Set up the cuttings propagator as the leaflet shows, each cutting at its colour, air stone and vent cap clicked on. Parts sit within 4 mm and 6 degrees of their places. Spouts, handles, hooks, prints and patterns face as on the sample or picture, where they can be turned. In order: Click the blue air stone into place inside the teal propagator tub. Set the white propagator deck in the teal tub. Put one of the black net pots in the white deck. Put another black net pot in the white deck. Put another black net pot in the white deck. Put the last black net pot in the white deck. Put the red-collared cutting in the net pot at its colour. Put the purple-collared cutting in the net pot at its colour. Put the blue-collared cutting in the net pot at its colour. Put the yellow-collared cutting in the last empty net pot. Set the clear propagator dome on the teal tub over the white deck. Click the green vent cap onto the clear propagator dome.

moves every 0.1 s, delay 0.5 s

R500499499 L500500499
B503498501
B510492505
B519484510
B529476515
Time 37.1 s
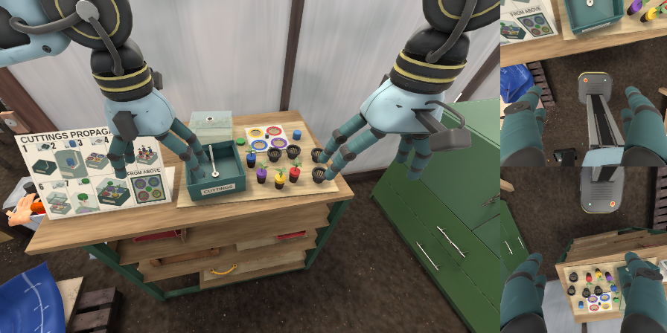C545 R549557308500600500400500499111t519434631i519566631m481566631r481434631e607506258 L463561312500600500600500500112t519566631i519434631m481434631r481566631e398519275

B537470519
B544465523
B549461525
B552459526
B552459526
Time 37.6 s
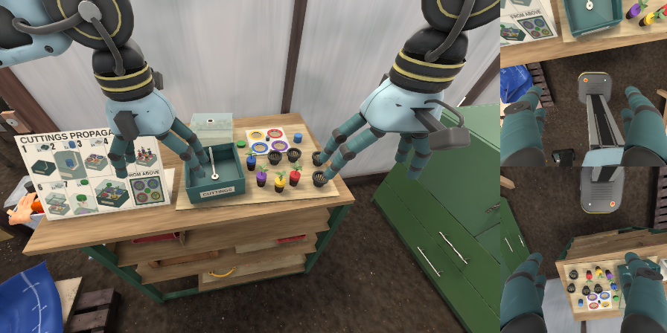C545 R549556309500600500400500499111t519434631i519566631m481566631r481434631e607506258 L464561313500600501600500500112t519566631i519434631m481434631r481566631e398519276

R500500498 B551460526
B547463524
B542467522
B534472518
B526479514
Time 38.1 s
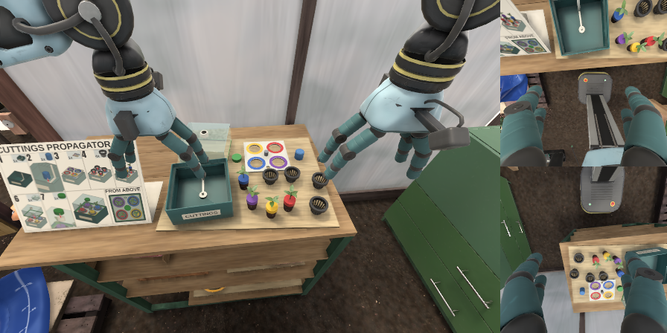C545 R549557308500600500400500499111t519434631i519566631m481566631r481434631e605506255 L463561313500600500600500500112t519566631i519434631m481434631r481566631e396519274

B516487508
B507494503
hold
L498499497
hold
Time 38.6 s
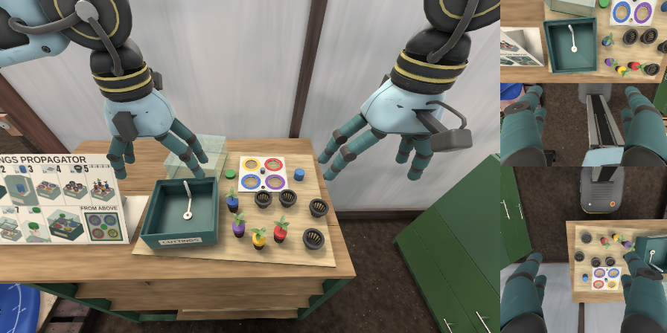C546 R548557307500600499400500499111t519434631i519566631m481566631r481434631e605506255 L463561312500600500600500500112t519566631i519434631m481434631r481566631e396519273

hold
hold
hold
hold
hold
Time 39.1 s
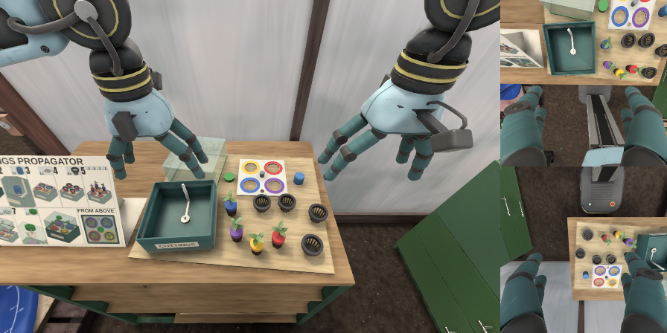C545 R549556308500600500400500499111t519434631i519566631m481566631r481434631e607506258 L464561312500600500600500500112t519566631i519434631m481434631r481566631e398519276

R500499499
R504499502501499501500
R511498507503498502500e505502494
R521496512505496503500e510504487
R531493516508494505500e514507481
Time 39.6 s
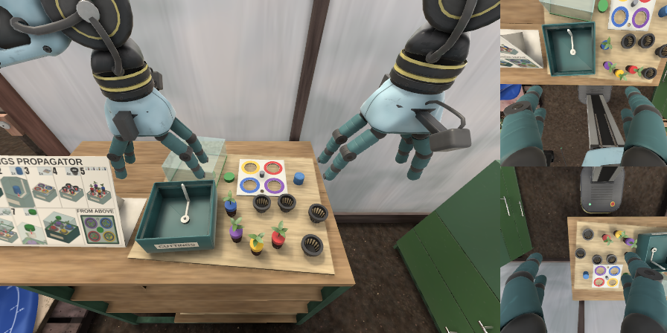C545 R549557308500600500400500499111t519434631i519566631m481566631r481434631e607506258 L463561312500600500600500500112t519566631i519434631m481434631r481566631e398519275

R542492520511491506500e519512476
R552493523514489506500e523518472
R560496525516486506500e525524469
R567500525518482506500e526531469
R570508525520478505500e527539470
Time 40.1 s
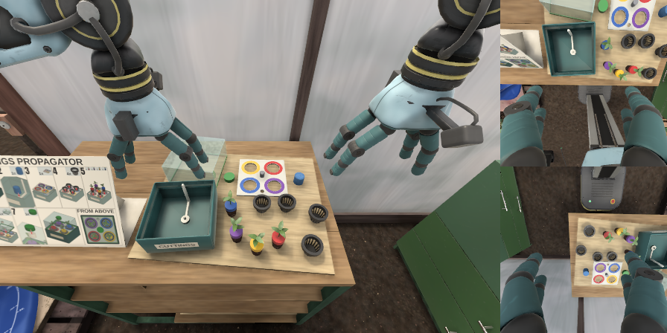C546 R553556311497600503400497496111t519434631i519566631m481566631r481434631e608506256 L464561312500600500600500500112t519566631i519434631m481434631r481566631e398519275

R568517524522474503500e526547474
R561529525524469501500e524555481
R549539528525464498500e520560491
R533550532526460494500e515562504
R515560537526457489500e510561514
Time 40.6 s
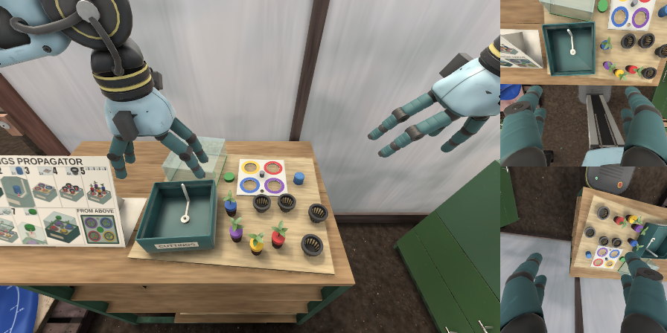C545 R575554321485596521403490476111t519434631i519566631m481566631r481434631e618515245 L463561312500600500600500500112t519566631i519434631m481434631r481566631e397519275

R496566541526454485500e504560526
R477568544526450480500e497558536
R458565546526446475500e491545544
R442559546527443470500e485534551
R431549544528441467500e480521556
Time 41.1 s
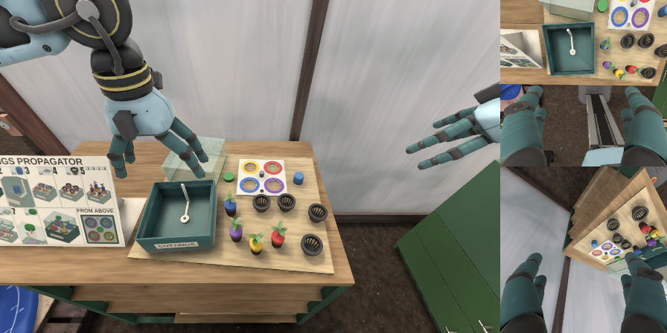C545 R596568334468585541426504433111t519434631i519566631m481566631r481434631e627537238 L463561312500600500600500500112t519566631i519434631m481434631r481566631e397519276

R426541540529439464500e476512557
R427532535529439462500e473502556
R431524530529441460500e472494552
R439517526528444460500e471486548
R449512523526448460500e472483541
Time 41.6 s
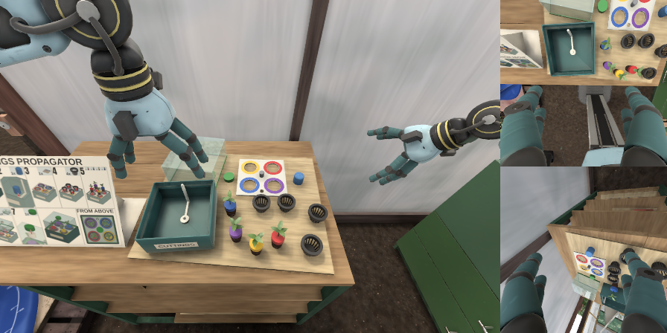C545 R584594352461581544496546411111t519434631i519566631m481566631r481434631e626559252 L463561312500600500600500500112t519566631i519434631m481434631r481566631e397519275

R459507520523452462500e474479534
R468504517520458465500e476480528
R477501515517465470500e479480523
R484499512514473475500e483482518
R490498508511480481500e487486512
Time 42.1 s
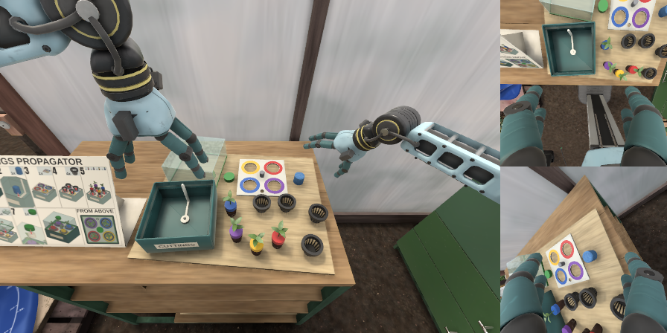C546 R557607366467583545580549467111t519434631i519566631m481566631r481434631e616560274 L463561312500600500600500500112t519566631i519434631m481434631r481566631e398519275

R494498505507487488500
hold
hold
hold
hold
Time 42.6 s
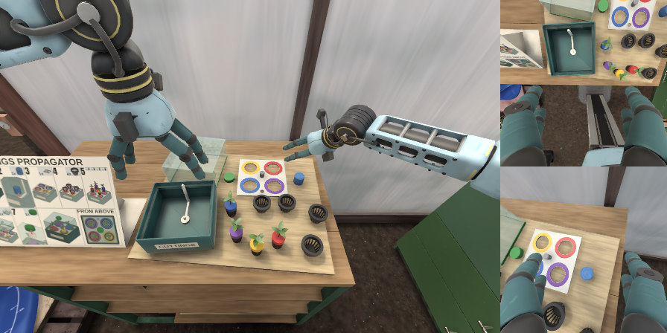C546 R546609373479583552597509525111t519434631i519566631m481566631r481434631e606552285 L463561312500600500600500500112t519566631i519434631m481434631r481566631e398519275

hold
hold
R500499497
hold
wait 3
R499514498500500499500t500512500i500488500m500488500r500512500 L500500499500480500500
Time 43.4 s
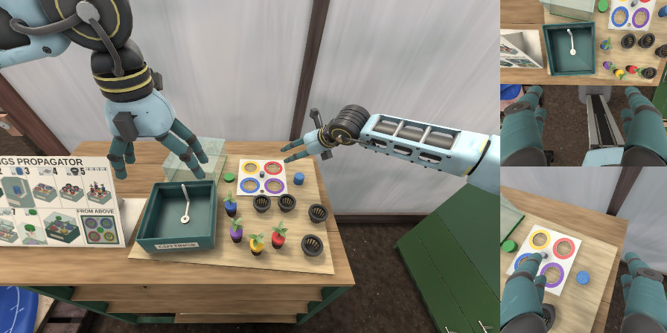C546 R545608374481582554594500533111t519434631i519566631m481566631r481434631e605550287 L463561312500600500600500500112t519566631i519434631m481434631r481566631e397519275

R499530498 L500500499500459500500
R499543497t500511500i500489500m500489500r500511500 L500500499500443500500
R499544498t500510499i500490499m500490499r500510499 L500499499500438500500e503490494
R499533497t500511500i500489500m500489500r500511500 L500499499500436500500
R500520498t500511500i500489500m500489500r500511500 L500499499500436500500
Rt500512500i500489500m500489500r500511500 L500499499500436500500e504488493
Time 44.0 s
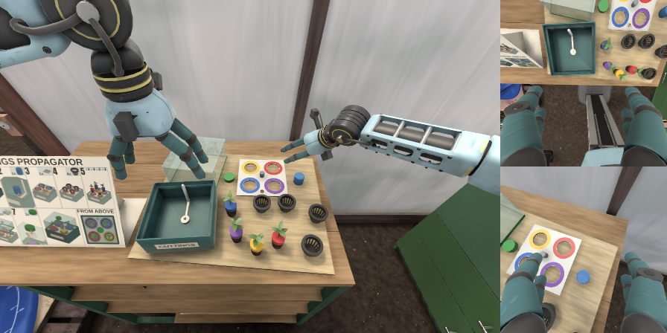C546 R545609374481582554595500533111t519436631i519564631m481564631r481436631e605550287 L463561312500600500600500505112t519566631i519434631m481434631r481566631e398519275

Rt500512500i500489500m500489500r500511500 L500499498500436500500
Rt500511500i500489500m500489500r500511500 L500499498500436500500
Rt500505500i500490500m500490500r500510500 L500500499500436500500
Rt500504500i500495500m500495500r500505500 L500500499500436500500e506487493
L500500499500436500500
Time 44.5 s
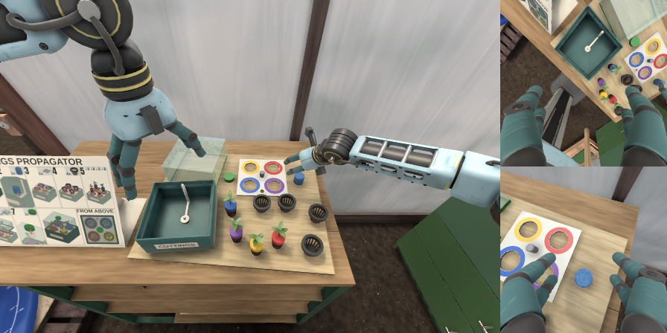C546 R544624373482582554595500533075t519455631i519547631m481546631r481454631e603556288 L463561312500600500562500578112t519566631i519434631m481434631r481566631e398515273

Rt500506499i500494499m500494499r500506499 L500499499500436500500
Rt500501500i500498500m500498500r500502500 L499499501501438500500t500494500i500506500m500506500r500494500
Rt500499500 L495499513504453498500t500488500i500512500m500512500r500488500
Ri500501500m500501500r500499500 L490498526509470495500t500488500i500512500m500512500r500488500e497498494
R499499499 L486498538514484494500t500489500i500511500m500511500r500489500
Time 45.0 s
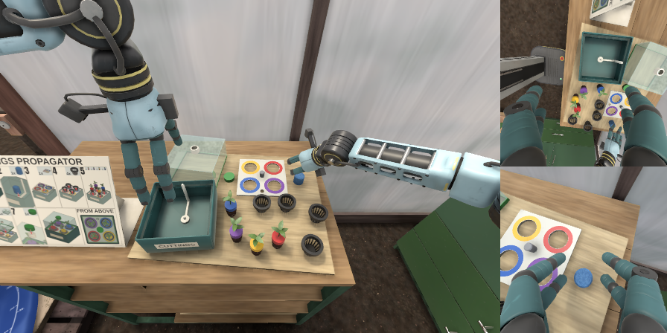C546 R545625373482582554595500533049t519468631i519533631m481533631r481467631e603557288 L464561312500600500476500597112t519566631i519434631m481434631r481566631e400511270

L483498544517489493500t500489500i500511500m500511500r500489500e487511498
L482498547519491492500t500489500i500511500m500511500r500489500e484518501
L482498548519491492500t500489500i500511500m500511500r500489500
L482499548520491491500t500489500i500511500m500511500r500489500
L483500548519491491500t500489500i500511500m500511500r500489500
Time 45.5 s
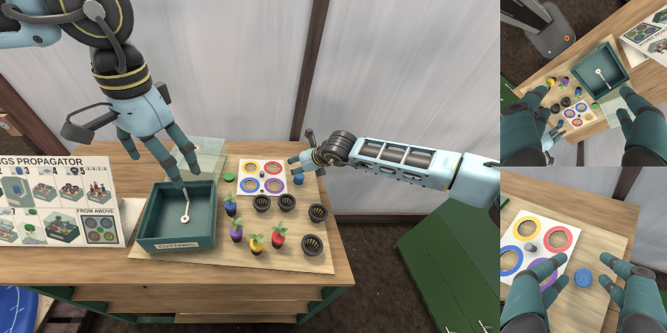C546 R544625373481582554595500533045t519469631i519530631m481530631r481470631e603557288 L462561316501600504416499554096t519556631i519443631m481443631r481557631e401507267

L484506544518492491500t500489500i500511500m500511500r500489500
L486511537515493492500t500488500i500512500m500512500r500488500
L490510524511496495500t500493500i500512500m500512500r500488500
L495506512t500494500i500505500m500505500r500495500
Lt500496500i500506500m500506500r500494500
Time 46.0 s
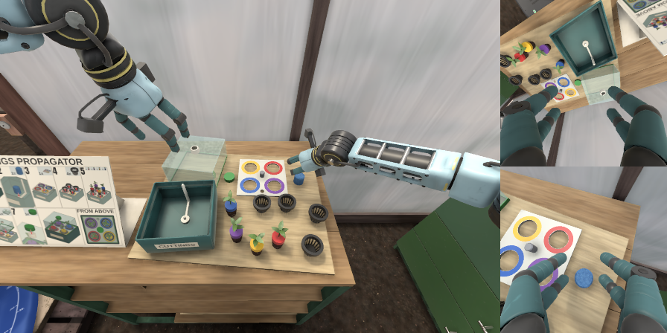C546 R544625373482582554595500533045t519469631i519531631m481531631r481469631e603557288 L456560336510595529408498540066t519540631i519458631m481458631r481542631e396512266

L501500500501500500500t500496499i500505499m500505499r500495499
Lt500492498i500512497m500512497r500488497
Lt500499500i500502500m500502500r500498500
R500504499 L500497505t500501500
R500512499 L500493515
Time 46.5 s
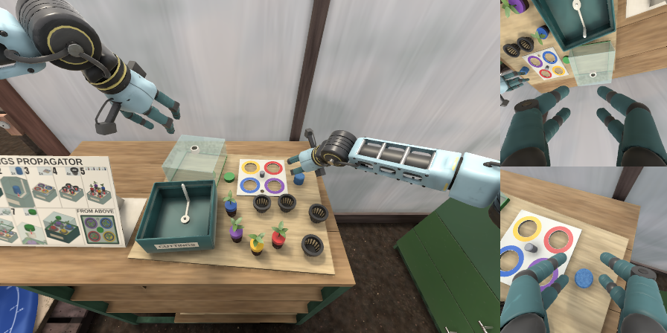C546 R544625373482582554595500533045t519469631i519531631m481531631r481469631e603557288 L451563350516587547405500532037t519526631i519473632m481473632r481527632e392517266

R500518499 L500494524
R500520500 L501500528i500499500m500499500r500501500
R501516500t500505500i500495500m500495500r500505500 L501503524501499500500
R500511499 L500504514
R500506498t500505500i500495500m500495500r500505500
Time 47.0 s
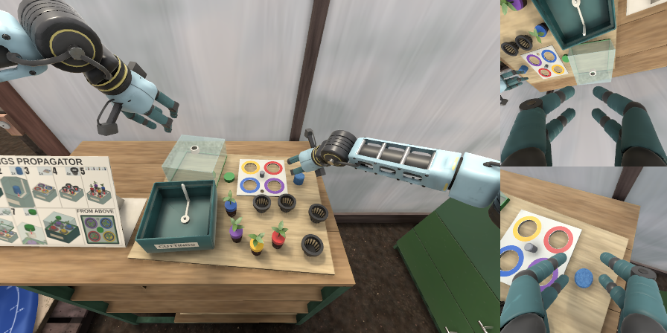C546 R544625373482582554595500533045t519469631i519531631m481531631r481469631e603557288 L451563351516587547405500532026t519521631i519479631m481479631r481521631e392517267

Rt500505500i500495500m500495500r500505500
Rt500505500i500495500m500495500r500505500
Rt500503499i500495499m500495499r500505499
Rt500507498i500489497m500488497r500511497
Rt500510496i500483494m500481494r500519494
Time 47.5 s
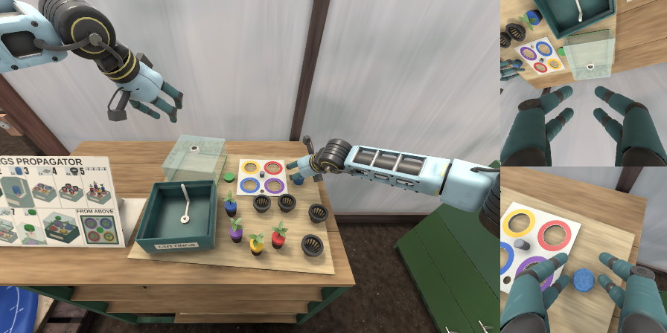C546 R544632373481582554595500533040t519472631i519528631m481528631r481472631e601560288 L451563360515587547405500531029t519523631i519477631m481477631r481523631e397517272

R500493499t500510497m500481494r500519494
R500481499t500505499i500492497m500484495r500516495e502489500
R498464498500499500500t500493503i500511504m500498500r500502500
R493449496500497500500
R483444492500495500500
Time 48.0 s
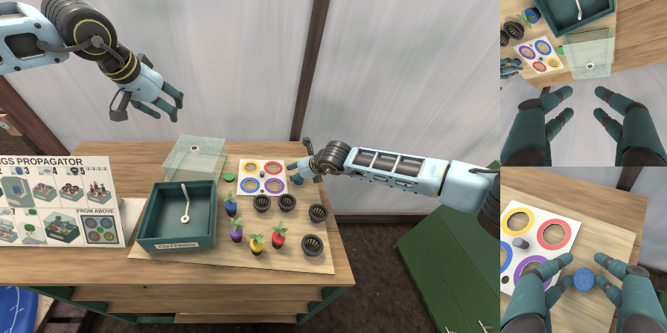C546 R544633373482582554595500533026t519479630i519521630m481524631r481476631e601560289 L451563361515587548405500531030t519523631i519477631m481477631r481523631e397517272

R470448486500493500500m500496500r500504500
R456459481500492500500
R446473476500491500500m500495499r500505499 L500499499
R440484474500491500500
R438491472500490500500m500494498r500506498e474494517
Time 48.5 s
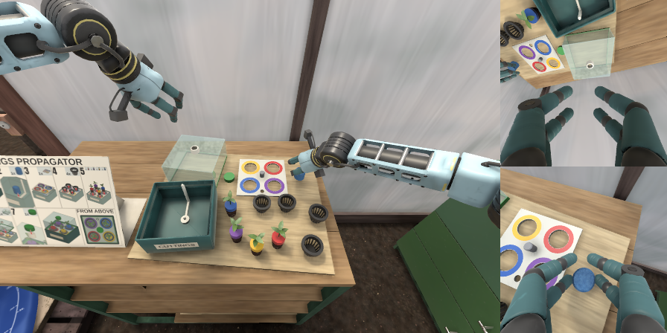C546 R544623373481582554594500534018t519482630i519516629m481524631r481476631e603556288 L451563361515587548405500531030t519523631i519477631m481477631r481523631e397517272

R437493472500490501500
R437494471500490501500m500494498
R437495471499491501500m500493498r500507498
R438495471500491500500
R437495472500491500500m500492498
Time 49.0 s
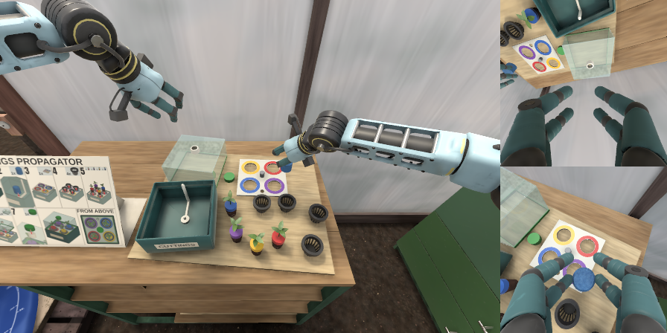C546 R527608366476582552590499544026t519479631i519521631m481524632r481476632e600550291 L451563361515587548405500531030t519523631i519477631m481477631r481523631e397517273

R438495472500490500500r500508498
R437495471500490501500
R438495471500490501500m500491498e454499510
R438495471500491501500r500509498e453497507
R438495472500491501500
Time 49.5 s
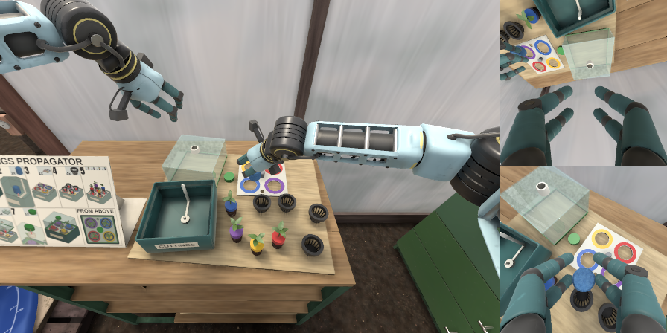C546 R500606354469582548583500555026t519479631i519521631m481524631r481477631e587548298 L451563361515587548405500531030t519523631i519477631m481477631r481523631e397517272

R439500472500491501500m500490497r500510498
R440506473500490501500
R450518476500491500500
R465531482500493500500m500489497r500511497
R481534489
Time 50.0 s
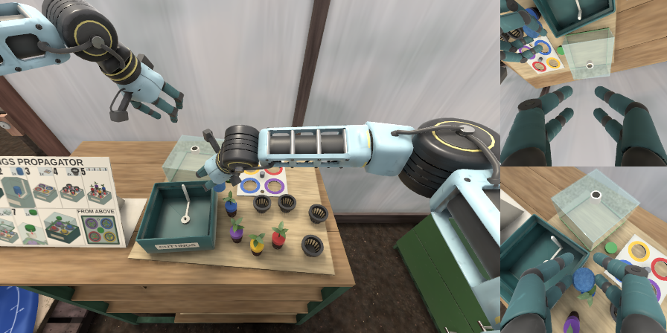C546 R474605343463582543575500566026t519479631i519521631m481523631r481477631e569549302 L451564361515587548405500531030t519523631i519477631m481477631r481523631e397517272

R492525495501498501500
R499513498m500489497r500512497
hold
Rm500488497r500512496
R501500499r500513496
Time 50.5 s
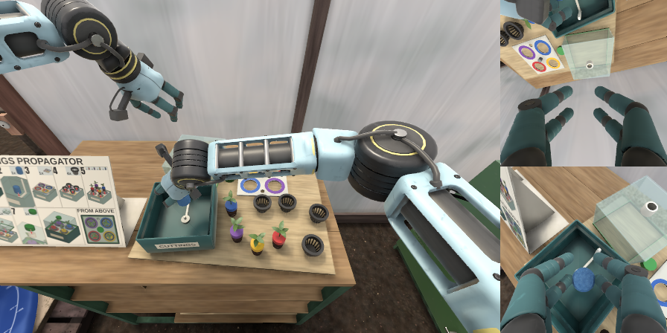C546 R452609333458583538567500575026t519479631i519521631m481523631r481477632e550551302 L451563361515587548405500531030t519523631i519477631m481477631r481523631e397517273

hold
Rm500487496
Rr500513496
Rm500486496
R502499499r500514496 L502499498
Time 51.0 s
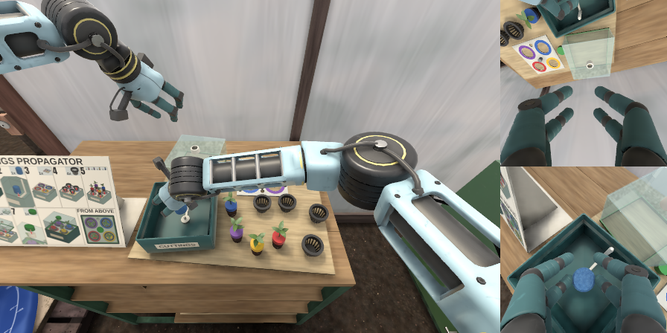C546 R449615332457582537565500576026t519479631i519521631m481523631r481477632e548555302 L451563361515587548405500531030t519523631i519477631m481477631r481523631e397517273

L502498497
Rm500485496r500514495
hold
Rr500515495
Rm500484495
hold
R502500499
R502509499r500515495
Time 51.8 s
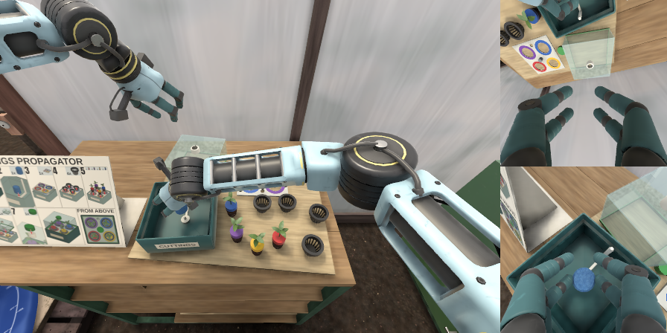C546 R449615332457582537565500576026t519479631i519521631m481523631r481477631e548555302 L451563360515587548405500531030t519523631i519477631m481477631r481523631e397517272

R502520499m500483495
R501528499500500501500r500516495
R501530498m500483494
R501526498m500482494
R501519498
R501511499
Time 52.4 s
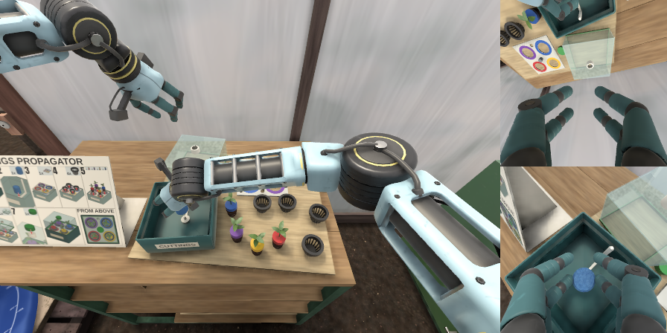C546 R450617332457582537565500576026t519479631i519521631m481523632r481477631e548555302 L451563360515587548405500531030t519523631i519477631m481477631r481523631e397517272

R501506499t500493500i500507500m500488495r500511496
Rt500486500i500514500m500497496r500502497
R501501499m500499497r500500498
Rm500502498r500498498
R501498499m500504499r500497499
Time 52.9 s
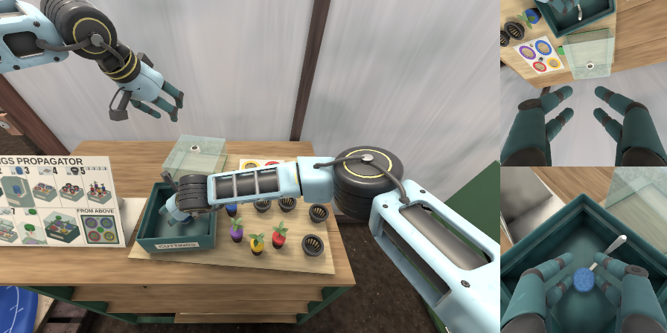C546 R450627332456582537565501576026t519479631i519521631m481523631r481477631e547561301 L451563360515587548405500531030t519523631i519477631m481477631r481523631e397517272

R501488499m500505500r500496500
R501479500t500506500i500494500m500495501r500500501
R501480500t500512500i500488500m500491502r500498501
R501489499t500512500i500488500m500491502r500498501
R500497499t500512500i500488500m500491501r500498501
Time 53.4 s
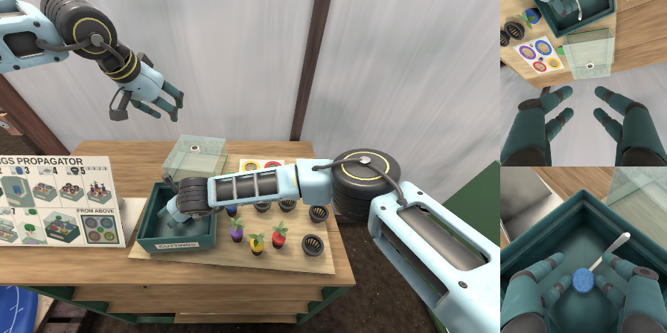C546 R450629332456582537565501576052t519466631i519534631m481524629r481474630e547562301 L451563360515587548405500531030t519523631i519477631m481477631r481523631e397517272

R500501499t500511500i500488500m500497501
R501502499t500505500i500495500m500496500
R501503499t500505500i500495500
R501505500t500503499i500496498m500495498r500505499
R500508500t500511496i500484494m500484494r500518496
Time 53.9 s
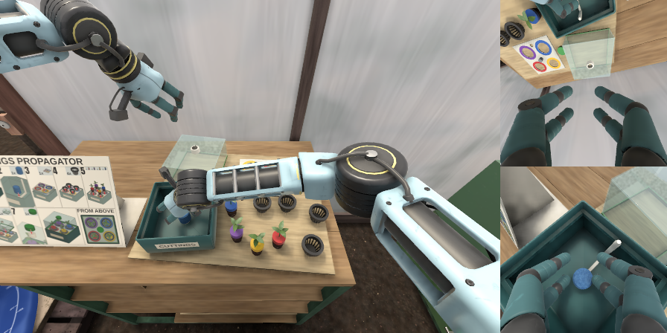C546 R450623332456582537565500576032t519476631i519525631m481519631r481471630e547559301 L451563360515587548405500531030t519523631i519477631m481477631r481523631e397517272

R499509500t500501500i500498500m500500501r500510500
R498510500m500503501r500510501
R498510499t500500501i500499500m500496499r500504499 L501500499
R499508500t500503499r500503499
R501501500
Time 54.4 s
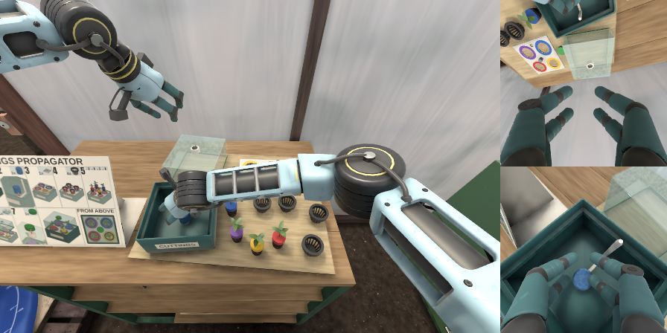C546 R449625332456582537565500576013t519486631i519515630m481513630r481472631e547560301 L451563360515587548405500531030t519523631i519477631m481477631r481523631e397517272

R503493498
R502492498
Rt500499500r500503499
Rt500494501i500505501m500504500r500498500
R502500498t500485502i500516503m500516503r500491502
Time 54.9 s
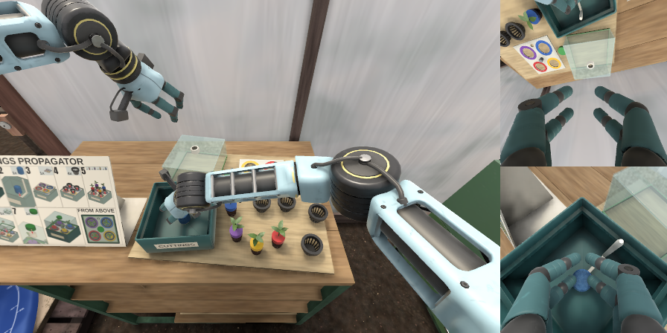C545 R449626334456582538565500576003t519490630i519509629m481513629r481481630e545561302 L451563361515586548405500531030t519523631i519477631m481477631r481523631e397517273

R501509499t500480502i500522503m500523503r500486502
R501517499t500483501i500520502m500520502
R501516499
R501511498t500505500i500496500m500497500r500505500
R501505499500500500500t500505500i500495500m500495500r500505500
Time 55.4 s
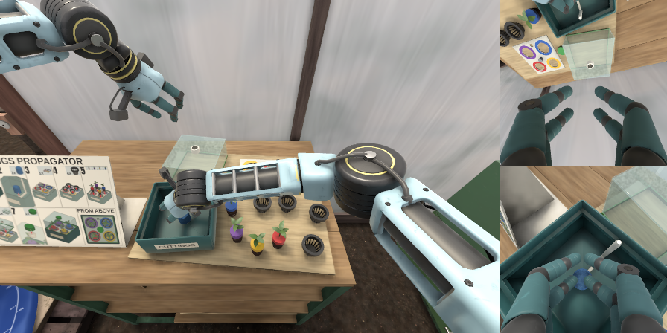C546 R449624332456582537565500576005t519488630i519510629m481509629r481482629e547559301 L452563360515586548405500531030t519523631i519477631m481477631r481523631e397517273

Rt500505500
Rm500499500
Rt500506499i500492498m500492498r500509498
Rt500512496i500483494m500483494r500519494
Rt500517494i500475490m500475490r500527490
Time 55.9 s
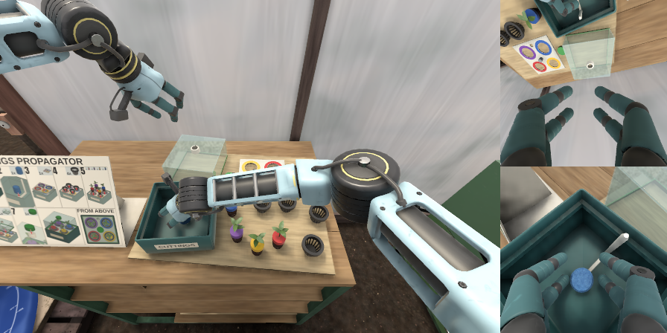C546 R449629332456582537565501576039t519472631i519528631m481528631r481472631e546562300 L452563360515587548405500531030t519523631i519477631m481477631r481523631e397517272

Rt500510496i500483493m500480492r500523492
Rt500493503i500511504m500501501r500503500
R502496499
R502494499r500504500
R501494499r500506500
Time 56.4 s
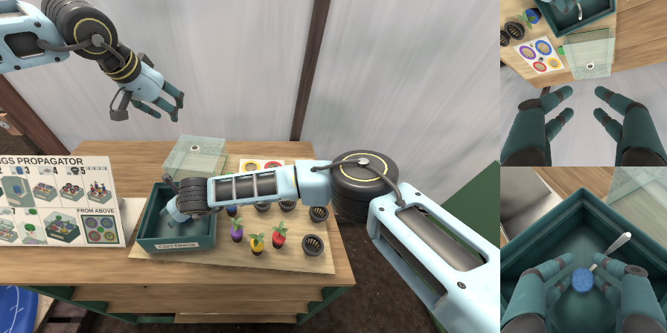C546 R449630332456582537565501576016t519482629i519515629m481521630r481475631e546562300 L452563360515587548405500531030t519523631i519477631m481477631r481523631e397517273

Ri500503501
Rm500498500r500507499
Rm500497500
R501498499
Rm500495499r500506499
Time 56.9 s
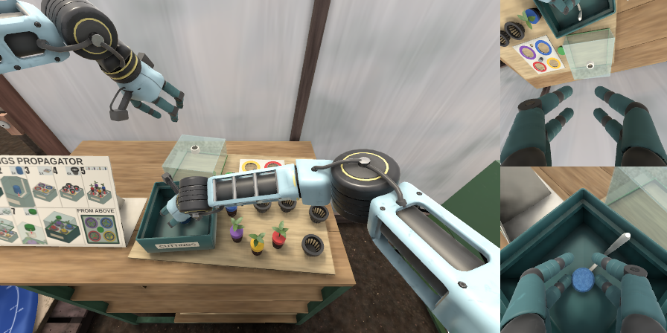C546 R450629332456582537565501576025t519479631i519520631m481524631r481475631e546562301 L452563360515587548405500531030t519523631i519477631m481477631r481523631e397517273

Rt500488500i500512500m500508499r500494499
R501500499t500487500i500513500m500511499r500490499
Rm500513498r500488498
Rm500507499r500491499
R501491499t500498500m500502500
R501473499r500498500
R508458497499500499500t500493500i500507500m500505500r500494500
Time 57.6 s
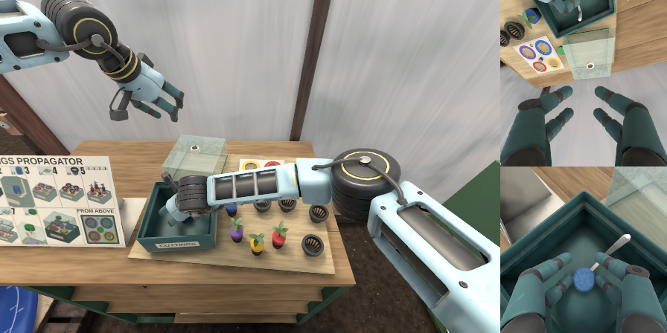C546 R449628332456582537565501576036t519473631i519526631m481527632r481475632e546562301 L452563360515587548405500531030t519523631i519477631m481477631r481523631e397517272

R519450494498499498500r500494501
R534455490498498497500t500495500m500505500 L508505501
R550469487497497496500 L521517505e513498513
R562483485497497496500r500499500 L535531509e523498522
R568492484497498496500 L546541512
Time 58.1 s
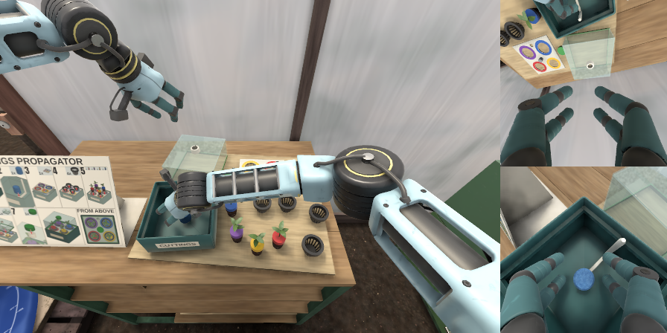C546 R449624332456582537565501576053t519465631i519534631m481536631r481465631e547560301 L452563360515587548405500531030t519523631i519477631m481477631r481523631e397517272

R569495483497498496500 L551546513
R569496481496498495500 L552548513
R569496481496497495500e561489482 L552549513
R569496481496497495500e560489477 L552549513
R569497481496497495500 L553549514
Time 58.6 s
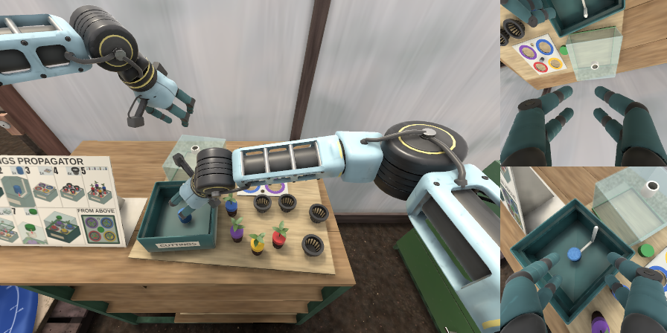C545 R466610328459585534563500578065t519459631i519541631m481541631r481459631e562551303 L458569363515587548405500531030t519523631i519477631m481477631r481523631e401517276

R569497482496498495500 L554549514
R569497482496498495500 L554549514501501499500
R569497482496498495500 L553549513
R569497481496497495500 L552549513
R568497481496497495500 L552550513
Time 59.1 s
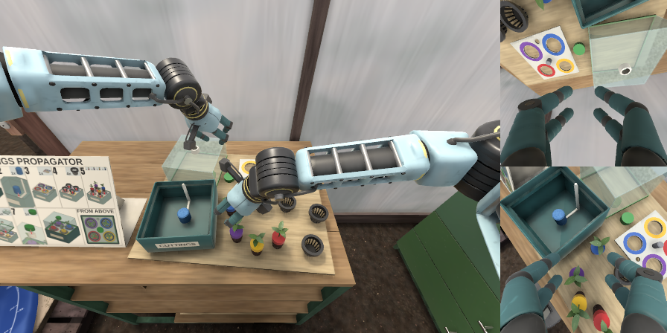C546 R494608321462588529560500580065t519459631i519541631m481541631r481459631e587546298 L479589369515587547405500531030t519523631i519477631m481477631r481523631e416520289

R563506482496497495500 L548550512
R554522485496498495500 L541549511
R539538489497498496500e518512470 L529540507
R521548493e506512490 L516526504501500500500
R508543496498499498500 L505513501
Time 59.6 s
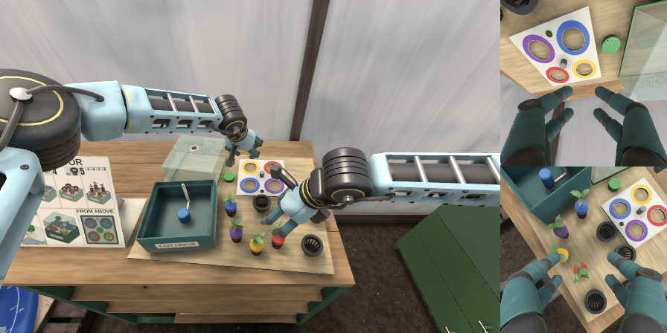C546 R522607315467591524558500582065t519459631i519541631m481541631r481459631e610545281 L500610375516587547405500532030t519523631i519477631m481477631r481523631e437532299

R501529497
R500514498
hold
hold
hold
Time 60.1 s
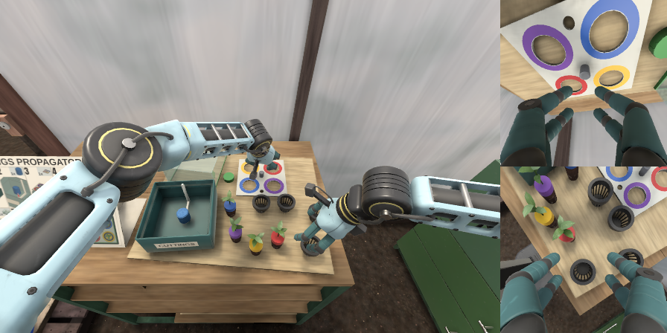C546 R539619310470593519555500583065t519459631i519541631m481541631r481459631e621550264 L513626379516587547405500532030t519523631i519477631m481477631r481523631e454550301

L499499499
hold
hold
hold
R498500499 L498499498
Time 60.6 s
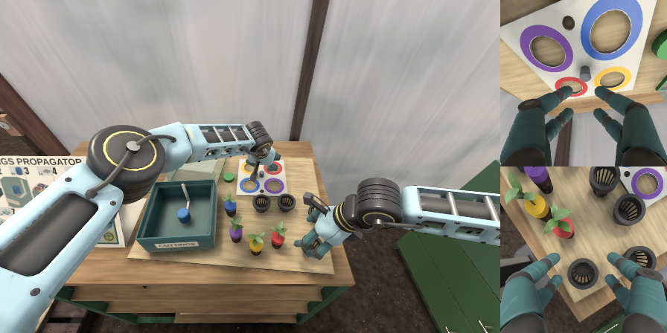C546 R540624310471594518555501584065t519459631i519541631m481541631r481459631e621551266 L514627379516587548405500532030t519523631i519477631m481477631r481523631e455551301

R497500499 L497499498
hold
hold
L498499499
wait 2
L498507499
L498515499
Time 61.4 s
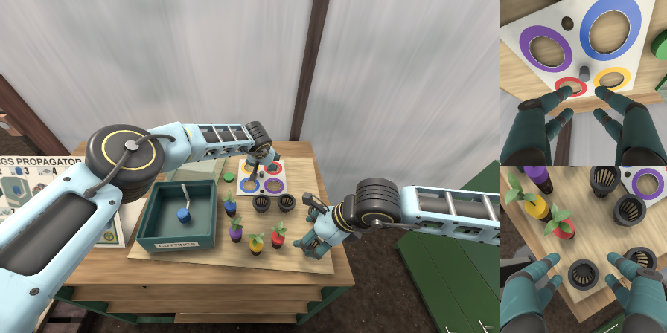C546 R540624310471594518555501584065t519459631i519541631m481541631r481459631e621552266 L513627379516587548405500532030t519523631i519477631m481477631r481523631e455551301

L498520499
L499519499t500495501i500506500m500506500r500494500
L499514499500500499500t500489501i500512500m500512500r500488500
L499509498t500491500i500509500m500509500r500491500
L498504498t500495498i500508498m500508498r500492498
Lt500492496i500515494m500514494r500486494
Lt500487494i500522489m500520490r500480490
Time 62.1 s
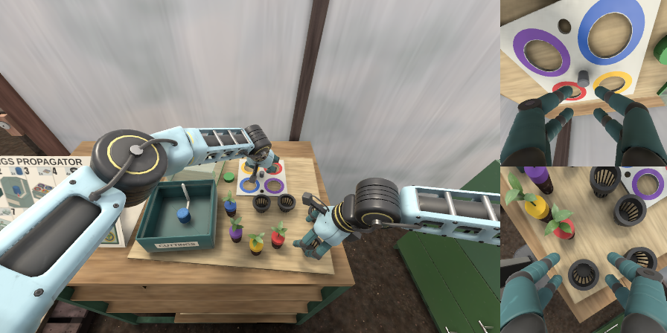C546 R539624310471594518555501584065t519459631i519541631m481541631r481459631e621552266 L513631379516587547405500532030t519523631i519477631m481477631r481523631e456554301

Lt500486494i500522489m500518491r500482491
L499500499t500486494i500522489
Li500522490
hold
hold
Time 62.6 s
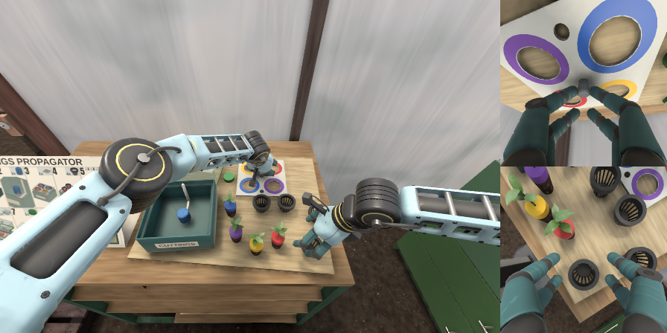C545 R539624310471594518555501584065t519459631i519541631m481541631r481459631e621552266 L513635379516587547405500532014t519515631i519485631m481489630r481511630e457557301

hold
L499498499
L499492499
L499482499t500488496i500519492m500510496r500490496
L499465499500501500500t500490497i500517493m500508497r500492497
L498451498500503500500t500494499i500510497m500501500r500499500
L497450497500509500500t500493498i500513495m500504498r500496498
L495456496500516500500t500491497i500515494m500506497r500494497
L493465495500522500500t500489495i500518492m500509495r500491495
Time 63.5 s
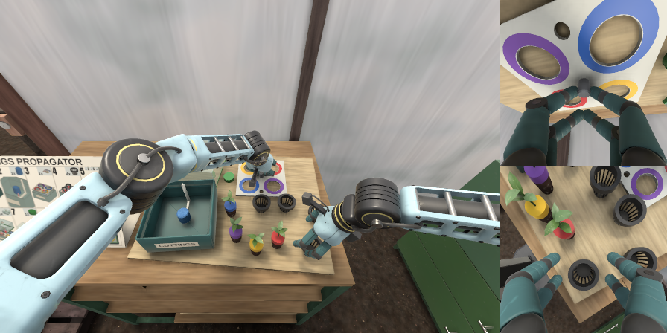C546 R539624310471594518555501584065t519459631i519541631m481541631r481459631e621552266 L513635379516587547405501532012t518514630i519486631m481494628r481506628e457557300

L491471494500525500500t500488495i500520491m500511495r500489495
L488475492500526500500t500486494i500522489m500512493r500488493
L486478490500526500500i500523488m500513493r500487493
L484481488500525499500
L482484486500525499500i500523489
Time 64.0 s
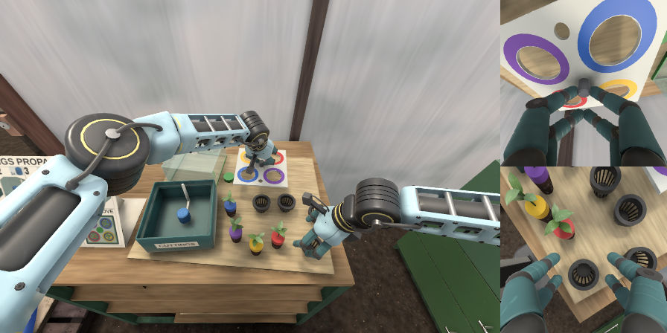C546 R539624310471594518555501584065t519459631i519541631m481541631r481459631e621552266 L512619379520587546408500539013t519515631i519486631m481494628r481506628e450546302

L481487485500525500500
L480490485500526500500
L479493484500526500500
L479496483500526500500
L479497483500525500500
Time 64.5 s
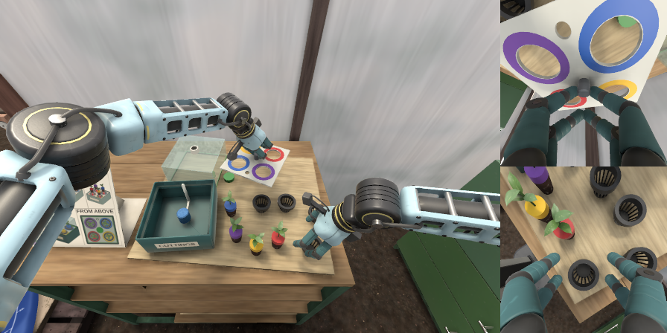C546 R540624310471594518555501584065t519459631i519541631m481541631r481459631e621552266 L509609376534587536427500569012t519514631i519486631m481495628r481506628e438543302

L479498483500525500500
L479499483499525500500
L479499483499526500500
L479499484500526500500
L480499484500526499500
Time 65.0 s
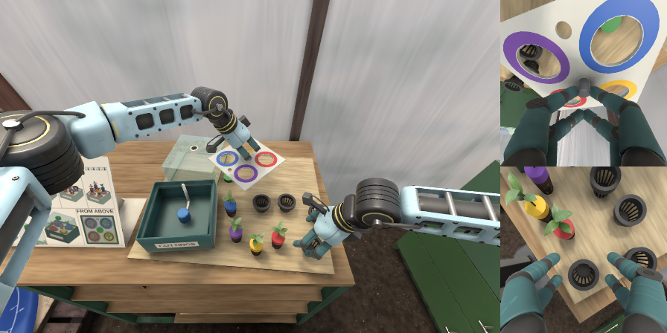C546 R540624310471594518555501584065t519459631i519541631m481541631r481459631e621552266 L501605370545587522456500590012t519514631i519486631m481495628r481506628e426546300

L480499483500525500500
L479499483500525500500
L480499483500525500500
L480499483500525500500
L480499483500525500500
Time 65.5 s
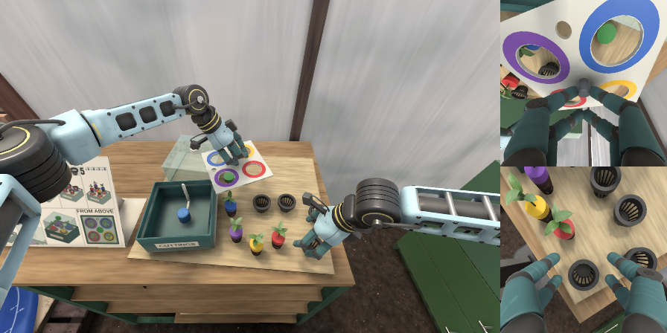C546 R540624310471594518555501584065t519459631i519541631m481541631r481459631e621552266 L493605363550587504491500600012t519514631i519486631m481495628r481506628e420549299

L480499484500526500500
L480498484500526500500
L480498484500525500500
L480499483500525500500
L480499483500525501500
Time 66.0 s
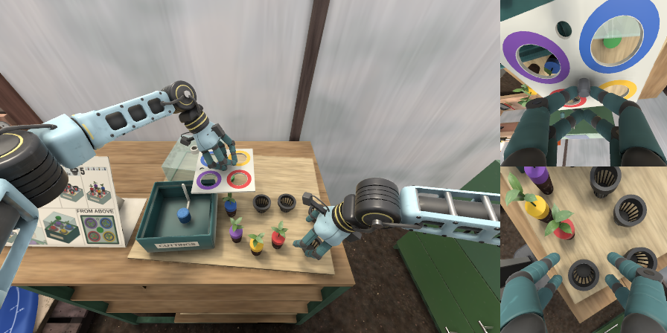C546 R540624310471594518555501584065t519459631i519541631m481541631r481459631e621552266 L485605356549586487527500596012t519514631i519486631m481495628r481506628e418551298

L481499483500526501500
L481499483500526501500
L481499483500525500500
L481498483500525500500
L480498482500525500500
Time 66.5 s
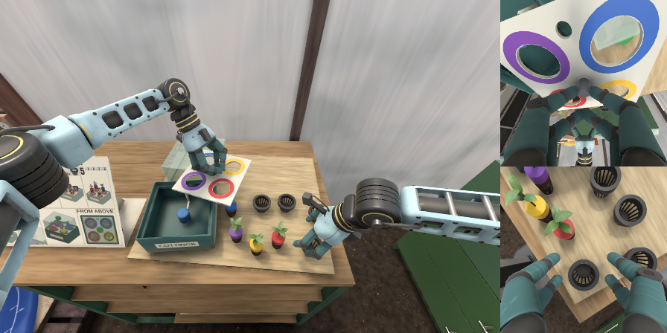C546 R540624310471594518555501584065t519459631i519541631m481541631r481459631e621552266 L476605349541586471559499581012t519514631i519486631m481495628r481506628e418552298

L480498482500525500500
L481499482500525500500
L481499483500526500500
L481500483499526500500
L481500483500525500500
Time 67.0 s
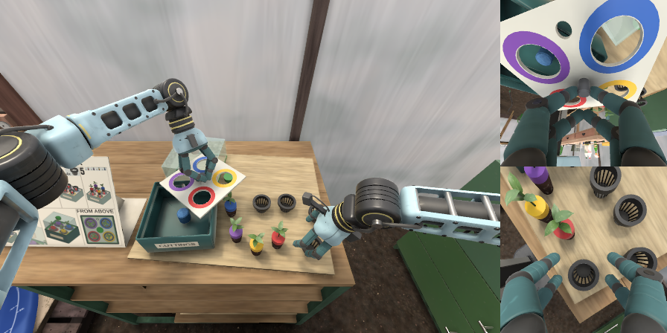C546 R540624310471594518555501584065t519459631i519541631m481541631r481459631e621552266 L468605343528587458584500555012t519514631i519486631m481495628r481506628e417552298

L481501482500525500500
Re499499501 L481502482500525500500e493492496
L482506483500525500500e494489497
L483510484500523500500e494491497
L488510488500516501500
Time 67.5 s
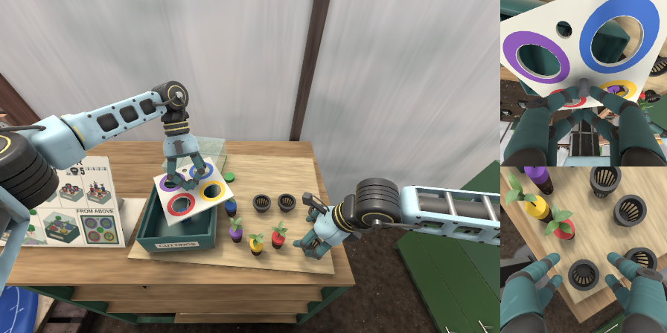C546 R540624310471594518555501584065t519459631i519541631m481541631r481459631e621552266 L460605336511587451598499521012t519514631i519486631m481495628r481506628e415551297

L493507493
hold
hold
hold
hold
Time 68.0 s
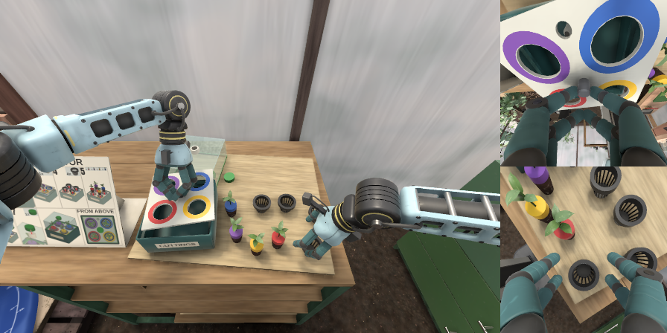C546 R540624310471594518555501584065t519459631i519541631m481541631r481459631e621551266 L452607329494587450599499486012t519514631i519486631m481495628r481506628e411548295

hold
hold
L501500499
hold
hold
L500499499
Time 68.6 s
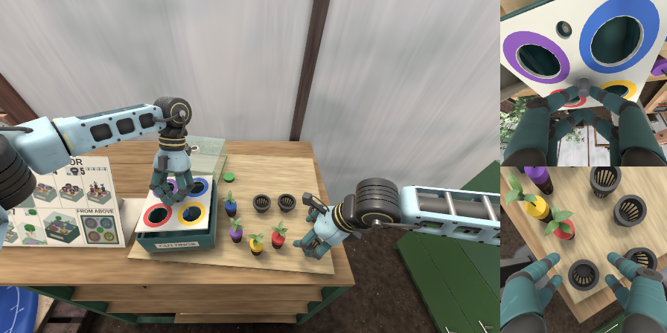C546 R540624310471594518555501584065t519459631i519541631m481541631r481459631e621551266 L450609328489586451598500479012t519514631i519486631m481495628r481506628e410548294

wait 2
L499505498500498499500
R500501499 L499511497501497499500
R499511499501500499500 L499514497
R499520498t500505500i500495500m500495500r500505500 L500512498
R499520498 L501508500t500487495i500523488
R500514499t500505500 L502504502
Rt500505500i500495500m500495500r500505500 L500501499
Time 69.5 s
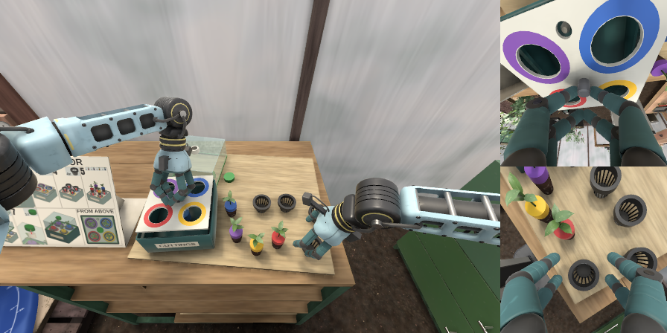C546 R540624310471594518555501584065t519459631i519541631m481541631r481459631e621551266 L451609328490586451598500479012t519514631i519486631m481495628r481506628e410548294

Rt500504500i500495500m500495500r500505500 L497500496
Rt500504499i500494499m500494499r500506499 L496500495
Rt500508499i500487498m500486498r500514498 L497500497
Rt500512497i500480495m500478495r500522495 L500504499
R500498499t500508498i500486497m500482496r500519496 L502508500
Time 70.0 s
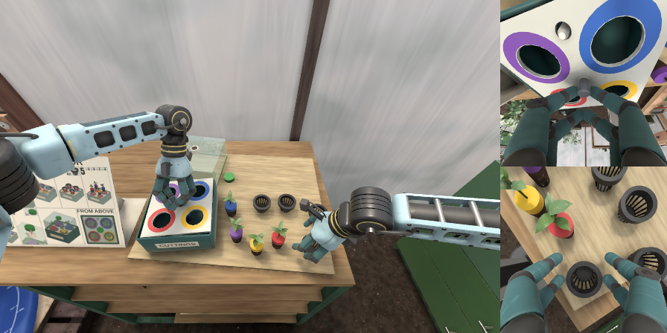C546 R539630310472594519555500584057t519464631i519537631m481537631r481463631e620553268 L451614328491587451598499481012t518514631i519486631m481495628r481506628e410550294

R500487499t500495501i500507501m500498500r500503500 L502508500
R500473499m500498500 L501506500t500490496i500518492m500510495r500490495
R499455499 L500503499t500497499i500506498m500503499r500497499
R496444499500501500500m500496500r500504500 L500502499t500501500i500499500m500499500r500501500
R486439501m500495500r500505500 Lt500503500i500497500m500497500r500503500
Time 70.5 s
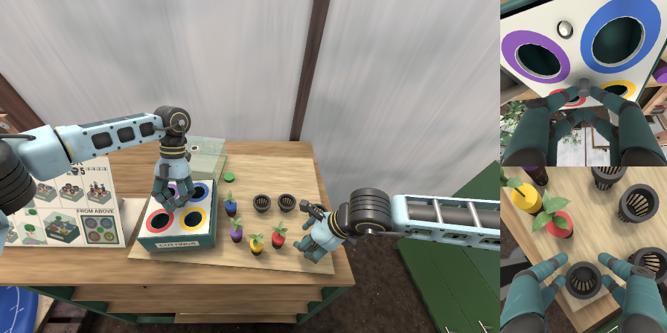C546 R540631310472594519555500584035t519473630i519525630m481534631r481466631e620554268 L450615327491587451598499482012t518514631i519486631m481495628r481506628e409551294

R474443503500502500500m500494500e487477521 L500500499t500505500i500495500m500495500r500505500
R459456506500503500500r500506500e474476538 L499498499t500515500i500485500m500482502r500517502
R446470508500503500500m500493499 L499496501t500512500m500482502r500518502
R437485509500503500500r500507499 L499492510506501497500t500508500i500490500m500484502r500516502
R433494510m500492499r500508499 L499490520513502494500i500497500m500491501r500510501
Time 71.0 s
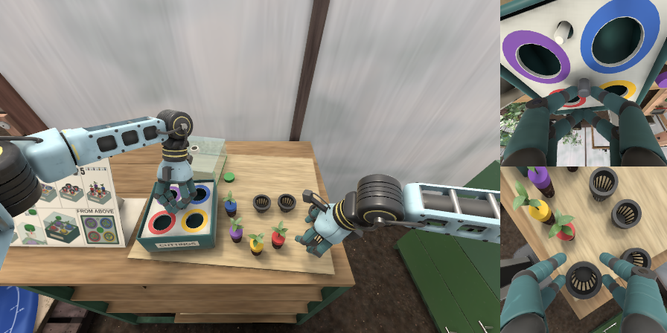C546 R539619310472594519555500583045t519469631i519530631m481535631r481465631e622550265 L451617327491587451598499481014t518516631i519485631m481494628r481507628e410552294

R432499510501503501500 L499488527518504492500m500495501
R432501510501503501500m500491499e438494542 L499487529521505491500t500505500i500495500m500492501r500508501
R432502510501503501500r500509498 L500487530522505491500t500512500i500488500m500486500r500514500
R432502510501503501500 L500487531523505491500
R432503510501503501500m500490499r500510498 L500488531523505491500m500491500r500509500
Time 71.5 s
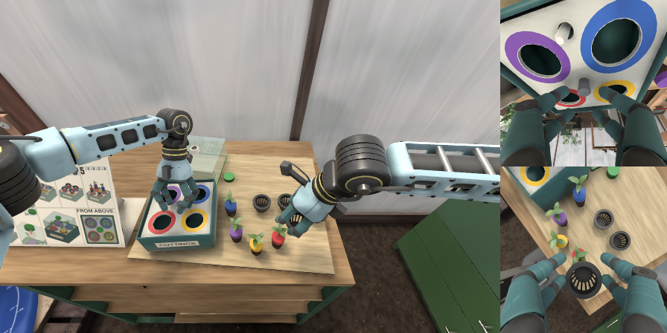C546 R523602313473594520558499581046t519468631i519531631m481534631r481465632e611541280 L451616328492587452598499481041t518529631i519471631m481477630r481523630e410551294

R432503511501503501500 L500488530523505491500
R432503511501503501500 L500488530523505492500
R434505511m500489498r500511498 L500488530523505493500
R441509509501502501500m500488498 L500488531523505493500
R451514507501502501500 L501489531524505493500
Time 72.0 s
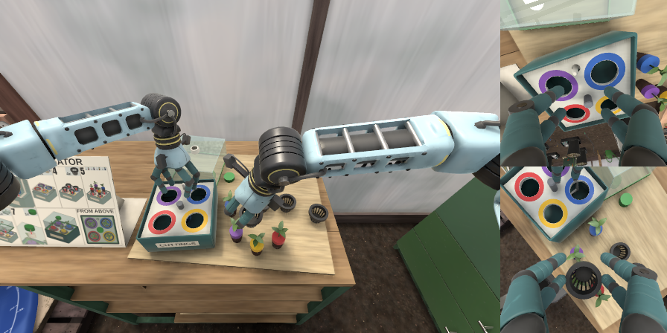C546 R496602317474594521561499579046t519468631i519531631m481534631r481466631e585539297 L451612341501598479596494474059t518538631i519463631m481463631r481537631e405548291

R469513505r500512498 L501490531524505494500
R485510503m500487498 L501492531524505494500
Rr500512499 L501496530522504495500e494504495
Rr500513499 L502502527520503496500
Rm500486498 L501503518514502497500
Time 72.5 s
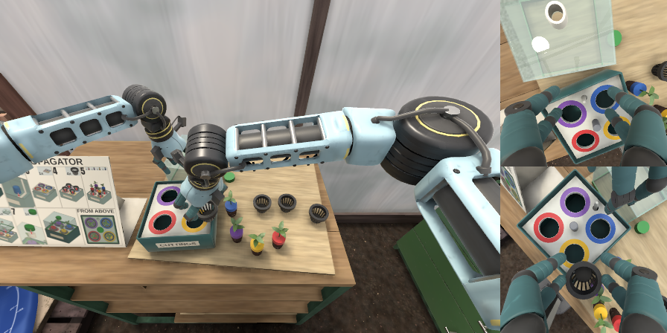C546 R469604322475594522564499577046t519468631i519531631m481534631r481466631e558542302 L451607355512599510593493465065t518541631i519459631m481459631r481541631e400547287

hold
Rm500485498r500514498 L500501502
hold
Rm500485497
Rr500515497
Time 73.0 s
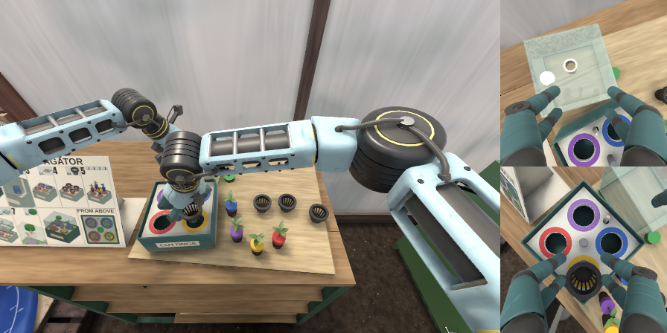C546 R460608323475594523565499576046t519468631i519531631m481534631r481466631e550544302 L451605368521590539590498457065t518541631i519459631m481459631r481541631e396549284

hold
Rm500484497
R502499499r500516497 L502500499
R503499499
hold
Rr500517496
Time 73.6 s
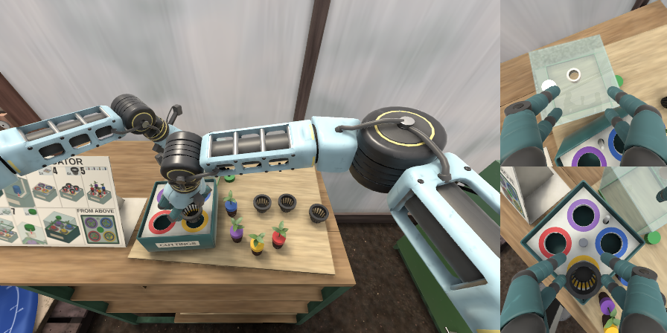C546 R460608323475594523565499576046t519468631i519531631m481533631r481466631e550544302 L451606371523587545590499456065t518541631i519459631m481459631r481541631e396550283

Rm500483496
hold
Rr500517496
R501507499m500482496
R500520499499500501500r500518496
R500529499
R500528498
R501521498m500481496
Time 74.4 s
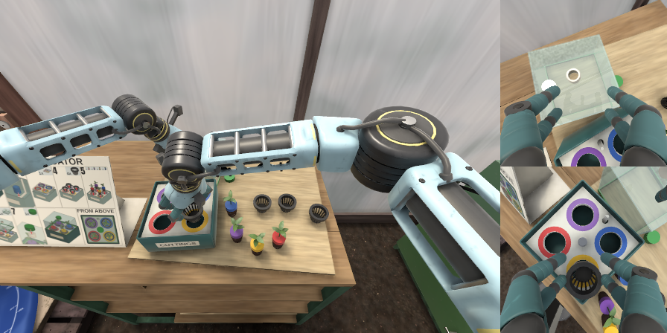C546 R461608323475594523565499576046t519468631i519531631m481533631r481467631e550544302 L452606371523587545590499456065t518541631i519459631m481459631r481541631e396550284

R501512498r500519496
R501506499t500487500i500513500m500494499r500506499
R501503499t500486500i500514500m500498499r500502499
Ri500513500m500500499r500500499
Ri500507500m500501500r500498500 L501499499
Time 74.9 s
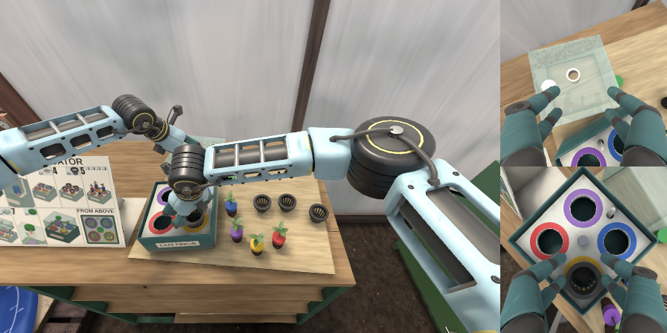C546 R461616323474594522565500576046t519468631i519531631m481533631r481467631e549548302 L452606371522587545590499456065t518541631i519459631m481459631r481541631e396550284

R503491499m500503500r500497500
R507476500m500505501r500495501
R519467501500499501500t500504500i500496500m500503500r500497500
R536467503m500503500r500497500e538480502
R552476505501498501500m500502500r500498500e554482500
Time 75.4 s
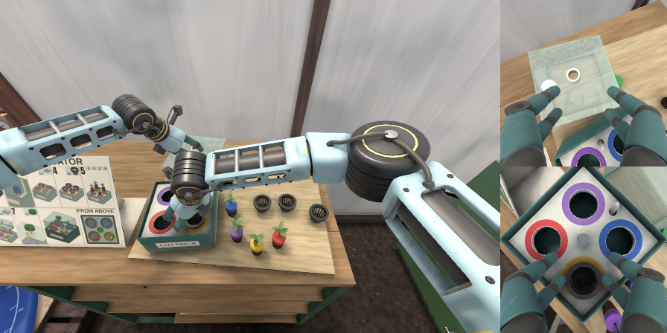C546 R461619323474594522565500576072t519455631i519544631m481535631r481465631e549550302 L452606371522587545590499456065t518541631i519459631m481459631r481541631e396550284

R562486506501498501500m500502500
R567495507501497501500 L509500496
R568500507500497501500 L523502489
R569503507501497501500 L539505482
R569503507501497501500 L551507477
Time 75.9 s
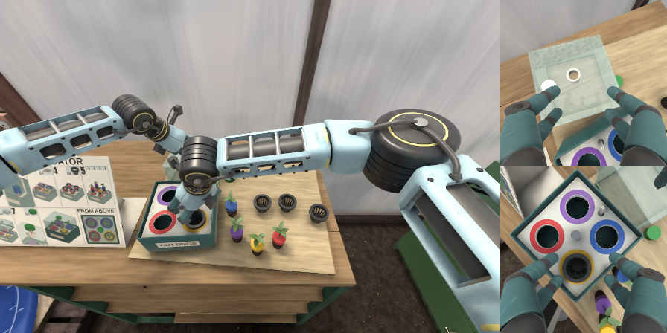C546 R468610324473594522565501576068t519458631i519542631m481539631r481461631e555546303 L452606371523587545590499456065t518541631i519459631m481459631r481541631e396550284

R569503506 L558508474
R568503507500498501500 L560509472500500501500
R568504507500497501500 L561509472
R568504507501497501500e549504462 L561509472e530500521
R568504507501497501500 L560509472
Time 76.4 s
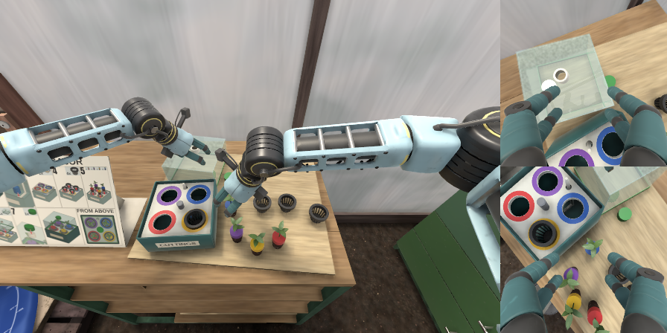C546 R494608328470593523562501579066t519459631i519541631m481541631r481460631e581543299 L459607368522587545590499457065t518541631i519459631m481459631r481541631e397550285

R568504506501498501500 L560509472
R566509506501498501500 L560510472
R563516506501498501500 L559513473501501500500
R552526505501498500500 L552520476
R536536503501498500500 L541528481
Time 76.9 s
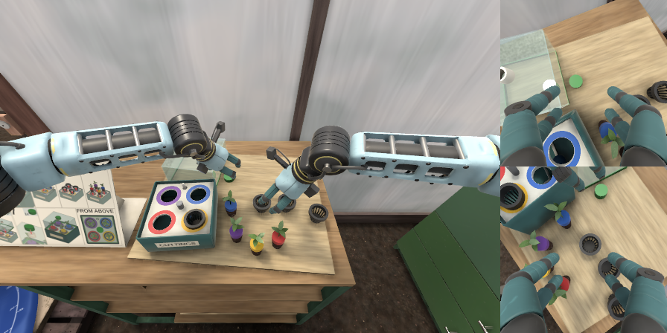C546 R521609331467592523558501581066t519459631i519541631m481541631r481460631e605545286 L483611357521587545590500457065t518541631i519459631m481459631r481541631e406551292

R520536502 L526528487
R508526500 L513521492
hold
R500504499
hold
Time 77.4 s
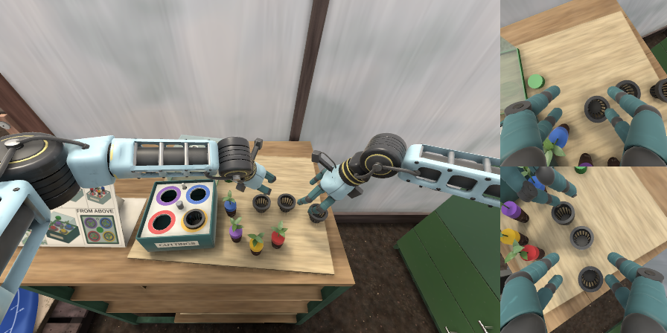C545 R546616334464590523556501583066t519459631i519541631m481541631r481460631e619549270 L507617347521587545590501456065t518541631i519459631m481459631r481541631e422553299

L499500499
R499499499
hold
hold
hold
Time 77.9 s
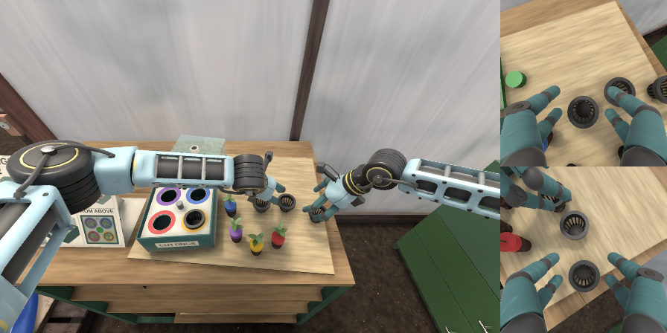C546 R550624334464591523555501584066t519459631i519541631m481541631r481460631e620552268 L512623345521586545590501456065t518541631i519459631m481459631r481541631e428557301

R498499499 L498499499
R497499499 L497499499
hold
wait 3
L499510499
L499520499499500500500t500495500i500505500m500505500r500495500
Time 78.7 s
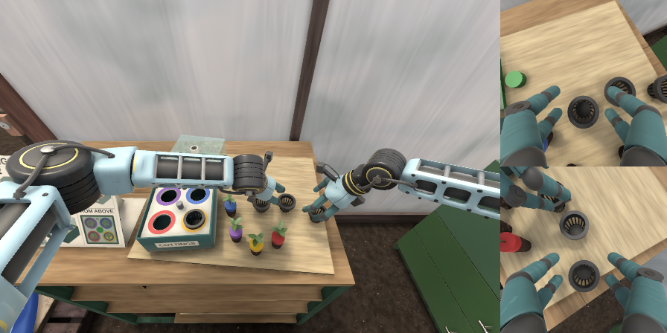C546 R550624334464591523555500583066t519459631i519541631m481541631r481460631e620552268 L512624345522586545590501456065t518541631i519459631m481459631r481541631e428557301

L499521499
L499514499t500495500
L500506499500500499500t500495500i500505500m500505500r500495500
Lt500499500i500501500m500501500r500499500
Lt500495499i500508499m500508499r500492499
Lt500490498i500515497m500516497r500484497
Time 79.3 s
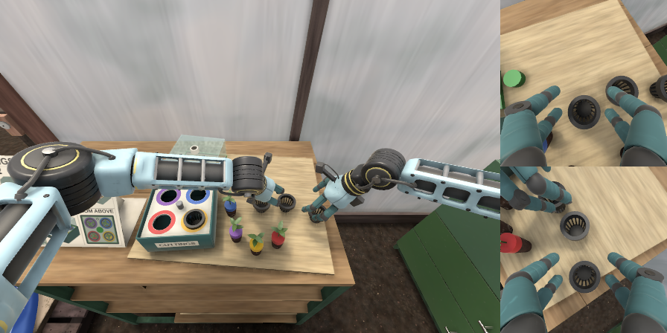C546 R549624334464591523555500583066t519459631i519541631m481541631r481460631e620552269 L512626345521587545590501456064t518540631i519460631m481460631r481540631e428559300

Lt500485497i500523494m500524494r500476494
L499497499t500489498i500517496m500521495r500479495
L499486499t500506502i500491502m500501500r500499500
L499472499i500485504m500501501r500499501
L498455499
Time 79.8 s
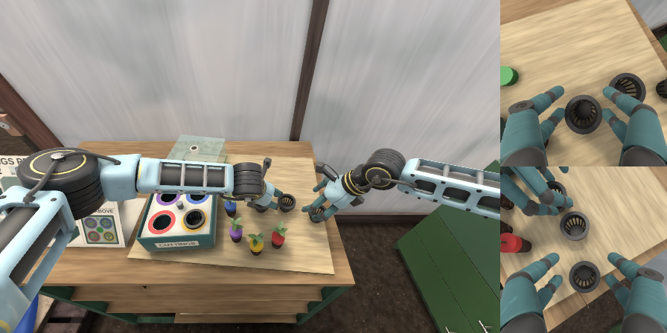C546 R549624334464591523555500583066t519459631i519541631m481541631r481460631e620552269 L512630345522587545590500456052t518534631i519466631m481465631r481535631e429561300

L495442498500501500500m500503500r500497500e490469500
L485438494500503500500m500504500r500496500
L473441490500505500500
L457456486500506500500m500505500r500495500
L445472482500506500500
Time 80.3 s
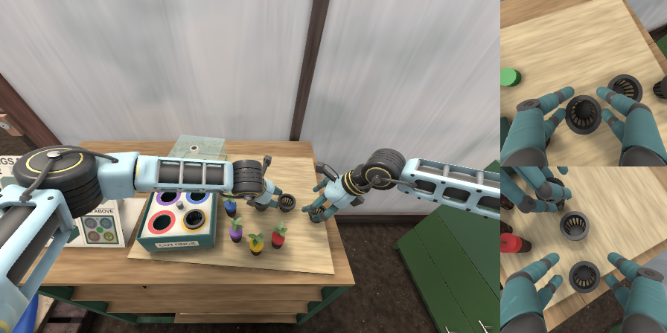C546 R549624334464591523555500584066t519459631i519541631m481541631r481460631e620552268 L512627345522587545590500456036t518528631i519475630m481466631r481534631e428559300

L437486479499506500500m500506499r500494499
L433496477499507500500
L432500477499507501500m500507499r500493499
L431503477500507501500m500507499
L432503476499506501500r500493499
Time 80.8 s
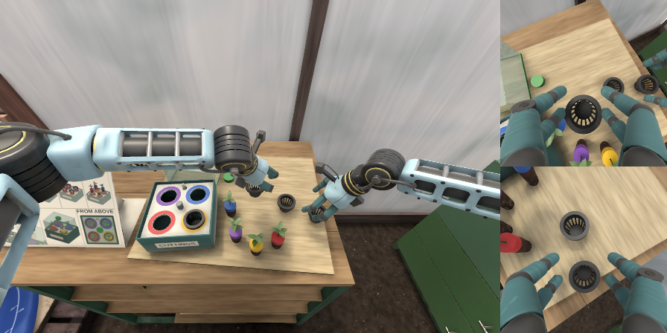C546 R549624334464590523555501584066t519459631i519541631m481541631r481460631e619553269 L504604342524586544588500452047t518532631i519469631m481466632r481534632e417548298

L432504476499506500500r500492499
L432504476499506500500m500508498
L433506477500507500500
L440511479500506501500r500491499
L450515483499505501500m500508499
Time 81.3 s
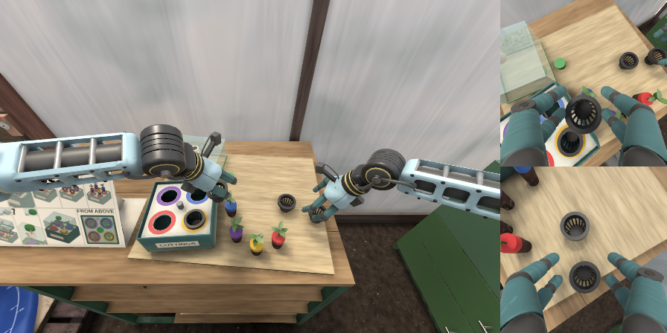C546 R549624334464591523555500584066t519459631i519541631m481541631r481460631e620553269 L479601334528586542583500444047t518532631i519469631m481466632r481534631e393548281

L467514488499503501500m500509499
L483510494r500490498
hold
L499502499m500510499
Lr500490498
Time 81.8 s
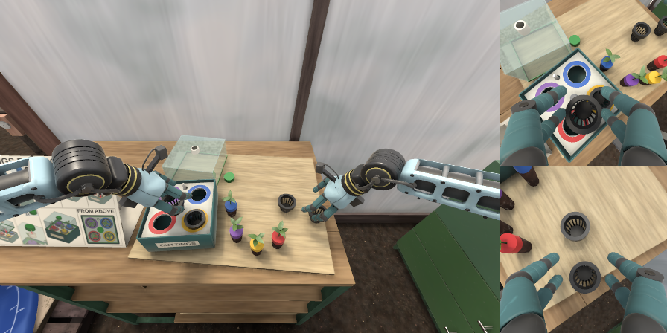C545 R549624335464591523555500584066t519459631i519541631m481541631r481460631e620553269 L452603325532586539577500437047t518532631i519469631m481466631r481534631e377551253

hold
Lm500511499
Lr500489499
hold
Lm500512498r500489498
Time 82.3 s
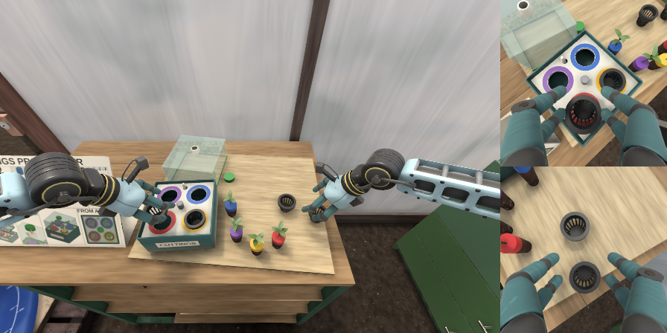C545 R549624335464591523555500584066t519459631i519541631m481541631r481460631e620553269 L443607323532587538576500435047t518532631i519469631m481466631r481533631e375552245

L501500499
Lr500488498
Lm500513498
L501499499
hold
Lm500514498
Lr500487498
R500505499 L500507499
R501515500 L499520499
R501520500t500505500i500495500m500495500r500505500 L499529499500500499500m500514497
R501517499 L499530498
R501510499t500505500i500495500m500495500 L500522498m500515497r500486498
Rt500505500i500495500m500495500r500505500 L500513498
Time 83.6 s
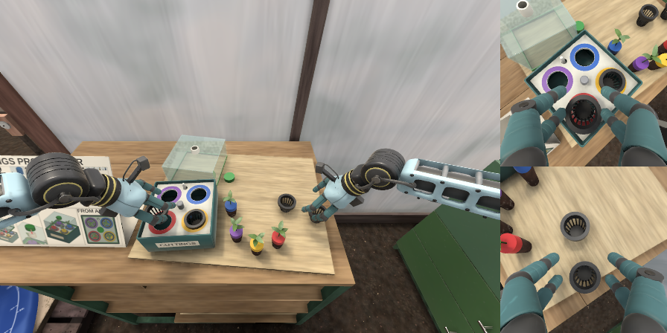C545 R549624335464591523555500583066t519459631i519541631m481541631r481460631e620553269 L444607323532587538576500435047t518532631i519469631m481467631r481533631e375552246

Rt500505500i500495500m500495500r500505500 Lt500512500i500488500m500502500r500498500
Rt500502500i500497500m500497500r500503500 L500503499t500514500i500486500m500498500r500502500
Rt500505499i500491499m500489499r500510499 Lm500495500r500505500
Rt500510498i500483497m500481496r500519496 Lm500494500r500506500
R499492499t500511498i500481496m500478495r500522495 L499493498501502500500m500493500r500507500
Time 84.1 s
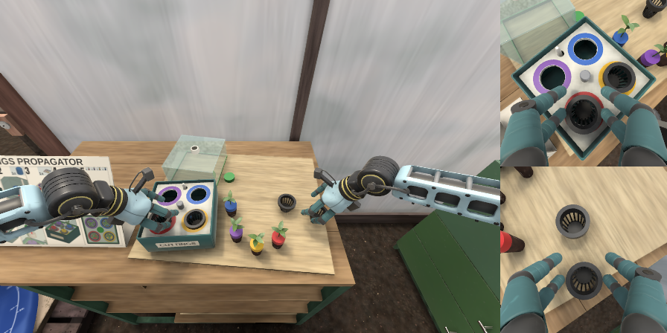C546 R550630335464591523555501584058t519463631i519537631m481537631r481463631e619554270 L444617322533587537576499435047t518532631i519469631m481467631r481533631e375553246

R497480500t500498501i500504501m500498500r500503500 L497481498501506500500m500492500r500508500
R488467501m500498500e498488505 L495469497500509500500t500499500i500502500m500501500r500499500
R473459502e492485515 L494463496500511500500t500493500i500511500m500510499r500489499
R456459504m500496500r500504500e482484526 L494467497500510500500t500496500i500504500m500501500r500498500
R443466505m500495500e474486535 L496479498t500495500i500507500m500505500r500494500
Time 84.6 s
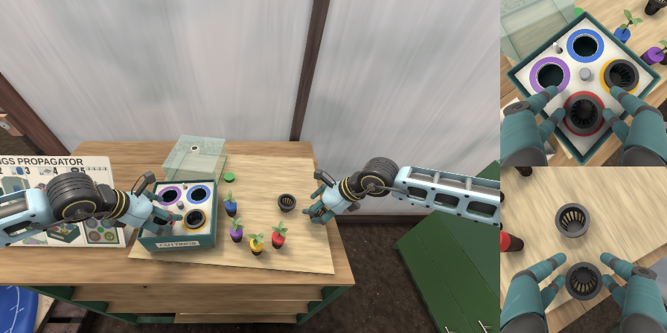C545 R550630335464591523555500583041t519470630i519528630m481534631r481466631e619555270 L444619323533587537576499435073t518545631i519456631m481464631r481537631e375553247

R436473506r500506500 L498491499t500500499i500498500m500495500r500505500
R433479506m500494500 Lm500496500
R432481507m500494499r500507499 Lt500501500
R432481506m500493499
R432481506r500507499
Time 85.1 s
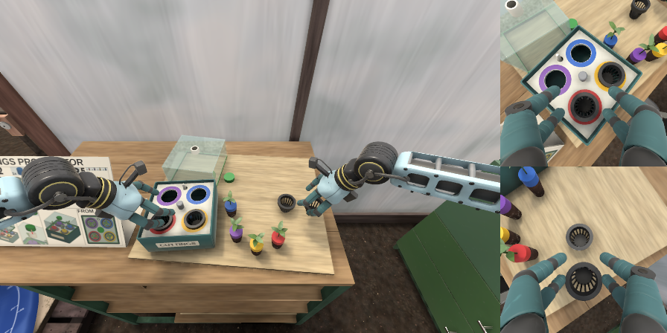C545 R543619336465591523555500583046t519469631i519531631m481535631r481465631e617551273 L442608322537586534568500427064t518541631i519461631m481464631r481536631e374552243

R432481506m500492499r500508499e444490531
R432482506
R432482506m500491499
R432482506r500509499
R432482506m500490498r500509498
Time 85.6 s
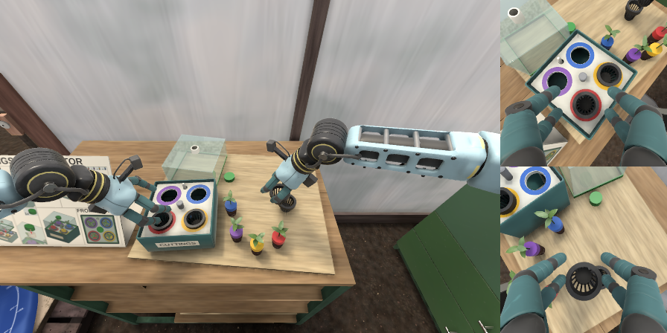C546 R516609339465591523555500583047t519469631i519532631m481535631r481466632e601546290 L441605321538587533566500425065t518541631i519459631m481460631r481540631e374551242

R432485506r500510498
R432492507m500489498
R441506506r500511498
R457524504
R476531502m500489498
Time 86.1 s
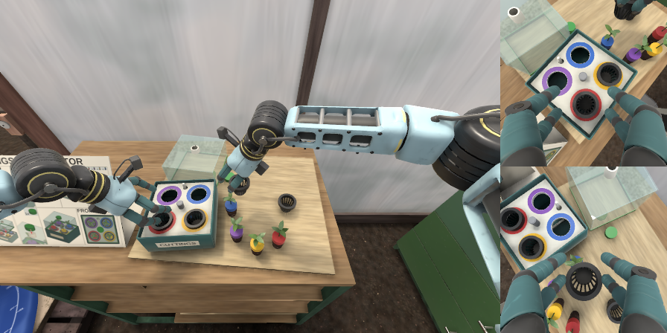C546 R488602342465591522555501583047t519469631i519532631m481534631r481466631e577542301 L441606321538587533566500425065t518541631i519459631m481460631r481541631e374551242

R490524501m500488498r500512498
R498513500
R501505499501500500500
Rm500487498r500513498
hold
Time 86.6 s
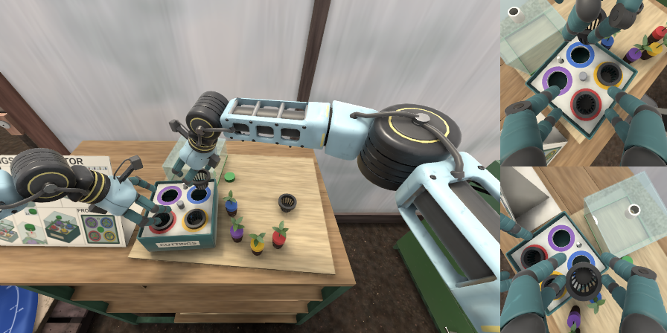C545 R462601344465591522555501584047t519469631i519532631m481534631r481466631e552545302 L442606321538586533566500425065t518541631i519459631m481459631r481541631e375551242

hold
Rm500486498r500514498
hold
Rr500515498
R502499499m500485498
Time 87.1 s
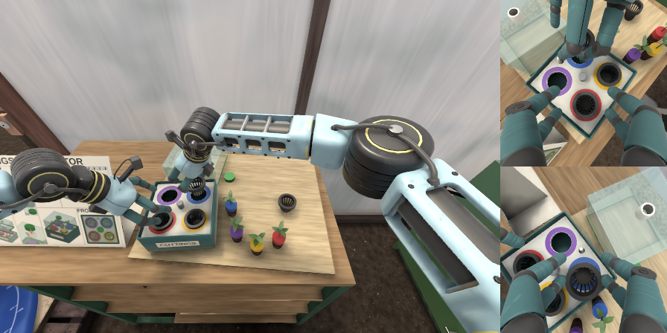C546 R459608345465591523555500583047t519469631i519532631m481534631r481466631e548548302 L442606321538586533566500425065t518541631i519459631m481459631r481541631e375551242

R503499499
Rr500515498
R503500499m500484498
Rr500516498
Rm500484497r500516497
R501499499m500484497r500517497
Rm500483497
R500508499
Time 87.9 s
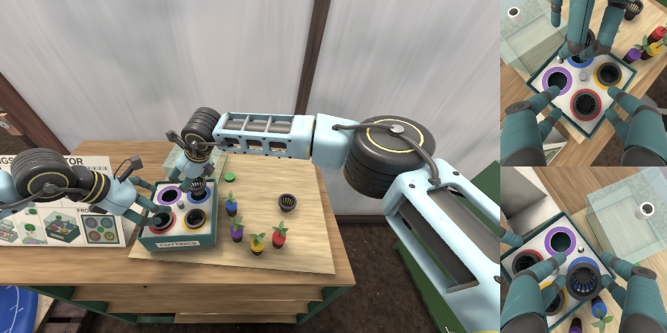C546 R459608345465591523555500583047t519469631i519532631m481534631r481466631e549548302 L442606321538586533566500425065t518541631i519459631m481459631r481541631e375551242

R499521500
R498528500m500483496r500518496
R499526499m500482496
R500518499
R501511498t500497500i500502500m500484497r500516497
Rt500488500i500512500m500495499r500506499
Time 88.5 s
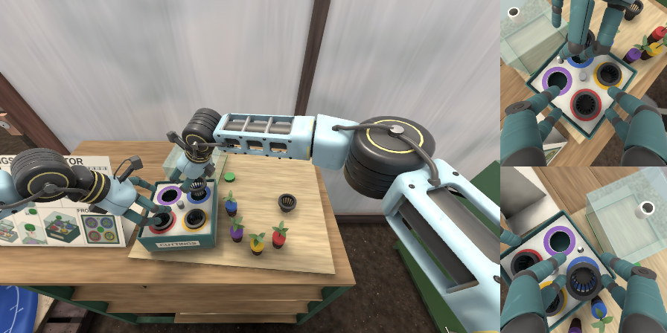C545 R459609345465591523555500583047t519469631i519532631m481533632r481466632e549548302 L442606321538586533566500425065t518541631i519459631m481459631r481541631e375551242

R501502499m500497499r500504499
Rm500499499r500502499
R501500499m500499499r500501499
Rm500501500r500499500
Rm500502500r500497500
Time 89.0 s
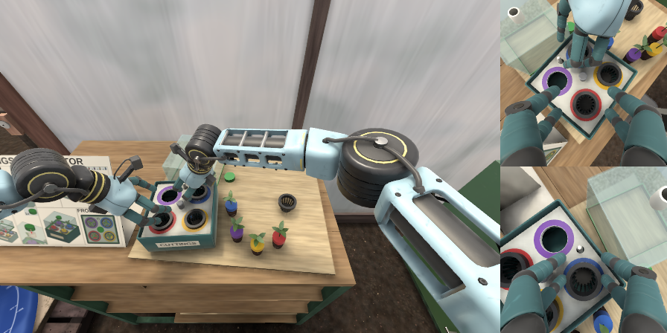C546 R459618345465591523555500583049t519467631i519532631m481533631r481467631e547553302 L442606321538586533566500425065t518541631i519459631m481459631r481541631e375551242

R509490496500499500500m500503500r500496500
R519477493500497500500t500502500i500498500m500497500r500503500
R536471487500495500500t500505500i500496500m500498500r500502500
R551474481500493500500m500498500r500502500e556480503
R564482477499492500500t500505500i500496500e568482498
R569488475499491500500t500504500i500495500 L502499499
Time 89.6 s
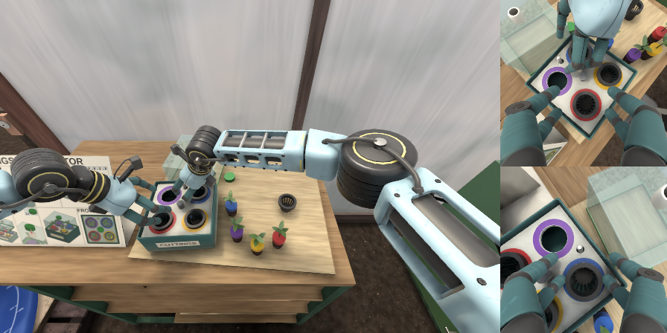C546 R459618345465591523555500583070t519457631i519543631m481536631r481464631e547553302 L442606321538586533566500425065t518541631i519459631m481459631r481541631e375551242

R571491474499491499500t500501500i500499500m500499500r500501500 L511496502
R571493474499490499500t500504499i500493499m500493499r500507499 L526492506
R572493474499490499500t500501500i500498500m500501500r500499500 L543493510
R572493474499490499500i500498500m500501500r500499500 L558498513
R572493474499490499500 L566504515
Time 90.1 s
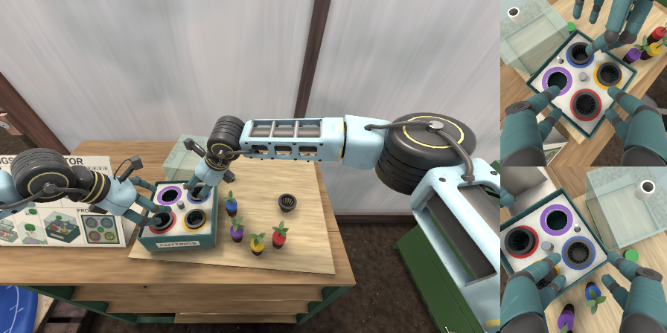C546 R473610340463590521549499587062t519461631i519540631m481535631r481465631e565547303 L442606321538586533566500425065t518541631i519459631m481459631r481541631e375551242

R572493474499490499500 L569507516
R571493474499490500500 L570509516
R571493473499491500500 L570509516
R571494473499491500500 L570509516
R571495473499491500500 L570509516
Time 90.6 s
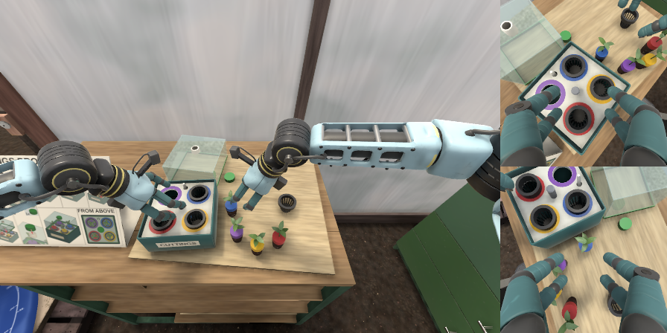C545 R501607330461591516537499593054t519465631i519535631m481534631r481466631e594545294 L453604324538587533566499425065t518541631i519459631m481459631r481541631e377551254

R566500475499491500500 L570510516e559488550
R558506478499492499500 L570510516501500500500e563487543
R541509484499494499500 L568509517e566490537
R523507491 L568509517
L567511516
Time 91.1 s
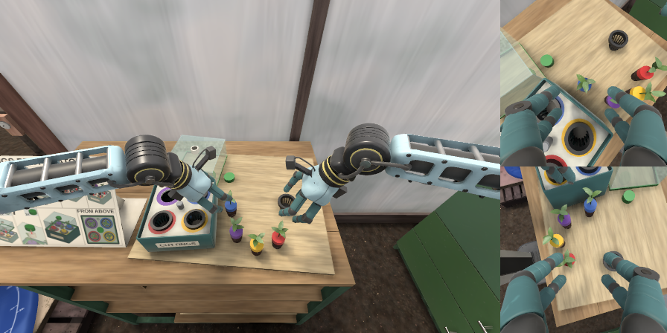C546 R530604320459590511525499597055t519464631i519536631m481535631r481465631e617547273 L481608332537587532566499425065t518541631i519459631m481459631r481541631e391554280

L566514516
L558521514
L546529510
R499499498 L529528506
L513520503
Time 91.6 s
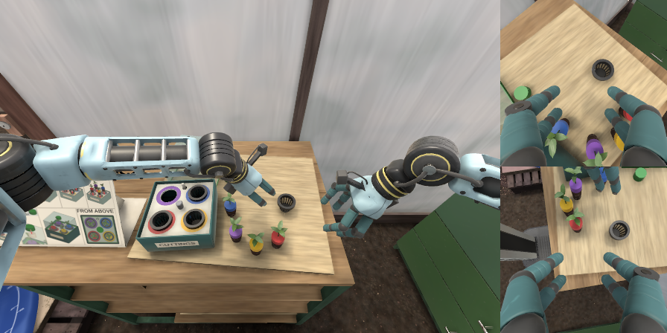C545 R551605312458590507515500599055t519464631i519536631m481535631r481465631e626550253 L509612339537587532566500425065t518541631i519459631m481459631r481541631e416551298

hold
L499503500
R499499499
hold
hold
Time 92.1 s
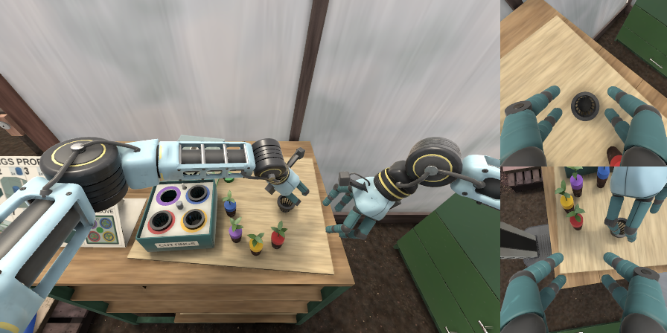C546 R551606312458591506515500599055t519464631i519536631m481535631r481465631e626550253 L531621344537587532566500425065t518541631i519459631m481459631r481541631e440558302

hold
hold
hold
R498499499 L498500499
R497499499 L497499499
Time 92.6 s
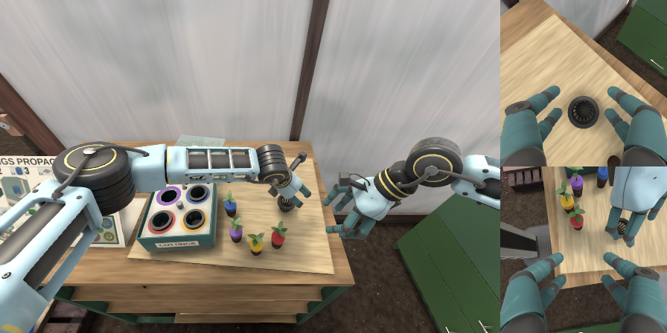C546 R551606312458591506515500599055t519464631i519536631m481535631r481465631e626550252 L533624345537587533566500425065t518541631i519459631m481459631r481541631e441559302

hold
L498499499
R498500499
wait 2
L499511499
L499520499500499500500t500495500i500504500m500505500r500495500
L499521499
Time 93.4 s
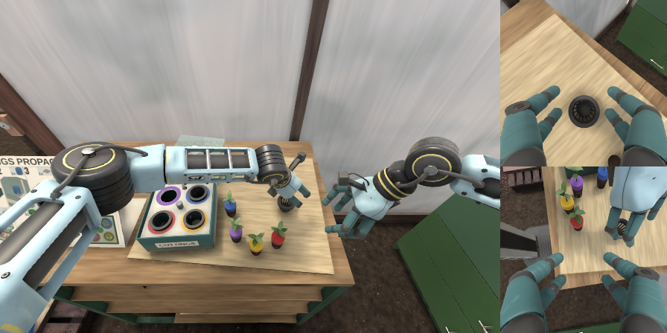C546 R551605312458591506515500599055t519464631i519536631m481535631r481465631e626550253 L532624345537587533566500425065t518541631i519459631m481459631r481541631e441559302

L499514499i500504500m500505500
L499506499t500495500i500505500m500505500r500495500
Lt500495500i500505500m500505500r500495500
R499499499 Lt500496500i500505500
Li500505499m500506499r500494499
Lt500494499i500511498m500513498r500487498
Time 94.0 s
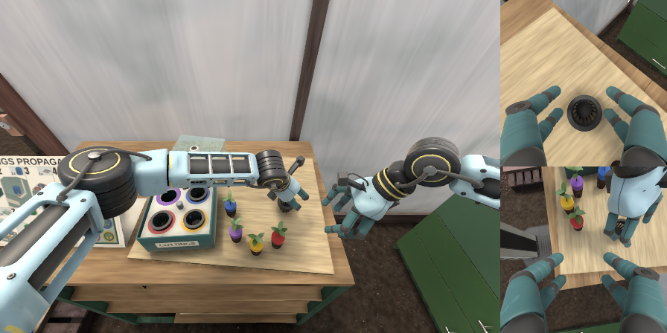C546 R551606312458591506515500599055t519464631i519536631m481535631r481465631e626550253 L532628345537587533567500426060t518538631i519461631m481462631r481538631e442562302

L499497499t500491498i500514497m500517497r500483497
L499485499t500501500i500499500m500502500r500498500
L499469499i500494501m500502500r500498500
L498451499
L494438498m500503500r500496500
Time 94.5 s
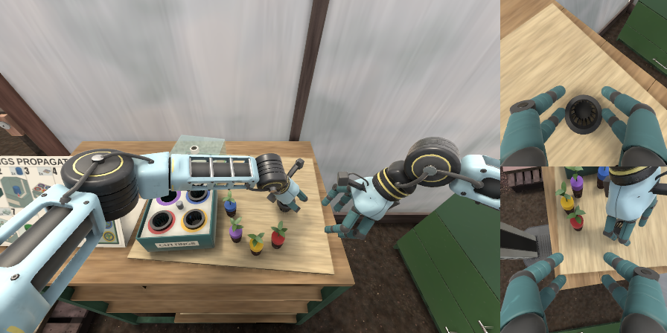C546 R551606312458591506515500599055t519464631i519536631m481535631r481465631e626550253 L532630345537587533567500426049t518532631i519467631m481466631r481535631e442562301

L480436499m500504500
L465442498r500495500
L448458499m500505500
L436475498m500506499r500495499
L428489498500500500500r500494499
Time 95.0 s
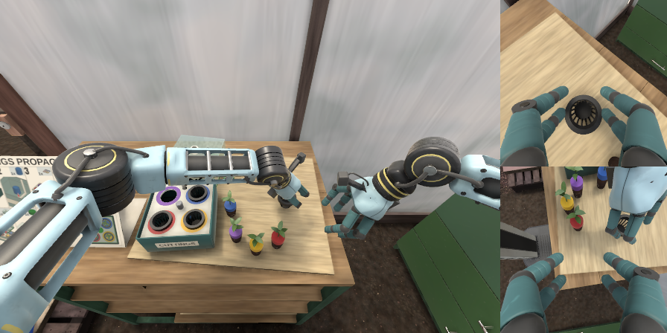C546 R551606312458591506515500599055t519464631i519536631m481535631r481465631e626550253 L532622345537587533567500426045t518531631i519470631m481466631r481534631e441559302

L425497498m500507499e438497476
L424501498
L424503498m500507499r500493499
L424503498
L424503498m500508499r500492499
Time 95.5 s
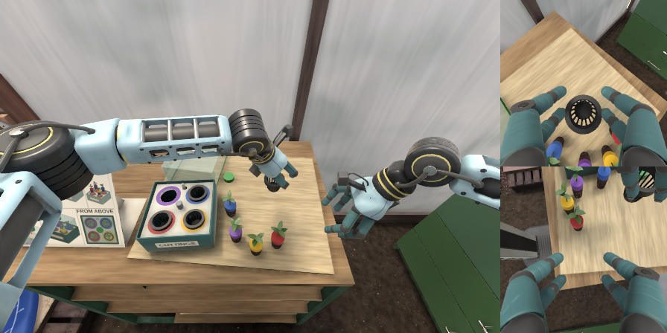C546 R551606312458591506515500599055t519464631i519536631m481535631r481465631e626550253 L518602344537586534567500426047t518532631i519468631m481466631r481534632e425549300

L423503498
L423503498
L424504498m500509499r500491499
L426505498
L432510498
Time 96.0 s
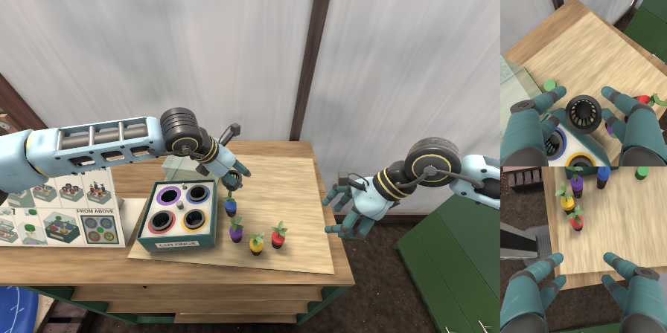C546 R551606312458591506515500599055t519464631i519536631m481535631r481465631e626550253 L488601344538586534567500426047t518532631i519468631m481466631r481534631e400549288

L443515498m500510499
L462514498r500490499
L481510499r500490498
hold
Lm500511498r500489498
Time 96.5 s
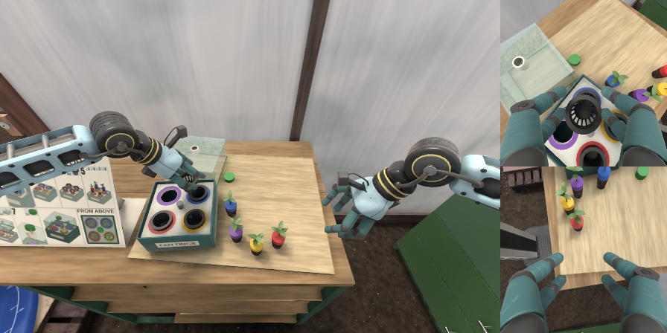C545 R551606312458591506515500599055t519464631i519536631m481535631r481465631e627550253 L457603344538586534567500426047t518532631i519468631m481466631r481534631e384551270

L500500499
hold
Lr500489498
Lm500512498
Lr500488498
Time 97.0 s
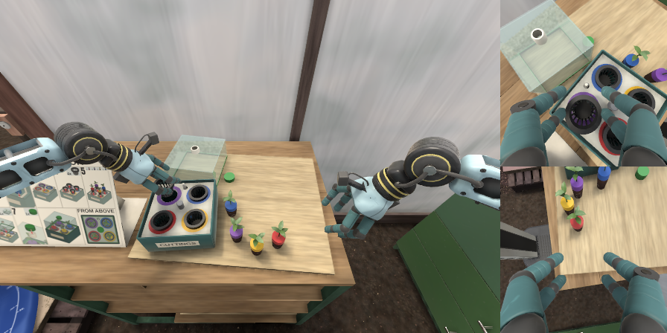C545 R551606312458591506515500599055t519464631i519536631m481535631r481465631e627550253 L442607344537586534567500426047t518532631i519468631m481466631r481533631e380553261

hold
L502500499
hold
Lm500513497r500487498
hold
L500499499
hold
Lm500513498r500486498
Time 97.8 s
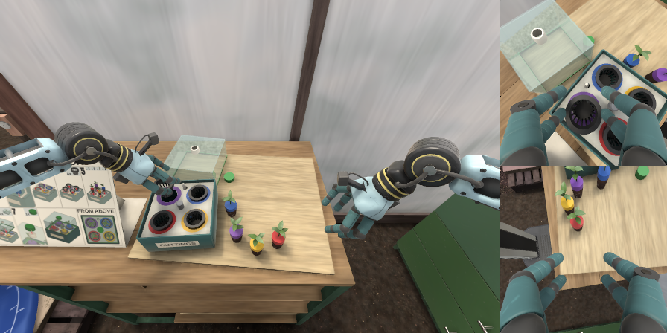C545 R551606312458591506515500599055t519464631i519536631m481535631r481465631e627550253 L442608344537587534567500426047t518532631i519468631m481467631r481533631e379553261

L500506499
L499520500m500514498e502501505
L499528500
L498529500r500485498
L499521499
L500513499
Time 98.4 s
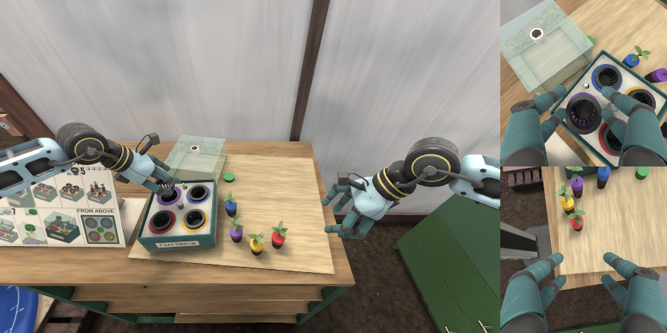C545 R551606312458591506515500599055t519464631i519536631m481535631r481465631e627550253 L443608344537587534567500426047t518532631i519468631m481467631r481533631e379553262

Lt500512500i500487500m500502500r500498500
L500502499m500499500r500501500
L500501499m500497500r500503500
Lm500496500r500504500
Lm500495500r500505500
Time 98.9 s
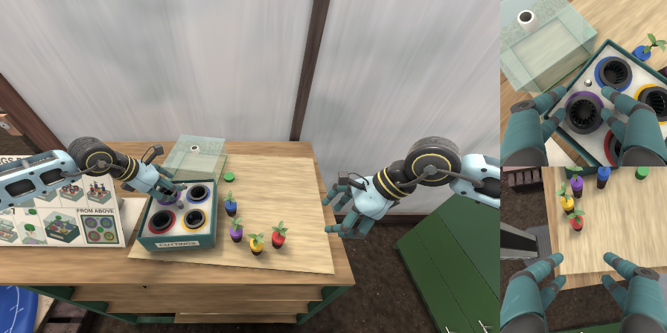C545 R551605312458591506515500599055t519464631i519536631m481535631r481465631e627550253 L442617344537587534567500426047t518532631i519468631m481467631r481533631e380554263

Lt500501500m500493500r500507500
L501490498m500493500r500508499
L502474498
L511460495500501500500t500495500i500505500m500505500r500496500
L525455489500503500500m500505500r500495500
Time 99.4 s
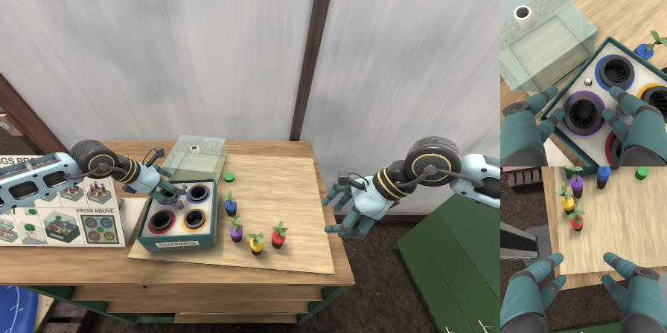C545 R551605312458591506515500599055t519464631i519536631m481535631r481465631e627550253 L442618344537586534567500426071t518544631i519456631m481463631r481536632e380554263

L540462483500505500500t500495500i500505500
L552476478500506500500t500495500i500505500m500504500r500495500
L560490475499507500500t500499500i500501500m500501500r500499500
L563499474499506500500t500495499i500508499m500508499r500492499e518497529
L564503473500506500500t500498500i500503500m500502500r500498500e520498532
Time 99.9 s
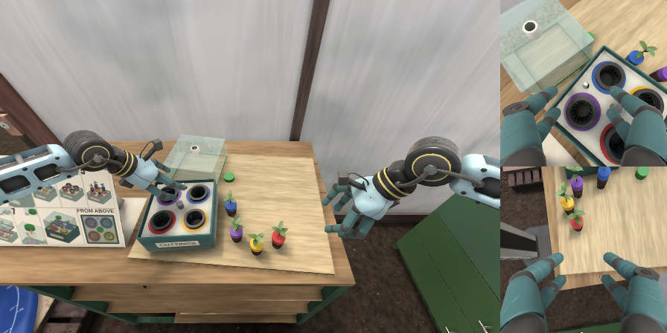C545 R551605312458591506515500599055t519464631i519536631m481535631r481465631e627550253 L444610343537586534567500425069t518542631i519457631m481459631r481542631e380553262

L564504473500506500500t500494499i500509499m500508499r500492499e524498534
L564505472500507499500t500500501i500500501m500499500r500501500e528498535
L563505472500507499500t500501500i500499500m500498500e532500536
L563505473500507499500
L563505472500506499500t500501500i500498500
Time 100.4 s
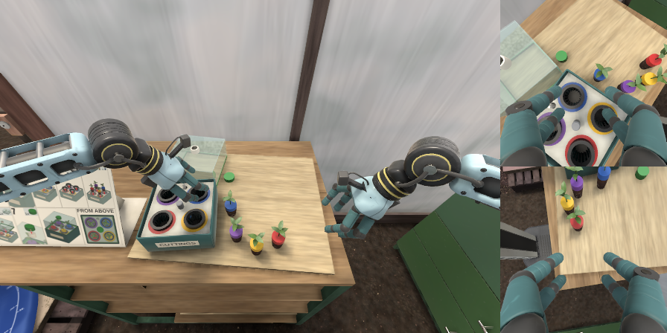C545 R551605312458591506515500599055t519464631i519536631m481535631r481465631e626550253 L466603334539587530560500420056t518536631i519464631m481465631r481535631e383551269

L563505472500506499500
L563505473500506499500
L559509475500506499500
L552514478500505499500
L538516483500504499500
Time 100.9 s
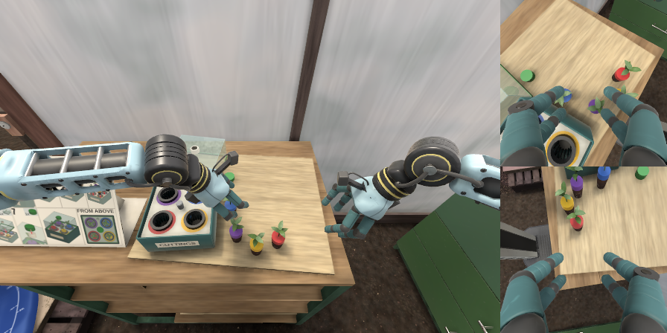C545 R551606312458591506515500599055t519464631i519536631m481535631r481465631e626550253 L492605324542587526553500415054t518536631i519465631m481465631r481534631e395550284

L521512489
L508507495
hold
hold
hold
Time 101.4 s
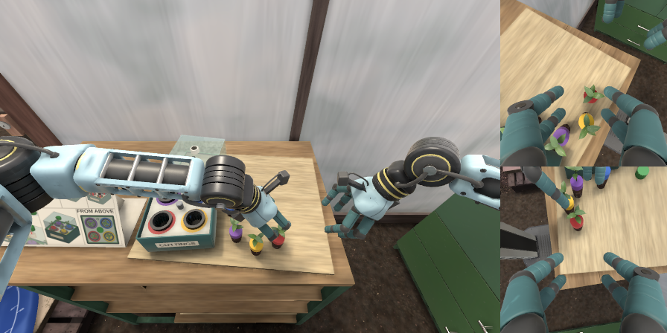C545 R551606312458591506515500599055t519464631i519536631m481535631r481465631e626550253 L517609314544587523546500411055t518536631i519465631m481465631r481535631e415553297

hold
hold
hold
L497500499
hold
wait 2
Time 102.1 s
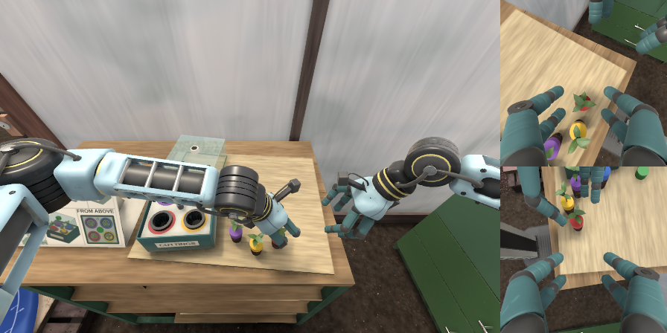C545 R551606312458591506515500599055t519464631i519536631m481535631r481465631e626550253 L521612312545587522545500411055t518536631i519465631m481465631r481535631e420555299

hold
L500517500501500500500e504504501
L501534501e507512501
L506542503e513519502
L510539505t500494500i500506500m500506500r500494500e515520502
L509527504t500488500i500512500m500512500r500488500e512517501
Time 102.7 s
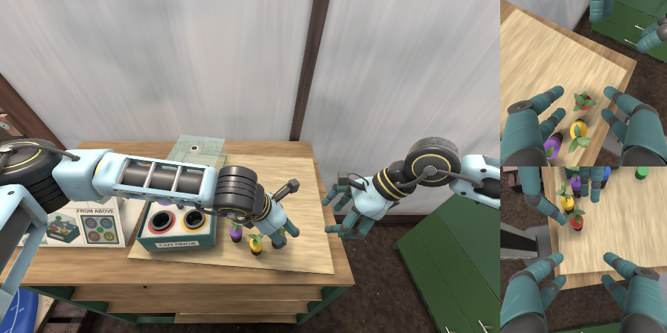C545 R551606312458591506515500599055t519464631i519536631m481535631r481465631e626550253 L520612312545587522545499411055t518536631i519465631m481465631r481535631e419555299

L505516501t500488500i500512500m500512500
Lt500498500i500502500m500502500r500499500
L499502499t500495498i500508498m500508498r500492498
Lt500491497i500515496m500515496r500485496
Lt500484495i500524492m500524492r500476492
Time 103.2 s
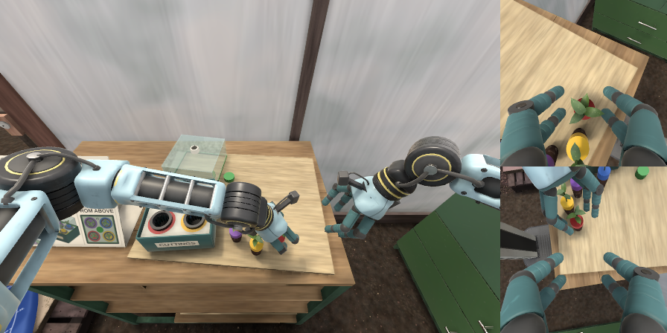C546 R551605312458591506515500599055t519464631i519536631m481535631r481465631e626550253 L523625314545587522545500411050t518533631i519467631m481467631r481533631e423559299

L499499499m500523492r500477492
Li500512495
Lt500500501i500501500m500519494r500481494
L499497499t500510505i500480508m500503501r500497501
L499485499i500477508
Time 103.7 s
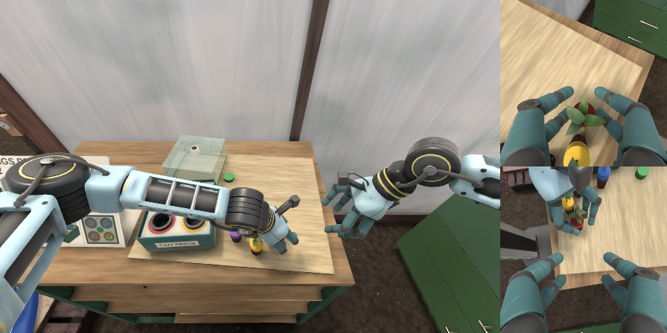C545 R551606312458591506515500599055t519464631i519536631m481535631r481465631e626550253 L523628314545586523545500411022t518520629i519482629m481476631r481524630e424562299

L499470499i500481506m500504501r500496501
L499452499i500494502m500506500r500495500
L498440499i500501499m500506499r500494499
L495432499i500503499m500507499r500493499
L488432500m500507498r500492498
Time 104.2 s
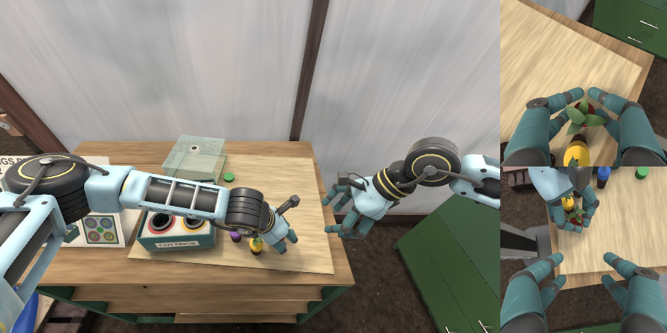C545 R551606312458591506515500599055t519464631i519536631m481535631r481465631e626550253 L523627314545586523545500411011t518516629i519488628m481476631r481524631e424562299

L471442502m500508498
L454455503i500501500r500491498
L440474505m500509497r500491497
L431490506r500490497e440498464
L428502506m500510497
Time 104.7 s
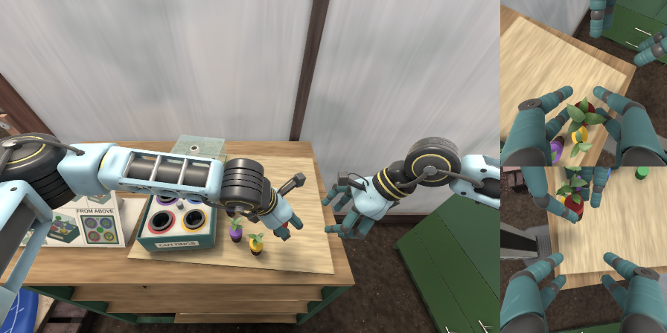C545 R551606312458591506515500599055t519464631i519536631m481535631r481465631e626550253 L523606314545586523545500411027t518521631i519478631m481476632r481525632e422553299

L427506506m500510497r500489497
L427508506m500511497
L427508506m500511496r500488496
L427509506m500512496
L426509506r500487496
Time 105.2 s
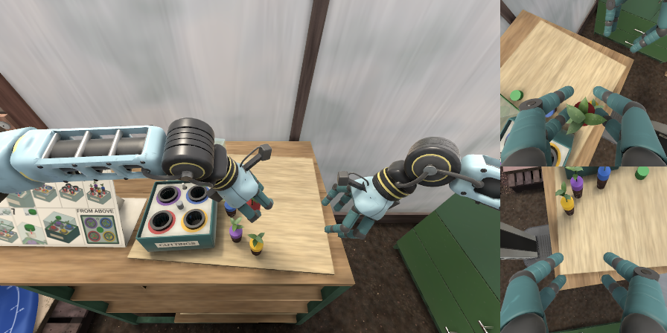C545 R551605312458591506515500599055t519464631i519536631m481535631r481465631e626550253 L502592316545586523545500411026t518521631i519479631m481476632r481524632e405546291

L426510506m500513496r500487496
L428511506
L435515505m500514496r500486496
L446519504
L464517503m500515495r500485495
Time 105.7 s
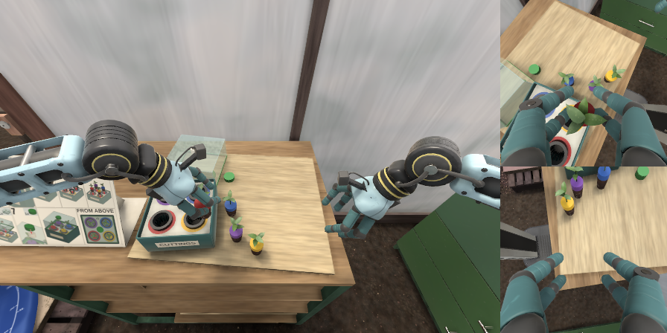C545 R551605312458591506515500599055t519464631i519536631m481535631r481465631e626550253 L473595319546586523545500411026t518521631i519479631m481476631r481524632e384550270

L481512501
L493505500500500501500m500516495r500484495
L499502499
Lm500517495r500483495
hold
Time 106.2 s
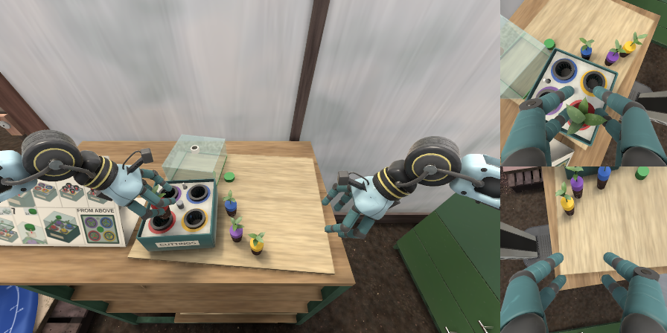C545 R551605312458591506515500599055t519464631i519536631m481535631r481465631e627550253 L447601322546586523545500410026t518521631i519479631m481476631r481524632e375551250

Lm500518495r500482494
hold
hold
Lm500519494r500481494
L501499499
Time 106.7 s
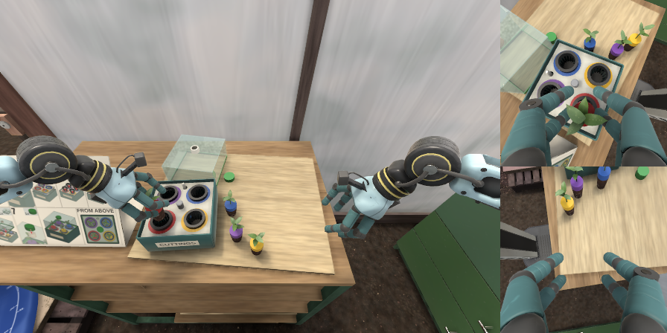C545 R551605312458591506515500599055t519464631i519536631m481535631r481465631e626550253 L444603322545587523545500410026t518521631i519479631m481476631r481524631e375552247

Lm500520494r500480494
Lr500480493
Lm500521493r500479493
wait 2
L500514498m500522493r500478493
L500527498m500522492r500478492
L500533498m500523492r500477492
L500528499
L500521499
L500516499m500524491r500476491
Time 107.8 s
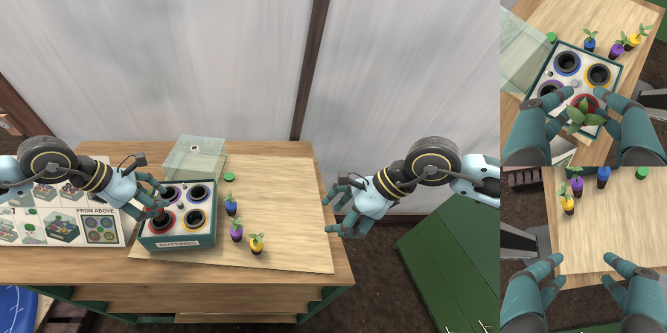C545 R551605312458591506515500599055t519464631i519536631m481535631r481465631e627550253 L444603322545587523545500410026t518521631i519479631m481477632r481523631e375552247

L501512499
L501509499
Lm500525491r500475491
Lt500507500i500494500m500519493r500481493
L500502500t500515500i500485500m500509495r500491495
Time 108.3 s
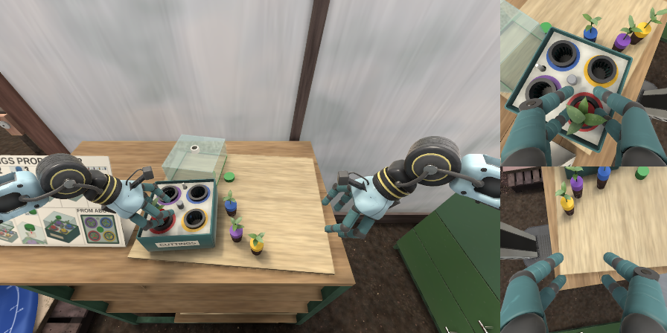C545 R551605312458591506515500599055t519464631i519536631m481535631r481465631e627550253 L444614322545586523545500410026t518521631i519479631m481477632r481523632e375554248

L499499499m500507496r500493496
L499498499m500505497r500495497
L499497498500500500500m500503498r500497498
L497496497m500501499r500499499
L495494496m500499499r500501500
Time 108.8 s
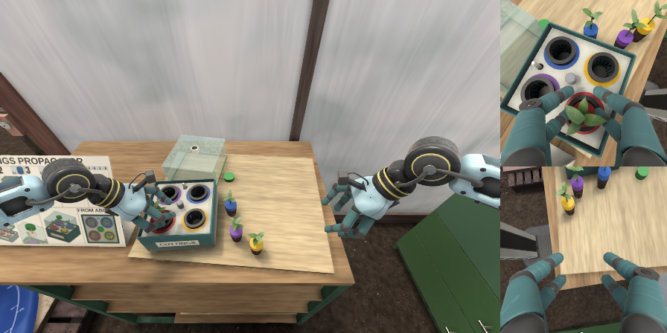C545 R551605313458591506515500599055t519464631i519536631m481535631r481465631e626550254 L444616322545587523545501411027t518522631i519478631m481477631r481523631e375554249

L493491495m500497500r500503500
L492487495m500495501r500505501
L494476496m500493501r500507501
L497465498499499500500m500492502r500508502
L500462499497493501500m500493501r500507501
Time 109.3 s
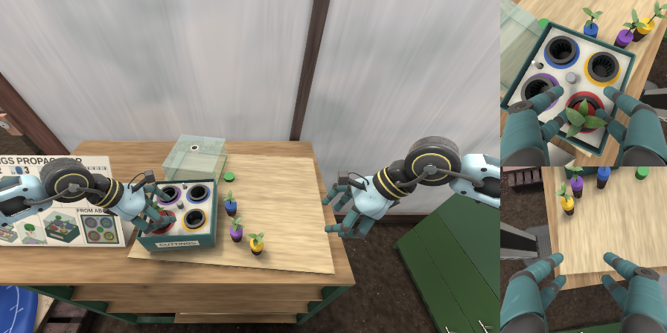C545 R551605312458591506515500599055t519464631i519536631m481535631r481465631e627550253 L444615321544587522545500411055t518535631i519464631m481475629r481525629e375554248

L504465499496486503500i500501500m500496501r500504501
L509472498495481504500
L514479498494478504500e503495516
Re500498501 L519487498494478504500e505494522
Re500499501 L523493498495477504500e507494527
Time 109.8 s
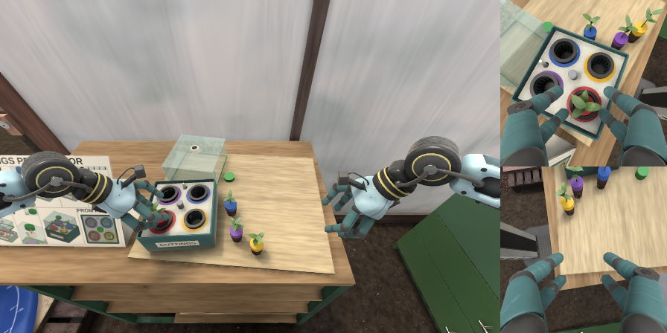C545 R551605312458591506515500599055t519464631i519536631m481535631r481465631e627550253 L442608320544587522545500411055t518535631i519464631m481469630r481531630e375552245

Re500501501 L525499497496477504500e508496530
L525502497496477503500e511498531
L525504497497477503500e513498533
Re500498500 L525505497497477503500e509500523
L525506497498476503500e518497537
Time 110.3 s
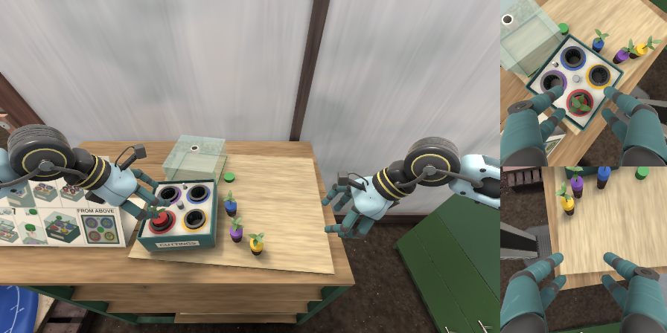C545 R551606312458591506515500599055t519464631i519536631m481535631r481465631e627550254 L445598320534590526565497424054t518535631i519465631m481465631r481535631e375551249

L526506497498476503500
L526506497499476503500
L526506497500476503500
L525505497501476502500
L525505497501476502500
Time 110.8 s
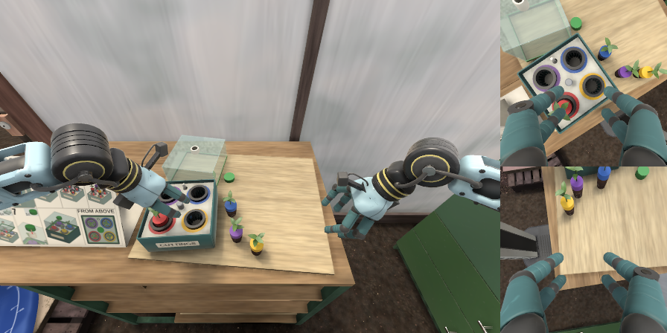C545 R551606312458591506515500599055t519464631i519536631m481535631r481465631e626550253 L455599319520593530586497450054t518535631i519465631m481465631r481535631e379550261

L525506497502477502500
L525506497502477502500
L525506497503477502500
L524505497504476502500
L524506497504477502500
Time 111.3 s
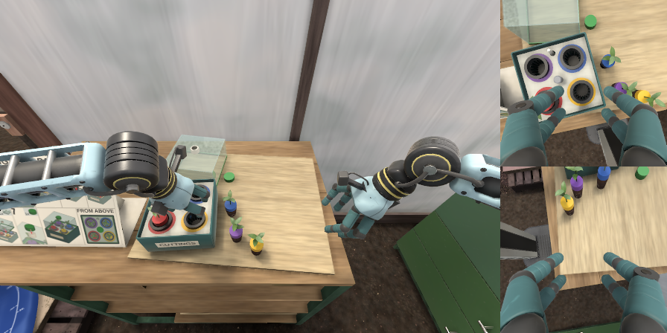C545 R551605312458591506515500599055t519464631i519536631m481535631r481465631e626549253 L465601319506594533598501482054t518535631i519465631m481465631r481535631e389548277

L525506497505477502500
L525506497505477502500
L525506497506477501500e545497518
L524507497507477501500e545491515
L523508497508478501500e545487512
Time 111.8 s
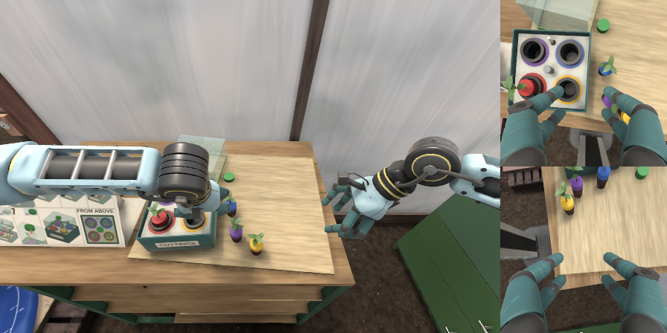C545 R551605312458591506515500599055t519464631i519536631m481535631r481465631e626549253 L475604318491593535599504515054t518535631i519465631m481465631r481535631e404549291

L520513497508479501500e542489509
L517517497507481501500e540490506
L511515498505487501500e529490503
L505510499e518491501
hold
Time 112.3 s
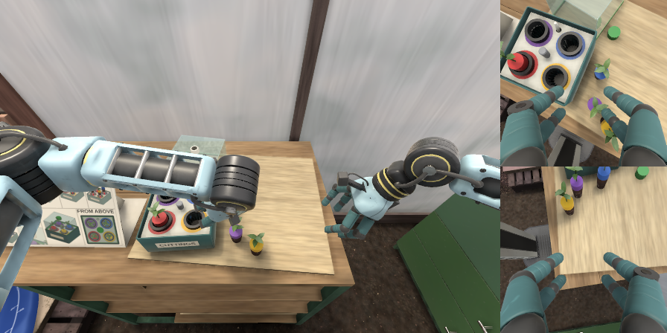C546 R551606312458591506515500599055t519464631i519536631m481535631r481465631e626549253 L485607317477590536588504547054t518535631i519465631m481465631r481535631e422549299

hold
L499500499500500499500
hold
hold
L499517499
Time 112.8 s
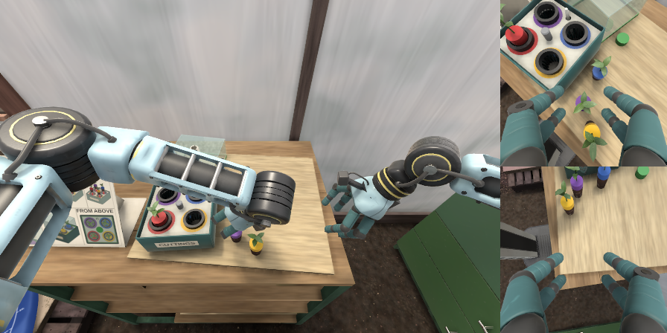C546 R551605312458591506515500599055t519464631i519536631m481535631r481465631e626549253 L491612317466586537575501566054t518535631i519465631m481465631r481535631e436544302

L497533499
L493542503
L490538507t500494500i500506500m500506500r500494500
L492527507t500488500i500512500m500512500r500488500
L495516503t500488500i500512500m500512500r500488500
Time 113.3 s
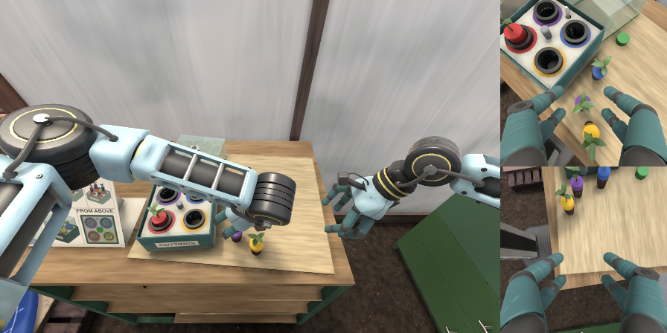C545 R551605312458591506515500599055t519464631i519536631m481535631r481465631e626549253 L491612317466586537575500567054t518535631i519465631m481465631r481535631e436544302

Lt500498500i500503500m500503500r500497500
Lt500493498i500510497m500511497r500489497
Lt500497499i500504499m500504499r500496499
Lt500490498i500512497m500513497r500487497
Lt500488497i500517495m500520494r500479494
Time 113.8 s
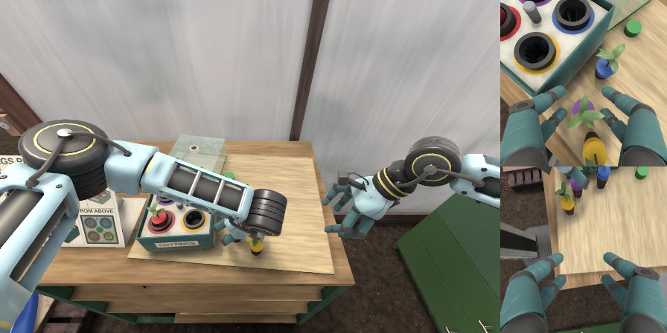C546 R551605312458591506515500599055t519464631i519536631m481535631r481465631e626549253 L489626319466587537575500567046t518531631i519469631m481469631r481531631e437550302

Lt500487496i500519493m500523492r500476492
Lt500493497i500512495m500521492r500479492
L499497499t500509503i500488504m500503500r500498500
L499487499r500497500
L499474499i500485506m500504501
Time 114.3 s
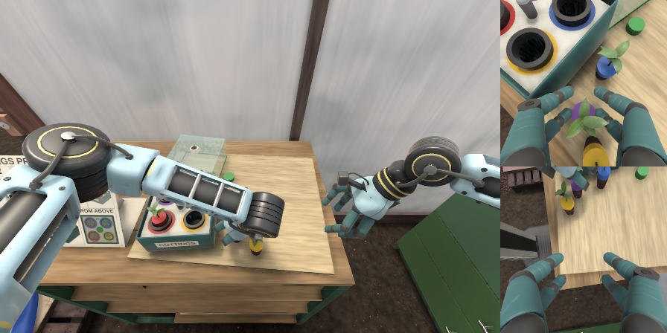C545 R551605312458591506515500599055t519464631i519536631m481535631r481465631e626549253 L489628319467587537575500567025t518521630i519480630m481476631r481524631e436551302

L498457500500501499500m500506500r500495500
L496445501500503500500r500494500
L488440504500507500500m500507499r500493499
L478443509500511500500
L464455516500513500500m500508498r500492498
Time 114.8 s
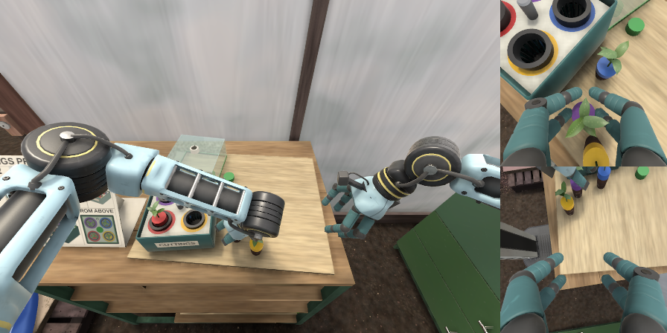C546 R551605312458591506515500599055t519464631i519536631m481535631r481465631e626549253 L489627319467587537575500566015t518517630i519487628m481475631r481524631e436551302

L452468522500515500500
L444483526500515501500m500509497r500491497
L440493529500516501500r500490497
L439499529500515501500m500510497
L439500529501515500500r500490497
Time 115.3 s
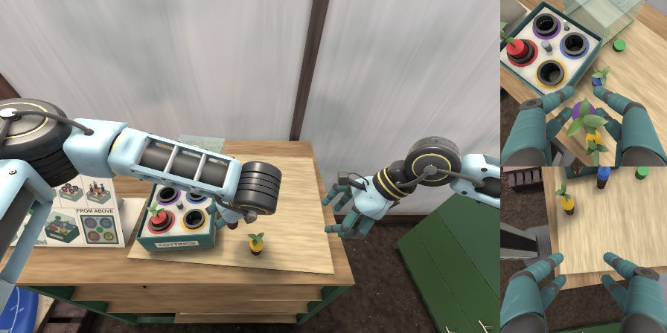C545 R551605312458591506515500599055t519464631i519536631m481535631r481465631e626549253 L486606320470587539579499561025t518521631i519479631m481476632r481524632e428540300

L439501529501515500500m500511497r500489497e450509458
L440504528501516500500e459508459
L446509525501514501500m500512496r500488496e468510465
L455514521501512501500m500513496
L471513513r500487496
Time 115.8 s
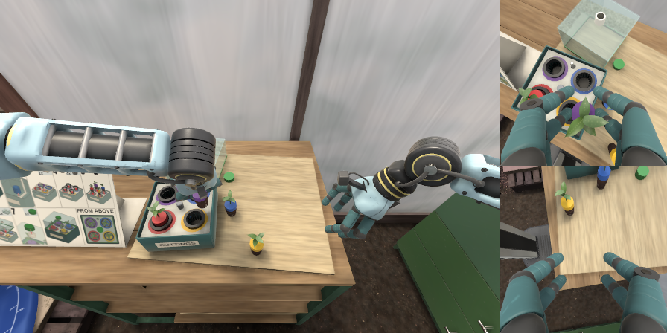C545 R551605312458591506515500599055t519464631i519536631m481535631r481465631e626549253 L465598331479587545590500543025t518521631i519479631m481476632r481524632e404537289

L486509506500504500500m500513496
Lm500514496r500486496
L500501500
L500500499m500515496r500485496
hold
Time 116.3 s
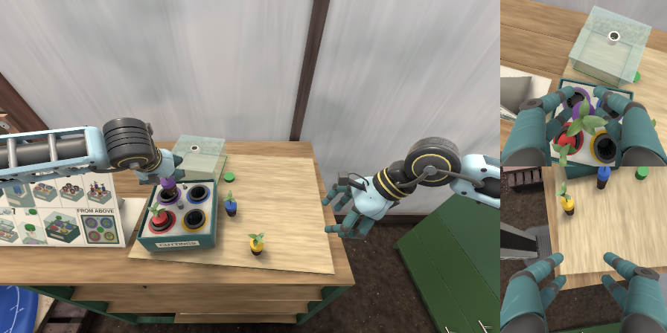C545 R551605312458591506515500599055t519464631i519536631m481535631r481465631e627549253 L443601343489587548597500523025t518521631i519479631m481476632r481524632e387541273

Lm500516495r500484495
hold
R492500498500499501500 L500506499m500517495
R477501497 L500519500r500483495
R461502495500498502500 L500528500501500501500
R447502494501497503500 L499529500m500518494r500482494
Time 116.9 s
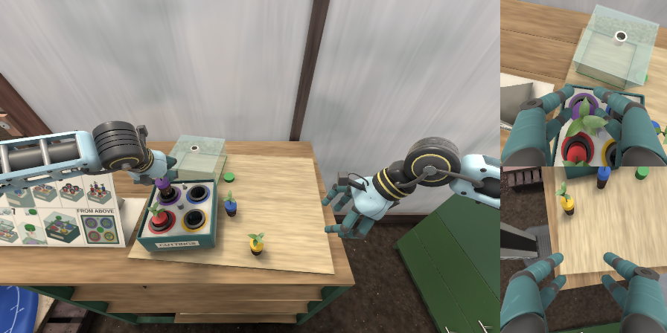C545 R551606312458591506515500599055t519464631i519536631m481535631r481465631e626549253 L439604345490587549598500520025t518521631i519479631m481476632r481524631e385543271

R440502493501496504500 L499524500
R437502492501496504500 L499518499m500519494r500481494
R437503491501496504500 L500514499
R437504491501496504500e467497547 L500510499
R441507492501497504500e466498543 L500507500m500520493r500480494
R448513494500497504500
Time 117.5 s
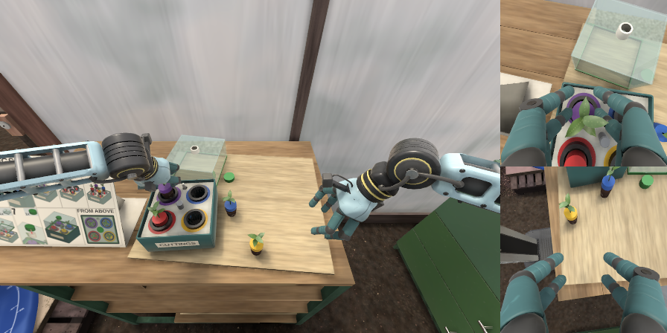C545 R541606311457590505513500599055t519464631i519536631m481535631r481465631e624549261 L439611345490587549598500520025t518521631i519479631m481477632r481524631e386545273

R462515495500498503500 L499503500t500513500i500487500m500507496r500493496
R478512498 L499499499t500515500i500485500m500503497r500497497
R490507499 L500498499m500501498r500499498
L500497498500500500500m500499499r500501499
L501496496m500497500r500503500
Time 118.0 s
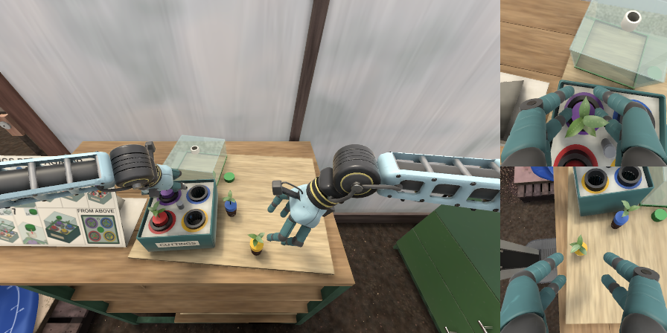C545 R515608309452588504507500600055t519464631i519536631m481535631r481465631e612548280 L439616346490586550598500520025t518521631i519479631m481477631r481523631e386547274

L501495494m500495500r500504500
L502493492m500493500r500506500
L502490490m500492501r500508501
L502481491m500493501r500507501
L502469494r500505501
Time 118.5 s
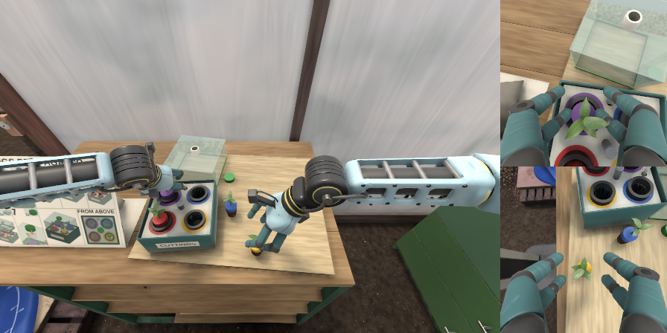C546 R506613307450587503506500600055t519464631i519536631m481535631r481465631e605550286 L439617345490587549598500520053t518535631i519466631m481475630r481525630e386547273

L502461497499504501500m500497501r500503501
L504460498496510502500
L508466499494516503500
L515475499493520503500
L522485498493522503500e508489509
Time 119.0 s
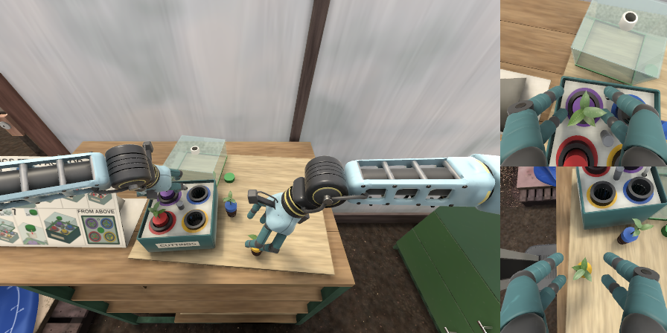C546 R506613307450587503506500600055t519464631i519536631m481535631r481465631e605550286 L440613342490586549598500520055t518536631i519465631m481467630r481533630e385546271

L527495497493523503500e511491513
R501499499 L529501497494523503500e512494515
L529505497494523502500e512496515
L529506497495523501500
L529507497495523501500
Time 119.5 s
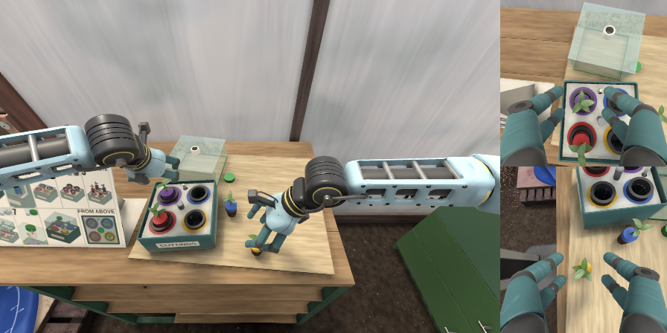C545 R506613307450587503506500600055t519464631i519536631m481535631r481465631e606550286 L442599342494589546600503505055t518536631i519465631m481464631r481536631e385542270

L529508497496523501500
L529508498496523501500
L529508497497523500500
L529507497497523500500
L529508497497523499500
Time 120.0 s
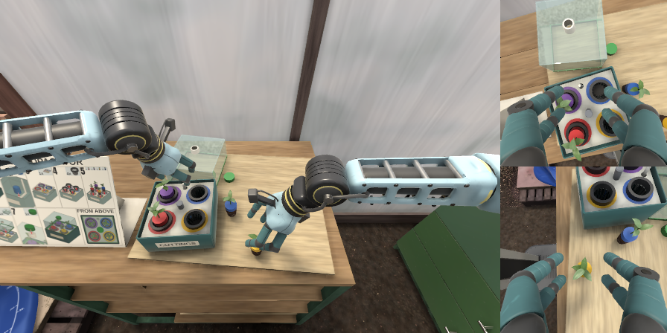C546 R506612307450587503506500600055t519464631i519536631m481535631r481465631e606549286 L453599341505593538596506473055t518536631i519465631m481464631r481536631e389539275

L529507497498524499500
L529508497498524498500
L529508497499524498500
L529508497499523498500
L529509497500523497500
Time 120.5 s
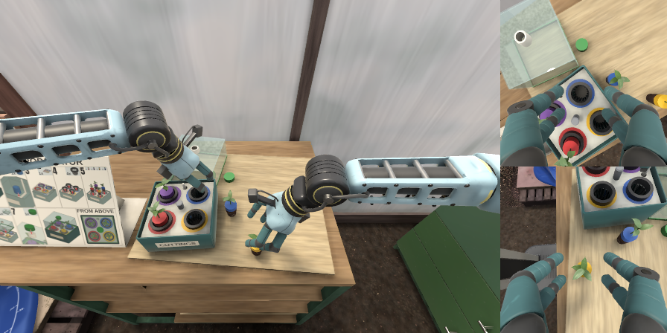C546 R506612307450587503506500600055t519464631i519536631m481535631r481465631e606549286 L465602340514595529582505443055t518536631i519465631m481464631r481536631e394539282

L526512497500522497500
L523517498500521497500
L517518498500517497500e512510509
L510514498
L504507499
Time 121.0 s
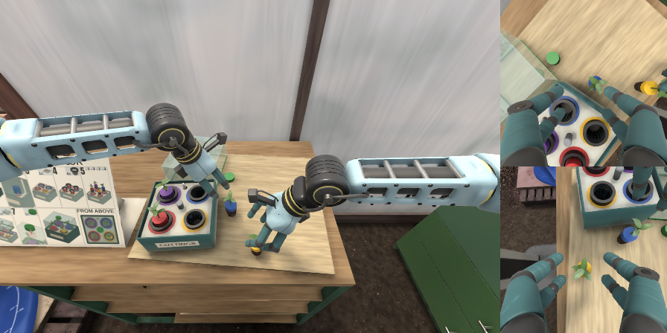C546 R506612307450587503506500600055t519464631i519536631m481535631r481465631e606549286 L478606339524595520558502419055t518536631i519465631m481464631r481536631e400542287

hold
hold
hold
hold
R500500499
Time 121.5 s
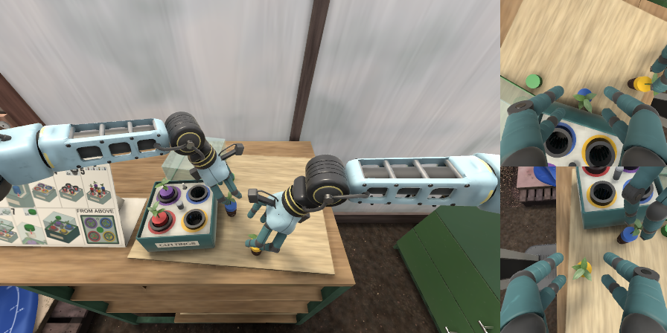C546 R506612307450587503506500600055t519464631i519536631m481535631r481465631e605549286 L487612338532594511534500406055t518536631i519465631m481464631r481536631e405546291

R501500499
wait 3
L500517498
L501534499500501500500
L506543500
L511540502t500494500i500506500m500506500r500494500
L510528502t500488500i500512500m500512500r500488500
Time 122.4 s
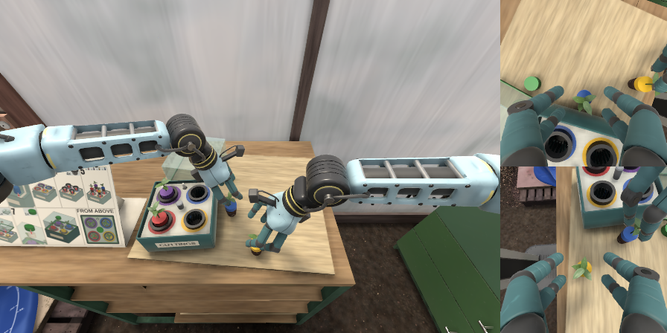C546 R506612307450587503506500600055t519464631i519536631m481535631r481465631e606549286 L487612338532594511533500406055t518536631i519465631m481464631r481536631e406546291

L506516500501500500500t500488500i500512500m500512500r500488500
Lt500495500i500504500m500505500r500495500
L500501499t500495499i500508498m500508498r500492498
Lt500496500i500504500m500505500r500495500
Lt500495499i500508498m500508498r500491498
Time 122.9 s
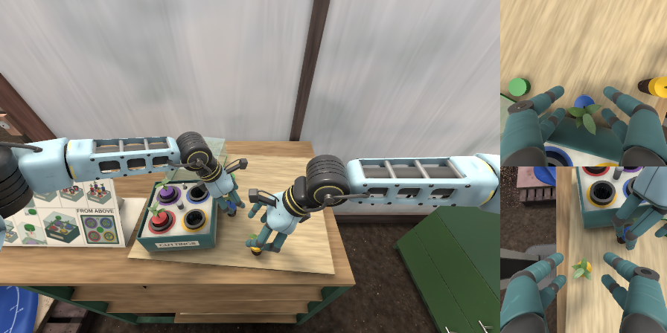C546 R506612307450587503506500600055t519464631i519536631m481535631r481465631e606549286 L489625339532594510532499405051t518533631i519467631m481466631r481534631e408551293

R500500499 Lt500491497i500514496m500516495r500484495
Lt500488495i500520492m500523491r500477491
Lt500491497i500514495m500521493r500479493
L500497499t500498499i500505498m500518494r500482494
L500486499t500510504i500485506m500503500r500497500
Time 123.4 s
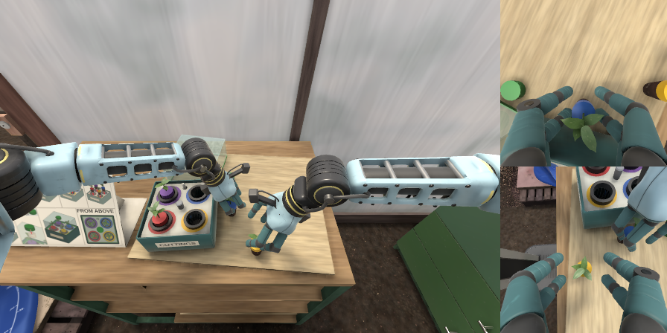C546 R506612307450587503506500600055t519464631i519536631m481535631r481465631e606549286 L490628339532594511532500405028t518522631i519478630m481475631r481525631e410553294

L500472499
L499454499m500504500r500496500
L496442499m500505500r500495500
L487436501m500506500r500494500e488473491
L475440504m500507499r500493499e483475487
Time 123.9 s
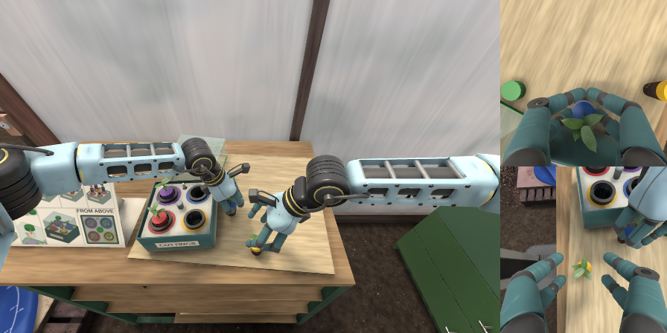C546 R506612307450587503506500600055t519464631i519536631m481535631r481465631e606550286 L490628339532594511532500405001t518512627i519494625m481476631r481523631e410553294

L459457507m500508499
L447476510r500492498
L444497510m500509498
L450510509r500491498
L467513506m500510497r500491497
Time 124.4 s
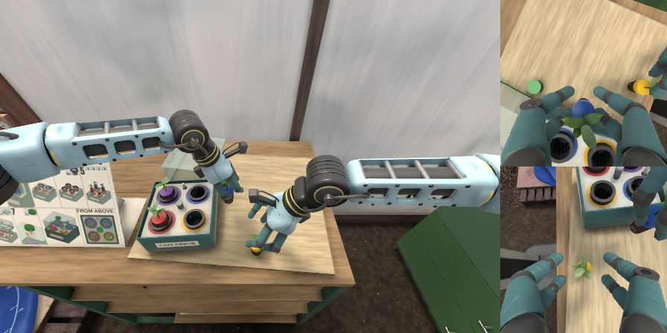C546 R506612307450587503506500600055t519464631i519536631m481535631r481465631e606550286 L488608339532594512533501405026t518521631i519479631m481476632r481524632e407546292

L483510503r500490497
Lm500510497r500489497
Lm500511497r500489497
Lr500488496
Lm500512496
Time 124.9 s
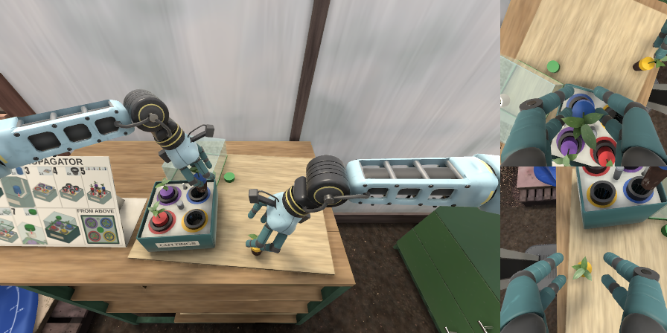C546 R506612307450587503506500600055t519464631i519536631m481535631r481465631e606550286 L468602343533594511532500405026t518521631i519479631m481476632r481524632e396544284

Lr500487496
Lm500513496r500487496
L501507498m500513496
L502521498r500486495
L502530498m500514495
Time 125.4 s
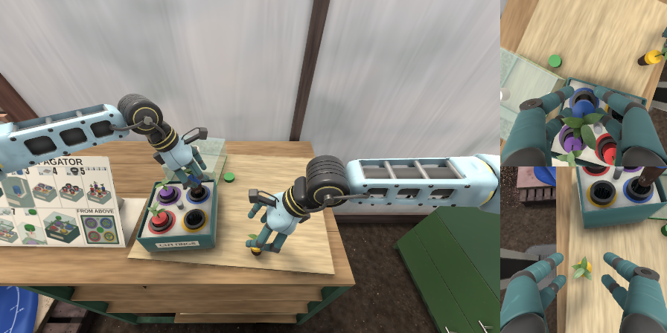C546 R506612307450587503506500600055t519464631i519536631m481535631r481465631e606550286 L465604344532594511532500405026t518521631i519479631m481476632r481524632e395545283

L501530498r500485495
L500524499500500500500m500515495
L500518498r500484495
L501514499m500516495
L501510499r500483495
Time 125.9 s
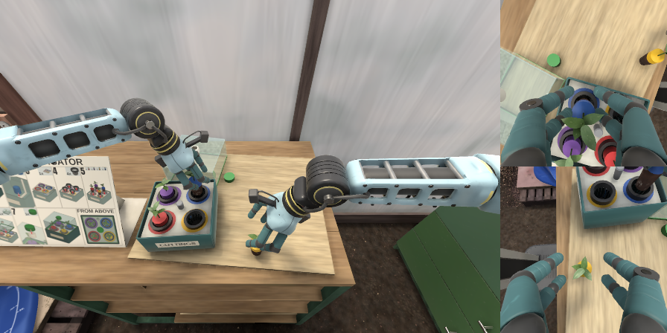C546 R506612307450587503506500600055t519464631i519536631m481535631r481465631e606550286 L466608344532594511532500405026t518521631i519479631m481476632r481524631e395546283

Lm500517495
L501505499m500517495
L500503499t500513500i500486500m500503497r500496497
L500500499t500515500i500485500m500499498r500500498e501497500
L499498499m500497498r500503499
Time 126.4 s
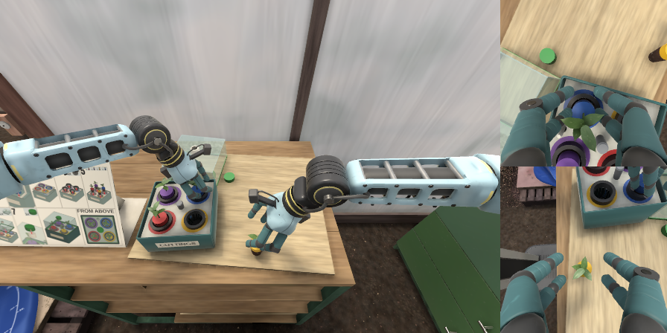C545 R506612307450587503506500600055t519464631i519536631m481535631r481465631e606550286 L466617344532594511532500405026t518521631i519479631m481477631r481524631e395550284

Lt500506500m500496499r500504500
L498496498m500495500r500506500
L496495497m500492501r500508501
L493493496m500492502r500508501
L492490496r500506501
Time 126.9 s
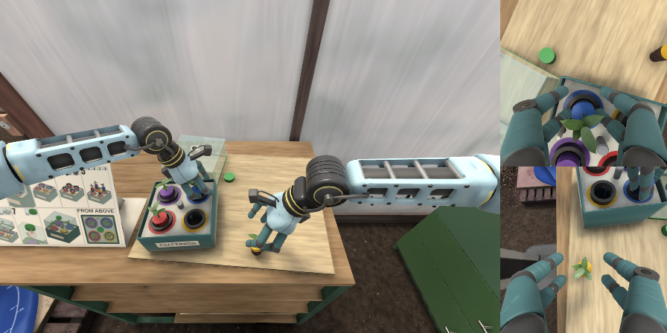C545 R506612307450587503506500600055t519464631i519536631m481535631r481465631e606550286 L466617344532594511532500405048t518533631i519469631m481475630r481524630e396550284

L493483496r500504501
L495474498
L498467498
L500463499
R500509499 L501469499496490499500
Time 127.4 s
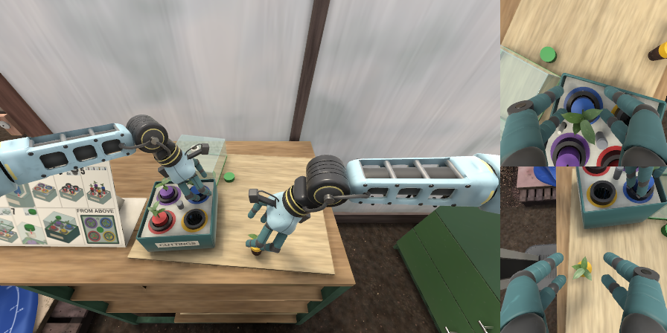C546 R506612307450587503506500600055t519464631i519536631m481535631r481465631e606550286 L464615343532594511532500405055t518536631i519465631m481467630r481533630e395549283

R499526499 L501480499490471497500
R495538499e491514508 L500491499484453495500e502492501
R489541499 L500497499480443493500e502493501
R488533499t500512500i500488500m500488500r500512500 L500499499479439493500
R491521499 L500499499479438493500
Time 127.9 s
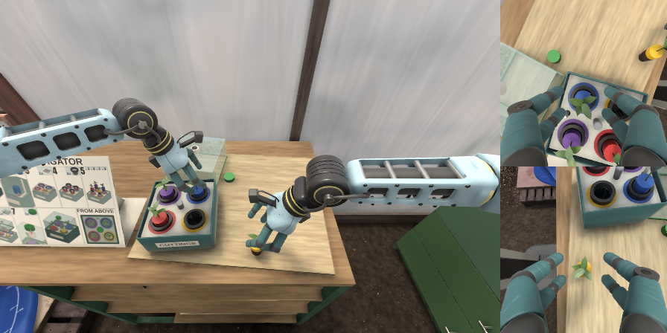C546 R506612307450587503506500600055t519464631i519536631m481535631r481465631e606550286 L463604343532594511533500406055t518536631i519465631m481465631r481536631e393546281

R497511499t500512500i500488500m500488500r500512500 L500499499479438493500
Rt500503499i500495499m500496499r500504499 L501499499479438493500
Rt500507498i500489497m500489497r500510497 L501499499479438493500e502494501
Rt500511496i500483494m500482494r500518494 L500500499479438493500
R500500499t500513495i500480492m500477492r500523492 L500500499479438493500
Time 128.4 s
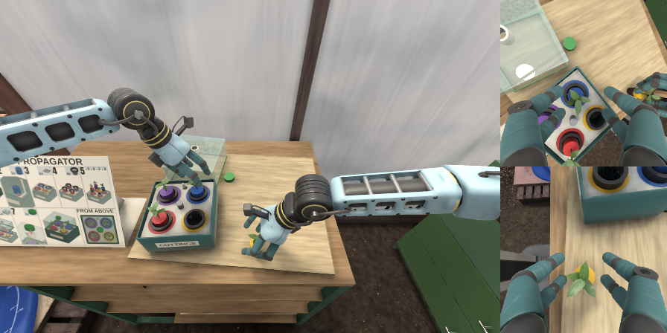C546 R503626307450587502506500600046t519469631i519531631m481531631r481469631e602555289 L463601343532594511583477449055t518536631i519465631m481465631r481536631e393542281

Ri500485494 L500499499479438493500
Rt500502499i500495498m500481494r500519494 L501499498479438493500e502492500
Rt500490505i500515507m500497501r500503501 L501499499479438493500
R500493499 L501499499479438493500
R498481500i500514506m500496501r500504501 L500500499479438493500
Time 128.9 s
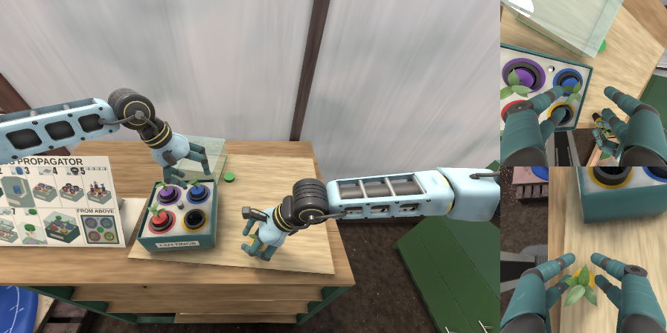C546 R502628307450587503506500600014t519484629i519514628m481524630r481476630e601556290 L463601343532594511586466539055t518536631i519464631m481465631r481536631e393541281

R490467502t500497501i500507502m500494500r500505500 L500500499478437493500
R478456506r500506499 L500500499478437492500
R465455510m500493499r500507499 L498499507483446494500t500495500i500505500m500505500r500495500e506493504
R454458514m500493498r500507498 L496498523491461496500e511494509
R446463516m500492498r500508498 L493497541498474498500t500495500i500505500m500505500r500495500e517496515
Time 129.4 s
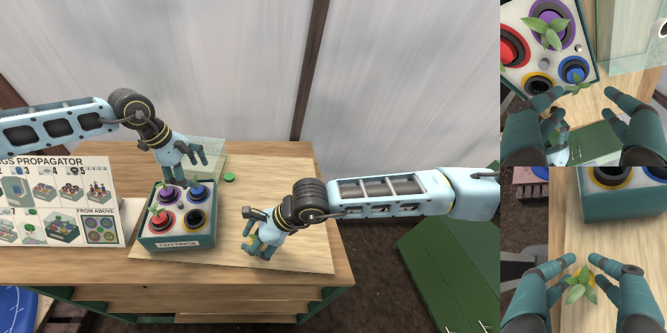C546 R502627307450587503506500600020t519480631i519517630m481525632r481475632e601556290 L463600343532594511518482597055t518536631i519464631m481465631r481536631e394538281

R442467517 L491497554503481500500t500495500i500505500m500505500r500495500
R441471518m500491497r500509498 L489497561505482500500t500498500
R440473518r500509497 L489497563506482500500t500493499i500512498m500512498r500488498
R444483516m500490497r500510497 L489498564506482500500t500497500i500504499m500505499r500495499
R452498514m500490497r500511497 L489500564507482500500t500492498i500511497m500512497r500488497
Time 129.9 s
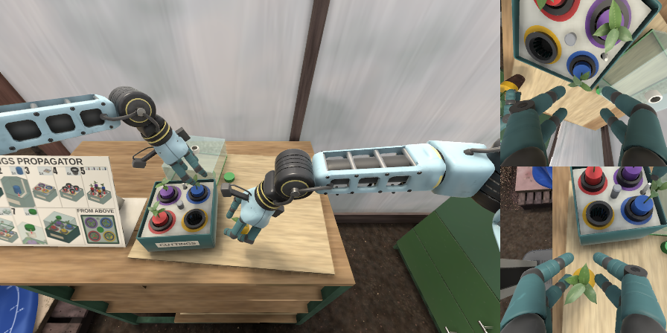C545 R491610311450587503506500600026t519479631i519521631m481524632r481476632e594550295 L462600347532594513446507584048t518532631i519468631m481468631r481533631e395536282

R466509510m500489497r500511497 L491508558507484500500t500502501i500496501m500496501r500504501
R482511506m500489496 L493519547506486499500
Rm500488496r500512496 L496523531505490499500t500504501
R500503500 L498518516
Rm500488496r500513496
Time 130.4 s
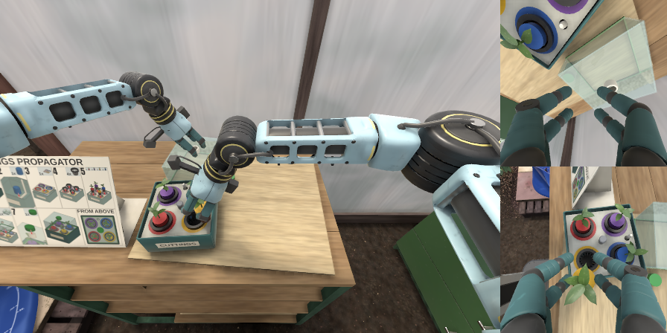C546 R467600319451587502505501600026t519479631i519521631m481524632r481476632e571546302 L458600372527593525426503567033t518526630i519476630m481477630r481524630e406537290

Rm500487496 L500503500
Rr500514496
Rm500486496
Rr500515495 L501500499
Rm500485496
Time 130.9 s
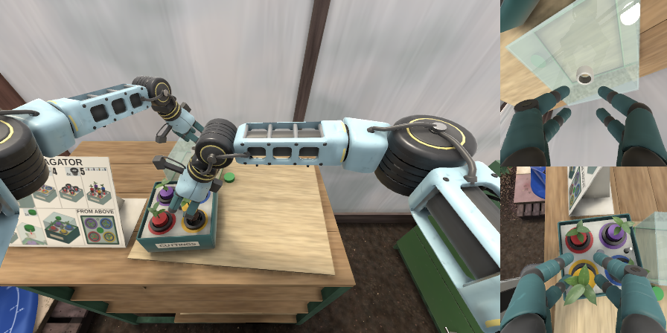C546 R460603321450587503506500600026t519479631i519521631m481524631r481476632e562548303 L455607388524591534417501555038t518527631i519473631m481473631r481527631e417544297

Rr500516495
Rm500484495
Rr500516495
R502499498m500483495r500517495 L502498498
hold
Rm500482495
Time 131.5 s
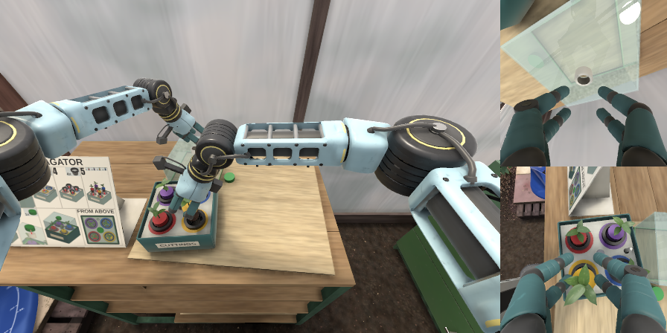C546 R460604321450587503506500600026t519479631i519521631m481524631r481477631e562548303 L455607389524591535416500555039t518527631i519473631m481473631r481528631e418545297

Rm500482494r500518494 L501499498
R501499499m500481494
Rr500519494
R501501499m500480494 L500501498
R501513500 L500507498500500501500
R501526500r500520494 L500514498
R501531500m500479493r500520493e497513500 L500518499
R501528499r500521493 L500518499t500494500i500506500m500506500r500493500
R500522499m500478493 L500514499t500498500i500502499m500503499r500497499
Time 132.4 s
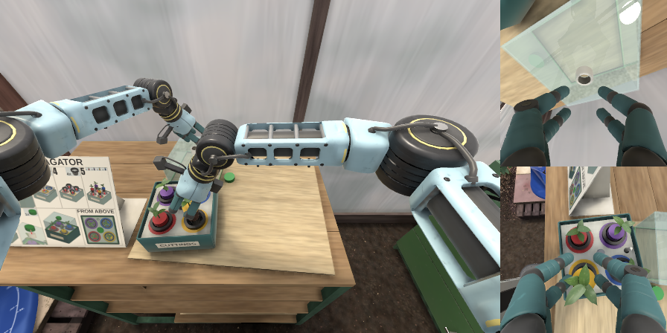C546 R460603321450587503506500600026t519479631i519521631m481524631r481477631e562548303 L455607389524591535416500555039t518527631i519473631m481473631r481528631e418545297

R500517498 L501510498t500494499i500510498m500510498r500489498
R500512499m500478492r500522493 Lt500495500i500505500m500505500r500494500
R500508499m500477492r500522492 L501502498t500496500r500496500
R500506499r500523492 Lt500501501i500497501m500503501r500497501
R500505500t500494500i500506500m500483494r500517494 Lt500498499i500503499m500502499r500497499
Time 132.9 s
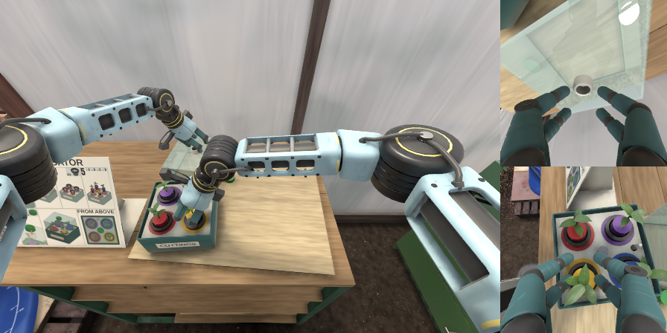C546 R460613321450587503506500600026t519479631i519521631m481523632r481477631e561552303 L455614389523591535416500555034t518525631i519475631m481475631r481525631e418547297

R501502500t500485500i500515500m500493496r500507496 Lt500492497i500511496m500511496r500489496
R501499500m500495497r500505497 Lt500486495i500520493m500518492r500482492
R501498499m500498497r500503497 Lt500485495i500522492m500519492r500481492
R502497499m500500498r500501498 Li500522492
R504496499m500501499r500499499 Lt500485495
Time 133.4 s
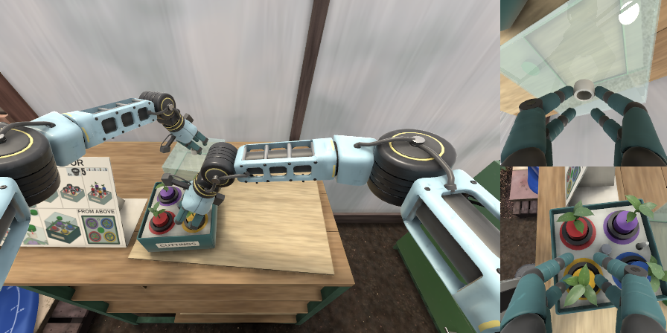C545 R460617321450587503506500600026t519479631i519521631m481523631r481477631e560554303 L454615389523591535416500555027t518522631i519479631m481481631r481518631e418549298

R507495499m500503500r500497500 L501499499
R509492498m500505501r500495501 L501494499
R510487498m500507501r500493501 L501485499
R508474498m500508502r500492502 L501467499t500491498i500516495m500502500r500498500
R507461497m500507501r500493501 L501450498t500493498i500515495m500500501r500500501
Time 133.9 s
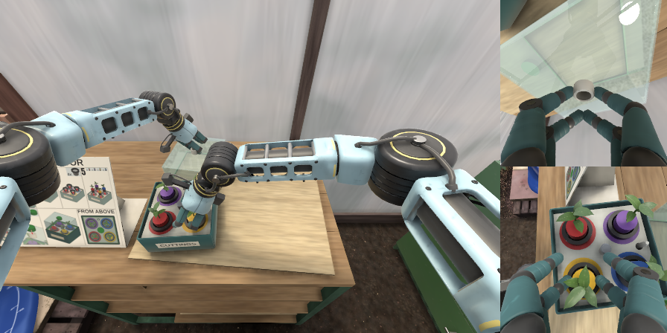C546 R460616321450587503506500600055t519464631i519535631m481525629r481475629e561554303 L455615389523591535416500555023t518520630i519480630m481494626r481505626e419549298

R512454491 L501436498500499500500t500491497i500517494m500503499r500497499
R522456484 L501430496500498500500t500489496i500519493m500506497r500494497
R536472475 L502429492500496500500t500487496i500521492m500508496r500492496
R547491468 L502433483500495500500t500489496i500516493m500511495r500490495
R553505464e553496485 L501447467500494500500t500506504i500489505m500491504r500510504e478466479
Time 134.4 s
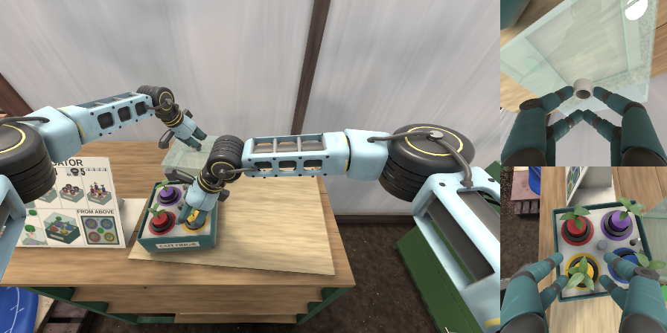C546 R463611321450587503506500600055t519464631i519536631m481532630r481468630e564552302 L455610389523591535417500555023t518520630i519480631m481493627r481506627e418547297

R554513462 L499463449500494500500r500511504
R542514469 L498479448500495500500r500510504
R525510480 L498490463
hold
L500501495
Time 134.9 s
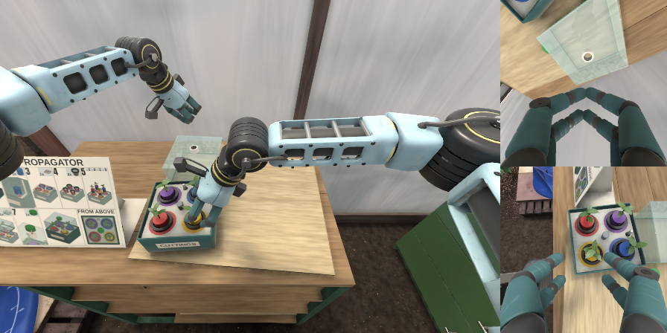C546 R475598313450586504506499600055t519464631i519536631m481535631r481465631e576544301 L455582386521591536414500551000t518509627i519497625m481494627r481506627e416535295

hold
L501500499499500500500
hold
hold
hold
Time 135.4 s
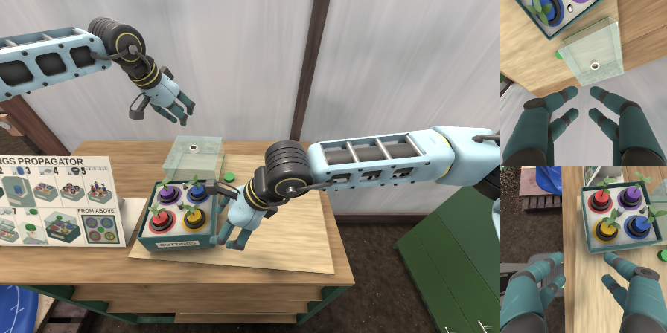C545 R488602305450586503506500600055t519464631i519536631m481536631r481464631e591544296 L454574372519590538411499546016t518516631i519484631m481485631r481516631e404525285

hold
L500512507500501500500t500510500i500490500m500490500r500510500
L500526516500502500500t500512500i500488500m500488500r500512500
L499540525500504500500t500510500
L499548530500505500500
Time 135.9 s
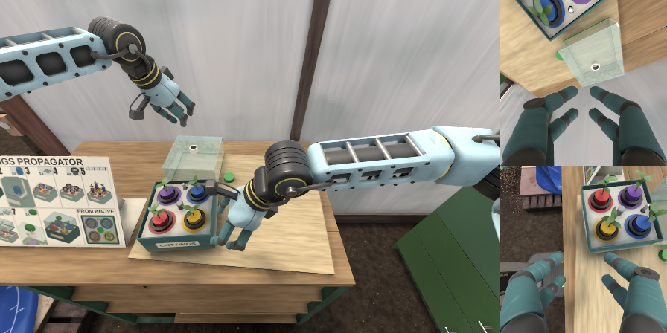C546 R488602304450587503506500600055t519464631i519536631m481536631r481464631e591544296 L454575372519591537411500546016t518516631i519484631m481485631r481516631e404525285

L499552532501505500500i500498500
L499553531501505500500
L499550526501504500500
L499546520501504500500
L499532512
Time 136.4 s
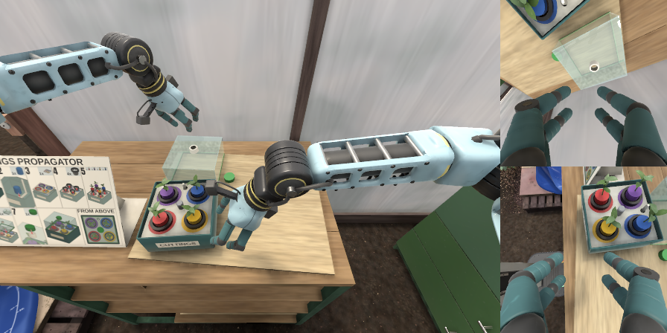C546 R488602304450587503506500600055t519464631i519536631m481536631r481464631e591544296 L454583378521591536413500549037t518527631i519474631m481474631r481526631e407529288

L499519505
hold
hold
hold
hold
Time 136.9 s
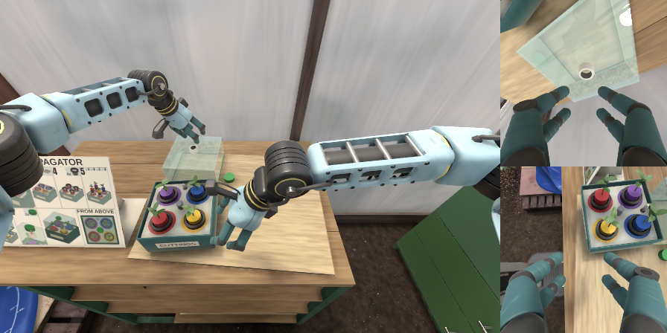C546 R488602304450587503506500600055t519464631i519536631m481536631r481464631e591544295 L453604389523591534416501555039t518528631i519472631m481473631r481528631e417542296

L501507498
L501515498
L501519498
L500518498501499500500t500494500i500505500m500505500r500494500
L500514498t500498500i500502500m500502500r500498500
L500510498t500493498i500509498m500509498r500490497
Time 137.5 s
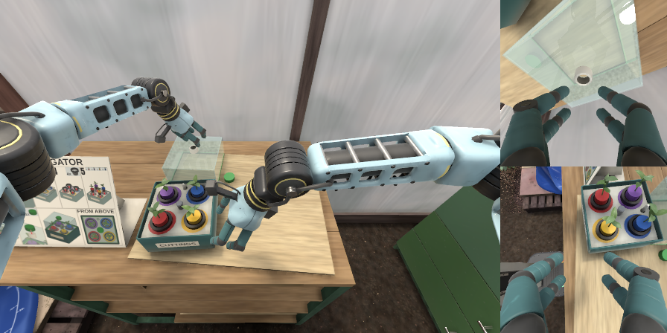C546 R488602304450587503506500600055t519464631i519536631m481536631r481464631e591544296 L453607390523591535417500555039t518528631i519472631m481473631r481528631e418546298

Lt500494500i500504500m500504500r500495500
Lt500495500
Lt500500501i500498501m500502501r500498501
Lt500502500m500503501r500496501
Lm500504500
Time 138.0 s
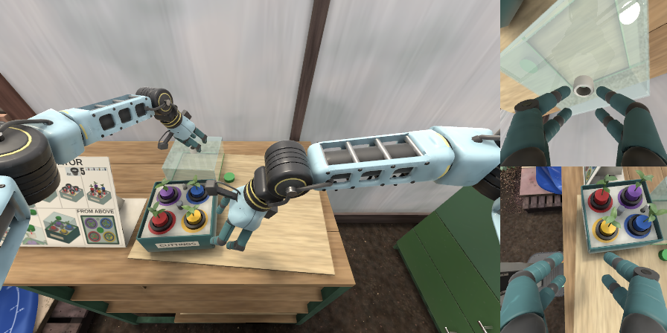C546 R488602304450587503506500600055t519464631i519536631m481536631r481464631e591544296 L453614390523591536416500555033t518524631i519475631m481475631r481525631e419548298

Lt500497499i500503499m500502499r500497499
Lt500491498i500512497m500510496r500490496
Lt500485496i500520494m500517493r500483492
Lt500485495i500522492m500519492r500481491
Lt501485494i500523491
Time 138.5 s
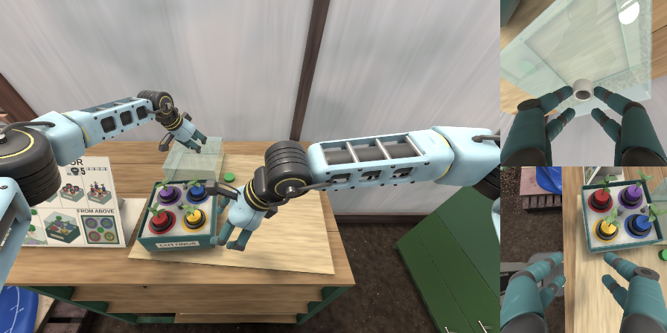C546 R488602304450587503506500600055t519464631i519536631m481536631r481464631e591544296 L453615390523590536416500555027t518521631i519477631m481480631r481519631e419549298

L500499498t501485494r500491496
L500495498m500509496
L500489498t500485495
L501479499t500490497i500517495m500503499r500497499
L501463498t499488496i500519493m500505498r500495498
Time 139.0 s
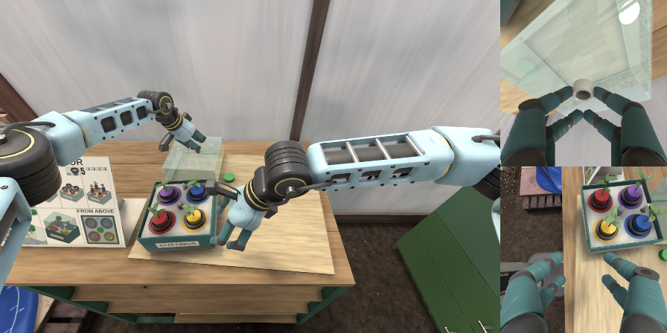C546 R488602304450587503506500600055t519464631i519536631m481536631r481464631e591544296 L453615390523590536416500555023t518519631i519479630m481493626r481506626e419549298

L501447498t500487496i500521493m500507497r500493497
L500436498t500485494i500524490m500510495r500490495
L501430496500499500500t500485495i500524491
L501431489500498500500t500486495i500522491m500509496r500492496
L501436478499497500500m500508496e490466488
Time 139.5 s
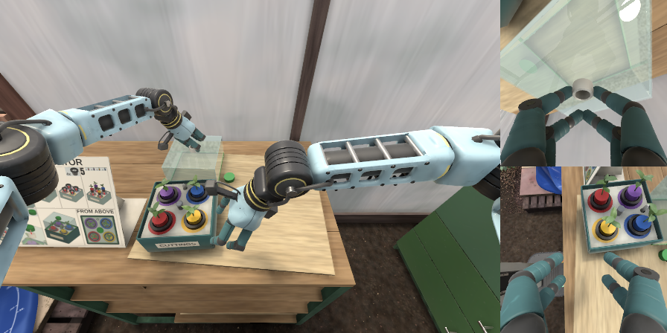C546 R488602304450587503506500600055t519464631i519536631m481536631r481464631e591544295 L453613389523591536416500555023t519518630i519479630m481493627r481505627e418548297

L501450461500497500500e473466477
L500466445500497500500i501521492m500507497
L500479433500497500500
L500485428499497500500
L500488427499497500500t500487496i501521492r500493497
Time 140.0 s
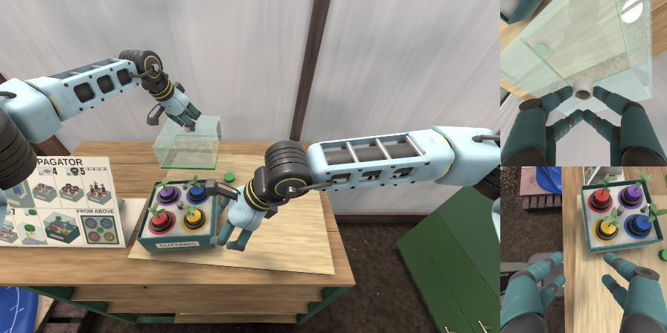C546 R488602304450587503506500600055t519464631i519536631m481536631r481464631e591544295 L453589389523590536416500554023t519518630i519479631m481494627r481505627e417537295

L501489427498497500500
L502490428498497500500
L501493429498497500500i501520493m500506497r500494497e472501463
L501506441t500488496i501519493r500495497e477506470
L501519454i501518494m500505498r500495498e483509478
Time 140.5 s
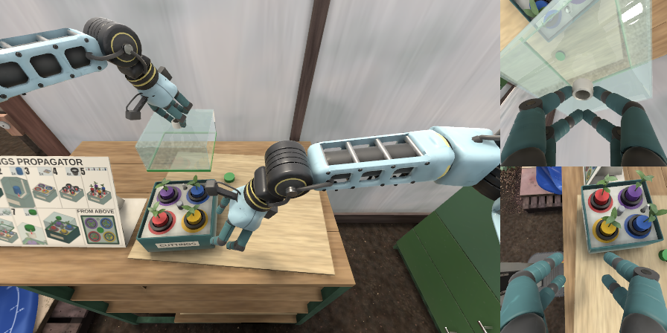C546 R488602304450587503506500600055t519464631i519536631m481536631r481464631e591544296 L453574369521590538413499550023t519518630i519479631m481493627r481505627e401525282

L501521473499499500500t500489496i501518494m500504498r500496498
L501515486i501518494
Lt500490496i501517494r500496498
Li501517494
L501500498i501517494m500504498
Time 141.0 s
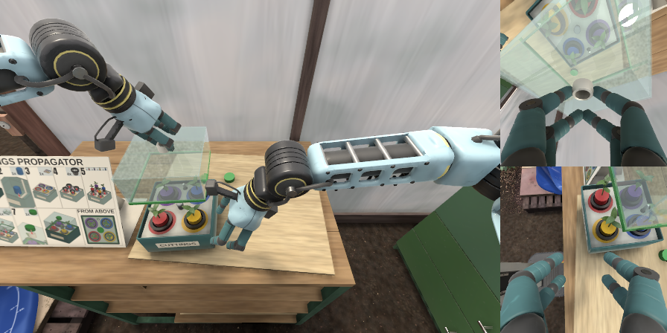C546 R488602304450587503506500600055t519464631i519536631m481536631r481464631e591544296 L453571341519590539411499545023t519518631i519479631m481493627r481505627e388525266

Li502519493
Lt499489496i502520492m500506497r500494497
L501499499t499488496i502521492
Li502521492
L501501499i502521492m500507497
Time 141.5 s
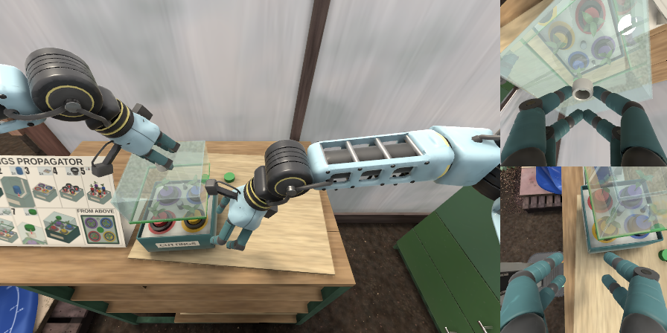C546 R488602304450587503506500600055t519464631i519536631m481536631r481464631e591544296 L453577334519590538411499545023t519518631i519479631m481493627r481506627e385527263

L500513500i502521492
L499527501i502521492
L499538500500502500500i502521492m500506497
L500542499500503499500i502521492
L500536498i502520492
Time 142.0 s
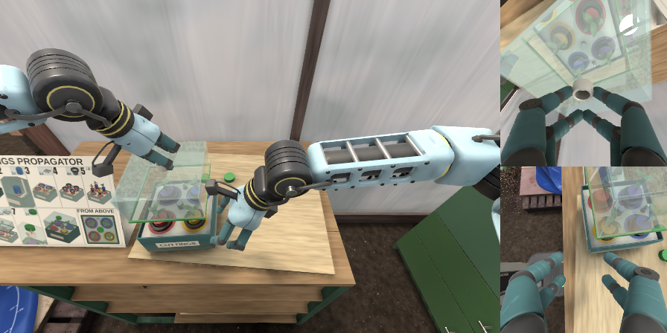C546 R488602304450587503506500600055t519464631i519536631m481536631r481464631e591544296 L453577334519591538411500545023t518518631i519479631m481493627r481505627e385527263

L500527498i502520492
L501517498501501500500i502520492
L501509499t500491497i501516495m500504498r500496498
L501505499t500497499i500506498m500501499r500499499
Lt500502500i500499500m500499500r500501500
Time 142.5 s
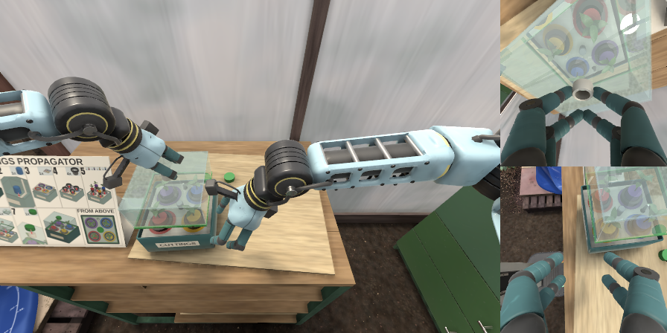C546 R488602304450587503506500600055t519464631i519536631m481536631r481464631e591544296 L453588335519591538411500546023t518518631i519479631m481493627r481506627e384531264

Lt500504500i500497500m500497500r500503500
Lt500506501i500495500m500495501r500505501
L501502499t501518501i500484500m500479503r500522503
L500498499t501521501i500482499m500478503r500523503
L500486500t502522501i500486500m500481503r500520503e501493498
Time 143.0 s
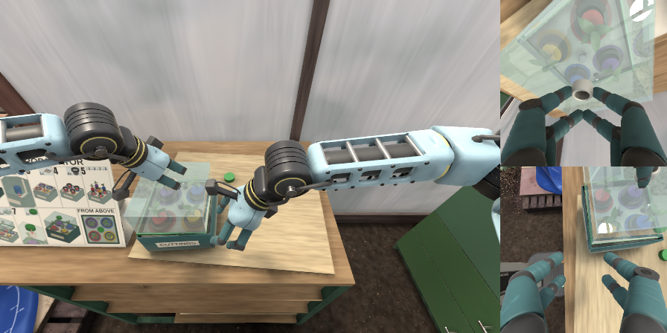C545 R488602305450587503506500600055t519464631i519536631m481536631r481464631e591544296 L453595335520590539412499547023t518518630i519478631m481493627r481506627e384533266

L499472500t502517500i500499500m500489501r500512501
L500457500t501503501m500494501
L501448498t500494500i500505500
L502448498t499491501i500503500r500502500
L502453499501503501500
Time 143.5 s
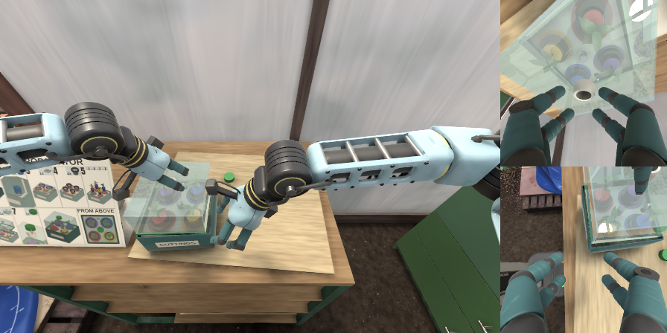C545 R488602305450587503506500600055t519464631i519536631m481536631r481464631e590544296 L453594335520590538412499548052t518533630i519464631m481475630r481525630e384533266

L501468499504519508500
L500483499508537516500e503494501
L500494499511551522500e501497501
L501498499513557524500e501499501
L501499499514559525500
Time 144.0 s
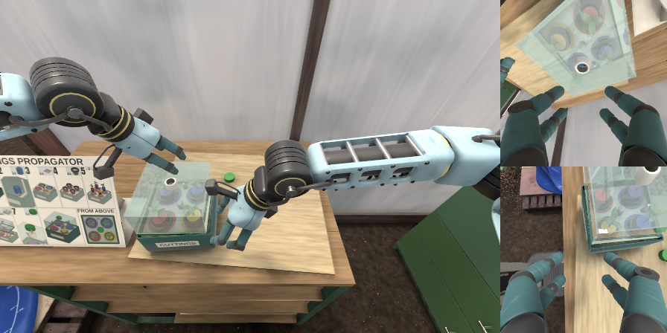C545 R488602304450587503506500600055t519464631i519536631m481536631r481464631e591544296 L453577335520590538412500548054t519536631i519466631m481467631r481533631e384529263

L501499499514560525500
L501500499514560525500
L502501501513558525500t500499500i500501500m500501500r500499500
L509508511510545522500t500495499i500506499m500507499r500494499e511494515
L518516524508530519500t500499500i500501500m500501500r500500501
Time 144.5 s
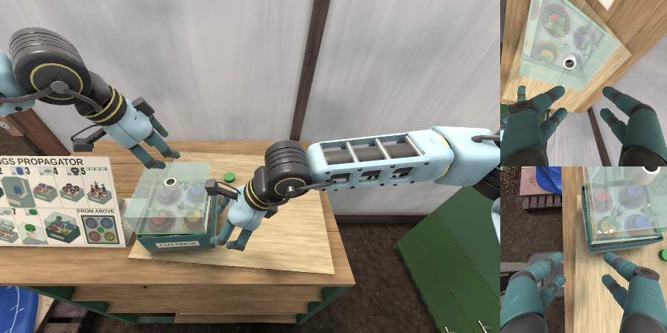C545 R488602304450587503506500600055t519464631i519536631m481536631r481464631e591544296 L453571335520590538454475585052t518534631i519466631m481467631r481533631e385527263

L527524537506519517500i500501500r500500501
L532529544505514517500t500501500
L534531547505513518500m500498500r500501500
L535532548505514519500
L535532548504514519500
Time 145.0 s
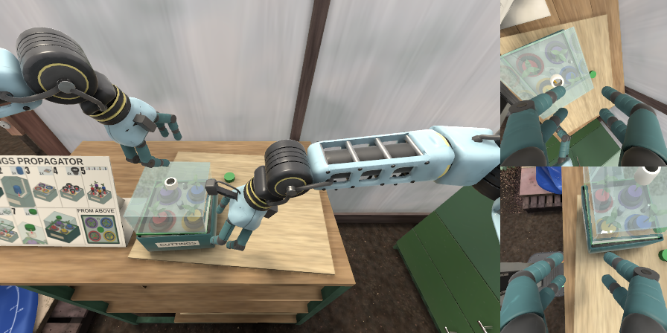C545 R488602305450587503506500600055t519464631i519536631m481536631r481464631e591544296 L454572337519591538536458583047t518532631i519468631m481470631r481531630e386528265

L535533547503514519500
L534536545503514519500
L531541542503514519500e566522532
L526549535502514519500e562527525
L520556527501513519500
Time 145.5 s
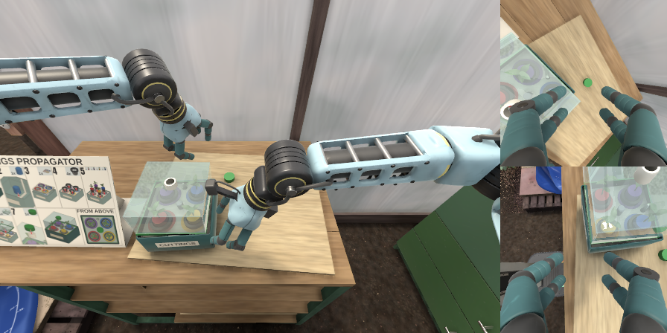C546 R488602304450587503506500600055t519464631i519536631m481536631r481464631e591544296 L466584355504591540563466570048t518532631i519468631m481468631r481532631e403524283

L514562517501512518500
L508565509501511515500
L504563503501508510500
L501557500
L500540499501501502500
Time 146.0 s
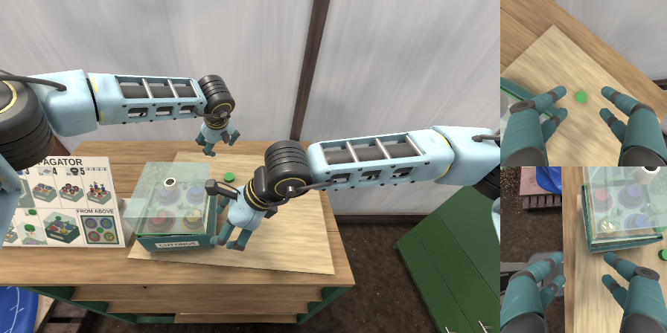C546 R488602304450587503506500600055t519464631i519536631m481536631r481464631e590544296 L478601373488590542582486555048t518532631i519468631m481468631r481533631e429530298

L499523498
hold
hold
hold
hold
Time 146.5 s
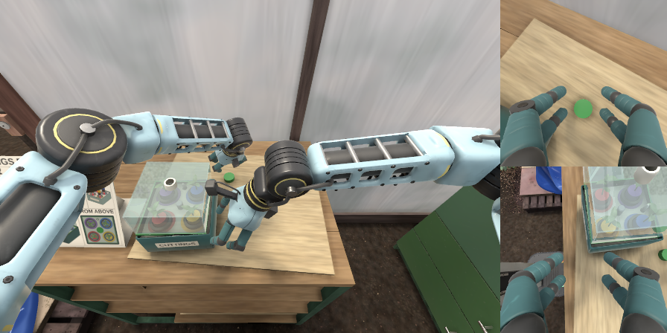C546 R488602304450587503506500600055t519464631i519536631m481536631r481464631e590544296 L481626377478587544590500544048t518532631i519468631m481468631r481533631e444546302

hold
hold
L499499500
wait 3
L499481499t500496500i500504500m500505500r500495500
L499461499i500506499m500507499r500493499
L499441499498501500500t500496500i500504500m500504500r500496500
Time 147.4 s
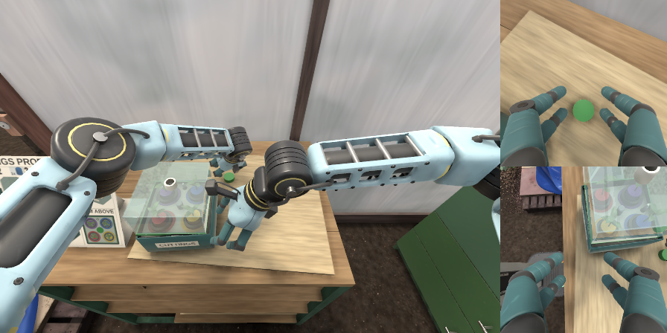C546 R488602304450587503506500600055t519464631i519536631m481536631r481464631e590544296 L480630377477587544589500545048t518532631i519468631m481468631r481533631e445549302

L498432497496502499500t500495499i500508499m500508499r500492499
L496428492490505499500t501500500i500500501m500501500r500499500
L491430485485507498500t500500501m500499500r500501500
L482439472480509497500t500501501
L474450460479510496500
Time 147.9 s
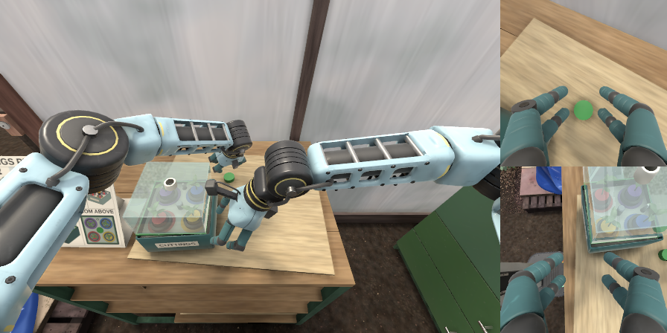C546 R488602304450587503506500600055t519464631i519536631m481536631r481464631e590544295 L480623377478587545590500545041t518529631i519472630m481472631r481528631e444546302

L467464449478511495500
L463475442479511495500e449483481
L462483438479511495500
L461487437479511494500
L461489436478511493500
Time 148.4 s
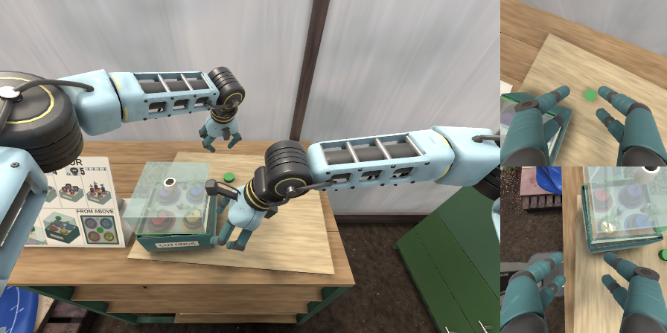C546 R488602304450587503506500600055t519464631i519536631m481536631r481464631e590544296 L477597371483593531593505537038t519528631i519473631m481473631r481527631e436533299

L461491438478511493500
L465497443481510493500
L470504451484508494500
L481507466489505496500
L490507481
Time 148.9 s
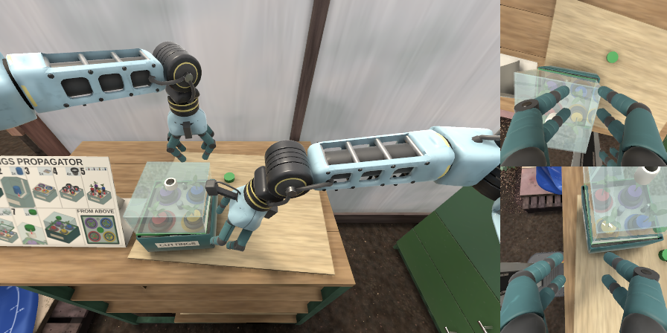C546 R488602304450587503506500600055t519464631i519536631m481536631r481464631e591544296 L463587348493600506598506520039t518528631i519473631m481472631r481528631e414526291

hold
hold
L501500499499500500500
hold
hold
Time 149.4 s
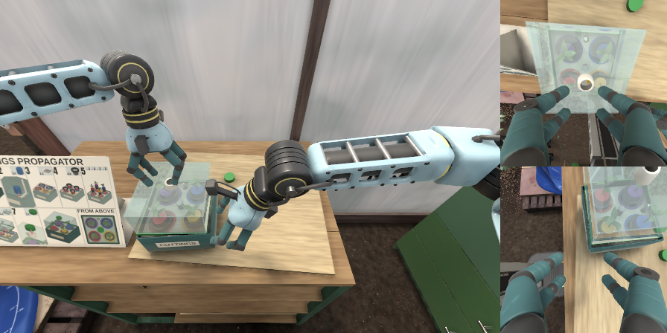C545 R488602304450587503506500600055t519464631i519536631m481536631r481464631e591544296 L451587328501599485600500508039t518528631i519473631m481472631r481528631e398529281

hold
L500500499
hold
hold
L501500499
hold
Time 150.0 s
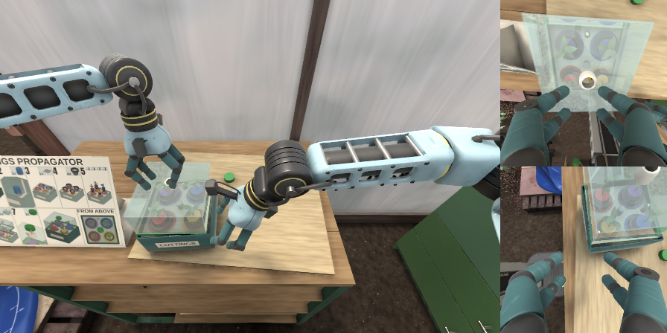C546 R488602304450587503506500600055t519464631i519536631m481536631r481464631e591544296 L450588327501598483600500507039t518528631i519473631m481472631r481528631e397530281

hold
L504507499500500503500
L507514499500500506500
L508519499500500506500
L506519499t500493500i500506500m500505501r500495501
L503515498t500489500i500511500m500511501r500489501e505501505
L501510498t500496499i500503499m500503500r500497500
L500505498t500494498i500509498m500509498r500491498
Lt500490496i500517494m500515494r500485494
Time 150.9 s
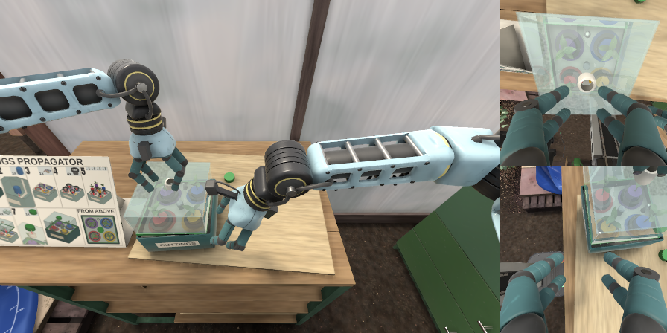C546 R488602304450587503506500600055t519464631i519536631m481536631r481464631e591544296 L451591327498598483600504507039t518528631i519473631m481472631r481528631e398530282

Lt500485495i500524491m500522491r500478491
hold
Lt500485495i500524491
Lm500507498r500493498
hold
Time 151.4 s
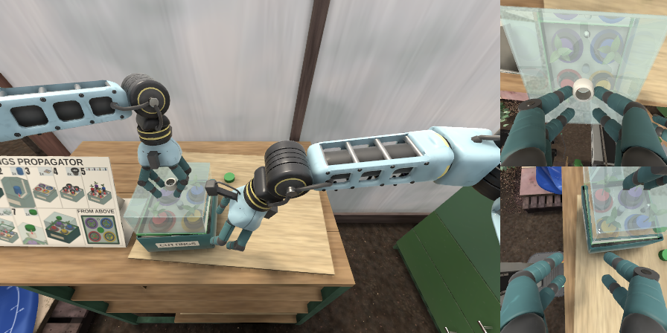C545 R488602304450587503506500600055t519464631i519536631m481536631r481464631e591544296 L452596327496598483600506507025t518520631i519479631m481480631r481520631e400531284

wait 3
L501499499
L501497499
L502496499500499499500
L504496499500498499500
L504497499500498499500
L504498498500499499500
L502500498500499498500
L499502499500500497500
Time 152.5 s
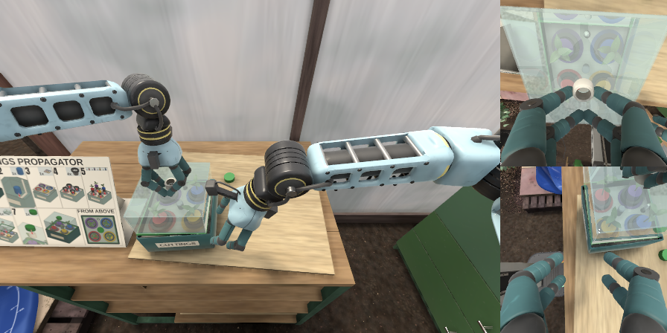C546 R488602304450587503506500600055t519464631i519536631m481536631r481464631e591544296 L452596327496598483600506507023t518519630i519480631m481494627r481506627e400531284

L497504499500500497500
L496504499501500497500
L497503498
L498502498
L500501498500500499500
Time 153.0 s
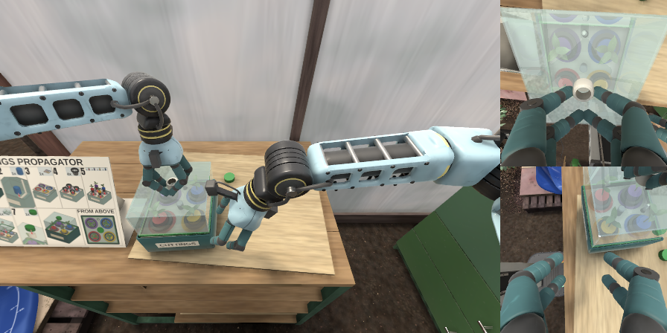C546 R488602304450587503506500600055t519464631i519536631m481536631r481464631e591544296 L453596327497598482599504509023t518519630i519480631m481494627r481506627e400531284

L500500499
hold
hold
L500501499t500489496i500518493m500505497r500495497
Lt500496499i500506498m500502499r500498499
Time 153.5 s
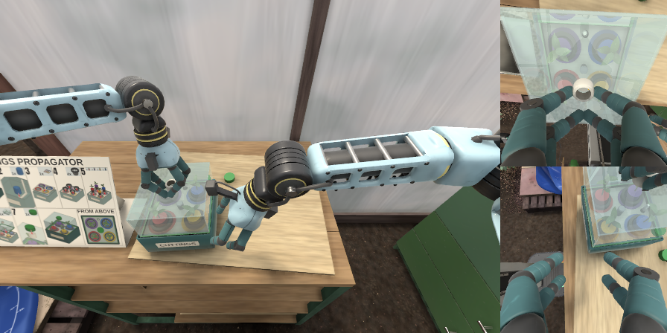C546 R488602304450587503506500600055t519464631i519536631m481536631r481464631e591544296 L452597327501599483600501509023t518519630i519480631m481494627r481506627e398532282

Lt500501500i500499500m500499500r500501500
Lt500503500i500497500m500497500r500503500
L500500499t500505500i500495500m500495500r500505500
L501495500t500516500i500484500m500479503r500521503
L502482502501500500500t500518500i500482500m500478504r500522504
L506470508503500500500t500507500i500491500m500485503r500514503
L515470522507500501500i500499500m500489501r500510501
L524479536511500501500r500506500
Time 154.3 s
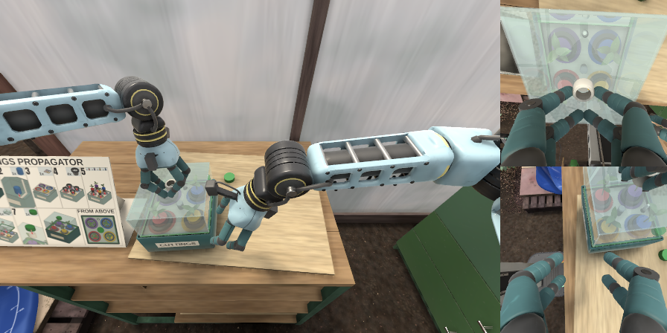C545 R488602304450587503506500600055t519464631i519536631m481536631r481464631e591544296 L452597327502599483600500509026t518521631i519479631m481493627r481508627e397533282

L530494547514501501500i500503500
L533505552515501501500
L533512554516501501500m500498501r500502501e539502524
L533515554517500501500e541504523
L533516554517500501500
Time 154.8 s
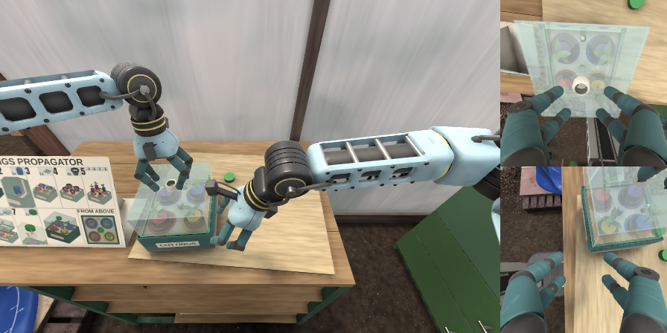C546 R488602304450587503506500600055t519464631i519536631m481536631r481464631e591544296 L454590330502599486600500509054t518535631i519465631m481473630r481527630e399530283

L533518553517501501500
L532523551517501501500
L530530547518501501500
L525541539518501501500
L519550530517501501500
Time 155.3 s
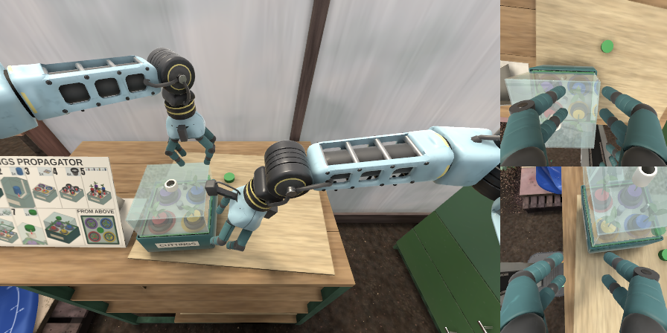C546 R488602304450587503506500600055t519464631i519536631m481536631r481464631e591544296 L466591351500600505600500509049t518533631i519467631m481468631r481532631e414529292

L512558519515501501500
L507563509513501501500
L503561503
L501555499506500500500
L500539498
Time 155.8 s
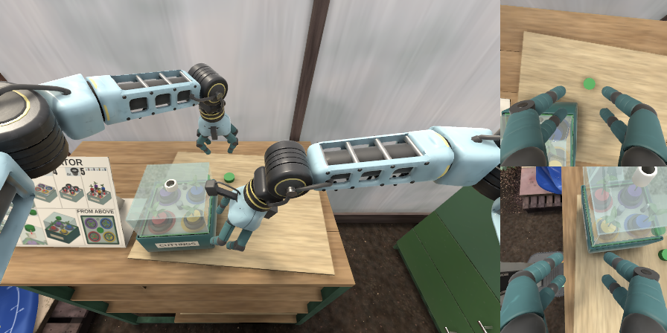C546 R488602304450587503506500600055t519464631i519536631m481536631r481464631e590544296 L478602372498596527600500508049t518533631i519467631m481467631r481533631e430536299

L500523498
hold
hold
hold
hold
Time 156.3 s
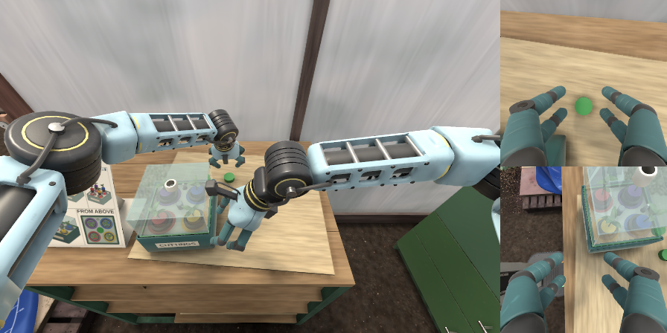C546 R488602304450587503506500600055t519464631i519536631m481536631r481464631e590544296 L482625378497591541600500507049t518533631i519467631m481467631r481533631e435548302

hold
hold
L499498498
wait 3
L500511499
L500521499499501500500t500495500i500505500m500505500r500495500
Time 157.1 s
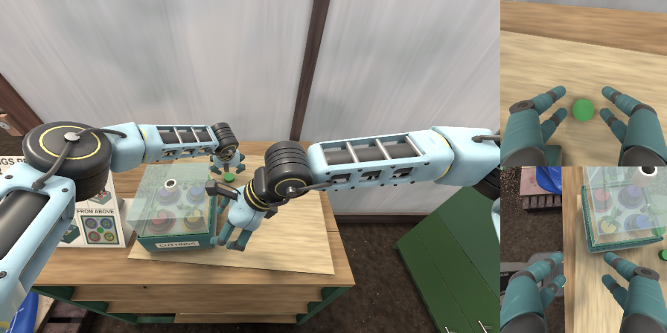C546 R488602304450587503506500600055t519464631i519536631m481536631r481464631e590544296 L482631377497591542600500508049t518533631i519467631m481467631r481533631e436551302

L500522499
L500515499i500505500m500505500r500495500
Lt500495500i500505500m500505500r500495500
Li500505500m500505500r500495500
Lt500496500
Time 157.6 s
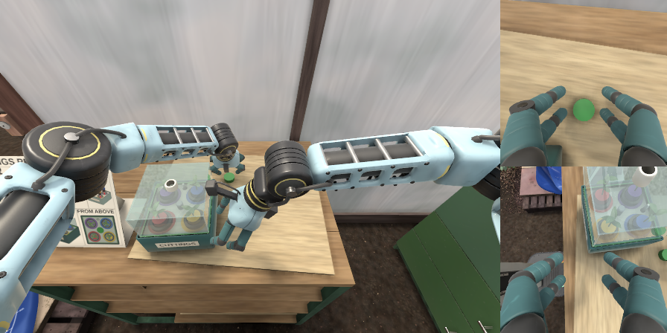C546 R488602304450587503506500600055t519464631i519536631m481536631r481464631e590544296 L482633377497591542600500508049t518533631i519467631m481467631r481533631e436551302

Li500505499m500506499r500494499
Lt500493498i500512497m500514496r500486496
L499497499t500489497i500518494m500521493r500479493
L499487499t500492497i500513495m500518494r500482494
L500473499t500504502i500493502m500502500r500498500
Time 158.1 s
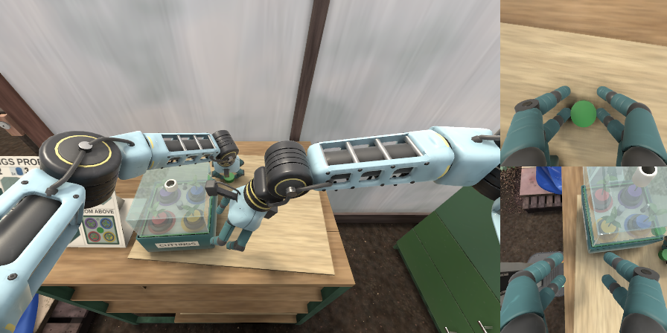C546 R488602304450587503506500600055t519464631i519536631m481536631r481464631e590544296 L482638377497591541600500507035t518525631i519475631m481474631r481526631e438555302

L500456499e493473499
L500442499
L499434499r500496500
L499431498m500504499
L497431495m500505499r500495499
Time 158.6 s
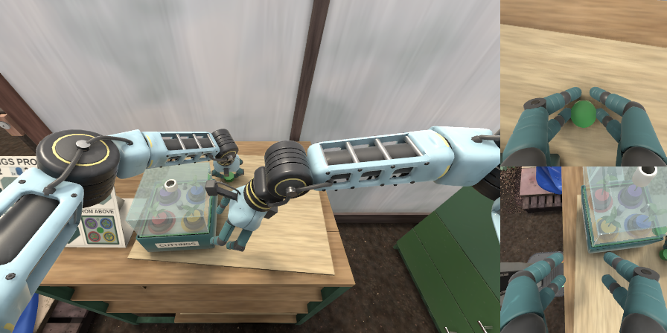C546 R488602304450587503506500600055t519464631i519536631m481536631r481464631e590544295 L482636377497591542600500507009t518515628i519490626m481475631r481525631e437554302

L493433489r500495499
L485440478m500506499
L477449467r500494498
L469463456m500507499
L463474449r500493498e450477470
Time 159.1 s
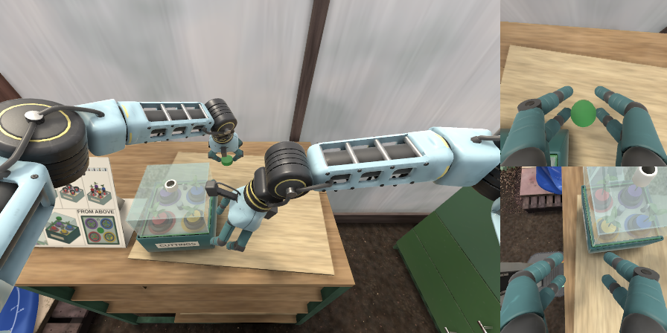C546 R488603304450587503506500600055t519464631i519536631m481536631r481464631e590544296 L481612377497591542600500507029t518523631i519478631m481474632r481526632e433542301

L460484445
L460489444m500508498
L460491443r500492498
L461494443
L464500448m500509498
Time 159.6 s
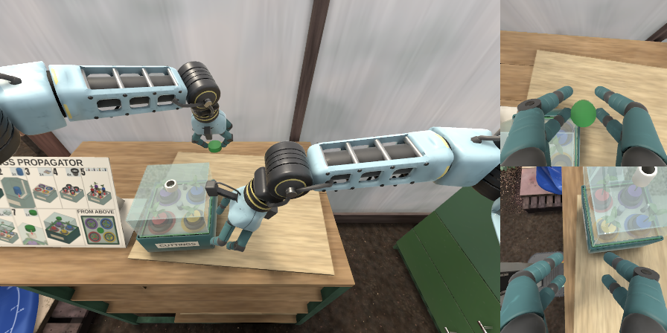C546 R488603304450587503506500600055t519464631i519536631m481536631r481464631e590544296 L474591367497591542600500506029t518523631i519477631m481474632r481525631e420528295

L470506456r500491498
L480509471
L490507485m500510498
L497504494r500490498e498499497
L500502498m500510497
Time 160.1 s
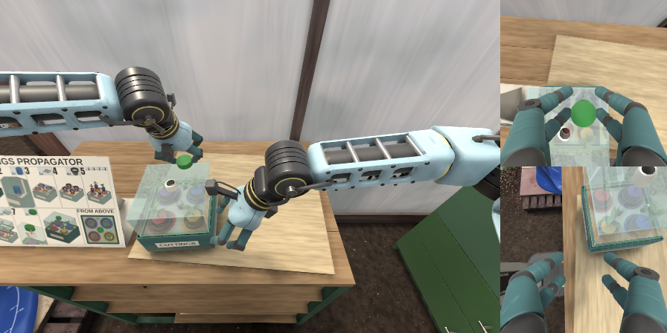C546 R488602304450587503506500600055t519464631i519536631m481536631r481464631e591544296 L458586344498590543600500506029t518523631i519477631m481475632r481525631e399523279

hold
Lm500511497r500489497
hold
Lm500511497r500488497
L501503498
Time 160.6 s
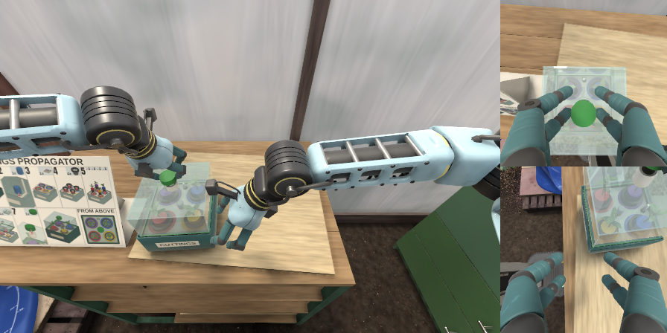C546 R488602305450587503506500600055t519464631i519536631m481536631r481464631e591544296 L451589335497591542600500507029t518523631i519477631m481475632r481525631e390527270

L502509497501500500500
L502513496m500512497r500487497
L502513497
L501510498
L501507499r500486496
Lt500512500i500488500m500500498r500499498
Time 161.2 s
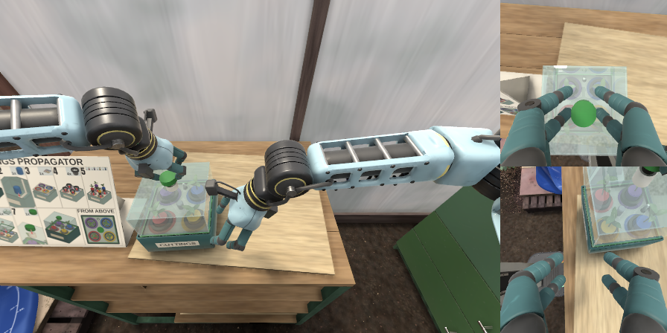C546 R488602304450587503506500600055t519464631i519536631m481536631r481464631e591544296 L451589335497591542600500507029t518523631i519477631m481475631r481525631e390526270

L501502499t500514499i500486500m500496498r500503498
Lt500512499m500494498r500505498
Lt500506500i500493500m500493499r500506499
L500495499m500492501r500508501
L500485499m500493501r500507501
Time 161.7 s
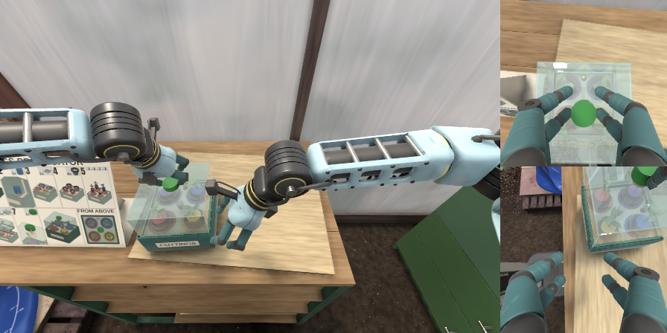C546 R488602304450587503506500600055t519464631i519536631m481536631r481464631e591544296 L451594335497591542600500507030t518523631i519477631m481475631r481525631e390528271

L501481499t500488500i500512500m500511501r500489501
L501486500m500512501r500489501
L501494500t500488500i500512500r500488501
L500499500t500488500i500512500m500512500r500489500
L500501499t500492500i500510500m500505500r500495500
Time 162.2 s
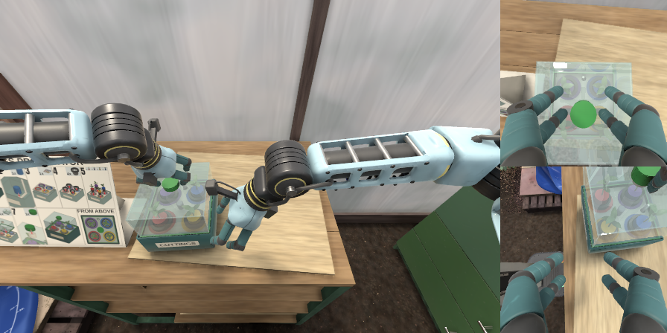C546 R488602304450587503506500600055t519464631i519536631m481536631r481464631e591544296 L451594335497591542600500507057t518537631i519464631m481467630r481532630e390528271

L500502499i500505500m500505500r500494500
L501504499m500501500r500498500
L501507500t500495499i500506498m500508498r500492498
L501510501t500490497i500514495m500515495r500485495
L500513501t500487495i500518493m500520492r500481492
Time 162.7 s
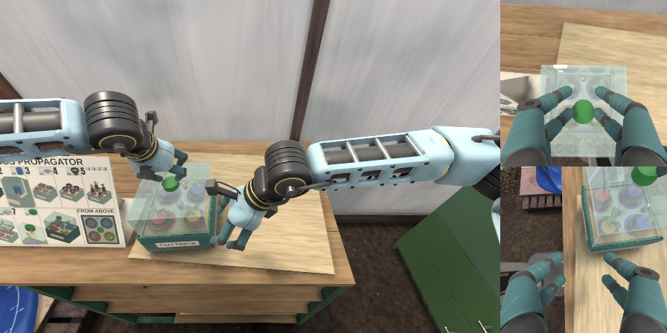C546 R488602304450587503506500600055t519464631i519536631m481536631r481464631e591544296 L451590335497591542600500507027t518521631i519478631m481480631r481520631e390527271

L500514501t500492497i500512495m500518493r500485494
Lt500506502i500492503m500502500r500506503
L502506500m500499502r500515506
L503497498r500519508
L503493498i500495502m500497503r500522508e500496497
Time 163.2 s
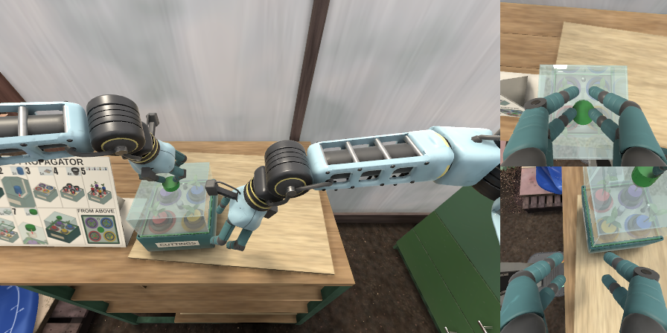C545 R488602305450587503506500600055t519464631i519536631m481536631r481464631e591544296 L451591336497590543600500507007t518512630i519489629m481482631r481513630e390527272

L502493498m500497503r500522508
Lt500513500i500487500m500486501r500533503
L501498498t500518501i500482501m500482500r500536499
L501504498t500516500i500484500m500485499r500520498
L500512499i500490500m500491499r500501498
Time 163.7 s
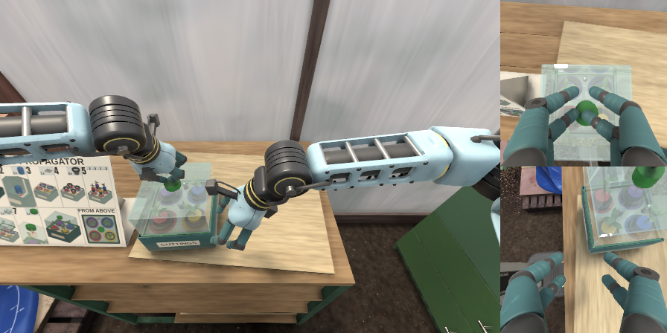C545 R488602305450587503506500600055t519464631i519536631m481536631r481464631e591544296 L451592336497591542600501506014t518515631i519485630m481485630r481507627e390528272

L500515499r500490499
L500512499
Lt500495500i500505500m500505500r500493500
L501503498t500494500i500505500r500488500
Lt500495500i500505500r500489500
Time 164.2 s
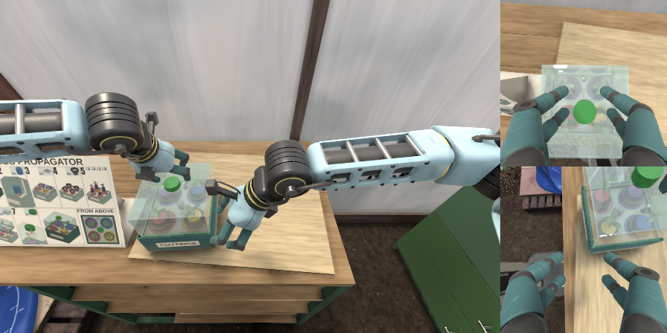C545 R488602304450587503506500600055t519464631i519536631m481536631r481464631e591544296 L451591335497591542600500507046t518532631i519470631m481469632r481544632e390527271

Lt500495500i500505500m500505500r500495500
Lt500495500i500505500m500505500r500501500
Lt500493499i500510498m500511498r500491498
Lt500487496i500521493m500522493r500478493
Lt500484494i500526490m500527489r500470489
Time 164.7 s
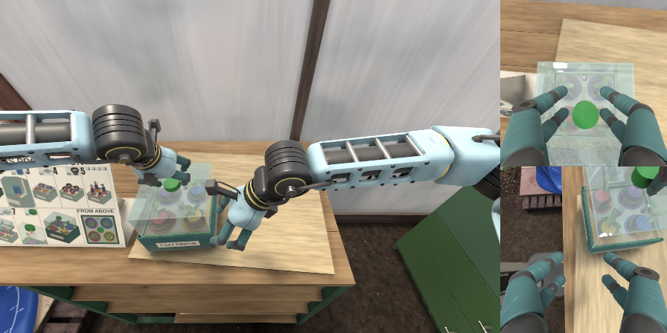C546 R488602304450587503506500600055t519464631i519536631m481536631r481464631e591544296 L451595335497591542600500507042t518529631i519471631m481470631r481530631e390528272

L501498499t500503501i500496501m500501500r500498500
L501495499r500498500
L500494499i500483506
hold
Lr500496499
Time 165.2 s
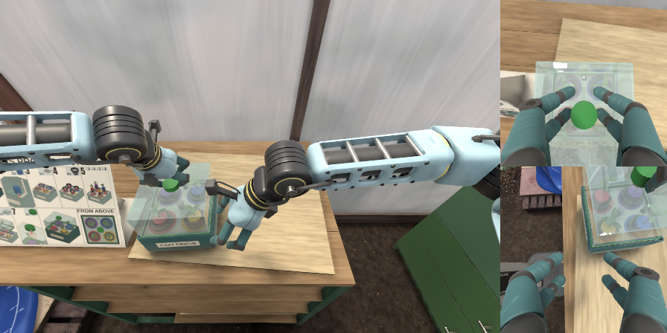C546 R488602304450587503506500600055t519464631i519536631m481536631r481464631e591544296 L451595335497591542600500507017t518518629i519485628m481476631r481525631e390528272

L501498499m500503499
Lm500504499r500495499
hold
Lm500505499r500494499
hold
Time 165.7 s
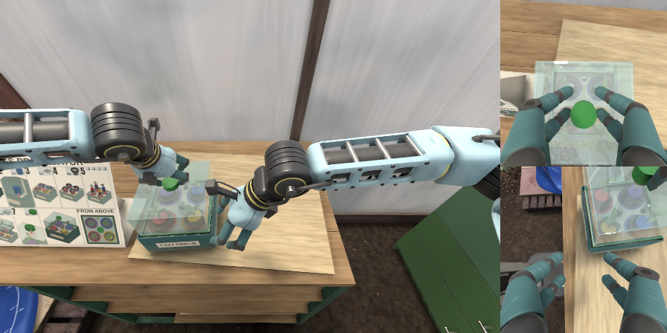C546 R488602304450587503506500600055t519464631i519536631m481536631r481464631e591544296 L451594335497591542600500507030t518523631i519478631m481474632r481526631e390528271

L501501498r500494499
L501503498t500507500i500493500m500499499r500501499
L501504498t500513500i500486500m500491499r500509500
Li500487500m500489499r500511499
L500501498m500490499r500511500
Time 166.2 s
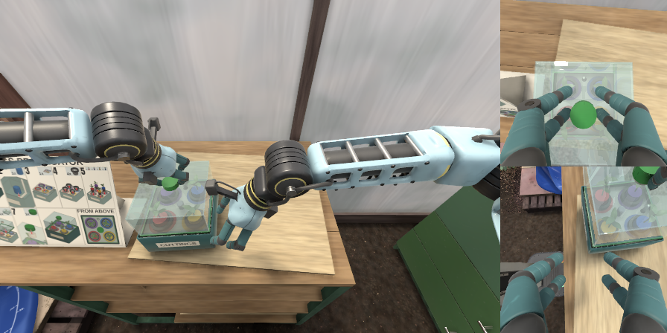C546 R488602304450587503506500600055t519464631i519536631m481536631r481464631e591544296 L451594335497591542600500507030t518524631i519477631m481474632r481525631e390528271

L500498499m500494500r500506500
L498484500m500498500
L495469503
L486459511
L475458520e496493489
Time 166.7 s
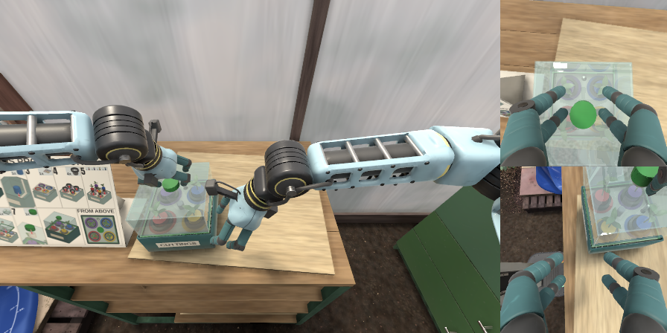C546 R488602304450587503506500600055t519464631i519536631m481536631r481464631e591544296 L452595335497591542600500507053t518535631i519466631m481467631r481533631e390528272

L464464529
L458473534
L459486533
L464496528
L477502518
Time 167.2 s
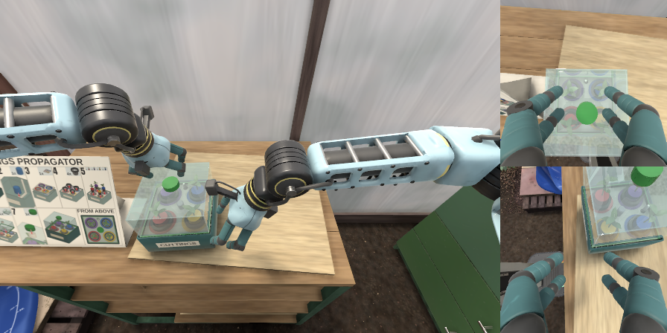C545 R488602304450587503506500600055t519464631i519536631m481536631r481464631e591544296 L449586337497591542600500507057t518536631i519463631m481463631r481537631e389527270

L488502508
hold
hold
hold
hold
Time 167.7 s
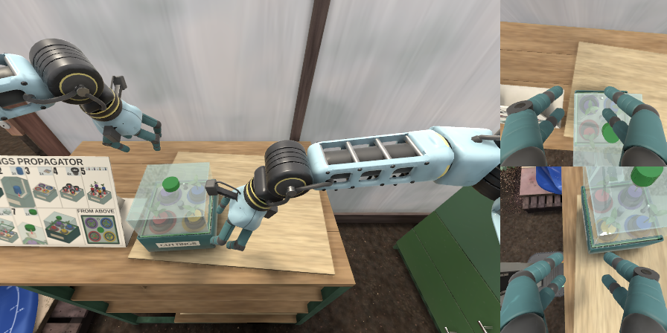C546 R488602304450587503506500600055t519464631i519536631m481536631r481464631e591544296 L433578350498591542600499506057t518536631i519463631m481463631r481537631e387528266

hold
hold
L502499499
L503499499
hold
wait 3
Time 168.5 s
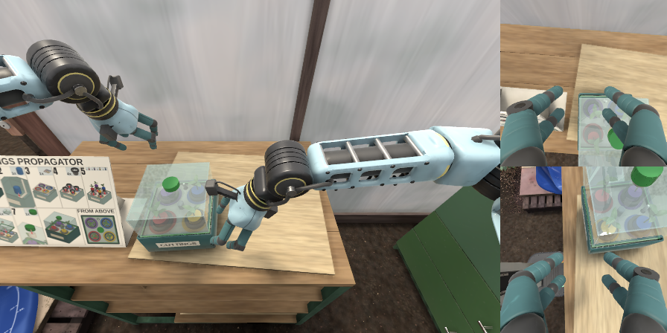C546 R488602304450587503506500600055t519464631i519536631m481536631r481464631e591544296 L431579351497591542600500507057t518536631i519463631m481463631r481537631e386528266

R511494499
R521489500
R533483501
R539481501
R539481501
R534483501
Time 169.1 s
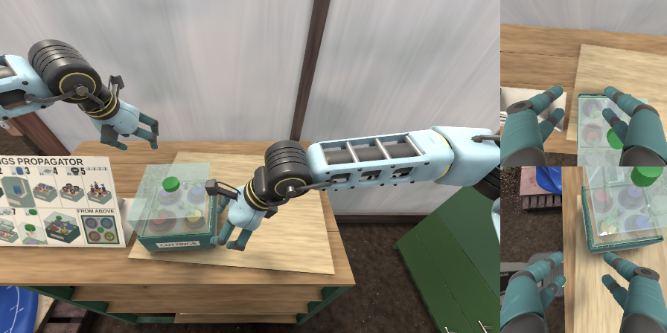C546 R488602304450587503506500600055t519464631i519536631m481536631r481464631e591544296 L432579351497591542600500507057t518536631i519463631m481463631r481537631e387528267

R523488500
hold
hold
hold
hold
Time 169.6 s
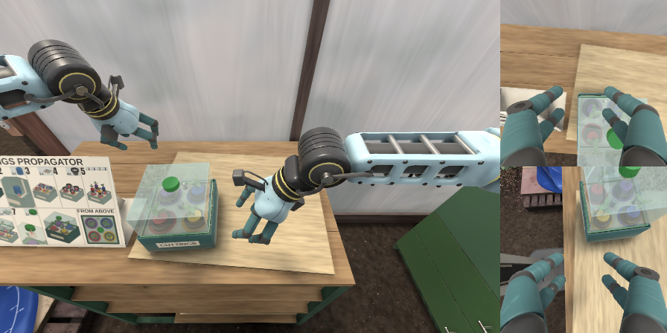C546 R501595305450586503506500600055t519464631i519536631m481536631r481464631e602543289 L432578351497591542600500507057t518536631i519463631m481463631r481537631e386528267

hold
hold
hold
hold
hold
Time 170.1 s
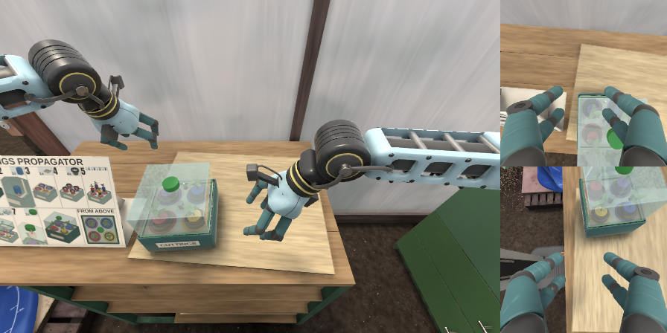C546 R505593305450587503506500600055t519464631i519536631m481536631r481464631e607543285 L432579351497591542600500507057t518536631i519463631m481463631r481537631e387528267

hold
hold
hold
hold
hold
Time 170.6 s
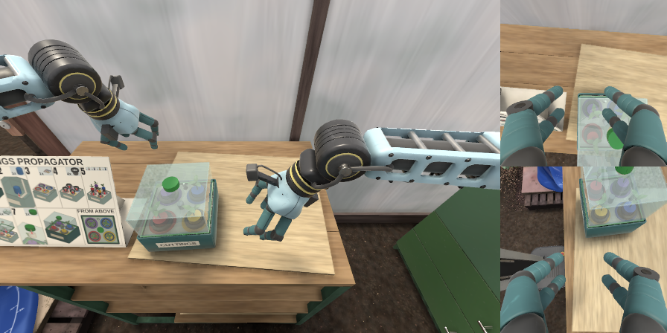C546 R505593305450587503506500600055t519464631i519536631m481536631r481464631e607543285 L432578351497591542600500507057t518536631i519463631m481463631r481537631e387528267

done
